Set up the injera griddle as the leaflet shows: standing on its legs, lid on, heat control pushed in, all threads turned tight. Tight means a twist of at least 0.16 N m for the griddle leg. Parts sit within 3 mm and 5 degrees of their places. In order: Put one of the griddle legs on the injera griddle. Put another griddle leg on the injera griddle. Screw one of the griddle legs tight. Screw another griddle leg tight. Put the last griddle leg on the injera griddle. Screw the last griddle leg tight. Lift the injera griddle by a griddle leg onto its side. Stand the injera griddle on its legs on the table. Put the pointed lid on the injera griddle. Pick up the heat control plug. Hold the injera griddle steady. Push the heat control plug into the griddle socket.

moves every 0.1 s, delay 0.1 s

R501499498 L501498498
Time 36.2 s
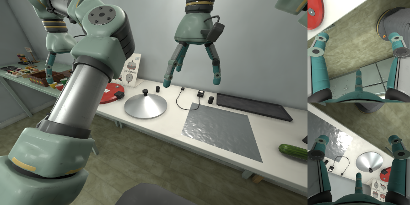C534 R524530333500600500408500539142t500418647i571541647m429541647e563499281 L419540361500600500592500461142t500582647i571459647m429459647e475503324

R501497498 L501496498
R501491498e498494502 L501491498e499493501
R500483498e499485502 L500483498e499485502
R500474498e498477502 L500474498e499477502
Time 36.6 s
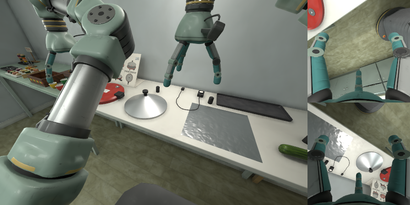C534 R524530333500600500408500539142t500418647i571541647m429541647e562499281 L419540361500600500592500461142t500582647i571459647m429459647e475504324

R500468498e495472500 L500468498e498472500
R501467498e494472500 L501466498e497471499
R501470498e496473500 L501469498e498473500
R501473498e498475501 L500472498e499475501
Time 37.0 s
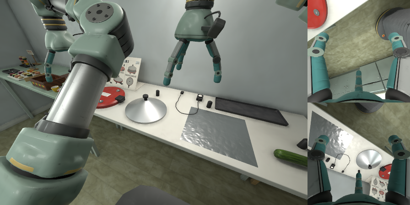C534 R524528333500600500408500539142t500418647i571541647m429541647e562499280 L419538361500600500592500461142t500582647i571459647m429459647e474503324

R501474498e499476502 L500473499e499476502
R501473498e499476502 L501473499e499475501
R501473498e499476502 L501473499e500475501
R501476497e501477503 L501475498e501477502
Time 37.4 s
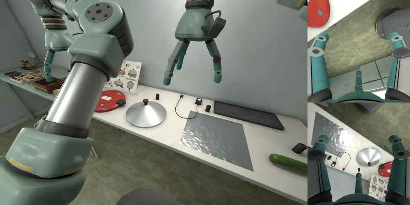C534 R524529333500600500408500539142t500418647i571541647m429541647e561498280 L419538361500600500592500461142t500582647i571459647m429459647e474502323

R501481497e504481504 L501481498e502482504
L501489498
hold
hold
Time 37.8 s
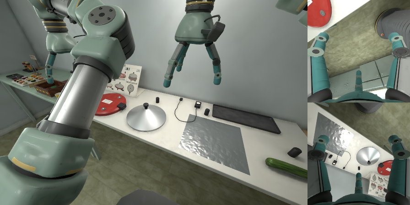C534 R524530333500600500408500539142t500418647i571541647m429541647e563499281 L419540361500600500592500461142t500582647i571459647m429459647e475503324

R500499498
hold
hold
hold
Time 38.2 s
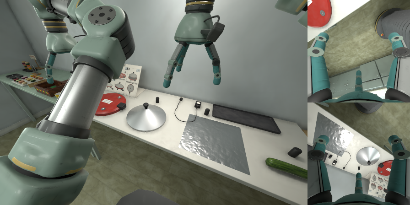C534 R524530333500600500408500539142t500418647i571541647m429541647e563499281 L419540361500600500592500461142t500582647i571459647m429459647e475503324

B505499494
B513498484
B522496473
B530494463
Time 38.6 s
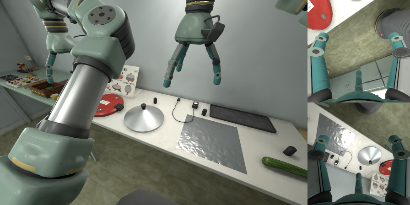C534 R524530334500600500408500539142t500418647i571541647m429541647e563499282 L420540362501600500592500461142t500582647i571459647m429459647e475503325

B537493454
B542492447
B546490442
L499497495 B548489440
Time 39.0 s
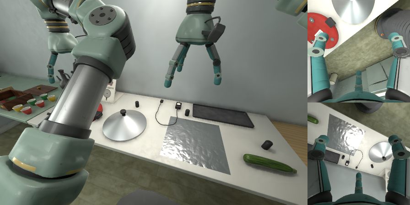C534 R525531334500600499408500539142t500418647i571541647m429541647e561499280 L420540362500600500592500461142t500582647i571459647m429459647e472503321

B549490439
B547490441
B544491445
B538492452
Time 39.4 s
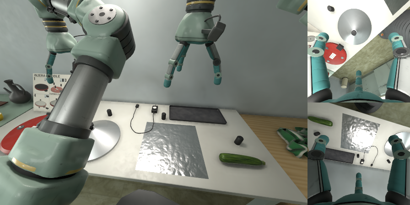C534 R524530333500600500408500539142t500418647i571541647m429541647e563498280 L420540361500600500592500461142t500582647i571459647m429459647e475503323

B532494459
B525495469
B516497480
B507499491
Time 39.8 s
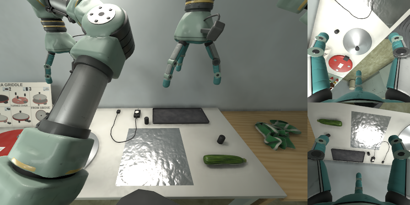C534 R523530332500600500408500539142t500418647i571541647m429541647e561498279 L419540360500600500592500461142t500582647i571459647m429459647e472503322

hold
hold
hold
hold
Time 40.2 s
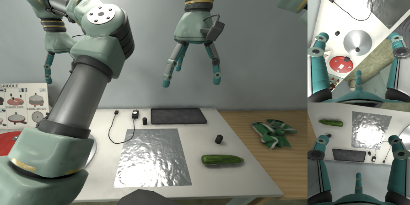C534 R524530333500600500408500539142t500418647i571541647m429541647e563498281 L419540361500600500592500461142t500582647i571459647m429459647e475503324

hold
hold
hold
hold
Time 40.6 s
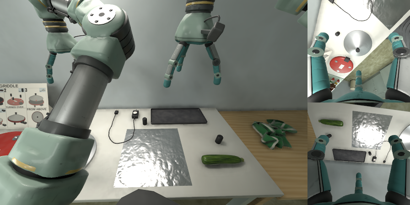C534 R524530333500600500408500539142t500418647i571541647m429541647e563499281 L419540361500600500592500461142t500582647i571459647m429459647e474503324

hold
hold
hold
hold
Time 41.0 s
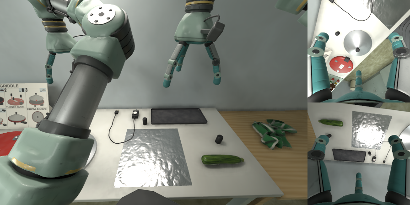C534 R524530333500600500408500539142t500418647i571541647m429541647e563498281 L419540361500600500592500461142t500582647i571459647m429459647e475503324

hold
L500499498
L498498497500499501500
L496499497
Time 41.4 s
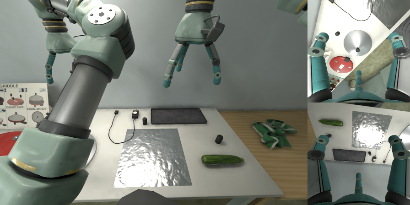C534 R524530333500600500408500539142t500418647i571541647m429541647e563499281 L419540361500600500592500461142t500582647i571459647m429459647e475503324

L495499497500498502500
L493499497500498503500
L491498496500497504500
L489498496500497505500e499511508
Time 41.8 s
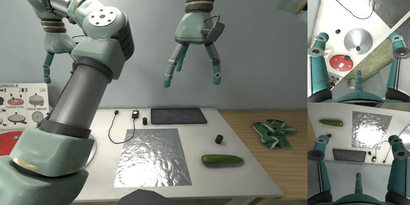C534 R524530333500600500408500539142t500418647i571541647m429541647e563498281 L417540361498600500593502463142t500582647i571459647m429459647e474504325

L488498495500497506500e499513510
L486498495500496507500e499515510
L485498495500496508500e498514510
L484496494499495508500e497515510
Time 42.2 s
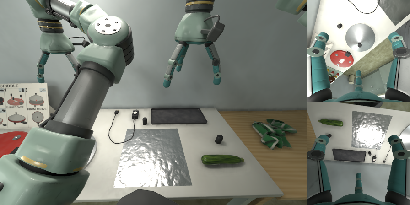C534 R524530333500600500408500539142t500418647i571541647m429541647e563498281 L412540360490600499594509467142t500582647i571459647m429459647e474507327

L483495493499495509500e497516511
L482494493499495510500e496518512
L482494493499495512500e498520512
L482492492499495513500e498522512
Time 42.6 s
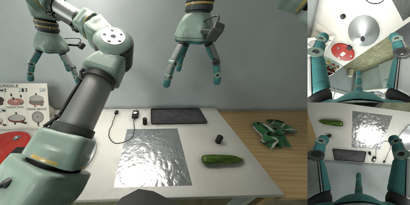C534 R524530333500600500408500539142t500418647i571541647m429541647e563498281 L405539358479598497594519472142t500582647i571459647m429459647e473513331

L483490491499495514500e498523512
L483488491499495515500e497524512
L484486492498495516500e497526512
L486484492498495517500e496527512
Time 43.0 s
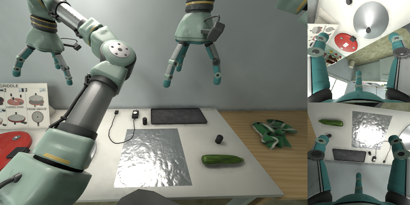C534 R524530333500600500408500539142t500418647i571541647m429541647e563498281 L399536356463593494591535478142t500582647i571459647m429459647e472520335

L488482493498496519500e496529512
L490480493497497520500e497531511
L494478494497497521500e496533511
L497476495496497522500e495534510
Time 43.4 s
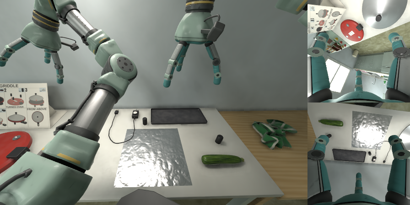C534 R524530333500600500408500539142t500418647i571541647m429541647e563498281 L394529354444582489582554480142t500582647i571459647m429459647e471529339

L501476497496498523500e493536510
L506475499495499524500e495538508
L511474502494500526500e495540507
L517474504493501527500e494540506
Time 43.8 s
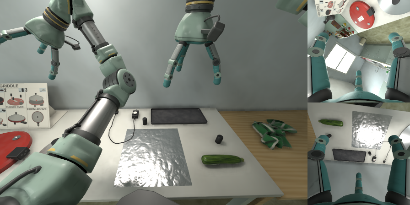C534 R524530333500600500408500539142t500418647i571541647m429541647e563498281 L393520353424562484565573479142t500582647i571459647m429459647e469541342

L523476507492502528500e493542505
L529478511491503528500e492542503
L536482514490504529500e493544501
L542486517489504530500e490546499
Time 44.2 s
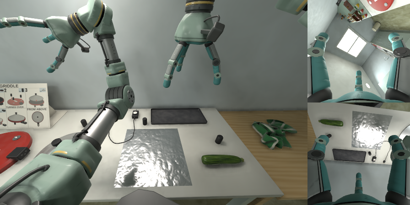C534 R524530333500600500408500539142t500418647i571541647m429541647e563498281 L401512357407532481536588469142t500582647i571459647m429459647e466556344

L549491520488506530500e489546497
L554498523487506531500e487547495
L558504523487507532500e486547493
L552503516492505535500e475543493
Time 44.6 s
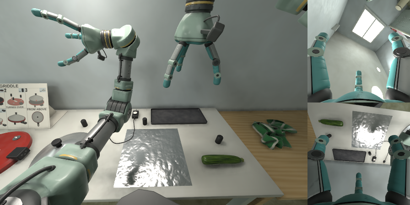C534 R524530333500600500408500539142t500418647i571541647m429541647e563498281 L418508365401493486500589455142t500582647i571459647m429459647e462572343

L537492502504502538500e457532494
L522481487514500541500e441519495
L516477479519501543500e432511493
L520482478519504544500e429506489
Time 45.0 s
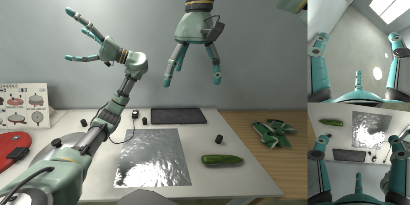C534 R524530333500600500408500539142t500418647i571541647m429541647e562498281 L431504365414450487459581459142t500582647i571459647m429459647e449584341

L527490481515507546500e429502485
L532500485511509547500e430498481
L535510489506511547500e430495476
L535518493502514547500e431490472
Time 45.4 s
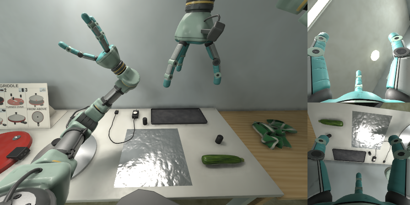C534 R524530333500600500408500539142t500418647i571541647m429541647e563498281 L440500360446418481422558475142t500582647i571459647m429459647e424585336

L533519497496520547500e434482470
L531514503489530546500e438472469
L530510508480538544500e441467466
L528513510472540541500e445463463
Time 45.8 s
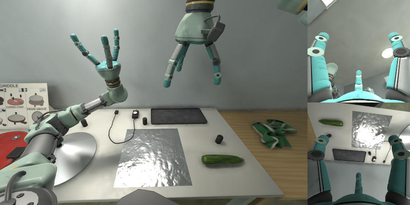C534 R524530333500600500408500539142t500418647i571541647m429541647e563499281 L455507360501400493400498503142t500582647i571459647m429459647e400580326

L524521512466537536500e452464462
L524526511465529531500
L529528509469520528500
L537529506476512526500
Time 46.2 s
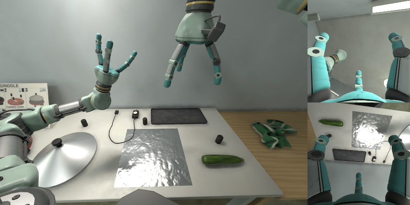C534 R524530333500600500408500539142t500418647i571541647m429541647e563499281 L464514365541411518416471546142t500582647i571459647m429459647e383567313

L542531504481508526500
L543534501484506527500
L539537499485505527500
L535540496486504527500
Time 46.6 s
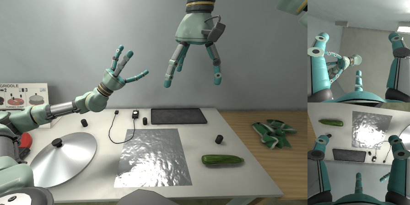C534 R524530333500600500408500539142t500418647i571541647m429541647e563499281 L480527368572439533436461566142t500582647i571459647m429459647e379564309

L530543494486504527500
L526545492487503527500
L521547492487502528500
L516547490488501527500
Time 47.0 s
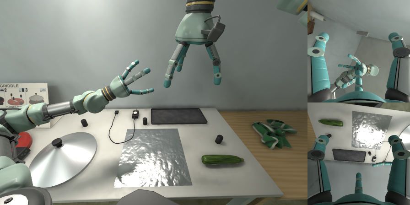C534 R524530333500600500408500539142t500418647i571541647m429541647e563499281 L490544367588470537453455576142t500582647i571459647m429459647e378562309

L510548489488500527500
L506548488489500527500
L502547487489499527500
L498546486490499526500
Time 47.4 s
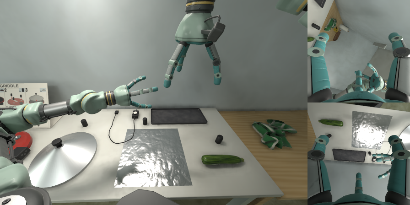C534 R524530333500600500408500539142t500418647i571541647m429541647e563499281 L493562364592505539468453582142t500582647i571459647m429459647e377561307

L493544486490498525500
L488542487491497524500
L484540488491497524500
L482538491492497524500
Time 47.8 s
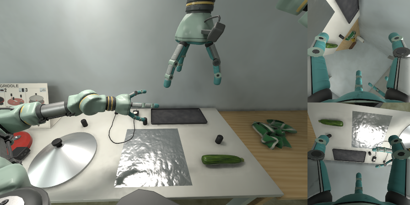C534 R524530333500600500408500539142t500418647i571541647m429541647e563499281 L490579360585536539479456587142t500582647i571459647m429459647e377560307

L484535500493497524500
L488532513495499523500
L494530526497501523500
L498528531498503524500
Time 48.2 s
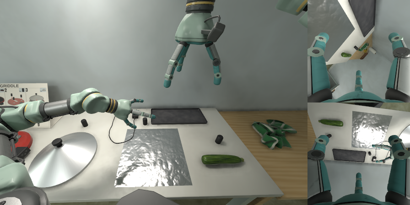C534 R524530333500600500408500539142t500418647i571541647m429541647e564499281 L484593362570561537489458590142t500582647i571459647m429459647e379560309

L501524531497505523500
L501519527497506523500
L501515523496506522500
L500511519496506521500
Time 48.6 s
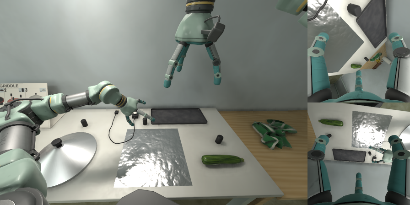C534 R524530333500600500408500539142t500418647i571541647m429541647e563499281 L483601372555578531504460592142t500582647i571459647m429459647e389561320

L500508515496507519500
L501504512495507518500
L501501510495507517500
L501498508495506516500
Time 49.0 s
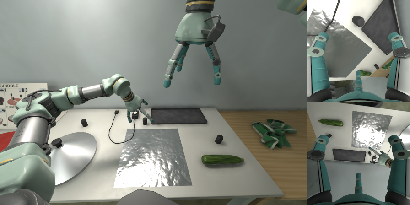C534 R524530333500600500408500539142t500418647i571541647m429541647e563499281 L482606378535591521523470593142t500582647i571459647m429459647e400558329

L501495506495506514500
L502493504495505513500
L502491503495505512500
L502490502495505511500
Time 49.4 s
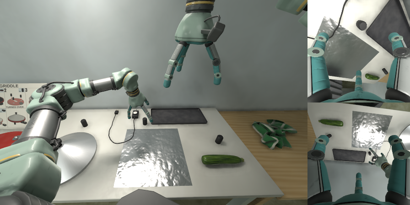C534 R524530333500600500408500539142t500418647i571541647m429541647e563499281 L482605381520597513534481592142t500582647i571459647m429459647e410552335

L502489500495504510500
L502489499495504508500
L502489499496503507500e522492508
L502490499496503506500
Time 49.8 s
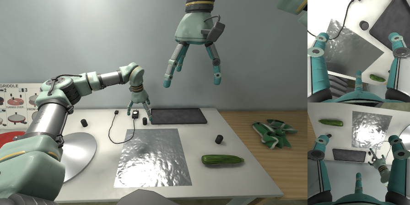C534 R524530333500600500408500539142t500418647i571541647m429541647e563498281 L482602381510599507539490591142t500582647i571459647m429459647e417547338

L503490498497502506500
L502491498497502505500
L502491498498502504500
L502493498498501503500
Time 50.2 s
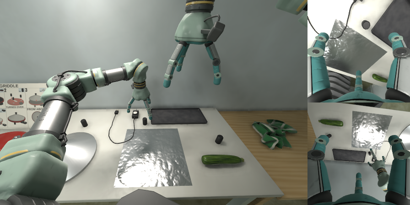C534 R524530333500600500408500539142t500418647i571541647m429541647e563498281 L483599381503600502543497590142t500582647i571459647m429459647e423544340

L502494498499501502500
L501495498
hold
hold
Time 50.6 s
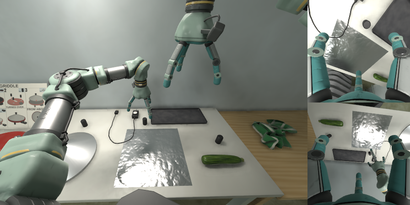C534 R524530333500600500408500539142t500418647i571541647m429541647e563498281 L483597381500600500544499590142t500582647i571459647m429459647e425542340

hold
hold
hold
L501498498
L501497497
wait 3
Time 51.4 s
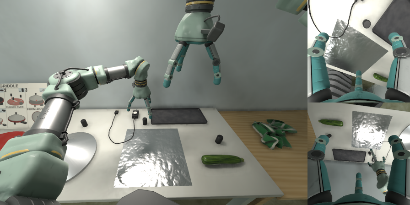C534 R524530333500600500408500539142t500418647i571541647m429541647e563498281 L483597381500600500544499590142t500582647i571459647m429459647e425542340

R507507500500496500500t500502500i498499500m502499500 L501502500t500497500i498501500m502501500
R515517502500492500500t500511500i491495500m509495500 L501505502t500489500i490506500m510506500
R526533507500486500500t500512500i490494500m510494500 L501507503t500488500i490506500m510506500
R536544510500481500500t500510499i491495499m509495499 L501508504t500490500i491505500m509505500
R543554513500477500500t500507499i491495499m509495499 L501509505t500493500i491505500m509505500
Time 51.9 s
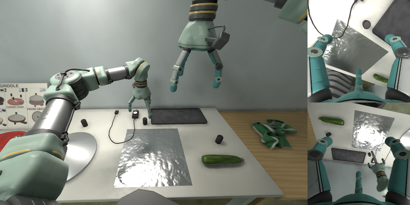C534 R528535335500600500405500531128t500428647i563536647m437536647e569502282 L483599382500600500544500590128t500572647i562464647m438464647e426543340

R546557514500475500500t500505500i490494500m510494500 L501512506t500495500i490506500m510505500
R547559514500474500500t500505500i495497500m505497500 L500514508499500501500t500495500i497502500m503502500
R547560514500474500500t500506500i496498500m504498500 L500517509t500494500i497502500m503502500
R547560514501474500500t500500501i494497500m506497500 L499518510500500500500t500501500i495503500m505503500
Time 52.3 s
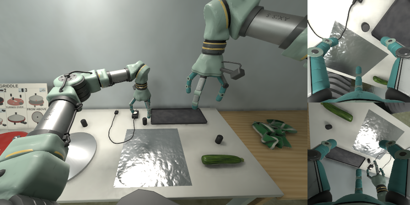C534 R543555340500600500400500503107t500436647i552530647m448530647e584514285 L483603384500600500544500590108t500564647i553470647m447469647e426545341

R547560514501474500500t500512501i477487498m523487498 L499519510t500489500i477513498m522513498
R547560514501474500500t500503500i501500500m499500500 L500518510t500497500i499500500m501501500
R547560514500474500500t500502499i507504500m493504500 L500518510t500495500i498501500m502501500
R547560515500474500500i511506500m489506500 L500518510t500502499i510494500m490494500
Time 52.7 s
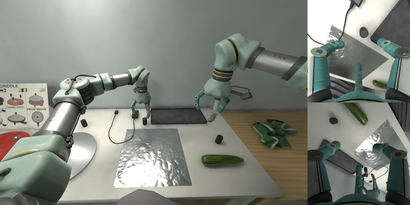C534 R559577346500600500404500471082t500445647i539523646m461523646e596527285 L483610388500600500544500590083t500556647i540477647m459477647e429549342

R548560515500474500500 L500517510
R547560515501474500500 L500516509
R547559514501474500500 L500513507t500501500
R545557513501475500500 L500511505
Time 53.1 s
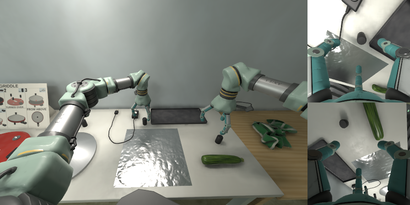C534 R576598352500600500418500442099t500442646i550529646m450529646e601540285 L482617392500600500544500590099t500558646i549471647m450471647e431553343

R542552512501477500500 L501508504
R533542509501482499500 L500507504
R524530506501486499500 L500506503
R513516503
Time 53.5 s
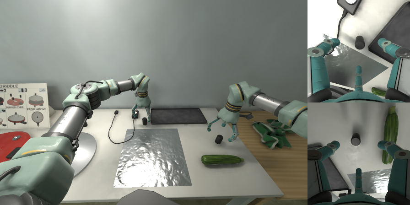C534 R591618356499600500437499422100t500442646i550529646m450529646e602552286 L482621394500600500544500590100t500558646i550471647m450471647e433555343

hold
L500499498
R500498498500500500500
hold
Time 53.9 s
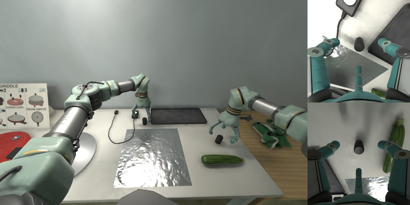C534 R594622358500600500443500418100t500442646i550529646m450529646e601554287 L482622395500600500544500590100t500558646i550471647m450471647e434556343

hold
hold
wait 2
R500498497
R500497496
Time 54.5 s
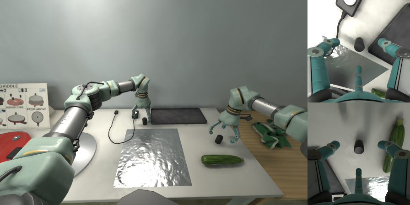C534 R594622358500600500443500418100t500442646i550529646m450529646e601554287 L482622395500600500544500590100t500558646i550471647m450471647e434556343

hold
hold
hold
R499505497t500503500i498499500m502499500 L501504499t500497500i499501500m501501500
R499511497t500512500i491495500m509495500 L501510499t500489500i491505500m509505500
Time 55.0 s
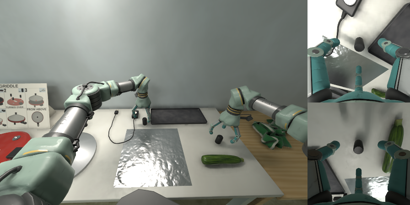C534 R594622357500600500443500418100t500442646i550529646m450529646e602554287 L482622395500600500544500590100t500558646i550471647m450471647e434556343

R499519497t500513500i489494500m511494500 L501517499500500501500t500488500i490506500m510506500
R499522498t500508500i489494500m511494500 L501520499t500491500i490506500m510506500
R499521498t500509500i490494500m510494500 L501519499t500492500i490506500m510506500
R500517498t500511500i490494500m510494500 L500515499t500489500i490506500m510506500
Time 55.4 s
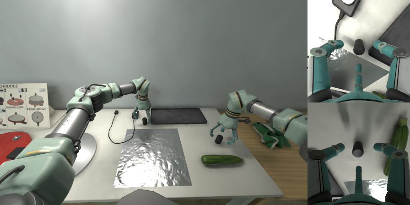C534 R594627357500600500443500418076t500455647i540523646m460523646e601558287 L483627395499600500544501590078t500547646i541476647m459476647e435559344

R500510498500499500500t500512500i490494500m510494500 L500509498500499500500t500489500i489506500m511506500
Rt500512500i490494500m510494500 Lt500488500i489506500m511506500
R500500497500498500500t500512500i490494500m510494500 L500500498500498500500t500488500i489506500m511506500
R500498497500497500500t500512500i490494500m510494500 L501497497501498500500t500488500i489506500m511506500
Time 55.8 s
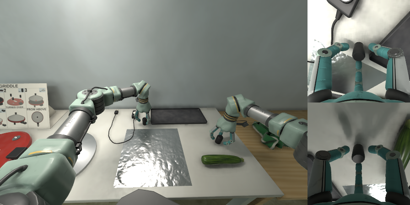C534 R594632357500600500443500418052t500467647i530517646m470517646e601561287 L483632396499600499544501590054t500535647i530483647m470483647e436562343

R498492497500493500500t500512500i490494500m510494500 L503492493501496500500t500488500i489507500m511506500
R495484497501487500500t500512500i490494500m510494500 L506486487500494500500t500488500i489507500m511506500
R488478495501474500500t500503498i495497498m504497498 L512481475500489500500t500497498i495503497m505503497
R482477493501461500500t500511493i485491491m515491491 L518479463500485500500t500490493i484510489m515509490
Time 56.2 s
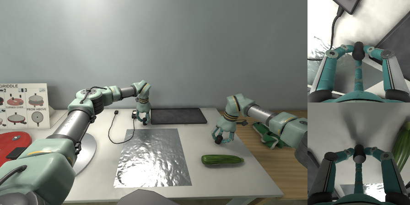C534 R593630357500600500450500413028t500480648i520512648m480512648e601559287 L483630394499600500539500592028t500521648i519489649m481489648e434561343

R476478492500448500500t500518489i476486484m524486484 L523480452500480500500t500482489i475515482m524514483e492500498
R474480491500441500500t500521488i474485482m527485482e496488503 L525482445500477500500t500485493i480511488m519510489e495502499
R472482492500438500500i474486483m526486483 L528485442500475500500t500486494i482510490m517509491
R472483491500437500500i475486484 L529486441500474500500t500484493i479511488m519511489
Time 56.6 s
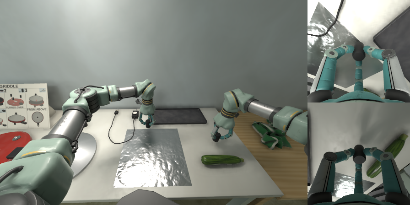C534 R586623355500600500503500400025t500481646i518510646m481510646e602553287 L491624380499600500519500598026t500521646i518490646m482490646e430560343

R472483491500436500500t500520490 L529486440500473500500t500482491i477513486m522512487
R472483491500436500500 L529486439500473500500t500480490i474514484m524513485
R472484491500436500500 L529486439499473500500
R472483492500436500500 L530486439499473500500
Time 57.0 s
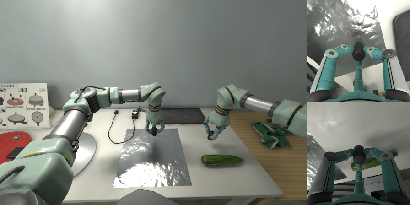C534 R576617353500600500572500431025t500481646i519511646m481511646e601548287 L501619359499600501487499599025t500521646i518490646m482490646e432560343

R472484492500436500500 L530486440499473500500
R471483492500436500500 L530487440500474500500
R472484491500436500500 L529487440500474500500
R472483491500436500500 L529487439500474500500
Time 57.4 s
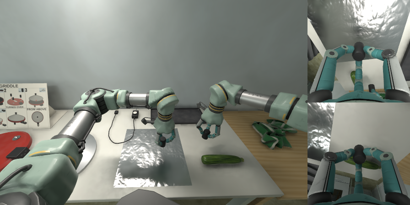C534 R566612351500600500600500501025t500481646i519511646m481511646e598542288 L511615338499600500456500590025t500521646i518490646m482490646e442562345

R472484491500436500500 L529487440500473500500
R472484492500437500500 L528487441500474500500
R473485492500440500500 L526488446500476500500
R476486493500446500500 L523489451499478500500
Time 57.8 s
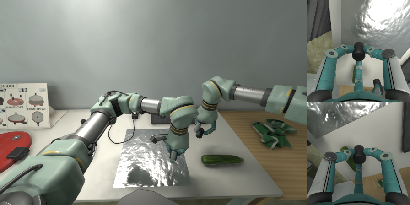C534 R556607348500600500571500571025t500481646i519511646m481511646e594536289 L521611318499600500431499572025t500521646i518490646m482490646e459565344

R481488494500457500500 L518491461499483500500
R486491496500469500500 L513493471499487500500
R492495497500482500500 L507496483500493500500t500483492i478513486m522511488
R496497498 L503497492t500486494i482511490m517509491
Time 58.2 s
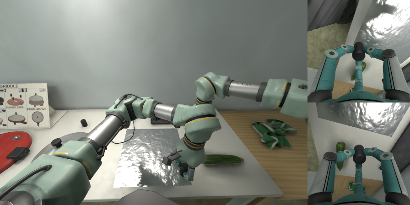C534 R549603347500600500522500597025t500481646i519511646m481511646e590532290 L528608304499600500416499555025t500521646i518490646m482490646e474567342

hold
hold
hold
hold
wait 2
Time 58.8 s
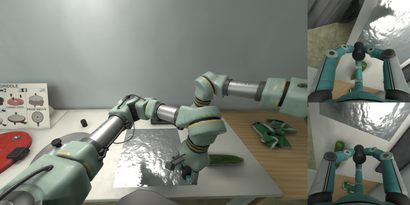C534 R548603346500600500515500599025t500481646i519511646m481511646e589532290 L529607302499600500415499552026t500521646i518490646m482490646e476567341

L499499500
hold
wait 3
B498505502
B496514505
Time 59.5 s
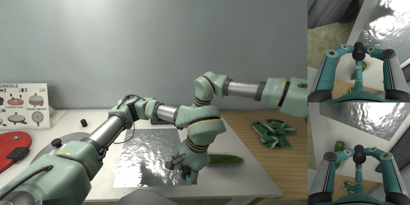C534 R548603346500600500515500599025t500481646i519511646m481511646e590532290 L529607302499600500415499553026t500521646i518490646m482490646e476567341

L497499499 B492524508
B489533511
B486542514
B484549516
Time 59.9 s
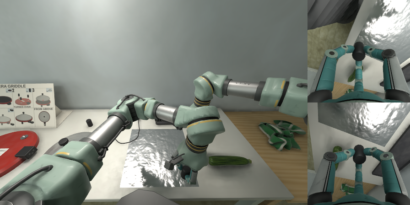C534 R546603346499600500515500599025t500481646i519511646m481511646e587532290 L528608302499600500415499552026t500521646i518490646m482490646e473567341

B481555518
B479560520
B478563521
B478565522
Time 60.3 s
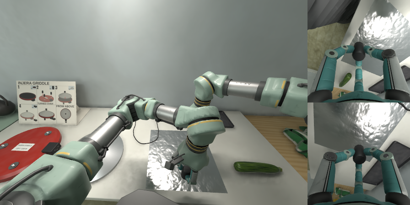C534 R547603346500600500515500599025t500481646i519511646m481511646e585532291 L529608302499600500415499552026t500521646i518490646m482490646e470567341

Rt500519490i474486483m526485483 B478566522
B478565522
B479562521
B480557519
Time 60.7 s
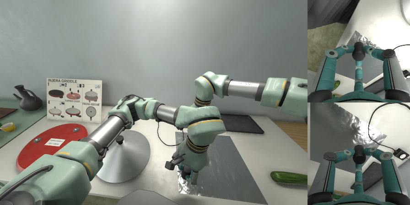C534 R548603346500600500515500599025t500481646i518511646m481511646e590532290 L529608302499600500415499553026t500521646i518490646m482490646e476567341

B482552517
B485545515
B488537513
B490529510
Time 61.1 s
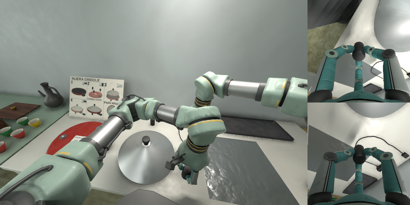C534 R548602346500600500515500599025t500481646i518511646m481511646e588532291 L530607302499600500415500552026t500521646i518490646m482490646e474567341

B493520506
B497510503
B500505502
B500509503
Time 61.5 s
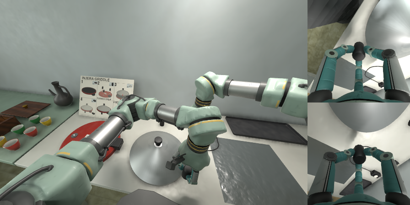C534 R549603346500600500516500599025t500481646i518511646m481511646e591532290 L530608302499600500415500553026t500521646i518490646m482490646e477567341

B499518505
B498529508
B498538511
B497546514
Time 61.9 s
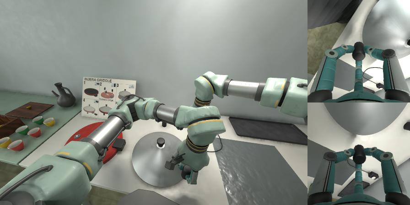C534 R547603347499600501515500599025t500481646i518511646m481511646e586532291 L528608302498600500415499553026t500521646i518490646m482490646e472567342

B497552516
B496557517
B496561518
B496564519
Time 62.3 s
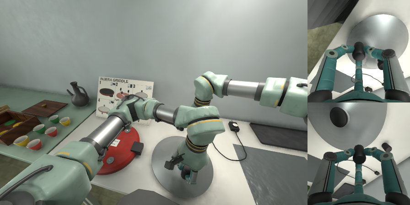C534 R547603346500600500515500599025t500481646i518511646m481511646e589532290 L529608302499600500415499552026t500521646i518490646m482490646e475567341

B496565519
B496566519
B496565519
B496563519
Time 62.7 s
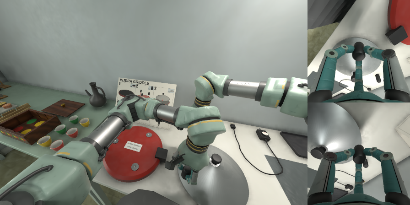C534 R548603346500600500515500599025t500481646i518511646m481511646e590532290 L529608302499600500415499552026t500521646i518490646m482490646e475567341

B496558518
B496553516
B497547514
B497540512
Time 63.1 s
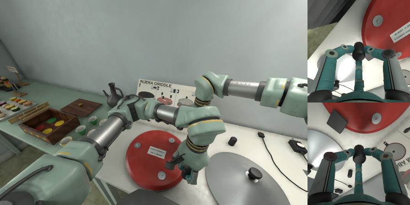C534 R548603346500600500515500599025t500481646i518511646m481511646e591532289 L529608302499600500415500553026t500521646i518490646m482490646e477567341

B498532510
B499523507
B500513504
hold
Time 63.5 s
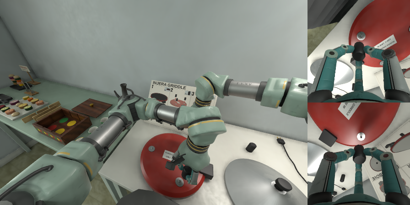C534 R549602346500600500515500599025t500481646i518511646m481511646e591532290 L530607302499600500415500553026t500521646i518490646m482490646e477567341

hold
hold
Rt500519491m527486482
hold
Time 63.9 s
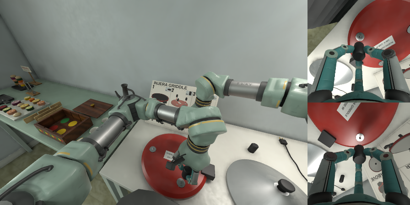C534 R548603346500600500516500599025t500481646i518511646m481511646e589532290 L529608302499600500415499553026t500521646i518490646m482490646e475567341

hold
hold
Li481511489
hold
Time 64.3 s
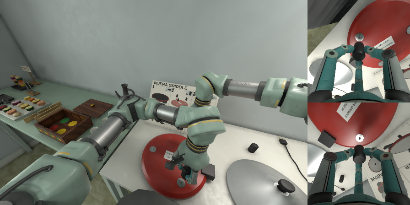C534 R548603346500600500515500599025t500481646i519510646m482510646e590532290 L529608302499600500415499553026t500521646i518490646m482490646e476567341

hold
hold
hold
R498506499 L497505499
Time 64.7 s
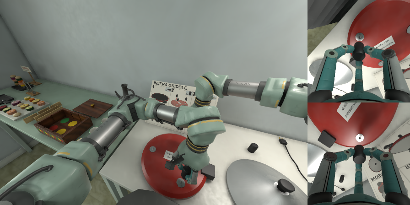C534 R548603346500600500515500599025t500481646i519510646m482510646e589532290 L529608302499600500415499552026t500521646i518490646m482490646e475567341

R497515499 L496512499
R495527499500499500500 L495517499m516508492
R493534499 L495518499500500499500
R494532499 L495518499
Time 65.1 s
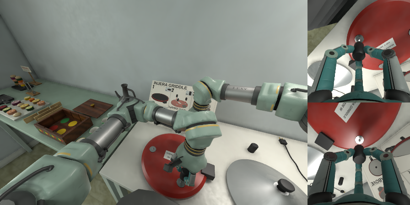C534 R547609346500600500515500599025t500481646i519510646m482510646e589535291 L528612302499600500415499552026t500521646i518490646m482490646e474570341

R495525498501499500500 L495516499
R497513498 L496511499
R498505498
hold
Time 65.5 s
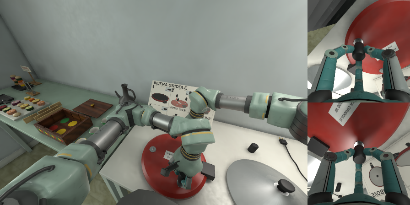C534 R545617346500600501514499599025t500481646i519510646m482510646e589541293 L527617302500600500415500553026t500521646i518490646m482490646e472574341

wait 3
R500499499
hold
R500499499
hold
hold
R500502499499500500500 L501502498500500499500
R501506499499500501500 L502505498
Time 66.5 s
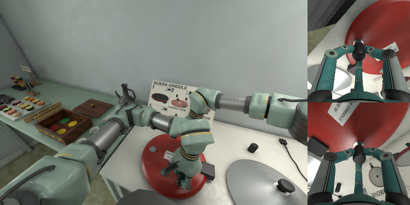C534 R545618347500600501514499599025t500481646i519510646m482510646e589541293 L526618302500600500415500553026t500521646i518490646m482490646e471575341

R502509499 L502508498
R502509499 L501508499500500499500
R501507499 L501507499
R500506498 L500506499
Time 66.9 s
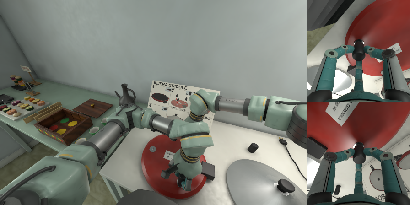C534 R546621347499600500514500599025t500481646i519510646m482510646e589543293 L527621302501600499415501553026t500521646i518490646m482490646e471577341

R500506498 L500505498
R500506499500502500500 L500505499500502500500
R500504499500512500500 L500503499500511500500
R500503499500524500500i473488483m525486483 L501501499500524500500t501484493m518509491
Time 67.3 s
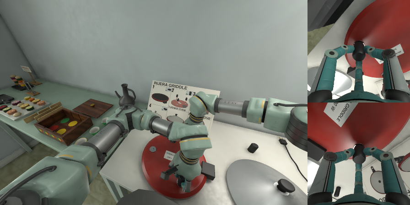C534 R546623347499600500515500599025t500480646i519510646m482510646e589545294 L527623302501600499416501554026t500522646i518490646m482490646e471578341

R500503499500542500500 L501501499500542500500t501482492i479513487m521510489
R500503500500556500500 L501501499500556500500t501480490i476515485m523511487
R500503500500565500500 L501501499500565500500t501479489i475515483m524512486
R500503500500568500500 L501501499500568500500t501479489
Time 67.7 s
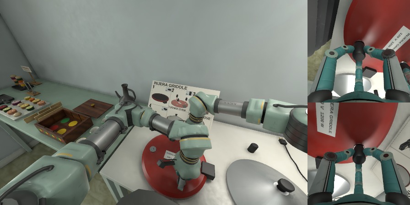C534 R546623347499600501562500579025t500480646i518510646m481510645e590546294 L527623302501600499452501588025t500521646i518490646m482490646e471574342

R501503499500568500500 L501501499500569500500t501480489
R501503500500569500500 L501501499500569500500
R501503500500569500500e501515501 L501501499500569500500
R501503500500569499500 L501501499500569500500
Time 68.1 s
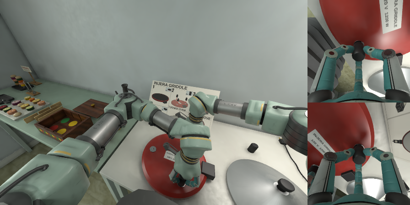C534 R546623347500600501600500509025t500480646i518510646m481510645e590548294 L527623302500600499532501595025t500521645i518490646m482490646e471565343

R501502499500569499500 L501500499500569500500
R501503499500569499500 L500500499501569500500e504479499
R501503499500569500500 L500500499501569500500
R501503499500569500500 L501500499501569500500
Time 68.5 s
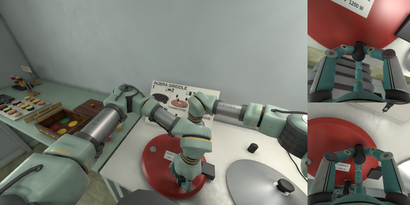C534 R546623347501600501574500433025t500481646i518510646m481510645e590552294 L527623302499600500591501541025t500520645i518489646m482490646e472556343

R501503499500569500500 L501500499500569500500
R501502499500569499500 L501500500500568500500
R501503499500569499500 L501500500500568500500t501481491
R501503499500569500500 L501500499500569500500
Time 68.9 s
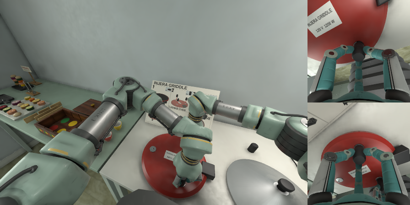C534 R546623348501600500501500400025t500481646i518510646m481511645e590555294 L527623302499600501592501462025t500520645i518489646m482490646e474548342

R501503499500568500500 L501500499500569499500
R501503499499568500500 L501500499500569499500
R501503499499569500500e498520500 L501500500500569499500
R501502498500569500500 L501500499500569500500
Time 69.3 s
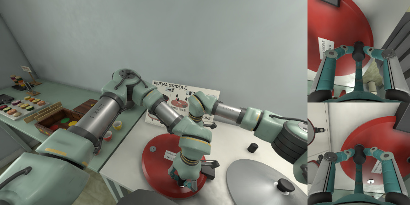C534 R546623348501600499436500424025t500481646i519511646m482511645e590558294 L527623302500600501544501410025t500520645i517489646m482490646e475541341

R501503498500569500500 L501500499500569500500
R501503498500569500500 L501500499500569500500
R500503498500569500500m525484485 L501500499500569499500
R500503499500567500500 L501500499500567499500
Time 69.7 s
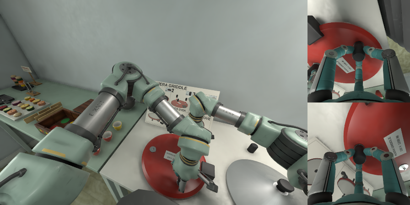C534 R546624347500600499400500506025t500481646i519511646m482511645e591565294 L527623302501600501455501411025t500521645i517489646m482490646e476535339

R500502499500557500500 L501500499500557500500t501480490i476517484m525511486
R500502499500545500500 L501500499500545500500
R500502499500527500500 L501500499500527500500
hold
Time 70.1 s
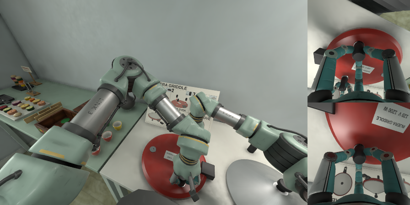C534 R546624347499600499424500565025t500481646i519510646m482511645e591569293 L527623302501600500410501456025t500521645i518490646m482490646e477530338

R501502500500504500500
hold
L501500499500501500500
hold
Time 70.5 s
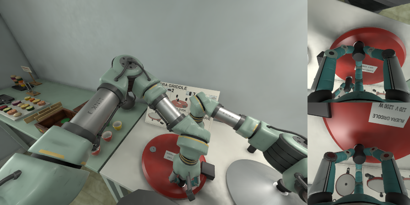C534 R546624347499600499428500570025t500481646i519510646m482511645e591570293 L527623302501600500408501462025t500521645i518490646m482490646e477530338

hold
R501503500500501500500t500515493i479491489m519488490 L501500499500501500500t501485493i481513489m519509490
R500503500500500500500t500505498i492497497m507496497 L501500499500499500500t500495498i493505497m507503497
R500502500500490500500t500499500i501500500m499500500 L501500499500489500500t500501500i501500500m499500500
R500502499500476500500t500498500i501501500m498501500 L501500499500476500500t500502500i502499500m498499500
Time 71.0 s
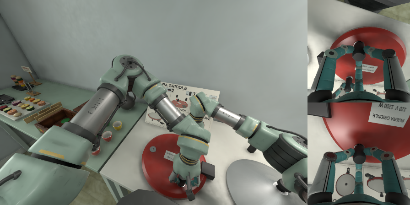C534 R546624347499600499428500569027t500480646i520511646m481511646e591570293 L527623303501600500408501462027t500522646i518490646m481490646e477530338

R500501499501456500500t500497500i502501500m497502500 L501500499499457500500t500502500i502498500m498498500
R500500499501441500500t500497500i503502500m497503500 L501499499499442500500t500503500i503498500m497498500
R500497499501433501500t500494500i504502500m496503501 L500498498499433500500
R499496499501430500500i504502500m497501501 L499498498500431500500t500501499
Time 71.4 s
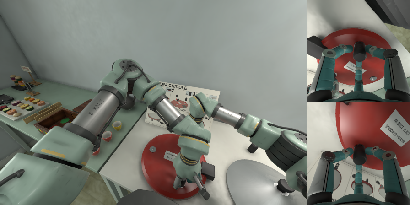C534 R546624347500600499403500523035t500476646i523513646m478513646e591567293 L527623302501600500440500420034t500526646i521488646m478488646e476533338

R499496499501429500500i501501500e499486502 L498498498500430500500i501499500m498499500
R499497499501429500500m499500500e498489502 L499498499500430500500t500501500i502499500
R499498499500429500500 L499499499499429500500t500501501i502499500m498499500
R499497499500429500500 L500498500500429500500t500501501
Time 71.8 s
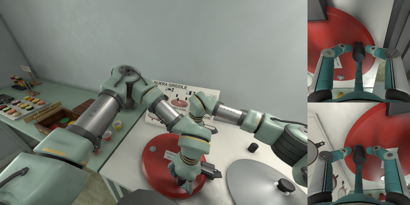C534 R546623347500600500419500442041t500472646i525514646m476514646e591561293 L527622302501600500519500402038t500527645i523487646m476487646e474538340

R499498499500429500500 L500499499500429500500t500501501
R500499499500429500500 L500499499500430500500
R500498499500429500500 L500499499500430500500i500499500
R500499499500429500500 L499499498499430500500
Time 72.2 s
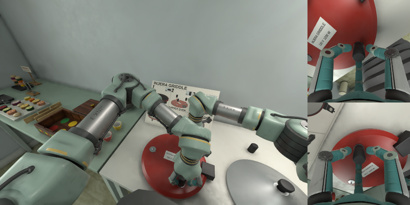C534 R546623347500600500491500400041t500472646i525514646m475514646e591556294 L527623302500600500587500450040t500528647i524486646m475486646e473545342

R500498499500429500500 L499499499500429500500
R500499498500429501500 L499499499500429500500
R499498498500429501500 L500499499500430500500
R499499498500429500500 L500499498500430500500
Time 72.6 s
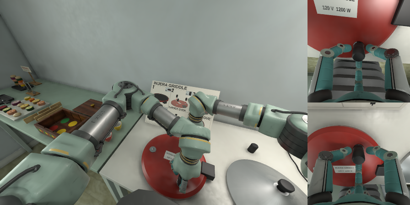C534 R546623347500600500570500428041t500472646i525514646m475514646e590552294 L527623302500600500594500533040t500528647i524486646m475486646e472552343

R500498499500429500500e497497501 L500499499500430500500
R500499499500429500500 L500499499500429500500
R500499499500429500500 L500499499500429500500
R500499499500431500500 L500500499500431500500
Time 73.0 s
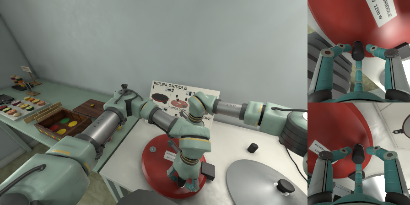C534 R546623347500600500600500506041t500472646i525514646m475514646e589550294 L527623302500600500538500593040t500528647i524486646m475486646e471561343

R500498499500441500500 L500500498500442500500
R500498498500454500500 L499499498500455500500e499520498
R500499498500472501500 L500498498500473500500
L500499499
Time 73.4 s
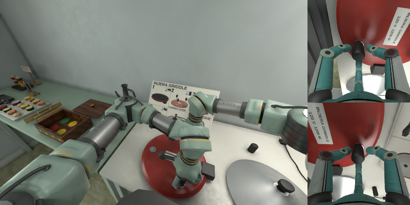C534 R546623347500600500574500567041t500472646i525514646m475514646e589547294 L527623302500600500472500596040t500528647i524486646m475486646e471568342

R500499499
hold
hold
R500499499500501499500t500504500i497498500m503498500 Lt500496500i497502500m503501500
R500499499500503499500t500512500i491494500m510495500 L499499498500503500500t500488500i491506500m510505500
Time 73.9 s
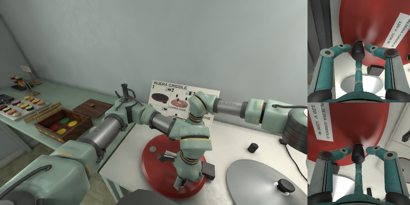C534 R546623347500600500569500572041t500472646i525514646m475514646e589547294 L527623302500600500466500594040t500528647i524486646m475486646e471570342

R500498499500513500500i490494500m510495500 L500499498500513500500t500488500i491506500
R500498498500525500500t500501500i490494500m510494500 L500499499500525500500t500491500i490506500m510506500
R501499499500543500500t500506497i496498498m505496497 L500499499500542500500t500494497i495504497m504502498
R500500499500556500500t500515493i486493491m515490490 L500500499500555500500t500486492i485510490m514508491
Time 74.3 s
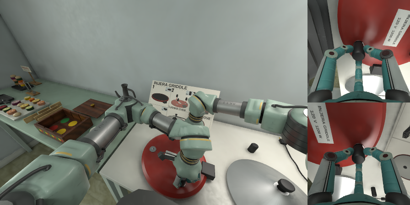C534 R546623347500600500578500562028t500477648i519510648m481511648e589547294 L527623302500600500478500598028t500521649i519488648m482489648e471568342

R500500499500565500500t500523489i476488484m523486484 L500500499501564500500t500478488i476516483m523513484
R500499499501567500500t500524488i475487483m526484482 L500499499501567500500t500477487i474517482m525515483
R500498499501568499500t500522488i475487484m525484483 L500498499500568500500t500478488i475517483
R500498499500568499500 L500498499500567500500t500484492i482514489m518511490
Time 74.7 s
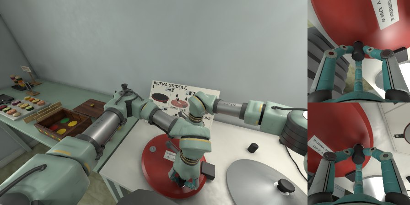C534 R546623347500600499600500495025t500479647i518510646m482511646e589549294 L527623302500600500547500588025t500520647i518488646m482490646e471561343

R500498499500569500500t500522489 L500498499500567500500i483513490m518510490
R500498499500569500500e501512500 L500498499500567500500t500482491i480515488m520512488
R500498499501569500500 L500498499500568500500t500480490i478516486m523513486
R500498499500569499500 L500498499500568500500t500478489i476518484m525514484
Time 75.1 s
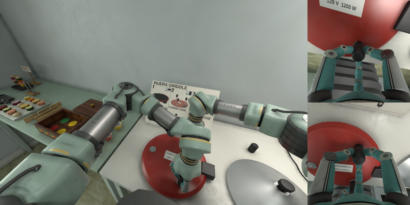C534 R546623347500600499572500430025t500480646i518510646m482511646e590552294 L527623302500600500593500536026t500520647i518488646m482489646e472552343

R500498499500568499500 L500498500500568500500
R500498499500568500500 L500498500500567500500
R500498499500568500500m525482483e500515500 L500498500500567499500
R500498499500569500500 L501498500500567499500
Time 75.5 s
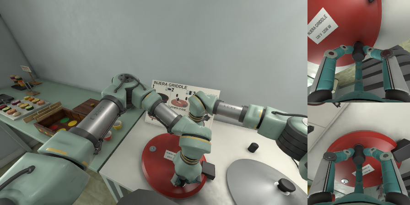C534 R546623347500600500487500401025t500480646i518510646m482512646e591555294 L527622302500600500585500447025t500520647i518488646m482490646e473544342

R500498499500569499500 L501498500500568499500
R500498500500569499500 L501498500501568500500
R500498500500568500500 L501498500501568500500
R500498499500568500500 L501498499501568500500
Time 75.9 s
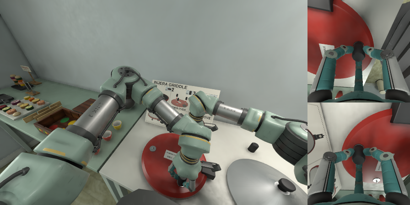C534 R546622347500600500418500443025t500480646i518510646m482511646e591559293 L527622302500600500520500402025t500520647i518488646m482490646e474538340

R500498499500569500500 L501498499500567500500
R500498499500569500500e496519500 L501498499500567500500i477519484
R500498499500569500500 L501498499500568500500
R500498499500566500500 L501498499500566500500
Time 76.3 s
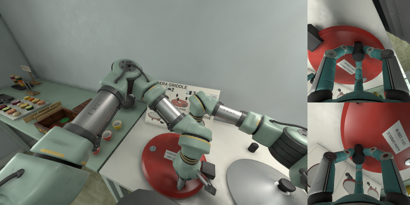C534 R546623347500600500402500522025t500480646i518510646m482511646e591565293 L527622302500600500442500418025t500520647i518488646m482490646e476532338

R500498499500557499500m524481482 L501498498500557500500
R500498499500544499500 L500498498500544500500
R500498499500527500500 L500498498500526499500
hold
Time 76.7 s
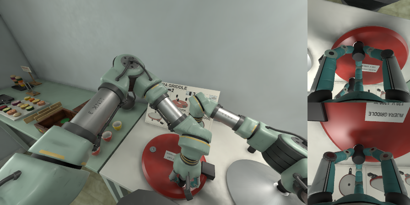C534 R546624347500600500435500576025t500480646i518510646m482511646e590571293 L527624302500600500405500470025t500520647i518489646m482490646e478529336

Lt500481491i480517487m521512488
L500498498500501500500t500479489i478518485m524513485
Lt500478488i477519483m525514484
hold
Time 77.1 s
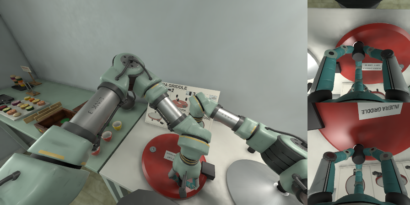C534 R545624347500600500449500586025t500479646i518510646m482511646e590572293 L527623302500600500401500486025t500520647i518489646m482490646e478528336

Rt500516492i480490489m519486488 Lt500483492i482514489m519511489
Rt500506498i493496497m507495497 Lt500494498i494505497m507504497
R501498499500499500500t500499500i501500500m499500500 L500498498500499500500t500501500i501500500m499500500
R501498498500489500500t500498500i502501500m498501500 L500498498500489500500t500502500i502499500m498499500
R500499498500476500500t500497500i502501500m498501500 L500499498500476500500t500503500i503499500m498498500
R500499498500457500500t500497500i503502500m497502500 L500499499500457500500t500503500i503498500m497498500
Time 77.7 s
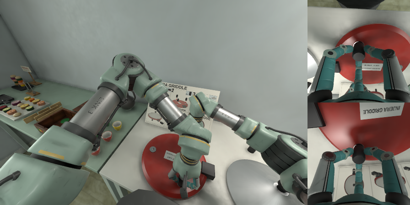C534 R546624347500600500443500582031t500477647i521512647m480512647e590571293 L527623302500600500402500479031t500523647i520488646m480488646e478528336

R500499499500442500500t500495500i504503500m496502500 L499499499500443500500t500506499i504498500m495498500
R500498499500433500500i503502500 L499499499500433500500t500504499m497499500
R499498499500430500500 L499499499500430500500m498499500
R499499498500430500500 L499499499500429500500
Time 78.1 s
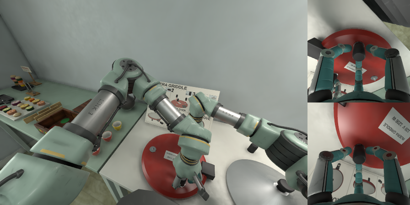C534 R546624347500600500404500528040t500472647i524514647m477514647e590567293 L527623302500600500437500422040t500529646i524486646m476486646e476532338

R499499498500429501500m499500500 L500499499500430500500
R500499499500429501500 L500499499500430500500
R500498499500429500500 L500499499500430500500
R500498499500429500500e498490501 L500499499500429500500e495513504
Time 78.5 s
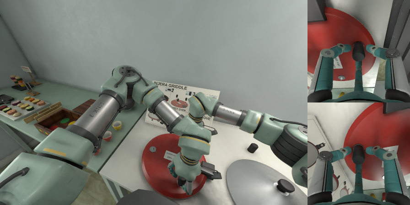C534 R546624347500600500416500446041t500471647i524514647m476514647e591561293 L527623302500600500517500401041t500529646i524486646m476486647e475538340

R499498499500429500500 L499499499500429500500e494522505
R500499499500429500500 L499499499500430500500
R500498499500429500500 L499499498500430500500
R500499498500429500500 L500499499500430500500
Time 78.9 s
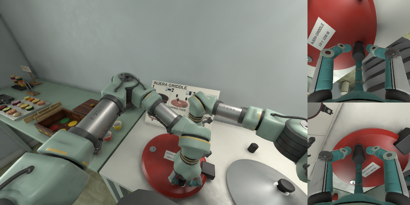C534 R546623347500600500486500401041t500471647i524514647m476514647e591556294 L527623302500600500585500448041t500529646i524486646m476486647e473544342

R499498498500429501500 L500499499500429500500
R499499498500430501500 L500499499500429500500
R500498499500430501500 L500499498500430500500
R500499499500429500500 L500499498500430500500
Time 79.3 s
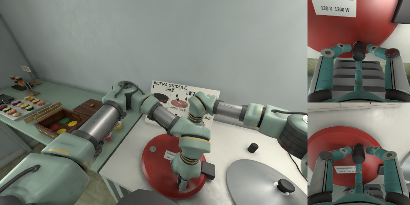C534 R545623347500600500566500425041t500471647i524514647m476514647e590552294 L527623302500600500595500530041t500529646i524486646m476486647e472552343

R500498499500429500500 L500499499500430500500
R499498499500429500500 L500499499500430500500
R500499499500431500500 L500499499500432500500
R500499499500441500500 L499499499500441500500
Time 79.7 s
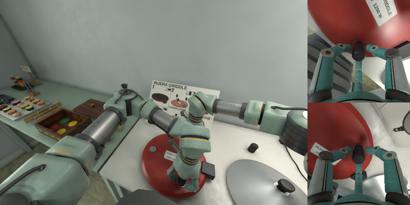C534 R546623347500600499599500490041t500471647i524514647m476514647e589549294 L527623302501600500550500587041t500529646i524486646m476486647e471561343

R500499499500454500500 L499499499500454500500
R500498498500473501500 L500499499500473500500
R500498498500487501500
hold
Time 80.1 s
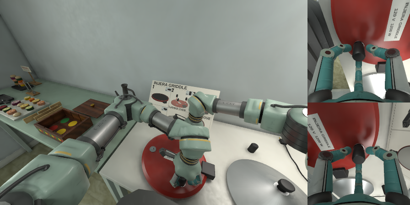C534 R546623347500600500587500549041t500471647i524514647m476514647e588547294 L527623302501600500491500600041t500529646i524486646m476486647e470567343

hold
R500499499 L500499498500500500500
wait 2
R500499499500501499500t500505500i496498500m504498500 Lt500497500i497502500m503502500
R500499499500503499500t500512500i490494500m511494500 L500499499500503500500t500489500i490506500m510506500
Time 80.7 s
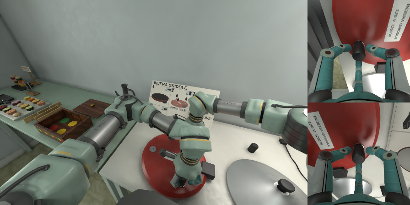C534 R546623347500600499586501551040t500472647i524514647m476514647e589547294 L527623302501600500489500599041t500529646i524486646m476486647e471567342

R500499499500513500500t500512500i490494500 L500499499500513500500t500489500i490506500m510506500
R500498498501526500500t500507500i490494500m510494500e502507500 L500499499500526500500t500489500i490506500m511506500
R500499498501544500500t500508495i491495494m509494494 L500499499501544500500t500496498i494504497m505503497
R500500499500558500500t500516491i481489487m519488487 L500500499501558500500t500488493i485510490m516508490
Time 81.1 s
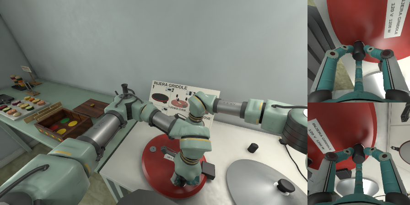C534 R546623347500600500594500533027t500478649i519511649m482511649e589547294 L527623302501600500509500600027t500522648i519488649m481490649e471565343

R500500499500566500500t500523487i473485481m525484481 L500500499501567500500t500480488i476516482m525514482
R500498499500570500500t500522488m524484483 L500499499500570500500t500485492i481513488m519510488
R500498499500571500500t500519490i477488486m521486486 L500498499500571500500t500485493m519510489
R500498499500571500500t500516492i480489489m518488489 L500498499500571500500t500483492i479514487m522511487
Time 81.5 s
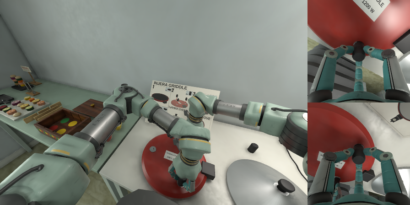C534 R546624347500600500590500456025t500479646i518510646m483511646e590550294 L527623302500600500577500564026t500521646i518489646m482490646e471558343

R500498499500571499500t500518491i478488487m520486487e499512501 L501498499501571500500t500481490i477516484m524513485
R500498499500570499500t500516492i480488488m519487488 L501498499501570500500t500480490i476517483m525513484
R500498499500570499500t500518491i478487486m521486486 L501498499500570500500t500483492i479515486m522512487
R500498499500571500500t500516492i480488488m519486488 L500498499500571500500t500482491i477516485m524513485
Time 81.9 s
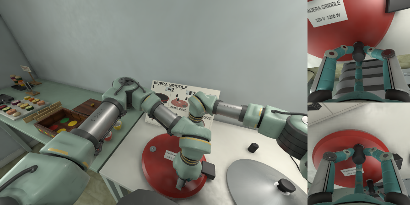C534 R546623347500600499536499407026t500479646i518511646m483511646e590553294 L527623302500600500600500494025t500521646i518489646m482490646e473549342

R501498499501571500500t500518492i478488487m520485487 L501498499500571500500t500480490i476517483m525513484
R501498499501571500500t500520490i476486484m522484485 L501498498500571500500
R500498499500571499500t500521489i474485483m524483483e498517500 L501498498500571500500
R500498499500571500500 L501498498500571500500e503483497
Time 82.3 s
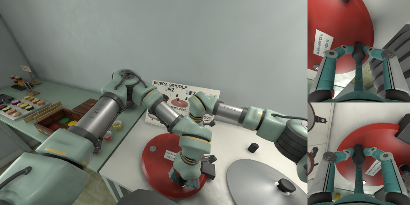C534 R546623347500600500445500417026t500479646i518511646m483511646e591557293 L527623302500600500553500415025t500521646i517489646m482490646e474541341

R500498499500571500500 L500498499500571500500
R500498498500570500500 L500498498500571500500
R500498497500570500500 L499497498500571500500t500483492i479516486m523511487
R500498498500571500500t500518491i478487486m520485486 L500498498500571500500t500484492i481516487m521510488
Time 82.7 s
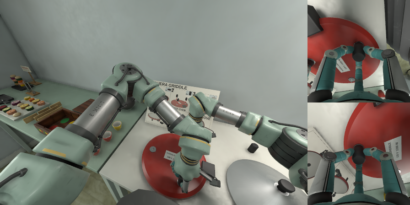C534 R545624347500600500401500487025t500479646i518511646m483511646e591564293 L527624302500600500470500405025t500521646i517489646m482490646e476536339

R500498497500571500500t500516492i480488488m518486488 L500498498500571500500t500486494i483514489m519509490
R500498498500569500500t500518492i478487487m520485487 L500498498500569500500t500487494i483514490
R500498498500559500500t500514494i482489490m516487490 L499498498500559500500t500484493i481515488m521510489
R500498498500545500500t500515493i481488489m518486489 L499498497500545500500t500485493i482514488m519510489
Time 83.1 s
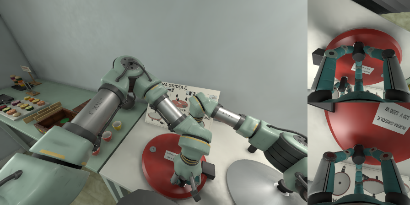C534 R545624347500600500424500565026t500479646i518511646m482511646e590569292 L527624302500600500409500459026t500521646i518489646m482490646e478530337

R500498498500527500500 L499498497500527500500t500483492i480516487m522511488
Rt500518492i478487487m520485487 Lt500481490i477517484m524513485
R500498498500504500500t500520490i476486484m522484485 L499498498500504500500t500480490i476518483m525513484
Rt500521489i475485483m524483484
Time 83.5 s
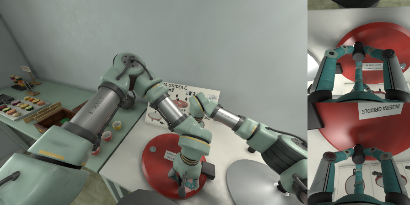C534 R545624347500600500449500586026t500479646i518511646m482511646e590571292 L527624302500600500401500490026t500521646i518489646m482490646e478528336

hold
Rt500516493i481488489m518487489 Lt500485493i482514489m520510489
Rt500505498i493496497m506495497 L499498498500500500500t500495498i493505497m507504497
R500498498500499500500t500499500i501500500m499500500 L499498498500499500500t500501500i501500500m499500500
R500498498500489500500t500498500i502501500m498501500 L499498498500489500500t500502500i502499500m498499500
R500498498500476500500t500497500i502501500m498501500 L500498498500475500500t500503500i503499500m498499500
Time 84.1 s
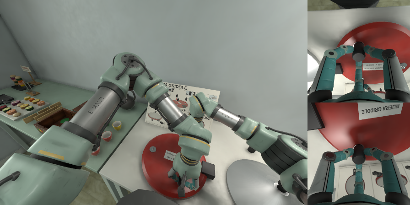C534 R545624347500600500448500586029t500478647i519512647m481512647e590571292 L527623302500600500400500490029t500523646i519488647m480489647e478528336

R500498498500457500500t500496500i503501500m497501500 L500499498500456500500t500504500i503498500m498499500
R500498499500442500500t500495500i504502500m496502500 L500499499500442500500t500504500i504498500m496498500
R500499499500433500500 L499499499500433500500m496498499
R500499499500430500500 L499499500500431500500m497499500
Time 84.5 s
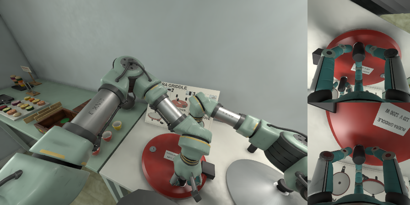C534 R546624347500600500412500548038t500473647i523514647m477514647e590568293 L527623302500600500419500441038t500527646i523486647m477487647e477530337

R499499499500430500500 L499499499500430500500t500501500m499500500
R499498499500430500500 L500499499500430500500i501500500
R500498499500429500500 L500499499500430500500
R500498499500429501500 L500499499500430500500
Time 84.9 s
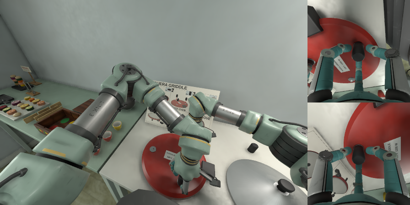C534 R546624347500600500406500465041t500472647i524514647m476514647e591562293 L527623302500600500491500400040t500528646i524486647m475486647e476536339

R500498499500429501500 L499499499500429500500
R499499499500429501500 L499499499500429500500
R499499499501429500500 L499499499500430500500
R499499498500429500500 L500499498500430500500
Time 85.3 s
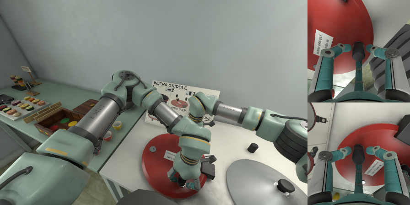C534 R546624347500600499465499406041t500472647i524514647m476514647e591557294 L527623302500600500569500428041t500528646i525486647m475486647e474542341

R500498498500430500500e497492501 L500499498500430500500
R500498498500430500500 L500499499500430500500
R500499499500429500500 L500499499500430500500
R500498499500429500500 L500498499500430500500
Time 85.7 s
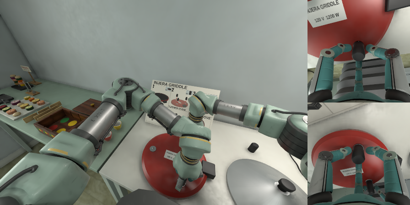C534 R546623347500600500547500412041t500472647i524514647m476514647e590552294 L527622302500600500600500504041t500528646i525486647m475486647e472549342

R500498499500429500500 L500499499500429500500
R500498499500429501500 L499499499500429500500
R499499498500429501500 L500499499500430500500
R500499499500431501500 L500499499500432500500
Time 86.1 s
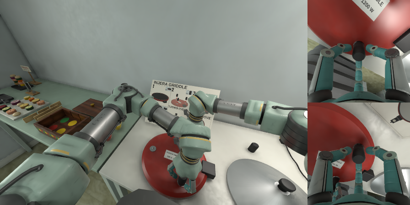C534 R546623347500600500595500468041t500472647i524514647m476514647e589548294 L527622302501600500571500571041t500528646i525486647m475486647e471557343

R500499499500441500500 L500499499500442500500
R500499499500455500500 L500499499500455500500
R500498499500473500500 L499499498500473501500
L500499498500487501500
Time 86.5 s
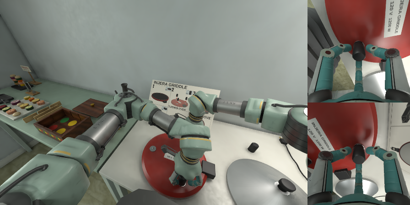C534 R546623347500600500590500544041t500472647i524514647m476514647e588546294 L527622302501600500501500600041t500528646i525486647m475486647e471564343

L500499498
R500499498
hold
Rt500504500i496498500m504498500 Lt500497500i496502500m504502500
Rt500512500i490494500m511494500 L500499499500501500500t500489500i489506500m510506500
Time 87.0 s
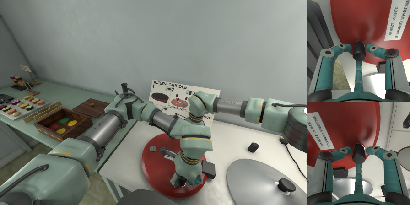C534 R546623347500600499587500550040t500472647i524514647m476514647e588546294 L527622302500600500494500600040t500528646i524486647m475486647e471565343

R500499499500503500500t500512500i490494500m511494500 L500499499500503500500m510506500
R500499499500513500500t500511500i495497500m510494500 L500499499500513500500t500494501i490506500m511506500
R500499499500526500500t500507496i489493494m509494494 L500499499500526500500t500493497i491506495m509505495
R501500499500544500500t500514491i479488487m519488487 L500500499500545500500t500485491i482512487m519510487
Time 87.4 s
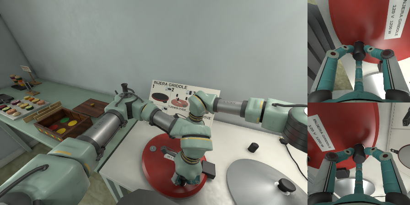C534 R546622347500600499591500542027t500480649i520512648m482512649e589546294 L527622302500600500503500600027t500523648i518489649m481490649e471564343

R501500499500558500500t500521487i472484480m526484480 L500500499500559500500t500478487i474515481m527514481
R500499499500567499500t500515492i480489488m518489489 L501499499500568499500m526514483
R500498499500570499500i481490490m517490490 L501498498500571499500t500480490i476516483
R500498499501571499500 L500498498500571500500
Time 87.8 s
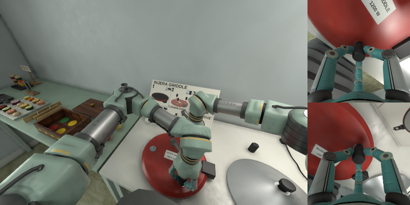C534 R546623347500600499597500475026t500479646i519510646m483510646e589548294 L527623302500600500566500575025t500521646i517489646m482490646e471558343

R501498499501571500500 L501498498501571500500
R501498498501571500500t500517492i479488488m520488488 L501498498501571500500
R501498498500571500500t500519491i477486486m523487486e501514501 L501498498500572500500
R501498498500571500500t500521489i475485483m525486483 L500498498500572500500
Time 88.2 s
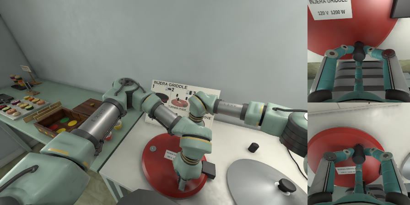C534 R546623347500600500545500411026t500479646i518511646m482510647e590550293 L528623302500600500600500498025t500521646i518489646m482490646e473549342

R501498499500571500500 L500498498500572500500
R501498498500571500500t500519491i477486486m522487486 L500498498500572500500
R501498498500571500500t500520490i475485484m524485484 L501498498500572500500
R501498498500571500500 L501498498500571500500
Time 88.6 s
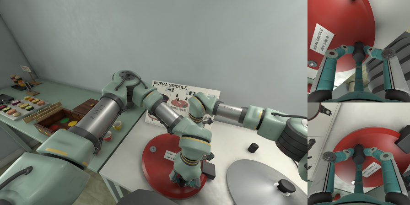C534 R546624347500600500462500407026t500479646i518511646m482510646e591555293 L527623302500600500563500422025t500521646i518489646m482490646e474542341

R501498498500571499500 L500498498500571500500
R501498498500571500500 L500498498500571500500
R501498498500571500500 L500498498500572500500
R501498498500571500500 L500498498500572500500
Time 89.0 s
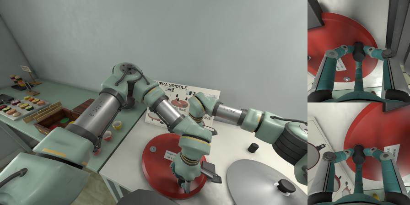C534 R546624347500600500405500468025t500479646i518511646m482510646e591559293 L528623302500600500482500402025t500521646i517489646m482490646e476536339

R501498498500569500500 L500498498500570500500
R500498497500559500500 L500498498500560500500
R500498497500546500500 L500498498501546500500i478518484m527511483
R499498497499528500500i470489483m519482485 L500498499501528500500
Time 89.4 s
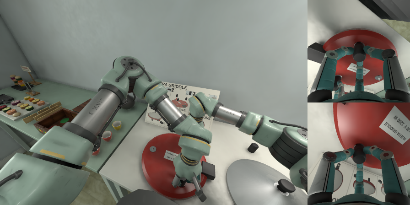C534 R546624347500600500410500543026t500480646i522507646m486513646e591563293 L527624302500600500418500443025t500521646i514487646m479493646e477530337

Li482520485m530508483
Ri468492483m516480486
Li484522485m531507483
Ri468494483m516478486
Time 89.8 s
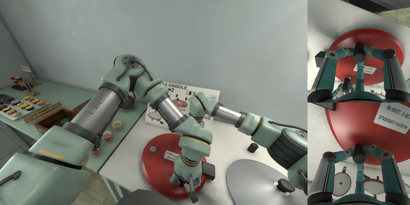C534 R546624347500600499419501558026t500480646i522506646m487514645e591565293 L527624301500600500409500458025t500521646i513487645m478494646e479529336

R498497498500501500500 Li485523485m532506483
R498497498500507500500i467495483m515477486
R498497498500514500500 Li485524485m532505483
R498498498501523500500t501520490i466496483m514475486
R498497498501529500500 Lt499480490i486525485m533504483
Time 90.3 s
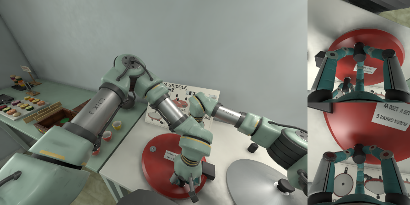C534 R546624347500600499425501566026t500480646i522506646m487514645e591565293 L527624302500600500409500458025t500522646i513487645m479493646e479529336

R498497498500529500500t501520490i465499483m513473486
R498497499500525500500t501520489i465502483m512470485
R499497500500516500500t501521489i466504484m512468484 Lt499480490i487526485m534503482
Rt501520490i466506484m511466484
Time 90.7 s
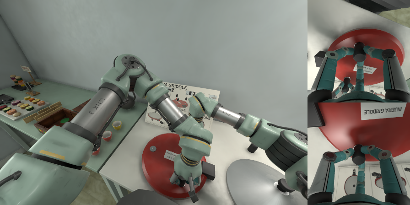C534 R546624347500600499448501585025t500480646i520502645m488517646e591567293 L527624302500600500410500457025t500522646i513488645m479493646e479529336

Rt501520489i466507483m511466483
Rt502521489i468508485 Lt499480490i487527485m534502482
Rt502521489m513466483
Rt501516492i475504489m512473487 Lt499485493i488520489m527505487
R501497501501502500500t500506498i493500497m505493497 L500498499500503499500t500495498i496506497m509501497
Rt500499500i501500500m499500500 Lt500501500i501500500m500499500
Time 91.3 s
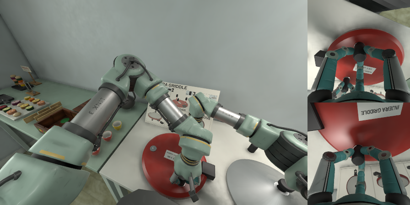C534 R546624347500600499451501587025t500479646i518503645m487517646e590567293 L528624302500600500410500457026t500522646i514488646m479493646e478529337

R500498500500503500500t500498500i501501500m498501500 L500498499500504500500t500501500i502499500m499498500
R500498500t500497499i501503500m496501500 L500497499t500502500i503499500m498498500
R501495498500500500500t500497499i502503499m496501500 L499489499500501500500t500503500i504498500m498497500
R502492496500497500500t500488500i511511501m487502501 L497478500500496500500t500512500i514494501m491492500
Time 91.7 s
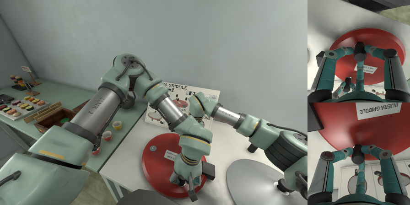C534 R546624347500600499453501589032t500475646i522503645m485519646e590567293 L528623302500600500408500460032t500526647i516486646m476492647e478529336

R505487492500492500500t500481501i521517500m480504501 L491465504500488500500t500521500i521491501m485488500
R509485488500486500500t500476501i522520501m475507501 L482457508500478500500i520492500m485488500
R516486480500478500500t500477500i519516500m476509500e522492489 L469461516500462500500i513495500m491492500
R523490474500469501500t500486499e530495483 L458470523500449500500
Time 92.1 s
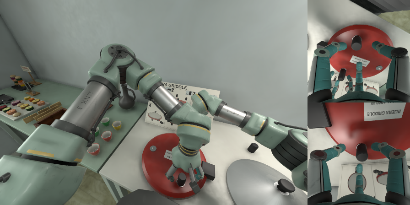C534 R548620345500600500444501583077t500452647i542522647m462524647e593565292 L524611304501600500417501445071t500545647i536478647m462480647e472522336

R534495472500460500500 L452478528499440500500
R543497474500454500500t500498500i502502500 L450479529499438500500m499499500
R550500480500450500500 L449480529500437500500
R554502486499448500500 L449480528500437501500
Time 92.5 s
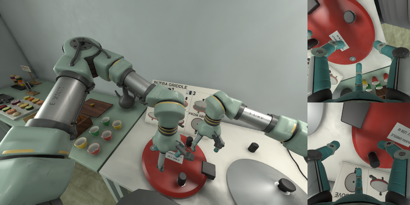C534 R561617336500600500412500547099t500442646i550528646m450529647e605561284 L508602314501600500472500404077t500547646i540477647m460477647e449518336

R558502494499448500500 L449480529500436501500
R560502500500448500500 L449480529500436501500
R561502505500449500500 L449480529500436500500
R561501508500450500500 L449480529500437500500e443503477
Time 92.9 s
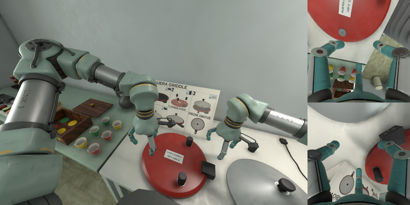C534 R581619334500600500401500486100t500442647i550529646m450529647e616556275 L490596325501600500548500412077t500547646i540477647m459477647e424518333

R560501510500451500500 L449480529500437500500e448505476
R560501510500451500500 L449480529500437501500
R560502510500451500500 L449480528500436501500
R561501510501451500500 L449480528500436501500
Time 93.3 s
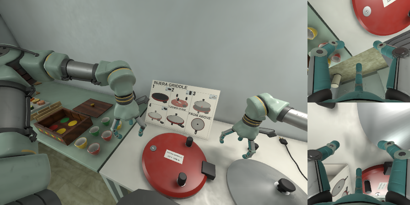C534 R602620338500600499426499433100t500442647i550529646m450529647e620553271 L472589335501600500596499471077t500547646i540477647m459477647e404521324

R558501509501453500500 L450480529500437501500
R554501508501456499500 L451480528500439501500e473516483
R546501507501462499500 L456481525500445501500
R539501506500467499500 L462484522500452501500
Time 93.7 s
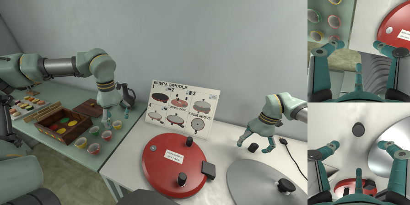C534 R620620341499600500466499406100t500442647i550529646m450529647e620552271 L456583344501600500593499537077t500547646i540477647m459477647e391526316

R530500504500474500500 L471487517500463501500
R523500502500481500500 L480491511501474501500
R513499500501489500500 L489494505501486501500
R506499499
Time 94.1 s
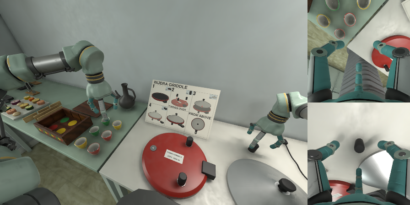C534 R633621344499600499501499400100t500442647i550529646m450529647e616553275 L444579351501600500562500579077t500547646i540477647m459477647e386529312

hold
hold
L501498499500500500500
hold
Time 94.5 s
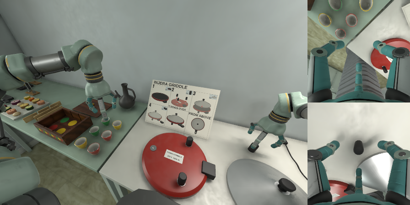C534 R634621344500600500504500400100t500442647i550529646m450529647e616554276 L443578352500600500560500580077t500547646i540477647m459477647e385529312

hold
hold
L500499498
R500499497
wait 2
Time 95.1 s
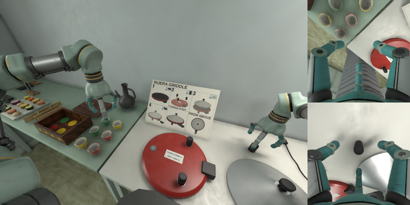C534 R634621344500600500504500400100t500442647i550529646m450529647e616554276 L443578352501600500560500580077t500547646i540477647m459477647e386529312

hold
R499505496t500506500i496498500m503498500
R498511495t500514500i489494500m510494500
R498518495t500512500m510494500
R499520496i489494500m510494500
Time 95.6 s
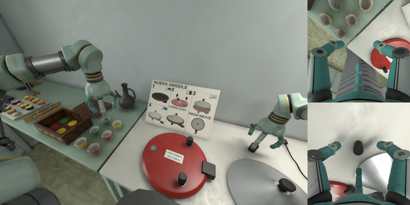C534 R634622344500600500504500400095t500445647i548528646m452528647e617554275 L443578352501600500560500580077t500547646i540477647m459477647e386529312

R500519497500499500500t500510500i490494500m510494500
R500516497t500511500i490494500m510494500
R500509498t500512500i490494500m510494500
R499504498500499500500t500512500i490494500m511493500
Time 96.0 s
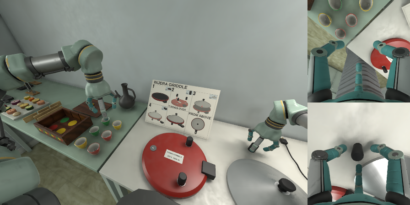C534 R633630343500600500504500400061t500462647i533519647m466520647e616558275 L443578352501600500560500580077t500547646i540477647m459477647e386529312

R499500498500498500500t500512500i490494500m511493500
R499497498t500512500i489494500m511493500
R499488498500498500500t500512500i489494500m511493500
R496477497500497500500t500511500i489494500m511494500
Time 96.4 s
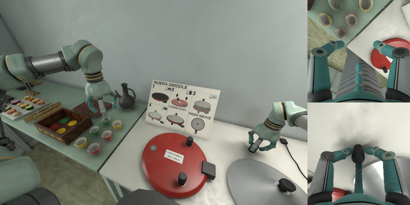C534 R633631343500600499506499400032t500477647i521512647m479512647e616559275 L443578352501600500560500580077t500547646i540477647m459477647e386529312

R486464495500491500500t500507496i491494495m511494494
R472457491500483500500t500514491i481488487m521488486
R454462487500472500500t500521487i473484480m528483479
R440473484500463500500m526485482
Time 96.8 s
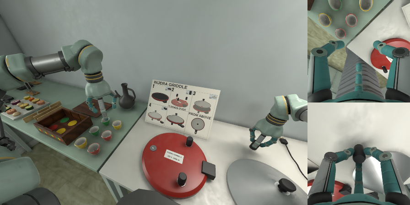C534 R629621342500600500516500401026t500479647i519510647m482511647e619552272 L443578352500600500560500580077t500547646i540477647m459477647e385529312

R431486482500457500500i474486483m525485483
R428494481500455500500
R427498481500455501500
R427500482499455501500
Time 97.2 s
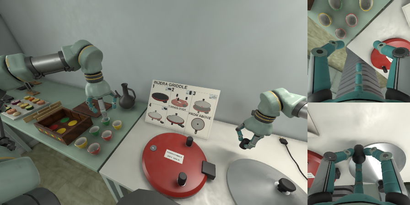C534 R607614337501600500560499420025t500480646i518510646m482510647e622545268 L443578352501600500560500580077t500547646i540477647m459477647e386529312

R426500482499454501500
R426501483499454501500
R426501485500453501500
R427500489500452501500
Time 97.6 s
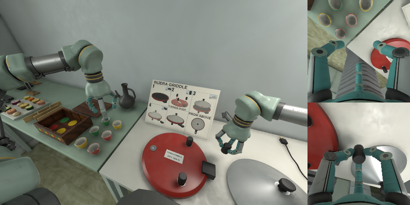C534 R581615331501600500593499464025t500480646i518510646m482510647e618542272 L444578352500600500560500580077t500547646i540477647m459477647e386529312

R426500493500450501500
R426500498500449501500
R426501504500447501500
R427501508500446500500
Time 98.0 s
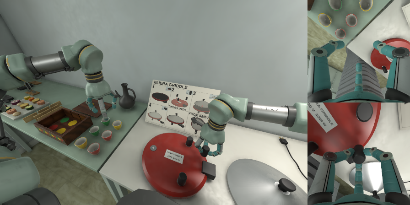C534 R555615328500600500597500523025t500480646i518510646m482510647e606541283 L444578352500600500560500580077t500547646i540477647m459477647e386529312

R427501512500445500500
R427500514500445500500
R428500515500445501500
R430500516500446501500
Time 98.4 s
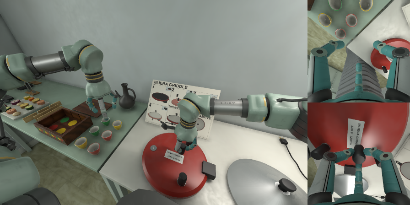C534 R529616332501600500563500578025t500480646i518510646m482510647e585539294 L444578352500600500560500580077t500547646i540477647m459477647e386529312

R436501514500450501500
R445501512500457501500
R459500508500467501500
R472499505501477501500
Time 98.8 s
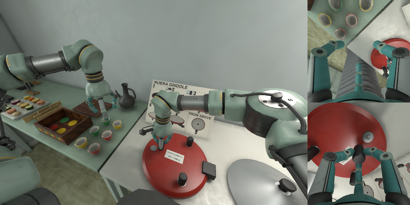C534 R506617338501600499506501600025t500480646i518510646m482510647e563540300 L444578352501600500560500580077t500547646i540477647m459477647e387529312

R485499502501487500500
hold
hold
hold
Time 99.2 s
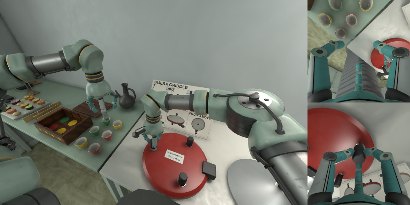C534 R498617340500600500486501599025t500480646i518510646m482510647e555541301 L444578352501600500560500580077t500547646i540477647m459477647e387529312

hold
hold
R501498499
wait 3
R502502500
R502505501501500500500
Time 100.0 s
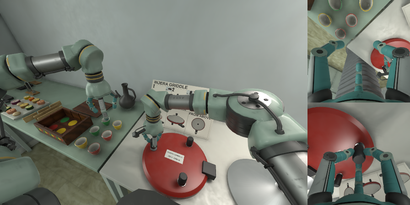C534 R498617340501600500485500599025t500480646i518510646m482510647e555541301 L444578352501600500560500580077t500547646i540477647m459477647e387529312

R502507501
R501507500
R501506499
R501506498
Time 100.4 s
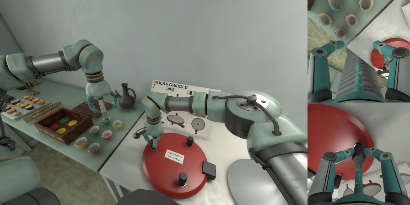C534 R499620341501600500485500599025t500480646i518510646m482510647e555542302 L444578352501600500560500580077t500547646i540477647m459477647e387529312

R501505498
R500505498500502500500
R500503498500512500500t500520489m525484483e499509501
R500501497500525500500
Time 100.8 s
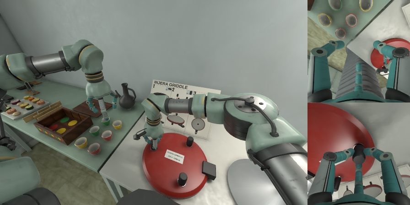C534 R499622341501600501487499599025t500480646i518511646m482511647e555544302 L444578352501600500560500580077t500547646i540477647m459477647e387529312

R501501498500543500500
R501501498499557500500
R501501498499566500500
R501501498499570500500
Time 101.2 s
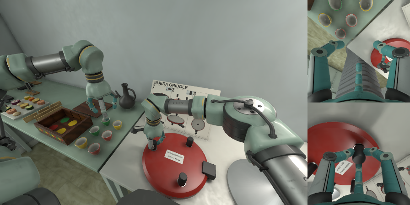C534 R499622341501600500538500593025t500480646i518511646m482510646e555546302 L444579352501600500560500580077t500547646i540477647m459477647e387529312

R501501498500571500500
R501501498500571500500e499513502
R501501498500571500500
R501501498499571500500
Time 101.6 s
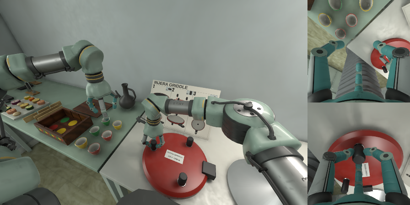C534 R499622341501600499594500533025t500480646i518510646m482510646e556548302 L444579352501600500560500580077t500547646i540477647m459477647e387529312

R501500498499571500500
R501501498500571500500
R501501498500571500500
R501500498500570500500e503514500
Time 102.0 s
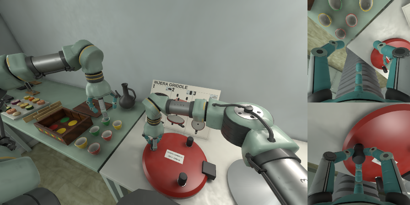C534 R499622341500600499587500451025t500479646i518510646m482510646e557551303 L444578352501600500560500580077t500547646i540477647m459477647e387529312

R501500498500570500500
R502500498500571500500
R502500497500571500500
R502500497500571501500i476486485m524484484
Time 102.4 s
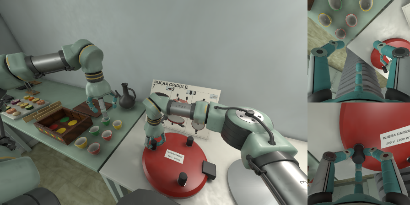C534 R499621341499600500522500402025t500479646i518510646m482510646e558554303 L444578352501600500560500580077t500547646i540477647m459477647e387529312

R502500497500571501500
R501500497499571500500e498517500
R501500497499571500500
R501500497499571500500
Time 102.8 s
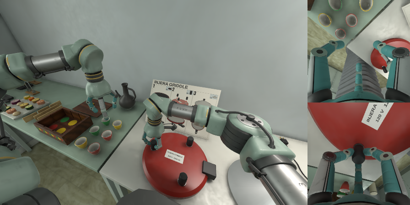C534 R499621341498600501442500419025t500479646i518510646m481509646e560558302 L444578352501600500560500580077t500547646i540477647m459477647e387529312

R501500497500571500500
R501500497500571500500
R501500497500571500500
R501500497499569501500e494518499
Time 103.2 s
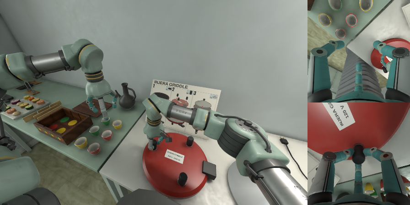C534 R499621341499600502402500479025t500479646i518510646m481509646e559563302 L444578352501600500560500580077t500547646i540477647m459477647e387529312

R501500497499559501500
R501500497499546500500
R501500497500528500500
R501500497500514500500
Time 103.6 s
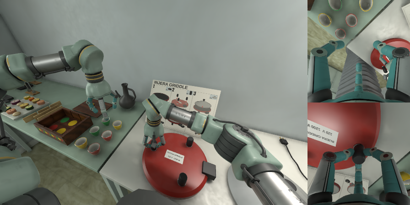C534 R499622341500600501415499553025t500480646i518510646m481510646e558569302 L444579352501600500560500580077t500547646i540477647m459477647e387529312

Ri477485485m526485483
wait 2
Rt500511496i487492494m514491493
Rt500499500i499500500m500499500
R501500497499490500500t500498500i501501500m499500500
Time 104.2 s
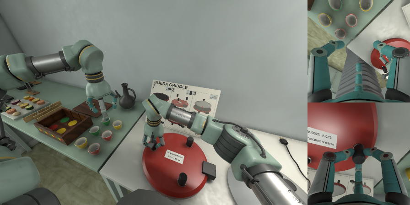C534 R499622341500600502420499559026t500479646i518511646m481510646e558569302 L444579352501600500560500580077t500547646i540477647m459477647e387529312

R501500498499476499500t500497500i502501500m498501500
R501499498499456499500t500497500i503501500m498501500
R501498499500441500500t500496500i505502500m497503500
R501497499500433500500t500496500m497503499e501485501
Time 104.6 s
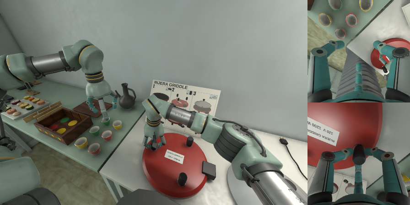C534 R499622341500600501407500538032t500476646i520512646m478511647e558568302 L444579352501600500560500580077t500547646i540477647m459477647e387529312

R501497499500430500500
R501497499500429500500m499501500
R501497499500429500500
R501497499500429500500e497487501
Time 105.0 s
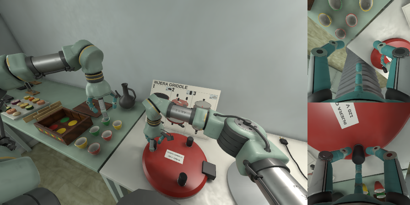C534 R499622341500600501409500457040t500472646i524514646m475514646e559562302 L444578352501600500560500580077t500547646i540477647m459477647e387529312

R501497499500429500500
R501498499500429500500
R500498499500429500500
R500499498501429500500
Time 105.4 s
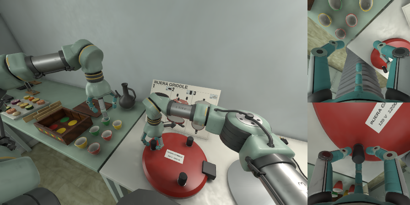C534 R499621341500600500473500404040t500472646i524514646m475514647e559556303 L444578352501600500560500580077t500547646i540477647m459477647e387529312

R500499498501429500500
R501499498500429500500
R501498498500429500500e496493500
R501498499500429500500
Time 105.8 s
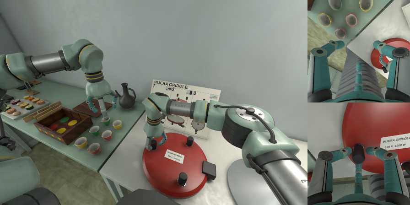C534 R499621341500600500546500411040t500472646i524514646m475514647e558552302 L444578352501600500560500580077t500547646i540477647m459477647e387529312

R500498499501429500500
R501499499501428500500
R501499498500428500500
R501498498500429500500
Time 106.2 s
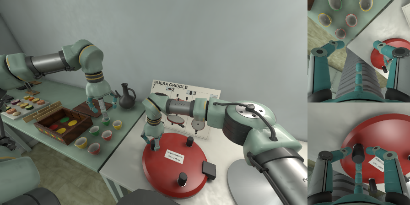C534 R499621341500600500599500488040t500472646i524514646m475514647e557549302 L444578352501600500560500580077t500547646i540477647m459477647e387529312

R500498498500431500500
R500499498500441500500
R501499498500454500500
R501498499500472500500
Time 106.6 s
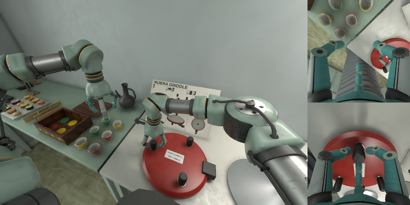C534 R499621341500600500576500564040t500472646i524514646m475514647e556546302 L444578352501600500560500580077t500547646i540477647m459477647e387529312

hold
hold
hold
hold
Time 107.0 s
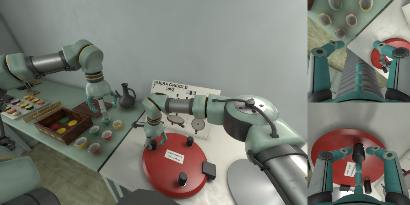C534 R499621341500600500558500581040t500472646i524514646m475514647e556545302 L444578352501600500560500580077t500547646i540477647m459477647e387529312

R501499498500501500500t500507500i494496500m507496500
R502499499500504500500t500511500i490494500m511494500
R502499499500514500500t500511500i490494500m511494500e500507501
R502499499500527500500t500500499i499500499m503498499
R502500499500544500500t500508496i489494494m509494494
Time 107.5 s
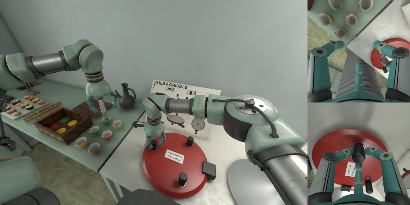C534 R499621341500600500563500578028t500478648i520511648m482511648e556546302 L444578352501600500560500580077t500547646i540477647m459477647e387529312

R501500499500559500500t500516491i479489487m519488487
R501499499500568500500i480490489m517490489
R501498499501572500500t500515493i482491491m516491491
R501498499501573500500t500517492i480489489m518489489
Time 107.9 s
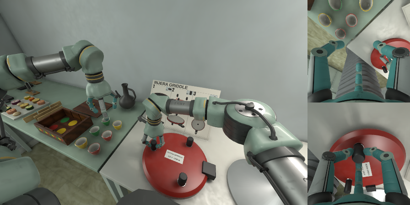C534 R499622341500600499596500526026t500478646i519510646m483510646e557548302 L444579352501600500560500580077t500547646i540477647m459477647e387529312

R501498499500573500500t500519491i478488487m521487487e500512501
R502498499500573500500t500521490i476486485m523486485
R502498500500573500500
R502498499500573500500
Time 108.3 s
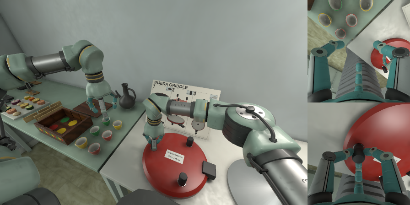C534 R499622341499600500582500443026t500478646i518510646m483510646e558552303 L444579352501600500560500580077t500547646i540477647m459477647e387529312

R502498499500573500500
R502498499500573500500e499513501
R502498499500573499500
R502498499500573500500
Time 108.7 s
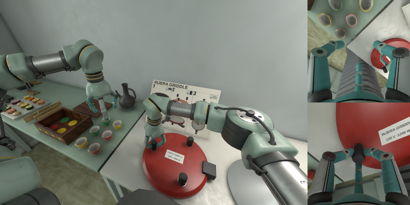C534 R499622341499600500508500400025t500479646i518511646m482510646e559555303 L444578352501600500560500580077t500547646i540477647m459477647e387529312

R503498499500573500500
R503498499500573500500
R503498499499573500500e496518500
R502498498499573500500
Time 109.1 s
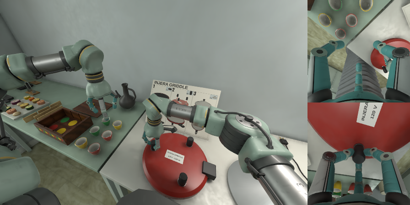C534 R499622341499600500429500430025t500480646i518511646m482510646e559560302 L444579352501600500560500580077t500547646i540477647m459477647e387529312

R502498498499573500500t500519490i477483485m524484485
R502498498500572500500
R502498498500570500500
R502498498500560500500
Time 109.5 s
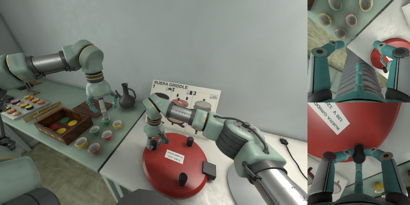C534 R499622341500600500401500510025t500480646i518511646m483511646e559565302 L444579352501600500560500580077t500547646i540477647m459477647e387529312

R502498498500547500500
R502498498500529500500
hold
hold
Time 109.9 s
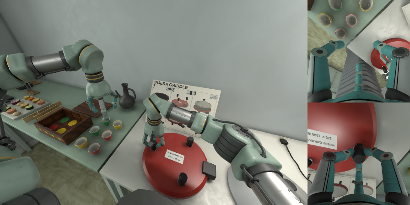C534 R499622341500600500422499563025t500480646i519511646m483511646e558569302 L444579352501600500560500580077t500547646i540477647m459477647e387529312

Ri476484484m522484485
hold
Rt500515493i481487489m517487490
R502498498500500500500t500505498i493495497m506495497
R502498498500499500500t500499500i501500500m499500500
R501498498500489500500t500498500i501501500m498501500
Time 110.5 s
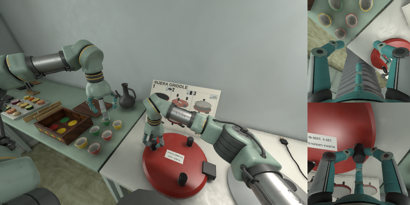C534 R499622341499600500427499569027t500479646i520512646m482511646e558569302 L444579352501600500560500580077t500547646i540477647m459477647e387529312

R501498498500475500500t500497500i502501500m497501500
R501498498500456500500t500496500i503501500m497501500
R501498498500442500500t500496500i504501500m496502500
R500498499501433500500t500497500m496502500
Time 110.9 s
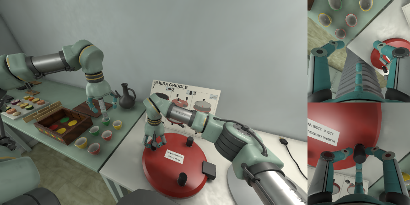C534 R499622341500600500408500540035t500475646i522513647m479513646e558568302 L444578352500600500560500580077t500547646i540477647m459477647e387529312

R500499499501430500500t500498500m497501500e499486501
R500499499501429500500
R501499498500429500500
R501498498500429500500t500499501
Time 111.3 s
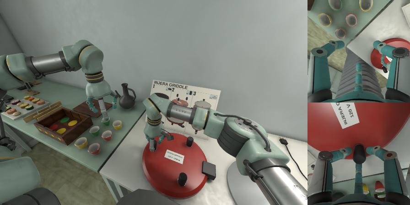C534 R499622341500600500409500458040t500472646i525514647m476514646e559562302 L444579352501600500560500580077t500547646i540477647m459477647e387529312

R501498498500429500500e496490501
R500498498501429500500
R500499499501429500500
R501499498501429500500
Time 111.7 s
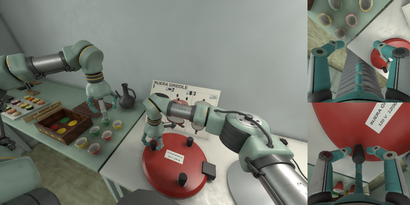C534 R499622341500600500472500404041t500471647i525514647m476514646e559558303 L444579352501600500560500580077t500547646i540477647m459477647e386529312

R501499498500429500500
R501498498500429500500
R500498499500429500500
R500498499501429500500
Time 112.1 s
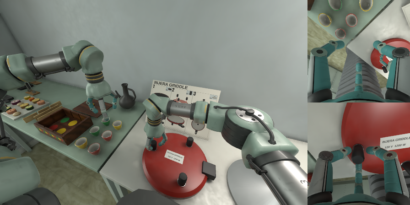C534 R499622341500600500545500411041t500471647i525514647m476514646e558553303 L444579352501600500560500580077t500547646i540477647m459477647e386529312

R500499498500429500500
R500498498500429500500e495496500
R501498498500429500500
R501499498500429500500
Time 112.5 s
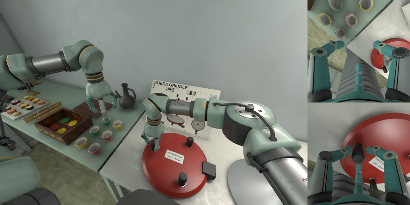C534 R499622341500600500597500476041t500471647i525514647m476514646e557550302 L444579352501600500560500580077t500547646i540477647m459477647e387529312

R501498498500431500500
R501498499501441500500
R500498499500454501500
R501499499500473501500
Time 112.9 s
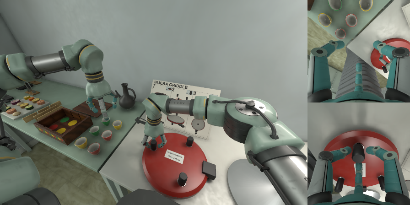C534 R499621341500600500584500554041t500471647i525514647m476514646e556547302 L444578352501600500560500580077t500547646i540477647m459477647e387529312

R501499499500487500500
hold
hold
hold
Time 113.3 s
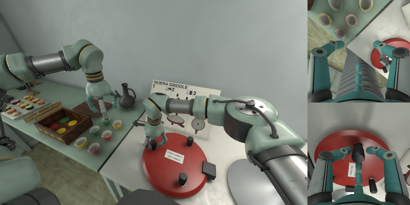C534 R499622341500600500568500573041t500471647i525514647m476514646e556546302 L444578352501600500560500580077t500547646i540477647m459477647e387529312

R501498498500501500500t500505500i496498500m503498500
R501498498500504500500t500513500i489494500m510494500
R501499498500513500500t500513500i489494500m510494500
R501499498500526500500t500500499i489494500m511494500
R502500499500544500500t500507496i493495496m504497497
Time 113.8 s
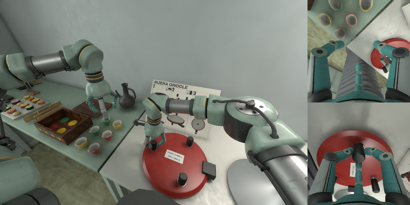C534 R499621341500600500574500567028t500478649i519512648m482511648e556546302 L444578352501600500560500580077t500547646i540477647m459477647e387529312

R502500499500558500500t500516492i483490489m514492491
R501500499500567500500t500525488i474486482m522488484e501513501
R501499499500570500500t500526487i473485482m524487484
R501499499500571500500i475485483
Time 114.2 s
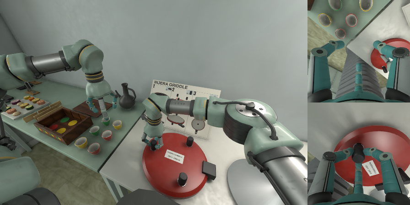C534 R499622341500600500599500516026t500478647i518510647m483509646e557548302 L444578352501600500560500580077t500547646i540477647m459477647e387529312

R502498499500571500500t500524488i475484483m524486484
R502498499500571500500
R502498499500571499500
R502499499500571499500
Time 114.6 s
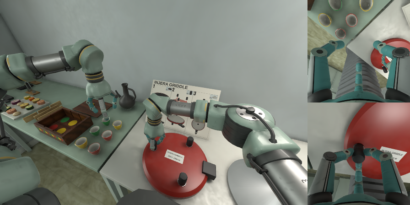C534 R499622341499600500569500428025t500479647i517511647m483510646e558552303 L444578352501600500560500580077t500547646i540477647m459477647e387529312

R503499499500571499500
R503498499500571500500
R503498499500572500500e500515500 Le501499501
R503499499500572500500
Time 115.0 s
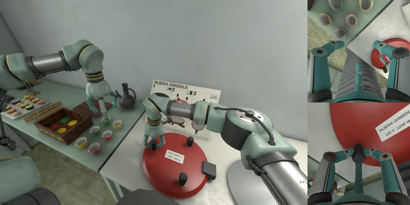C534 R499622341500600500502500400025t500479647i517511647m482510646e559555303 L444578352501600500560500580077t500547646i540477647m459477647e387529312

R503499499500571500500i476482483
R503499499500571500500
R503498499499571500500
R503498498499571500500
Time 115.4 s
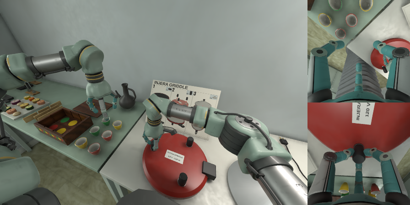C534 R499622341499600500419500441025t500480647i517512647m482511646e559560302 L444579352501600500560500580077t500547646i540477647m459477647e387529312

R503499498499571500500
R503499498500571500500e497518499
R503499498500569500500i476480482m524484483
R502498498500559500500
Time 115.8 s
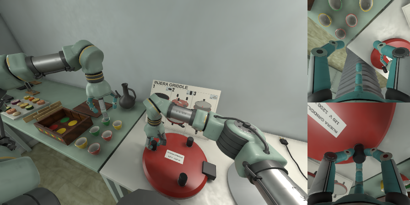C534 R499622341499600500403499522025t500480647i518512647m483511646e559565302 L444579352501600500560500580077t500547646i540477647m459477647e387529312

R502498498499546500500
R502498498499528500500
hold
Rt500521489i474481482m522483485
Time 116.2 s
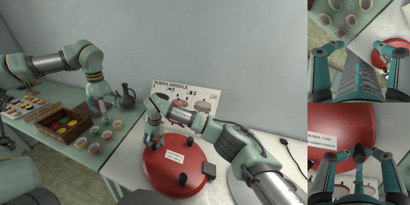C534 R499622341499600500426500567025t500480647i519511647m484511646e558569302 L444578352501600500560500580077t500547646i540477647m459477647e387529312

hold
hold
R502498498500501500500t500511495i486490492m512491493
R502498498500499500500t500501500i499500500m501500500
R502498498501489500500t500499500i501501500m499501500
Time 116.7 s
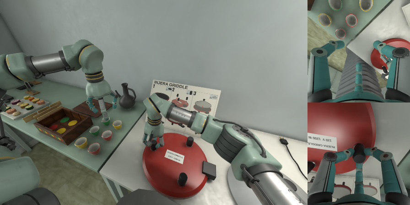C534 R499622341499600500427500569026t500480647i519511647m484511646e558569302 L444578352501600500560500580077t500547646i540477647m459477647e387529312

R501498498501475500500t500497500i502501500m498501500
R501499498501457500500t500496499i503500499m497501499
R500499498500442499500t500494500i505501499m494502500
R500499498500433499500t500495500m494502500
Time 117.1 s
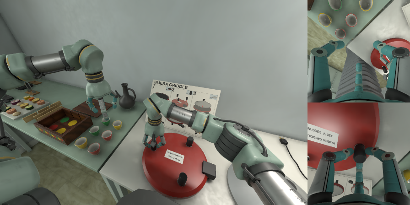C534 R500622341499600500413499549033t500477647i522514647m481513646e559567302 L444578352501600500560500580077t500547646i540477647m459477647e387529312

R500498498500430500500i502501500m496501501e498487501
R501498498500429500500
R501498499500429500500i499499500
R501499499501429500500m500499500
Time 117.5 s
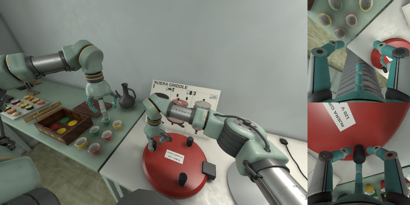C534 R499622341500600500402500480042t500472647i525515647m476515646e559562302 L444579352501600500560500580077t500547646i540477647m459477647e387529312

R500499499500430500500
R501499498500430500500
R500498498500429500500
R500498498500429501500
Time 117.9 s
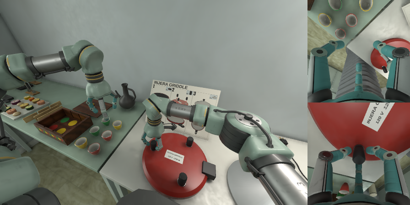C534 R499622341500600500451500413041t500472647i525514647m475514647e558557303 L444579352501600500560500580077t500547646i540477647m459477647e387529312

R500498498500429501500e497493500
R501499498500430500500
R501499498501429500500
R501498499501429500500
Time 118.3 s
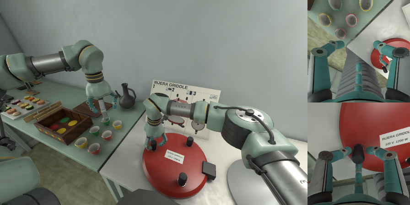C534 R499622341500600499544500410041t500472647i525514647m475514647e558553303 L444579352501600500560500580077t500547646i540477647m459477647e387529312

R501498499500429500500
R500498499500429500500
R500499498500429500500
R500499498500429501500
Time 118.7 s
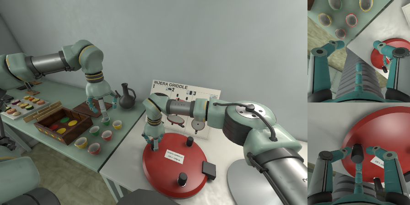C534 R500622341500600500597500474041t500472647i525514647m475514647e557549302 L444578352501600500560500580077t500547646i540477647m459477647e387529312

R501498498500431501500
R501498498500442500500
R501499498501455500500
R501499499501473500500
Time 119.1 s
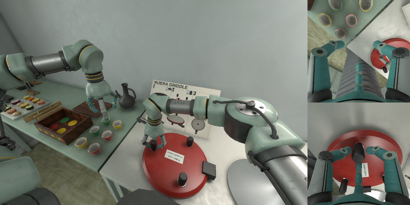C534 R499622341500600500585500553041t500472647i525514647m475514647e557547302 L444578352501600500560500580077t500547646i540477647m459477647e387529312

R501499499500487500500e498506501
hold
hold
hold
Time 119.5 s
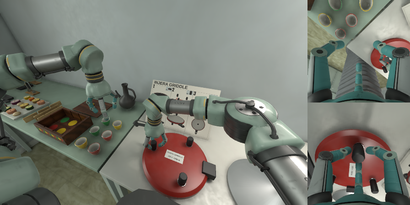C534 R500622341500600500570500572041t500472647i525514647m475514647e557547302 L444579352501600500560500580077t500547646i540477647m459477647e387529312

Rt500504500i496498500m504498500
R501498498500503500500t500512500i490494500m511494500
R501498498500513500500t500512500i490494500
R501498498500526500500t500502500i489494500m511494500
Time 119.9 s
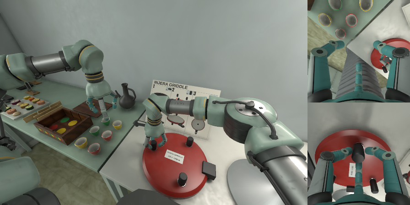C534 R500622341500600500570500571036t500474647i523513647m477513647e557547302 L444579352501600500560500580077t500547646i540477647m459477647e387529312

R501499499501544500500t500508495i489494494m508495495
R501500499500558500500t500517491i480489487m517490488
R501500499500566500500t500521489i477487484m520489485
R501498499500569500500t500518492i480489488m517491489
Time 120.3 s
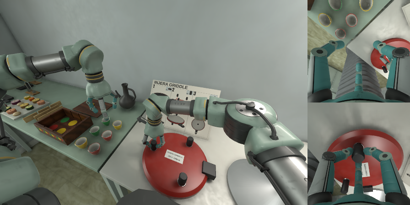C534 R499622341500600500594500534026t500477647i519510647m483509647e557548302 L444579352501600500560500580077t500547646i540477647m459477647e387529312

R501498499500570500500t500519491i479487487m520490488
R502498499500571500500t500521490i477485485m523488486
R502498500500571500500t500522489i476484484m524488485
R502498500500571500500e500513501
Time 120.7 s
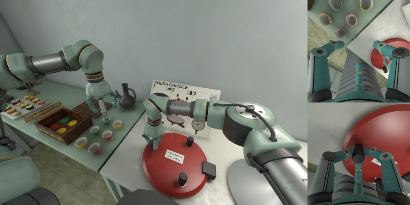C534 R499622341499600499588500452026t500478647i518511646m483509646e558551303 L444579352501600500560500580077t500547646i540477647m459477647e387529312

R503498500500571499500
R503498500500571499500
R503498500500571499500
R503498499500571500500
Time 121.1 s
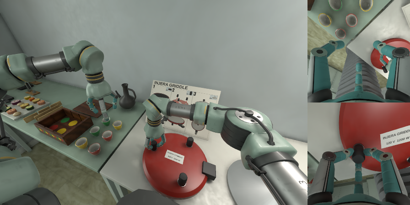C534 R499623341500600500522500402025t500478646i517511646m483509646e559555303 L444579352501600500560500580077t500547646i540477647m459477647e387529312

R503498499500571500500i477483483
R504498499500571500500e500514500
R504498499500571500500e499515500
R504498498500571500500e499516500
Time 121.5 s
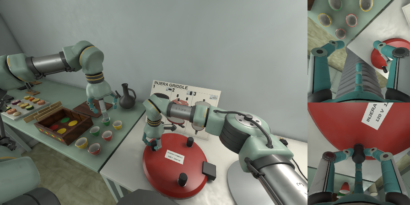C534 R499623341499600500441500419025t500479646i518511646m483510646e559559302 L444579352501600500560500580077t500547646i540477647m459477647e387529312

R503497498499571500500e498515499
R503498498499569500500t500520490i476481483m524486484
R503498497499559500500 L501498498
R502498497500546499500t500519490i474484483m521483485
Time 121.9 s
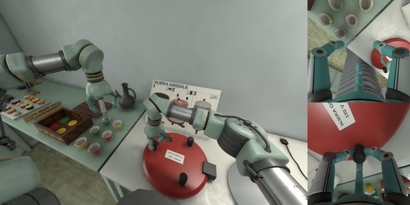C534 R499623341499600500400499490026t500480646i520510646m485513646e559564302 L444579351501600500560500580077t500547646i540477647m459477647e387528311

R502497496500528499500i472487483m518480486
R502497496
Ri470489483m515478487
hold
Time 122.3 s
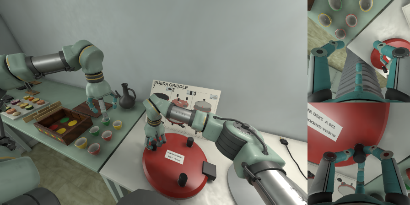C534 R500623341500600500405500531026t500480646i522507646m488515645e559566302 L444579351501600500560500580077t500547646i540477647m459477647e387529311

Ri469490482m515476486
R502497496500502500500
R502497496500512500500
R502497497500523500500t501519491i469491483m515475486
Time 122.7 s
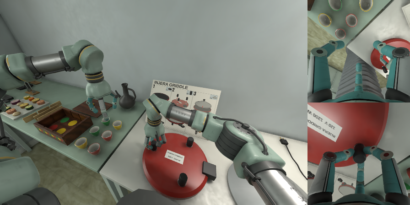C534 R500623341500600500405500532026t500480646i521508646m487514645e559566302 L444579351501600500560500580077t500547646i540477647m459477647e387529311

R502497497500531500500
R501497496500532500500t501519491i467494482m512473486
R502497497500523500500t501519490i466495481m512470485
Rt501519490i466498482m511468485
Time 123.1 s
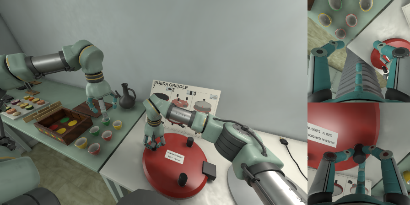C534 R500623341500600500418500558026t500480646i522505646m489517645e559568302 L444579351501600500560500580077t500547646i540477647m459477647e387529311

Rt501519490i466500482m510466484
R502497499500503500500t501519490i467502483m510465484
Rt501519490i467503483
Rt501519490i467504483
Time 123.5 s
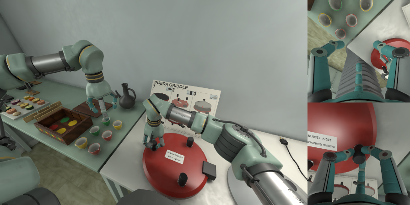C534 R499623341500600500424500565025t500480646i520503645m488518645e559569302 L444579352501600500560500580077t500547646i540477647m459477647e387529312

Rt501515493i473501488m510473489
R502497499500502501500t500505498i492499497m505492497
R502497499500501501500t500499500i501500500m499500500
R502497499500494500500t500498500i502501500m498500500
R502498499500484500500t500497500i502502500m496500500
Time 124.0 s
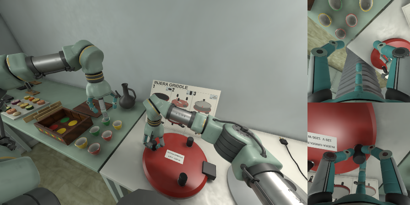C534 R499623341500600500425500567028t500479646i522503646m489520645e559569302 L444579352501600500560500580077t500547646i540477647m459477647e387529312

R501498499500471500500t500496500i502503500m496500500
R501498499500463500500t500495501i502506500m492500501
R500498499501463500500i501508500m491496501
R500499498500470500500t500497500m493495500
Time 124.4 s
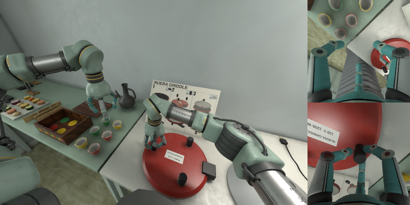C534 R500623341500600500412500548034t500476646i525506646m485520646e559566302 L444579352501600500560500580077t500547646i540477647m459477647e387529312

R500498498500481500500t500498500i500504500m496496500
Rm498498500
hold
hold
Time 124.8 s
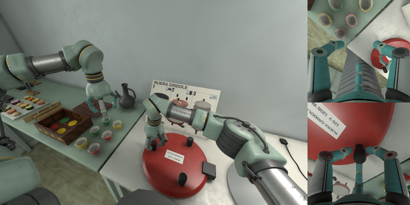C534 R500622341500600500401500516041t500472646i525514646m476515646e559564302 L444579352501600500560500580077t500547646i540477647m459477647e387529312

hold
R500499498t500508500i493497500m506496500
R499500498t500512500i490495500m509494500
R498500498501501501500t500512500i490495500m509494500
R499499498t500506500i498499500m500499500 L502498498
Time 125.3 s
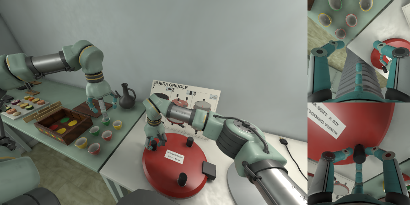C534 R499622341500600500401500516030t500479647i520512646m480512647e558564302 L444579352501600500560500580077t500547646i540477647m459477647e387529312

R501496497501501502500t500513493i484491491m517490491 L507495496500497500500
R502491497502501503500t500526483i469482477m532482476e507504499 L514490494500494500500
R504483496503501506500t500534475i460477464m541476463 L523484491500489500500
R507474495504500509500t500533477i461478465 L532479488500486500500
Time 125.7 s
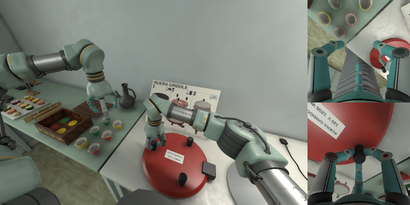C534 R499622341498600501401498517026t500481647i519510646m481512647e560565302 L446578351501600500557500582077t500547646i540477647m459477647e388528312

R511464494506500512500m539476465 L540474485500483499500
R513458492507500515500t500532478 L544471483499481499500
R516449491508500517500i461479466 L547469483499479499500
R518447490508500519500 L548469482499478499500
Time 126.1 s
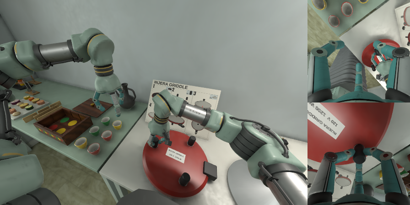C534 R502613339485599507403485517025t500481646i519510646m482511646e571566300 L458570347501600500541500591077t500547646i540477647m459477647e395521316

R521447489509500520500 L549469482499477499500
R524449488509500520500 L550469482499477499500
R528450487509500520500 L551471481499476499500e543475510
R531451485509500520500 L552473481499476499500e545477508
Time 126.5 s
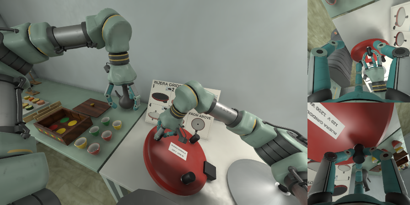C534 R508597336463591517409461514025t500481646i519509646m482511646e587568294 L475559342502600499514501599077t500547646i540477647m459477647e408512321

R534454483509500521500 L553476480499476499500e546479507
R537458481509499521500 L554478480499476498500
R541461480509499520500i460482467m538478466 L555481480499475499500
R544464479509500520500 L555484480499474499500
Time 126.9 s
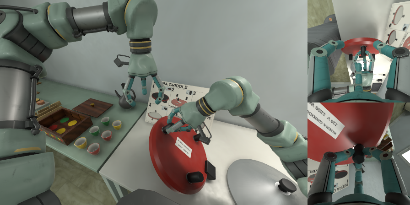C534 R518582332442578525422439509025t500480646i519508646m482510646e601574285 L493551336503600499485502599077t500547646i540477647m459477647e423504323

R547468478510500520500 L556487480498474499500
R549472477510500521500 L556490480498474499500
R551476476509500521500 L556493479498474499500
R552480475509500521500e520540451 L556497479498474499500
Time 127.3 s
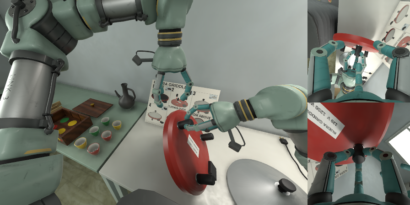C534 R533571325426558533439421501025t500480646i518509646m482510646e614585271 L513546330505600498456504589077t500547646i540477647m459477647e441499324

R553484475509500520500e515540450 L556500479498474499500
R552489475509500520500e510539450 L556501480498474499500
R549493477508500519500 L555502481498475499500
R544497479507500517500 L552503482498476499500
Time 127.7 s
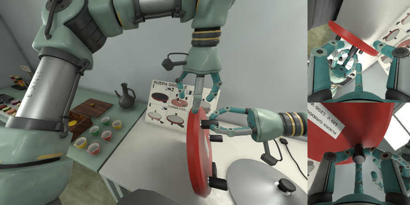C534 R549566318415537537457410492025t500480646i518509646m482510646e620598253 L530546324506600497433506574077t500547646i540477647m459477647e460498323

R537500482506500515500 L547503483499478499500
R530501485505500512500 L540503485499480499500
R521501489504500509500 L531502488499484499500
R514501492503500506500 L522501492499489499500
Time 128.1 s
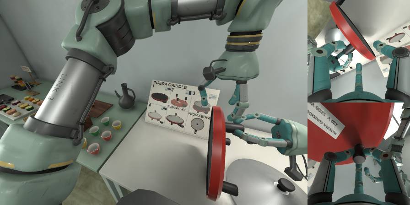C534 R565565312409514540478404483024t500481646i518509646m482511646e620608240 L550547318507600497413507549077t500547646i540477647m459477647e476499320

R506500495 L512500495499494499500
hold
Rm538476465 L499499498500499499500
L498498499
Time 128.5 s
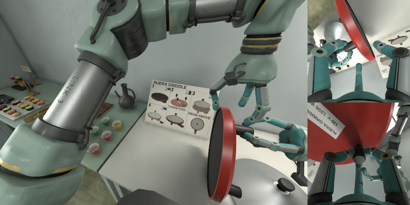C534 R569566310409508540483403481024t500481646i518510646m482511646e620610237 L557548316508600496409508540077t500547646i540477647m459477647e482500318

hold
hold
hold
hold
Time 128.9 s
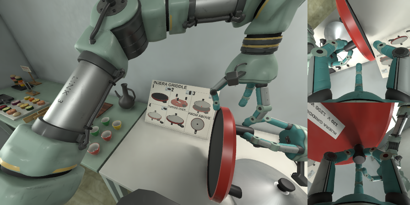C534 R569566310409508540483403481024t500481646i518510646m482511646e620610236 L557548316508600497409509539077t500547646i540477647m459477647e482500318

L497499499
hold
hold
hold
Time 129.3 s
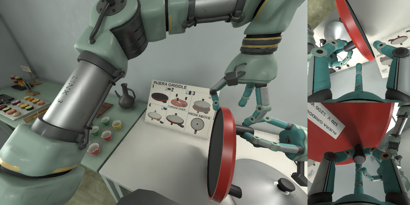C534 R569566310409508540483403481024t500481646i518510646m482511646e620610236 L557548316508600497409509539077t500547646i540477647m459477647e482500318

hold
L499505498t500495500i496503500m505502500
L500513497
L501522497t500495500i496503500m505502500
L501528497t500495500i495502500m504503500
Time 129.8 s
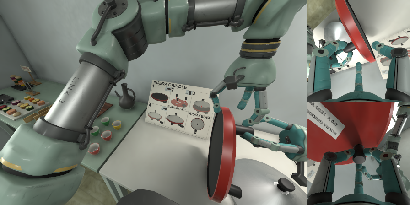C534 R569566310409508540483403481024t500481646i518510646m482511646e620610237 L557550315508600497409509539071t500543647i538479647m462478647e482501319

L501531498500501500500t500495500i495502500m504503500
L501531498t500495500i495502500m505503500
L501527498t500495500i495503500m505503500
L500522498t500495500i495503500m505503500
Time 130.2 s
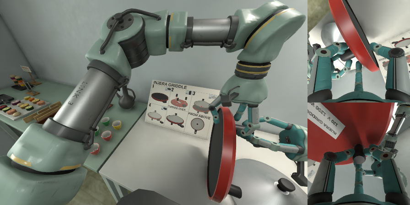C534 R569566310409508540483403481024t500481646i518510646m482511646e620610236 L558562315508600497409509540058t500537647i532481647m468482647e483506323

Rt500532479i460482467 L499512498500499499500t500495500i495503500m505503500
L499505499t500495500i495503500m505503500
L498500499500498500500t500495500i495503500m505503500
L498499499500498500500t500495500i495503500m505503500
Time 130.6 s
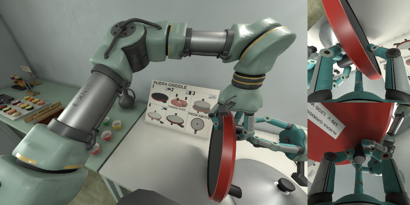C534 R569566310409508540483403481025t500481646i518510646m482511646e620610236 L559566315509600497409509539044t500530647i526485647m474485647e483509325

L498498499500498500500t500495500i495503500m505503500
L499498499500498500500t500495500i495503500m505503500
Lt500495500i495503500m505503500
L498499499t500501500i499501499m506504499
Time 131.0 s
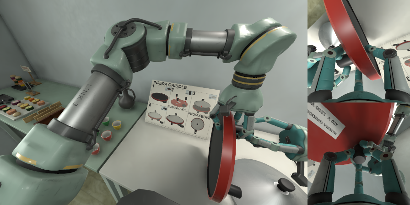C534 R569566310409508540483403481025t500481646i518510646m482511646e620610236 L559566315508600497408509537034t500525647i521488647m478487648e483509325

Lt500492497i490506495m510507495
Lt500478489i473515483m526516483
Lt500466480i461522469m538523468
R499500499t500525486i468485478m532480476 Lt500465477i459524464m541524464
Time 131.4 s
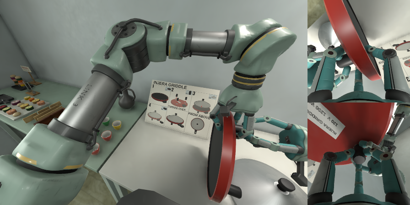C534 R569566310409508540483403481025t500481646i518510646m482511646e620610236 L559567315508600497407509537030t500524646i520489646m480488647e484509325

R499500499499500500500t500509496i487495494m512492494 Lt500466478i460524465m540525465
R499500498498500501500t500499500i501500500m500500501 Lt500467479m539525465
Rt500498500i502501500m499500500 Lt500471484i465521473m534523472
R499499498498500500500t500497500i502501500m498501500 Lt500476488i470518479m529520479
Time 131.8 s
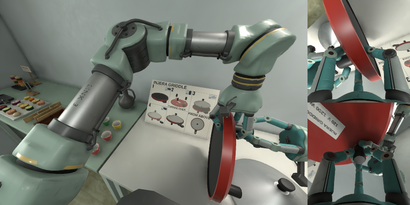C534 R570566310409508540484403482029t500480646i520511646m480512647e620610236 L559567315508600497407508537028t500522645i519489646m482487646e484509325

R507498495t500496500i503501500m498501499 Lt500474486i468519477m531521476
R516497492501500499500t500488500i510506500m490505499 Lt500471484i464521473m534523472
R526496487t500480500i516510500m481510498 Lt500468481i462523468m537525467
R531496484502500499500t500475500i521513500m478512499 Lt500466479i460524466m539526465
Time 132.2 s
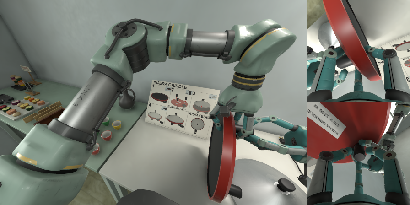C534 R573566308409508540483403482045t500470646i526515646m473516646e621609234 L559567315508600497407509537028t500523645i519489646m481488646e484509325

R535498483500500496500t500473500i523514500m478513500
R536501482499499490500e519476482 Lt500471484i465521473m534523472
R533508484498498481500 L498494499t500473485i467521475m533522474
R530514485498498473500t500497500 L498492499t500469482i464523471m536524470
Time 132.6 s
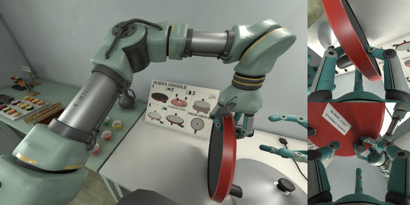C534 R586566303409514540477404482101t500441646i550529647m449530646e626604227 L558567315508600497407508537028t500523645i518489646m481488646e483509325

R529518486497497468500m499500500 L498489499500505499500t500466479i461524466m539526465
R529519486497496466500i501500500 L499487498500511499500
R529520485496494466500 L500486498501521500500i461524465m540524464
R528520485495494466500 L500487497501531501500
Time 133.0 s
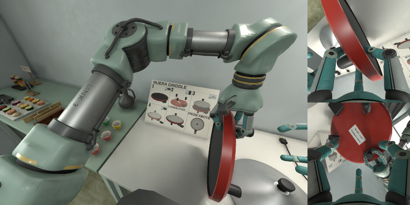C534 R597574298420548535444419483105t500440646i552530647m448530646e635588221 L558566314507600496411508544028t500523646i518488646m481489646e483509324

R528521485495493466500 L501489497502542501500
R528521486494492466500 L502485497502550501500
R528521487493491466500 L503486498503555500500
R527521487492491466500 L503488497503558500500
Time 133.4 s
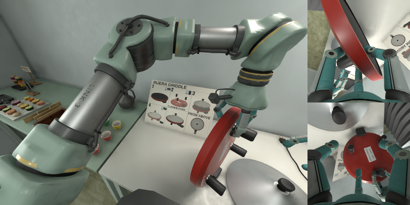C534 R608583293443578525418446481105t500440646i552530647m448530646e639574218 L560564314503600495443505582028t500523645i518488646m481488646e486508322

R527521487492490467500 L502492497503559500500
R526521487491490468500 L502493496503560500500
R524520488491490471500 L502493496503560499500
R521517489491491475500 L502493496503560499500
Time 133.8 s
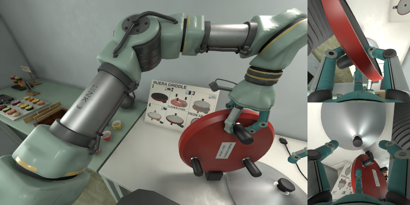C534 R619592288476596511406479474105t500440646i552530647m448530646e640564218 L561564313500600498511502599028t500523645i518488646m481488646e490507319

R516513491493493481500 L502493497502560499500
R511509493494495486500 L503493497501560499500
R505504496497497492500 L503493497500560499500
L502493496500559500500
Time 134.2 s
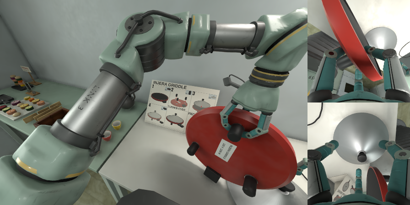C534 R626597285498600501406498467105t500440646i552530647m448530646e640560219 L563564313500600500574500567028t500523645i518488646m481488646e492507318

L502494496500558500500
L502495496500556500500
L501496497500551499500
L501497497500543499500
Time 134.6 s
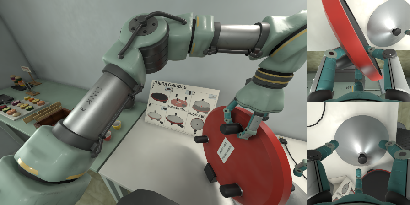C534 R627597285499600501406500466105t500440646i552530647m448530646e640559219 L565564312500600500600500504028t500523645i518488646m481488646e493507317

L500498498500532500500
L499499498500522500500
L498498498500513500500
hold
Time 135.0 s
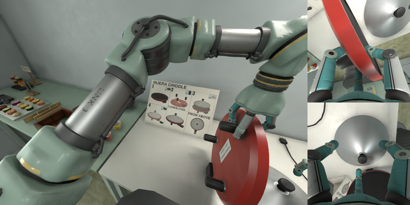C534 R627597285499600501406499466105t500440646i552530647m448530646e640559219 L565566312500600500595500468028t500523645i518488646m481488646e494508317

L497494499
hold
hold
L498493498
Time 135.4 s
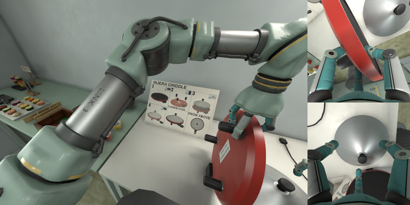C534 R627597285499600501406499466105t500440646i552530647m448530646e640560219 L565567312500600500593500463028t500523645i518488646m481488646e494509318

hold
R496499499
hold
hold
R497498499
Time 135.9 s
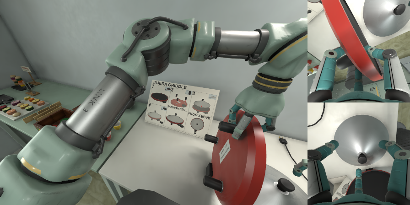C534 R626597286499600501406499466105t500440646i552530647m448530646e640560219 L566567312500600500593500463028t500523645i518488646m481488646e494509318

hold
hold
L493493500500500499500
L487492502499500497500t500469481i463523469m538523468
L478492506498500495500t500470483i465522472m536522471
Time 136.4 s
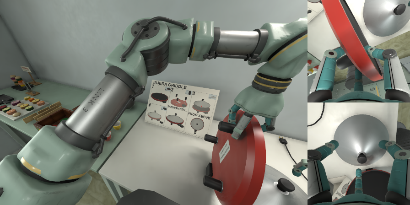C534 R626597286499600501406499466105t500440646i552530647m448530646e640560220 L565567312501600500593499463028t500523645i518488646m481488646e494509318

L470492509497500493500t500471484i466521474m535521473
L461493513496500490500t500472485i467520475m534520474
L454495516495500488500t500473485i468520476m533520475
L447500519494500486500t500473486m533520476
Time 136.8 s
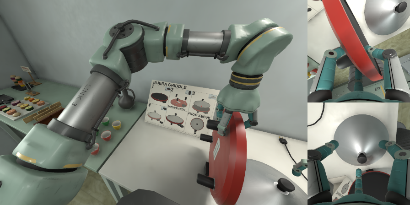C534 R626597286499600501406499466105t500440646i552530647m448530646e640560220 L555567316510599496592489463028t500523646i518488646m481488646e481510326

L442505520493500485500t500474486i468520477m532520476
L440511521493500484500
L440518521493500484500
L442525521493500484500t500475487i469519477m532520477
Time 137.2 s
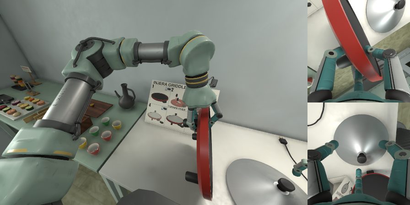C534 R626597286499600501406499466105t500440646i552530647m448530646e641560220 L537570323529595489588469465028t500522645i518488646m481488646e454519337

L445531520493500485500
L449536518493501485500
L453540516493501485500
L458543514493501485500t500478489m531522477
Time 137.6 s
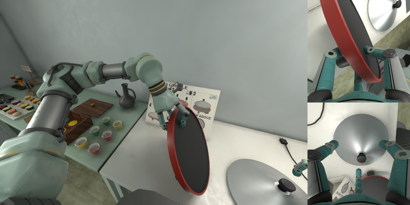C534 R627597286499600501406500466105t500440646i552530647m448530646e642560219 L519579330549585481579448468028t500520644i519486646m481486647e425537339

L461543514493500485500
R498500499 L462543514494500485500t500480491i469523476m532523475
R494501500 L463546512494500485500
R490503502 L467549511494500485500
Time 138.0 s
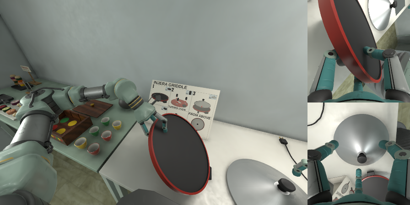C534 R627597286499600501406499466105t500440646i552530647m448530646e641560219 L507593335563574475568432473029t500519643i519485647m481485648e402556331

R488505504 L470549510494500485500
R485507506 L474546509494500486500t500482493
R483509507 L477540508494500486500
R481509507e498505514 L481533507495501487500
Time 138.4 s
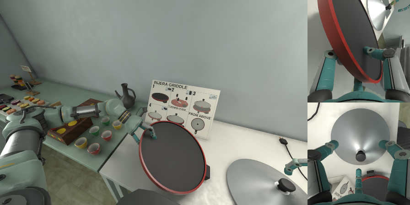C534 R622600288499600501406500466105t500440646i552530647m448530646e641561222 L496612339578554469550416481029t500519643i519485647m481485648e390569322

R481509507e497504516 L483530505496501489500t500481492i468523475
R482508507 L487526504497501491500
R485507506 L490522502497500494500
R489505503 L493517501498500497500
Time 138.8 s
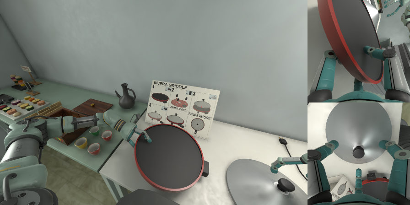C534 R616604291499600501406500466105t500440646i552530647m448530646e641564227 L491622341587537466534407486029t500521644i518486647m480486648e388577318

R492503502500499500500 L496511500499500499500t500479491m534521474
L498506499
L499502499
hold
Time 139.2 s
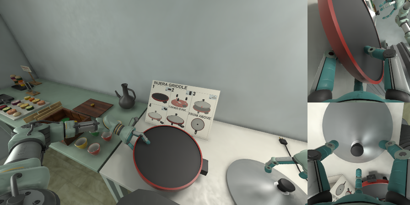C534 R613605292500600500406500466105t500440646i552530647m448530646e640565229 L490626342589530465528405489030t500522644i518486647m480487648e389582317

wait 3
R501499499
hold
hold
R501499498
hold
Lt500480492i468522474m534520473
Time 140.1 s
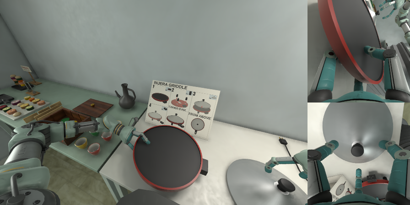C534 R613605292499600500406500466105t500440646i552530647m448530646e640565229 L490626342589530465528405489030t500522644i518486647m480487648e389582317

R500500499t500504500i497498500m503498500 L500501499t500484494i473519481m529517480
R500504500t500512500i490494500m511494500 L499500499501500503500t500494498i489508494m512507494
R501509501t500512500i490494500m511494500 L498499499499500501500t500501500i501500500m499500500
R501515501500500499500i490494500m511494500 L498497499498500501500t500501500i502499500m498499500
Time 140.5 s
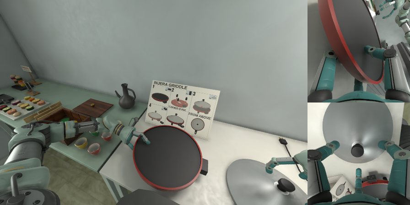C534 R614606292499600500406500466096t500445646i549528647m451528646e640565229 L489626342589530465528405489030t500523644i519487647m480487648e389582317

R500519500t500504500i490494500m511494500 Lt500502500i502498500m498498500
R499519499t500503500i490494500m510494500 L499497499499499502500t500503500i502498500m497498500
R499516499500500500500t500511500i490494500m510494500 L499498499499499502500t500513501i512494499m488494499
R500510499t500512500i489494500m510494500 L499498499498499502500t500522502i519491499m479491498
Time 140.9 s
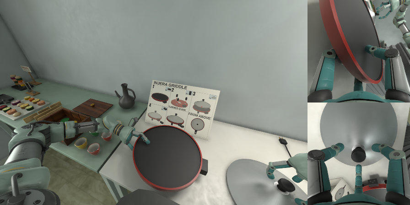C534 R614612292500600500406500466070t500453646i536521647m465520646e640568228 L489626342589529465528404491038t500526645i522485647m477484648e389582317

R500504499500499500500t500512500i489494500m510494500 L499498499t500519501i518492499m476490496
R500500499500498500500t500512500i489494500m510494500 L493497502t500510500m487494498
Rt500512500i489494500m510494500 L484496506t500503500i504498500m498499500
R500499499500498500500t500512500i489494500m511494500 L474493510i501500500m503501501
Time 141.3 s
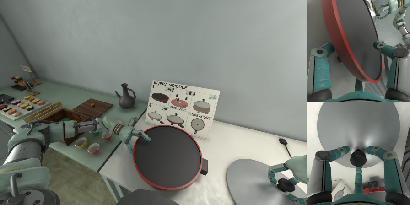C534 R614615292500600500406500465041t500469647i523513647m477513647e640570228 L488626342589530465529405493081t500547646i540476647m455474645e389582317

R499499499500498500500t500512500i490494500m499501500 L469491512501500501500
R500498498500498500500t500503499i495497497m505497497 L467487513503501503500
R500497498500498500500t500511494i483490489m518489489 L467482514504502506500m501501500
R500488499t500519488i474484480m530482480 L470472513506503507500
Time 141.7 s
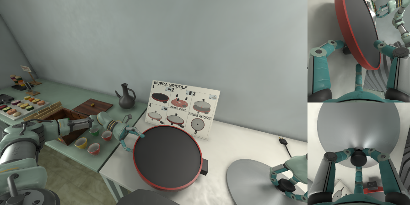C534 R614615292500600500407500462026t500479647i515510648m481512647e640570228 L479623346588532465531405492081t500548646i542476647m457475646e386578315

R499477499t500520488m526485482 L474462511506504507500
R495459501t500518490m524486484 L485451506505503505500e494475500
R489445503t500518491i475487482m525486483 L496445501
R476440509500499501500t500519490i474486481m527485481e496463528 L503450498501501502500
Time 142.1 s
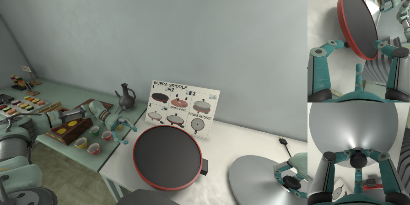C534 R614610292500600500408500462015t500482644i512507644m486507644e640566229 L470614350585540465537408485080t500548646i542476647m458476646e382571313

R462443514e490462538 L504461497500501501500
R448456519e485465546 L503476498
R439470523499500502500 L501489499
R434483525
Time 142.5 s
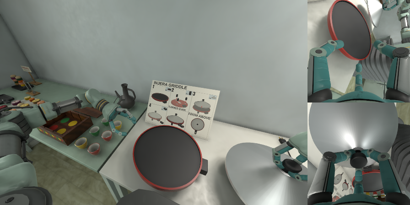C534 R602590297499600500408499461015t500483644i512507644m486507644e637554241 L470597351583543464539410483080t500548646i542476647m458476646e381565314

R432492526499500502500
R431498526499500502500
R431501525
R431501525500500503500e458502554
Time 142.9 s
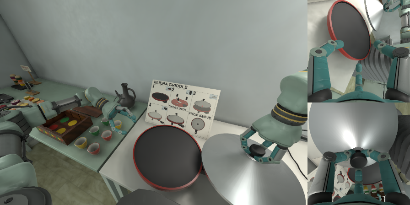C534 R579585306498600498408497461015t500483644i512507644m486507644e627550261 L470596350583542464539409483080t500548646i542476647m458476646e382565313

R431501525500500503500
R432501526
R432502526500500502500
R432502526500500502500
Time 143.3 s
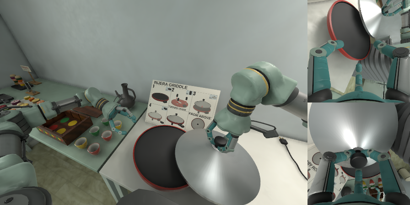C534 R554587316495600497408494461015t500483644i512507644m486507644e612551280 L470596350583542464539409483080t500548646i542476647m458476646e382565313

R432501525500500503500
R434501524
R438501523500500502500
R450500518
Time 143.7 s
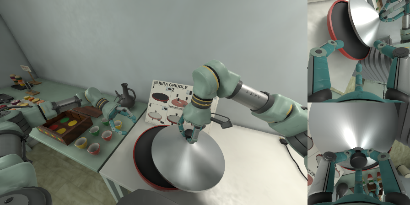C534 R530588325493600496408492461015t500483644i512507644m486507644e592552293 L471596350583542464539409484080t500548646i542476647m458476646e382565313

R463499513500500502500
R480498507
R492498502
hold
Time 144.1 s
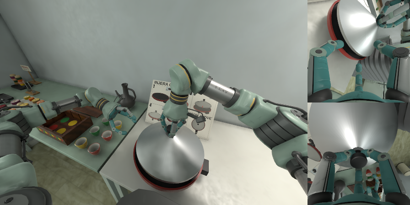C534 R516588331491600496408490461015t500483644i512507644m486507644e579551298 L471596350583542464539409484080t500548646i542476647m458476646e382565313

hold
hold
hold
hold
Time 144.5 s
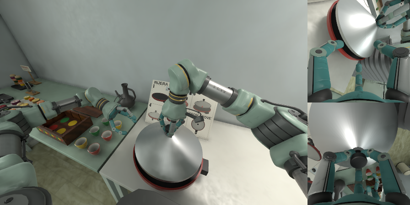C534 R515588331491599496408490461015t500483644i512507644m486507644e578552299 L471596350583542464539409483080t500548646i542476647m458476646e382565313

L501498498
L502498498
hold
Ri473487480 L502498498
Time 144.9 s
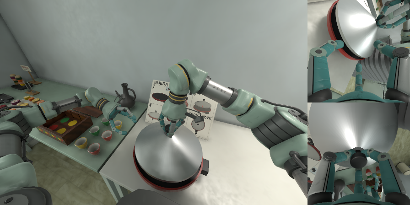C534 R515588331491599496409490461015t500483644i512507644m486507644e578552299 L471596350583542464539409484080t500548646i542476647m458476646e382565313

hold
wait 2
R500503498e496507502
R500509497500499499500
R500513497
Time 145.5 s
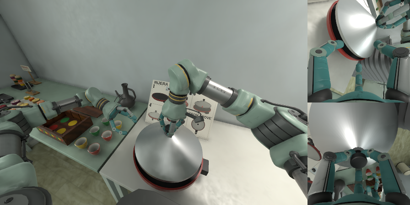C534 R515589331491599496408490461015t500483644i512507644m486508644e578552299 L471596350583542464539409483080t500548646i542476647m458476646e382565313

R500514497
R501511498
R501508498
R501507498
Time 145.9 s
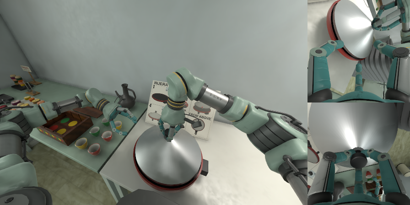C534 R515595331492600496409491460015t500483644i512507644m486508644e578557299 L471597350583542464539409483080t500548646i542476647m458476646e382565313

R500506498
R500504498
hold
R501499498
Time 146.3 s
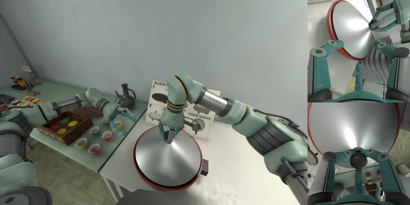C534 R515598331492600496409491460015t500483644i512507644m486508644e578559299 L471597350583542464539409483080t500548646i542476647m458476646e382565313

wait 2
R501500499500499500500t500510495i486493491m515492492
Rt500499500i499500500m501500500
R501500499501498500500t500498500i501501500m499501500
Rt500497500i502501500m498501500
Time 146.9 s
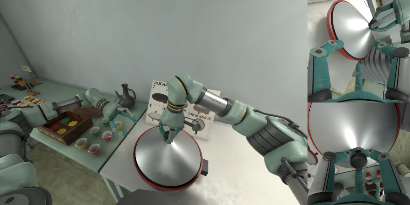C534 R515598331491600496409491460016t500483644i512507644m486508644e578559299 L471597350583542464539409483080t500548646i542476647m458476646e382565313

R500500498500498500500t500496501i503501500m498501500
R500498498500498500500t500490502i510505501m492505501
R501489498t500477503i518510501m483510501
R505480499500500500500t500464502i523513501m478513501
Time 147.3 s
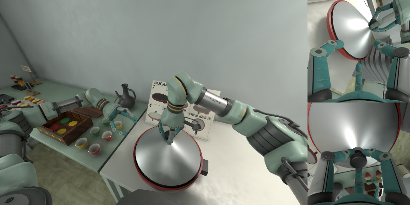C534 R515598331492600496410491457025t500479644i517510645m482510645e578559299 L471597350583542464539409483080t500548646i542476647m458476646e382565313

R521477503500504500500t500469501i525515501m475514501
R539483508500508500500t500480500i522513500m479512500
R558494512500511499500t500493500i514508500m486508500
R568503513499513499500i507504500
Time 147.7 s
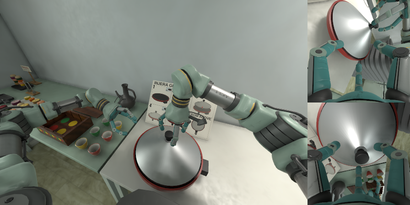C534 R521592332492600497408491461093t500441646i545526647m455526647e582554297 L471597350583542464539409483080t500548646i542476647m458476646e383565313

R574509510499514498500
R575512504499515498500
R574513494500516498500e546511472
R572513484500517498500e547515467 Le502502502
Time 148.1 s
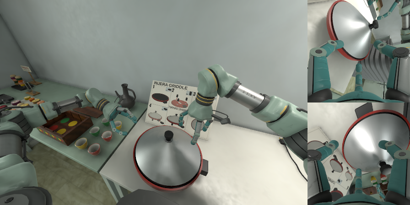C534 R545594337493600497403492476104t500440646i552530647m448530647e597554290 L471597350583542464539409483080t500548646i542476647m458476646e382565313

R570513474500518498500
R568513468500518498500
R566513462499517498500
R563513458499517498500
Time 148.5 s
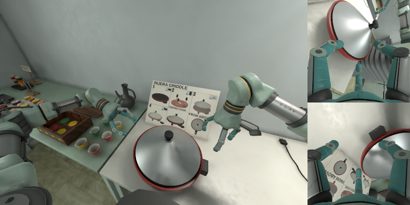C534 R570599330494600498400494497104t500440646i552530647m448530647e615559277 L471597350583542464539409483080t500548646i542476647m458476646e382565313

R561513455500517498500
R561513454500517498500
R561513454500517498500
R561513455499517498500
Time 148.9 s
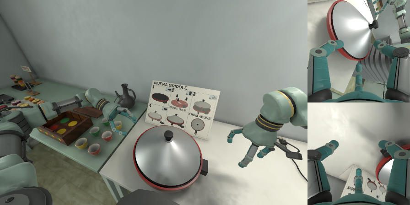C534 R592604315496600499402496518104t500440646i552530647m448530647e630563257 L471597350583542464539409483080t500548646i542476647m458476646e382565313

R560513455500517498500
R560514455500517498500
R561513454500517499500
R561513454500517499500
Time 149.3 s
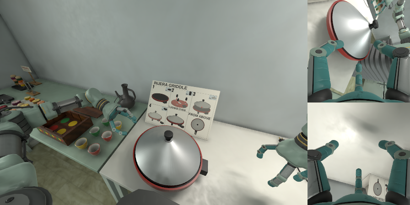C534 R613609300498600500408498538104t500440646i552530647m448530647e638566236 L471597350583542464539409483080t500548646i542476647m458476646e382565313

R558512456500517498500
R553512460500515498500
R542509468500512499500 L500499499
R531506476500509499500
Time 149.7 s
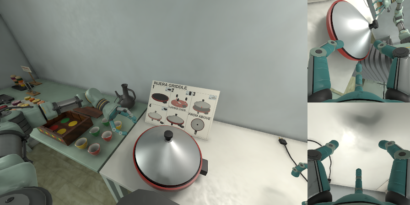C534 R634614285499600500417499556104t500440646i552530647m448530647e641566216 L471597350583542464539409483080t500548646i542476647m458476646e382565314

R517503486
hold
hold
hold
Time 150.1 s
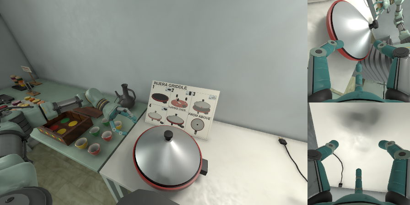C534 R642616279500600500422500563104t500440646i552530647m448530647e642565209 L471597351583542464539409483080t500548646i542476647m458476646e382565314

hold
hold
hold
R499499500
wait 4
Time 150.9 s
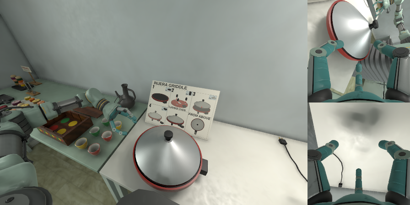C534 R642616279500600500422500562104t500440646i552530647m448530647e642566209 L471597350583542464539409483080t500548646i542476647m458476646e382565314

B498496504
B495488511
B492478519
B489469526
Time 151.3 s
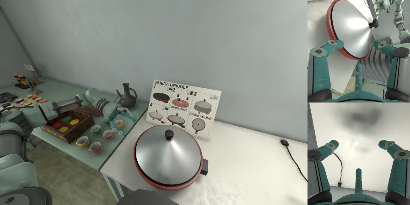C534 R642616279501600500422501562104t500440646i552530647m448530647e642565208 L471598350583542464539409484080t500548646i542476647m458476646e383565314

B486460532
B483453538
B482447544
B481442549
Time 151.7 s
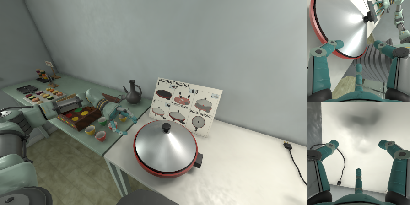C534 R642616279500600500422500562104t500440646i552530647m448530647e640565208 L471597350583542464539409483080t500548646i542476647m458476646e381565317

B479438552
B478435554
B478434555
B478434556
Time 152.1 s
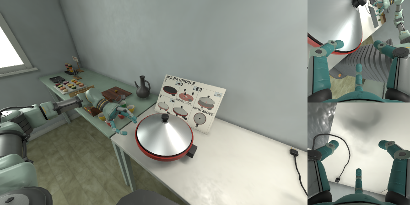C534 R642616279500600500422500562104t500440646i552530647m448530647e639566209 L471597351583542464539409483080t500548646i542476647m458476646e382565319

B478435555
R500499500 B479437553
B480441549
B482446545
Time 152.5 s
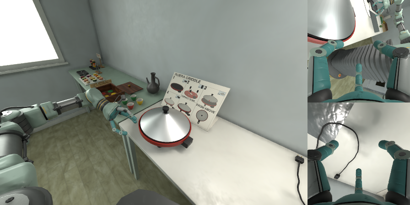C534 R642616280500600500422500562104t500440646i552530647m448530647e639566210 L471597351583542464539409483080t500548646i542476647m458476646e381566319

B484452540
B486459534
B488467528
B491476521
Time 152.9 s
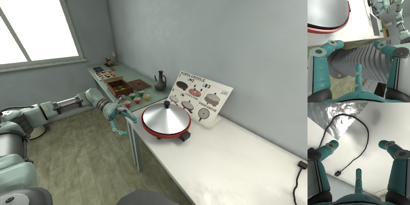C534 R642616280500600500422500562104t500440646i552530647m448530647e639566210 L471597351583543464539409483080t500548646i542476647m458476646e381566317

B494485513
hold
hold
hold
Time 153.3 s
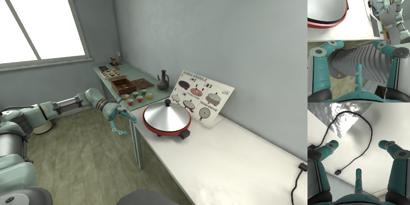C534 R641616280500600500422500562104t500440646i552530647m448530647e641566211 L470597351583542464539409483080t500548646i542476647m458476646e381566315

hold
hold
hold
R509501499
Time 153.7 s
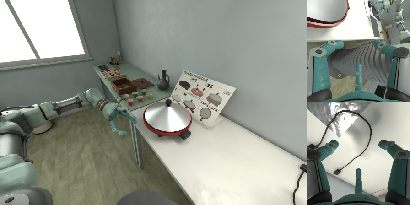C534 R642616279500600500422500562104t500440646i552530647m448530647e642565209 L471597350583542464539409483080t500548646i542476647m458476646e382565314

R519503500500501500500
R533506502500502500500
R545508503500502500500
R555510503500502500500
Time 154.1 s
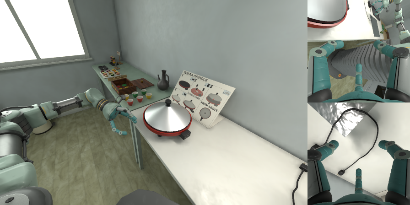C534 R650618280500600500423500564104t500440646i552530647m448530647e642566210 L471597351583542464539409483080t500548646i542476647m458476646e382565314

R562512502500503500500
R564512502501503500500
R564512503501503499500
R558511503501503499500
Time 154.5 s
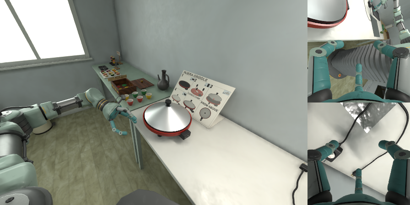C534 R671622281499600500425499566104t500440646i552530647m448530647e641567216 L471597350583542464539409483080t500548646i542476647m458476646e382565314

R552509503500503499500
R542507502
R532505501
R519502500500501498500
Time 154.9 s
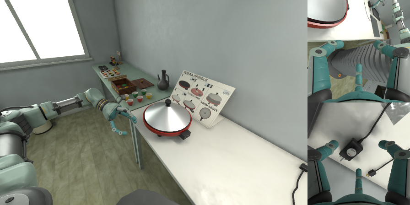C534 R689626282498600500427499568104t500440646i552530647m448530647e639567231 L471597350583542464539409483080t500548646i542476647m458476646e381565314

R509500499
hold
hold
R498498499500500500500
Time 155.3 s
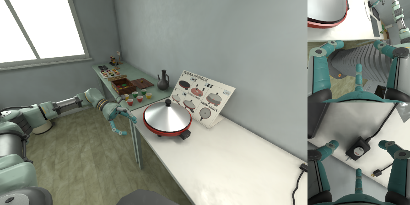C534 R693627282500600500427500569104t500440646i552530647m448530647e638566238 L471597350583542464539409483080t500548646i542476647m458476646e381565313

hold
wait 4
R498499499
hold
hold
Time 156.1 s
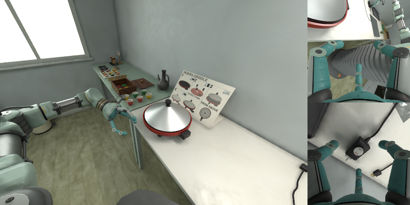C534 R692627283500600500427500569104t500440646i552530647m448530647e638566238 L471597350583542464539409483080t500548646i542476647m458476646e381565314

hold
R496503499t500510500i496497500m505497500
R495509499t500516500i490494500m510494500
R495517500t500513500i490494500m510494500
R496521500t500505500i490494500m510494500
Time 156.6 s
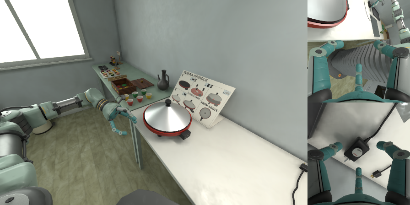C534 R692629283500600500427500569086t500452647i546526647m454526647e638567237 L471597350583542464539409483080t500548646i542476647m458476646e382565314

R497520500t500503500i496498500m504498500
R497516499t500504500i496497500m504498500
R498509499i495497499m505497499
Rt500514497i481489495m519489495
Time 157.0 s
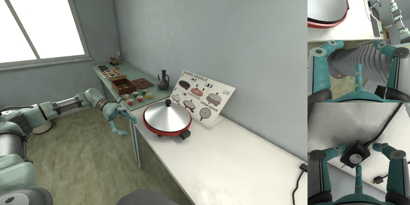C534 R691636283500600500427500569073t500457647i539522647m461522647e637570238 L471597350583542464539409483080t500548646i542476647m458476646e381565313

Rt500504499i495497499m505497499
Rt500497501i504502501m496502501
Rt500494501i509505502m492505502
Rt500496501i505503501m495503501
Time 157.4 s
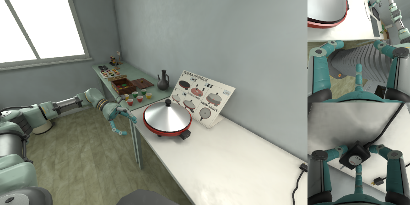C534 R691636283500600500427500569062t500460646i533519646m466519646e637571238 L471597350583542464539409483080t500548646i542476647m458476646e382565314

Rt500510500i491495500m510494500
Rt500521500m509495503
Rm510494503
Rt500521498i495497500m509494502
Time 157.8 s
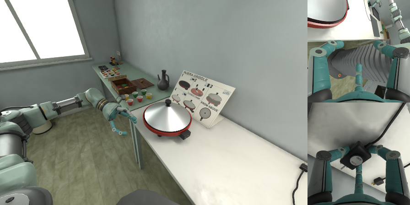C534 R691636283500600500427500569053t500467647i530517647m470518648e637571238 L471597350583542464539409483080t500548646i542476647m458476646e381565314

Rt500524496i492492499m508491502
Rt500527493i490488498m509487501
Rt500532486i487482495m509484499
R498502499t500533483i486477492
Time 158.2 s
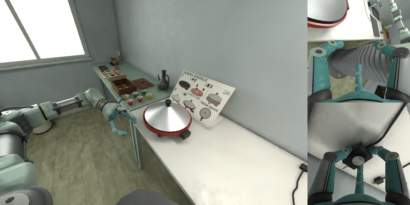C534 R691636283500600501428500569051t500473651i528521649m470523653e637571238 L471597351583542464539409483080t500548646i542476647m458476646e382565314

Rt500532483i487473491
hold
hold
hold
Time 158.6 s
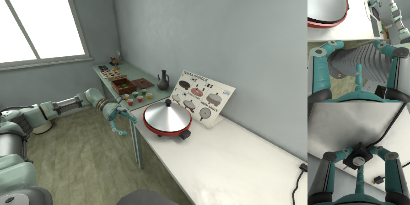C534 R691636283500600501428500569050t500475649i528521648m470524653e637571238 L471597351583542464539409483080t500548646i542476647m458476646e382565314

R497491498
R495479496499499500500
R488463490500496500500
R479452482500494500500
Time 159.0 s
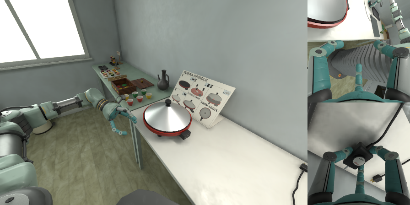C534 R690632283500600500427500568050t500475649i529520648m471525653e637570236 L471597350583542464539409484080t500548646i542476647m458476646e381565313

R467447475500490500500
R458448473500487500500
R452449475500483500500
R449449479500480501500
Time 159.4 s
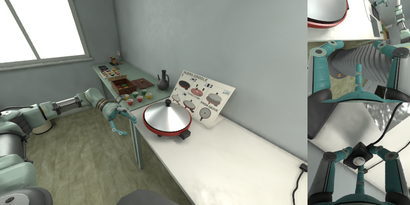C534 R679615275501600500419500559050t500475649i529520648m471525653e641563218 L471597350583542464539409483080t500548646i542476647m458476646e381565314

R448449484500478501500
R447449488500476501500
R446449495499473501500
R445450503499471501500
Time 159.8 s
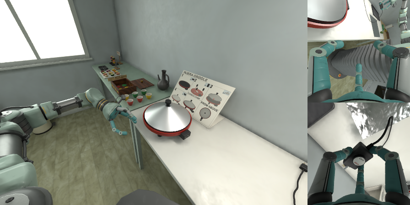C534 R662597270501600501406501535050t500475649i529520648m471525653e642556204 L471597351583542464539409483080t500548646i542476647m458476646e382565314

R445451512500469501500
R445453519500467501500e499471523
R445455524500464500500e498468530
R444459525500462500500e496465532
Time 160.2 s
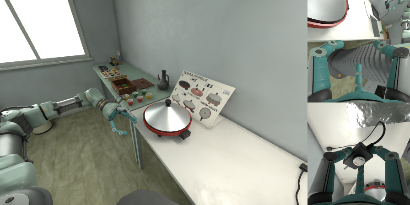C534 R643581274500600501400500498050t500475649i529520648m471525653e642550207 L471597351583542464539409483080t500548646i542476647m458476646e382565314

R441471527500457500500e495472535
R438484528500452500500e494479539
R436498529499447500500
R436507529500444500500
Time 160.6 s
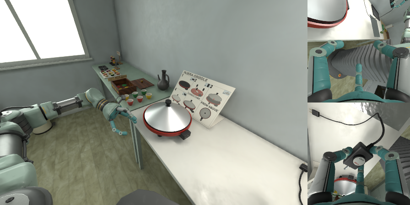C534 R622572284501600501415501447050t500475649i529520648m471525653e640539219 L471597350583542464539409483080t500548646i542476647m458476646e382565314

R439512527500446501500
R444513525500451501500
R456510519500461501500
R468506514500471501500
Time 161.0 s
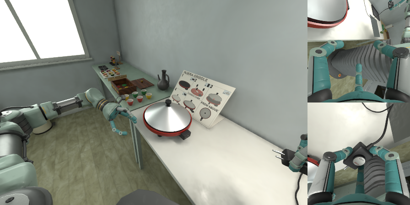C534 R604576293501600500457500410050t500475649i529520648m471525653e637537234 L471597350583542464539409483080t500548646i542476647m458476646e382565314

R482503507500483501500
R492501502
hold
hold
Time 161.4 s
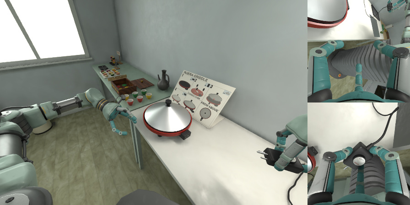C534 R595578297500600500483500401050t500475649i529520648m471525653e635537242 L471597350583542464539409483080t500548646i542476647m458476646e382565313

hold
hold
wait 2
R502499499
hold
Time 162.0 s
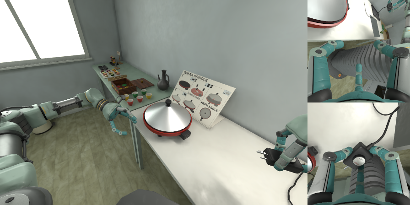C534 R595578297500600500483500401050t500475649i529520648m471525653e635537242 L471597350583542464539409483080t500548646i542476647m458476646e382565313

hold
hold
hold
B503506495
B510517484
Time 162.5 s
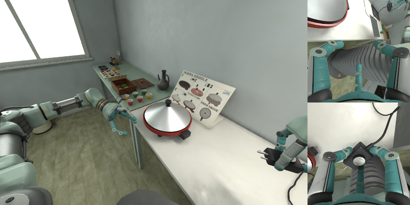C534 R595578297500600500483500401050t500475649i529520648m471525653e635537242 L471597350583542464539409483080t500548646i542476647m458476646e382565313

B519531472
B525541463
B529547458
B529547457
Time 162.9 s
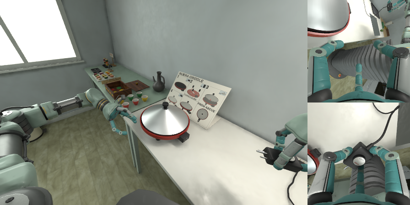C534 R595578298500600500483500401050t500475649i529520648m471525653e633537245 L470597352583543464539410483080t500548646i542476647m458476646e381566316

B525541462
R504498493501500500500 B519531471
B511518483
B505508491
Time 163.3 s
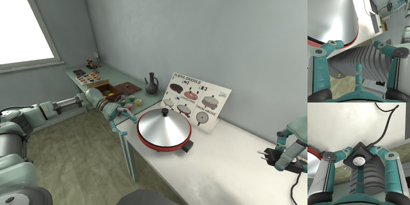C534 R596578296501600499483499401050t500475649i529520648m471525653e637537239 L472598349583542464539409484080t500548646i542476647m458476646e384565311

B504512490
B509525479
B514539468
B518548461
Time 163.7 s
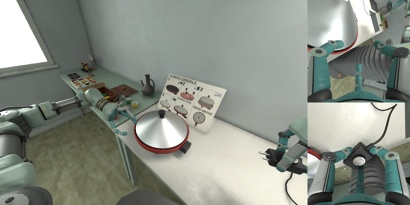C533 R595578297499600501483501401050t500475649i529520648m471525653e632537244 L470596351583543464539410483080t500548646i542476647m458476646e379565316

B519551459
B519548461
B515539468
B510526478
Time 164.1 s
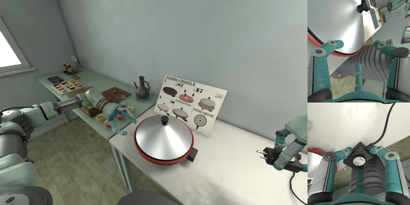C534 R596578297501600500483500401050t500475649i529520648m471525653e637537240 L472598350583542464538409484080t500548646i542476647m458476646e384566312

B504512489
B503509492
B506518485
B511532473
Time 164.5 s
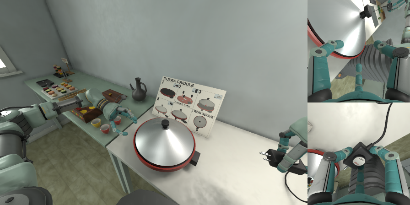C534 R596578296500600500483500401050t500475649i529520648m471525653e635537240 L472597350583543464539409483080t500548646i542476647m458476646e382565313

B515544464
B517551460
B518552459
B516546462
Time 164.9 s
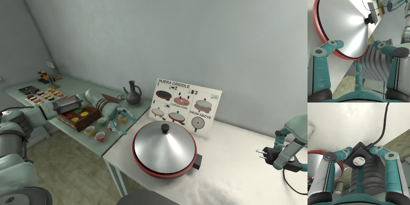C534 R595578298500600500483500401050t500475649i529520648m471525653e634537243 L470598351583542464539409484080t500548646i542476647m458476646e381566314

R505499494 B513536469
B508523480
hold
hold
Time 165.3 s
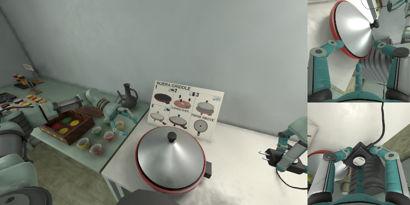C534 R596578296501600500483500401050t500475649i529520648m471525653e637537239 L472598349583542464539409484080t500548646i542476647m458476646e384565312

hold
hold
hold
hold
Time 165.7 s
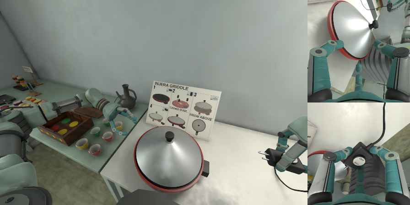C534 R595578297500600501483501401050t500475649i529520648m471525653e634537242 L471597350583543464539410483080t500548646i542476647m458476646e381565314

hold
hold
hold
hold
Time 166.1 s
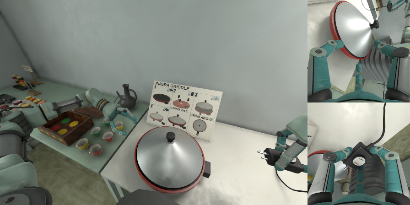C534 R595578297500600500483500401050t500475649i529520648m471525653e635537241 L471598350583542464539409484080t500548646i542476647m458476646e382565313

hold
hold
R499500499 L500500499
R496508500 L499504498
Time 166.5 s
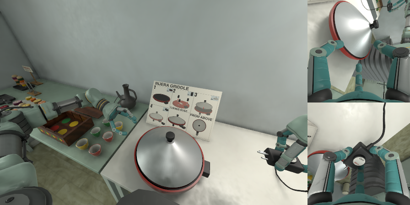C534 R595578297500600500483500401050t500475649i529520648m471525653e635537241 L471597350583542464539409483080t500548646i542476647m458476646e382565314

R493519501 L499510497
R488533504 L499518497
R484544506499500501500 L501524496
R481551507 L504528495
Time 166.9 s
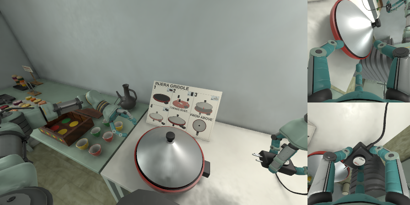C534 R593584298500600500483500401050t500475649i529520648m471525653e635541243 L470601350583542464539409483080t500548646i542476647m458476646e382566313

R481553507 L508528493
R481553507500500501500 L511525492500499500500
R481553506 L513520491
R481552506500500501500 L513515492
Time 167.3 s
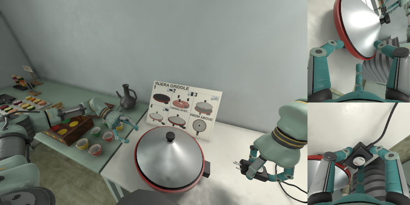C534 R586603301500600499483499401050t500475649i529520648m471525653e634552249 L473611348583542464539409484080t500548646i542476647m458476646e383570314

R481550506500500501500 L513512493
R484542505 L512509494
R488532503500500501500 L511507494
R493518501 L507504495
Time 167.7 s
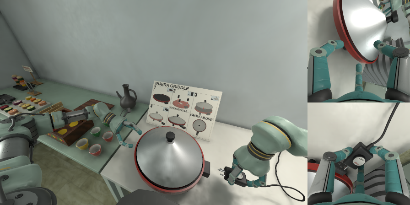C534 R580621303498600498483498401050t500475649i529520648m471525653e631564255 L477616346583542464539409484080t500548646i542476647m458476646e384572315

hold
L501499498
hold
hold
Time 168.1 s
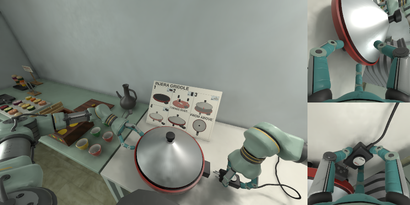C534 R578626304498600499483498401050t500475649i529520648m471525653e630567256 L479617345584542465539409484080t500548646i542476647m458476646e385573315

R496498502498501501500
R492497504497501502500 L502498498
R489497506
R489498505 L503498498
R490498504
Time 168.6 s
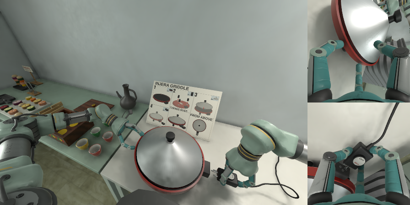C534 R576625305496600496483495402050t500475649i529520648m471525653e628567259 L479617345583542465539409484080t500548646i542476647m458476646e385573315

R490499503 L503498497
R490499503
R490499503
R490498503 L501499498
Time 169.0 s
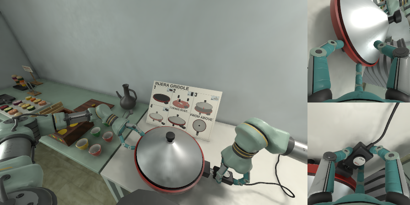C534 R573625307496600496482495402050t500475649i529520649m471525653e626568262 L480617345583542465539409484080t500548646i542476647m458476646e385573315

R490498503 L502499497
R489498503 L503499497
R490498503 L504499497m501500501
R489498503 L505499497
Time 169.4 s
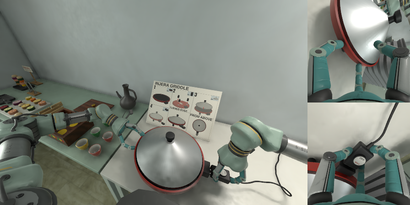C534 R570625308496600495482495402050t500475649i531520649m473526653e624568264 L480617345583543465539409484081t500548646i542476646m458476646e384573315

R488498503t500505497 L506499496m501501501
R487499503t500509494
R488498504501499501500t500514491 L507500495500501499500i500502501m502503501
R489499504t500524488i484483493 Li500503501
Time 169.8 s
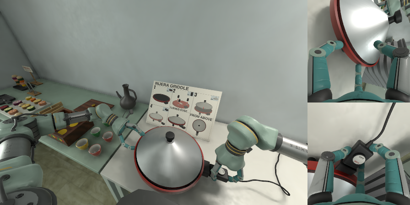C534 R568625309497600495481494402051t500471649i534516649m475524653e623568266 L480617345583543465540410484082t500548646i541474646m457474647e384573315

Rt500532484i484485493 Li500504501m503504500
R491498504t500533484 Lm504505500
Li501505502m504506500
Li501506502m505506500
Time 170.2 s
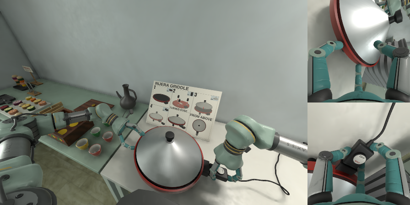C534 R567625309497600494479494402051t500472647i536516648m478524652e622568268 L480617345583544466541410483082t500548646i541474646m456473647e384573315

Li501506502
R494498501 L506500495m506506500
R496498500501498501500 L504499496i498507501
R499498499501499501500 L502499497499500498500m506507500
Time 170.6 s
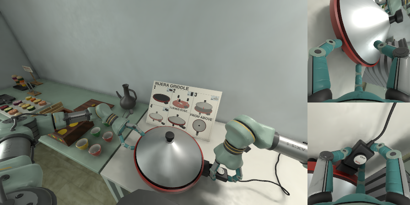C534 R567625309497600494479494402051t500473647i535517648m477525652e622568267 L480617345583544465541410483085t500548646i546474647m457474646e384573315

R501498498501500500500 L500499498i494507500m506507501
R502498498 L499498498i493507500m507507501
R502498498501500500500 L498498499
Li493504499
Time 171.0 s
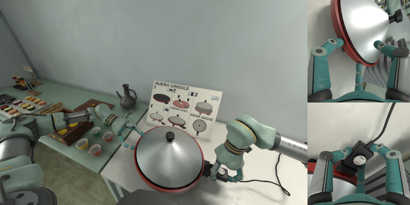C534 R568625309497600494479493403051t500473647i534517648m476525653e623568266 L479617345583543465540410483079t500548646i544478648m460478647e385573315

R502498498 L499498499500499499500
Li496501499m501501499
Li498500499m500500499
Li499499499m499499499
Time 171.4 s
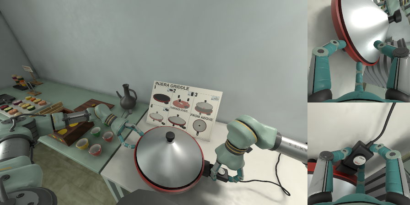C534 R568625309497600494479493403051t500473647i533517648m475525653e623568266 L479617345584542465539409484074t500548646i539480647m462480647e384573314

Li500498500
Li502497500m498499499
R501499498t500505500i489486496m506490499 Li503497500m497498500
Rt500502500i496495499m501495500 L498498499i503498500m497497500
R501499499t500500499i501501500m499500500 L495496501
R501499500500499500500t500500499i502502500m498502500 L491493503
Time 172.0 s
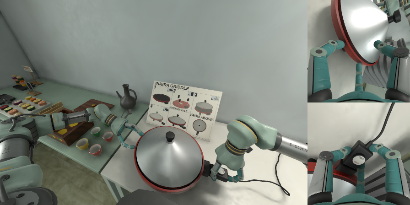C534 R568625309497600494479493402052t500470648i533517648m475525653e623568266 L478617345584542466539409484079t500548646i541477646m459477646e384573314

Rt500499499i503502500m497502499 L488491504
R500499499500498500500t500497500i504502500m496502499 L484488505
R500498499t500489500i510505499m489502495 L482485505
R500491498501498500500t500482500i518510498m482502495 L480480504
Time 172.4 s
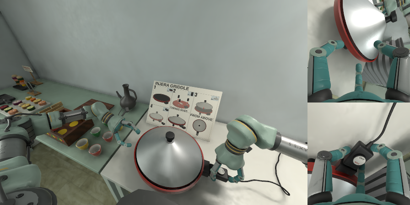C534 R568625309497600494480493402060t500468647i536520648m471528652e623568266 L474614347584542466539409484080t500548646i541476646m459476646e383571313

R501481498t500477500i521513498m480503496 L480476502
R502469496t500480500i516511499m482504498 L481472500
R505460492t500488499i507505499m490502498 L483471498
R513456482i499500500m496501499 L486472496
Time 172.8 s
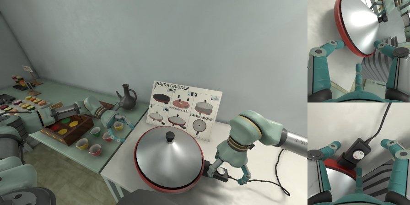C534 R568618309497600494482494402106t500442647i557533647m450530647e624564266 L466606348584542466539409484080t500548646i541476646m458476646e380568310

R521456472i496497500 L488474496
R526461465i495497500 L491477496
R526466465 L493481496
R521474472 L495486497
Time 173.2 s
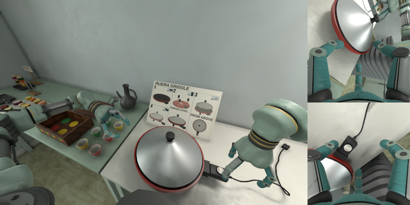C534 R575604300497600495482494402106t500440646i554531646m448531647e629555259 L462598348584542466539409484080t500548646i541476646m458476646e377564307

R515481480m500499500 L496489498
R508489488499500500500
hold
hold
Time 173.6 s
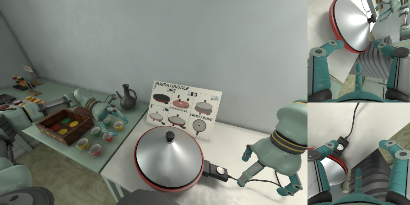C534 R580598293497600494482494402105t500439646i553530646m448530647e633550250 L461595348584542466539409484080t500548646i541476646m458476646e376563307

hold
hold
hold
hold
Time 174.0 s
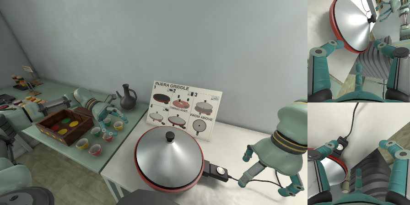C534 R580598293497600494482493402105t500439646i553530646m447530647e634550250 L461595348584542466539409484080t500548646i541476646m458476646e376563306

hold
hold
hold
hold
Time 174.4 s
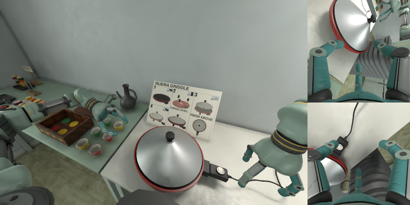C534 R580598293497600494482493402105t500439646i553530646m447530647e634550250 L461595347584542466539409484080t500548646i541476646m458476646e376563306

done
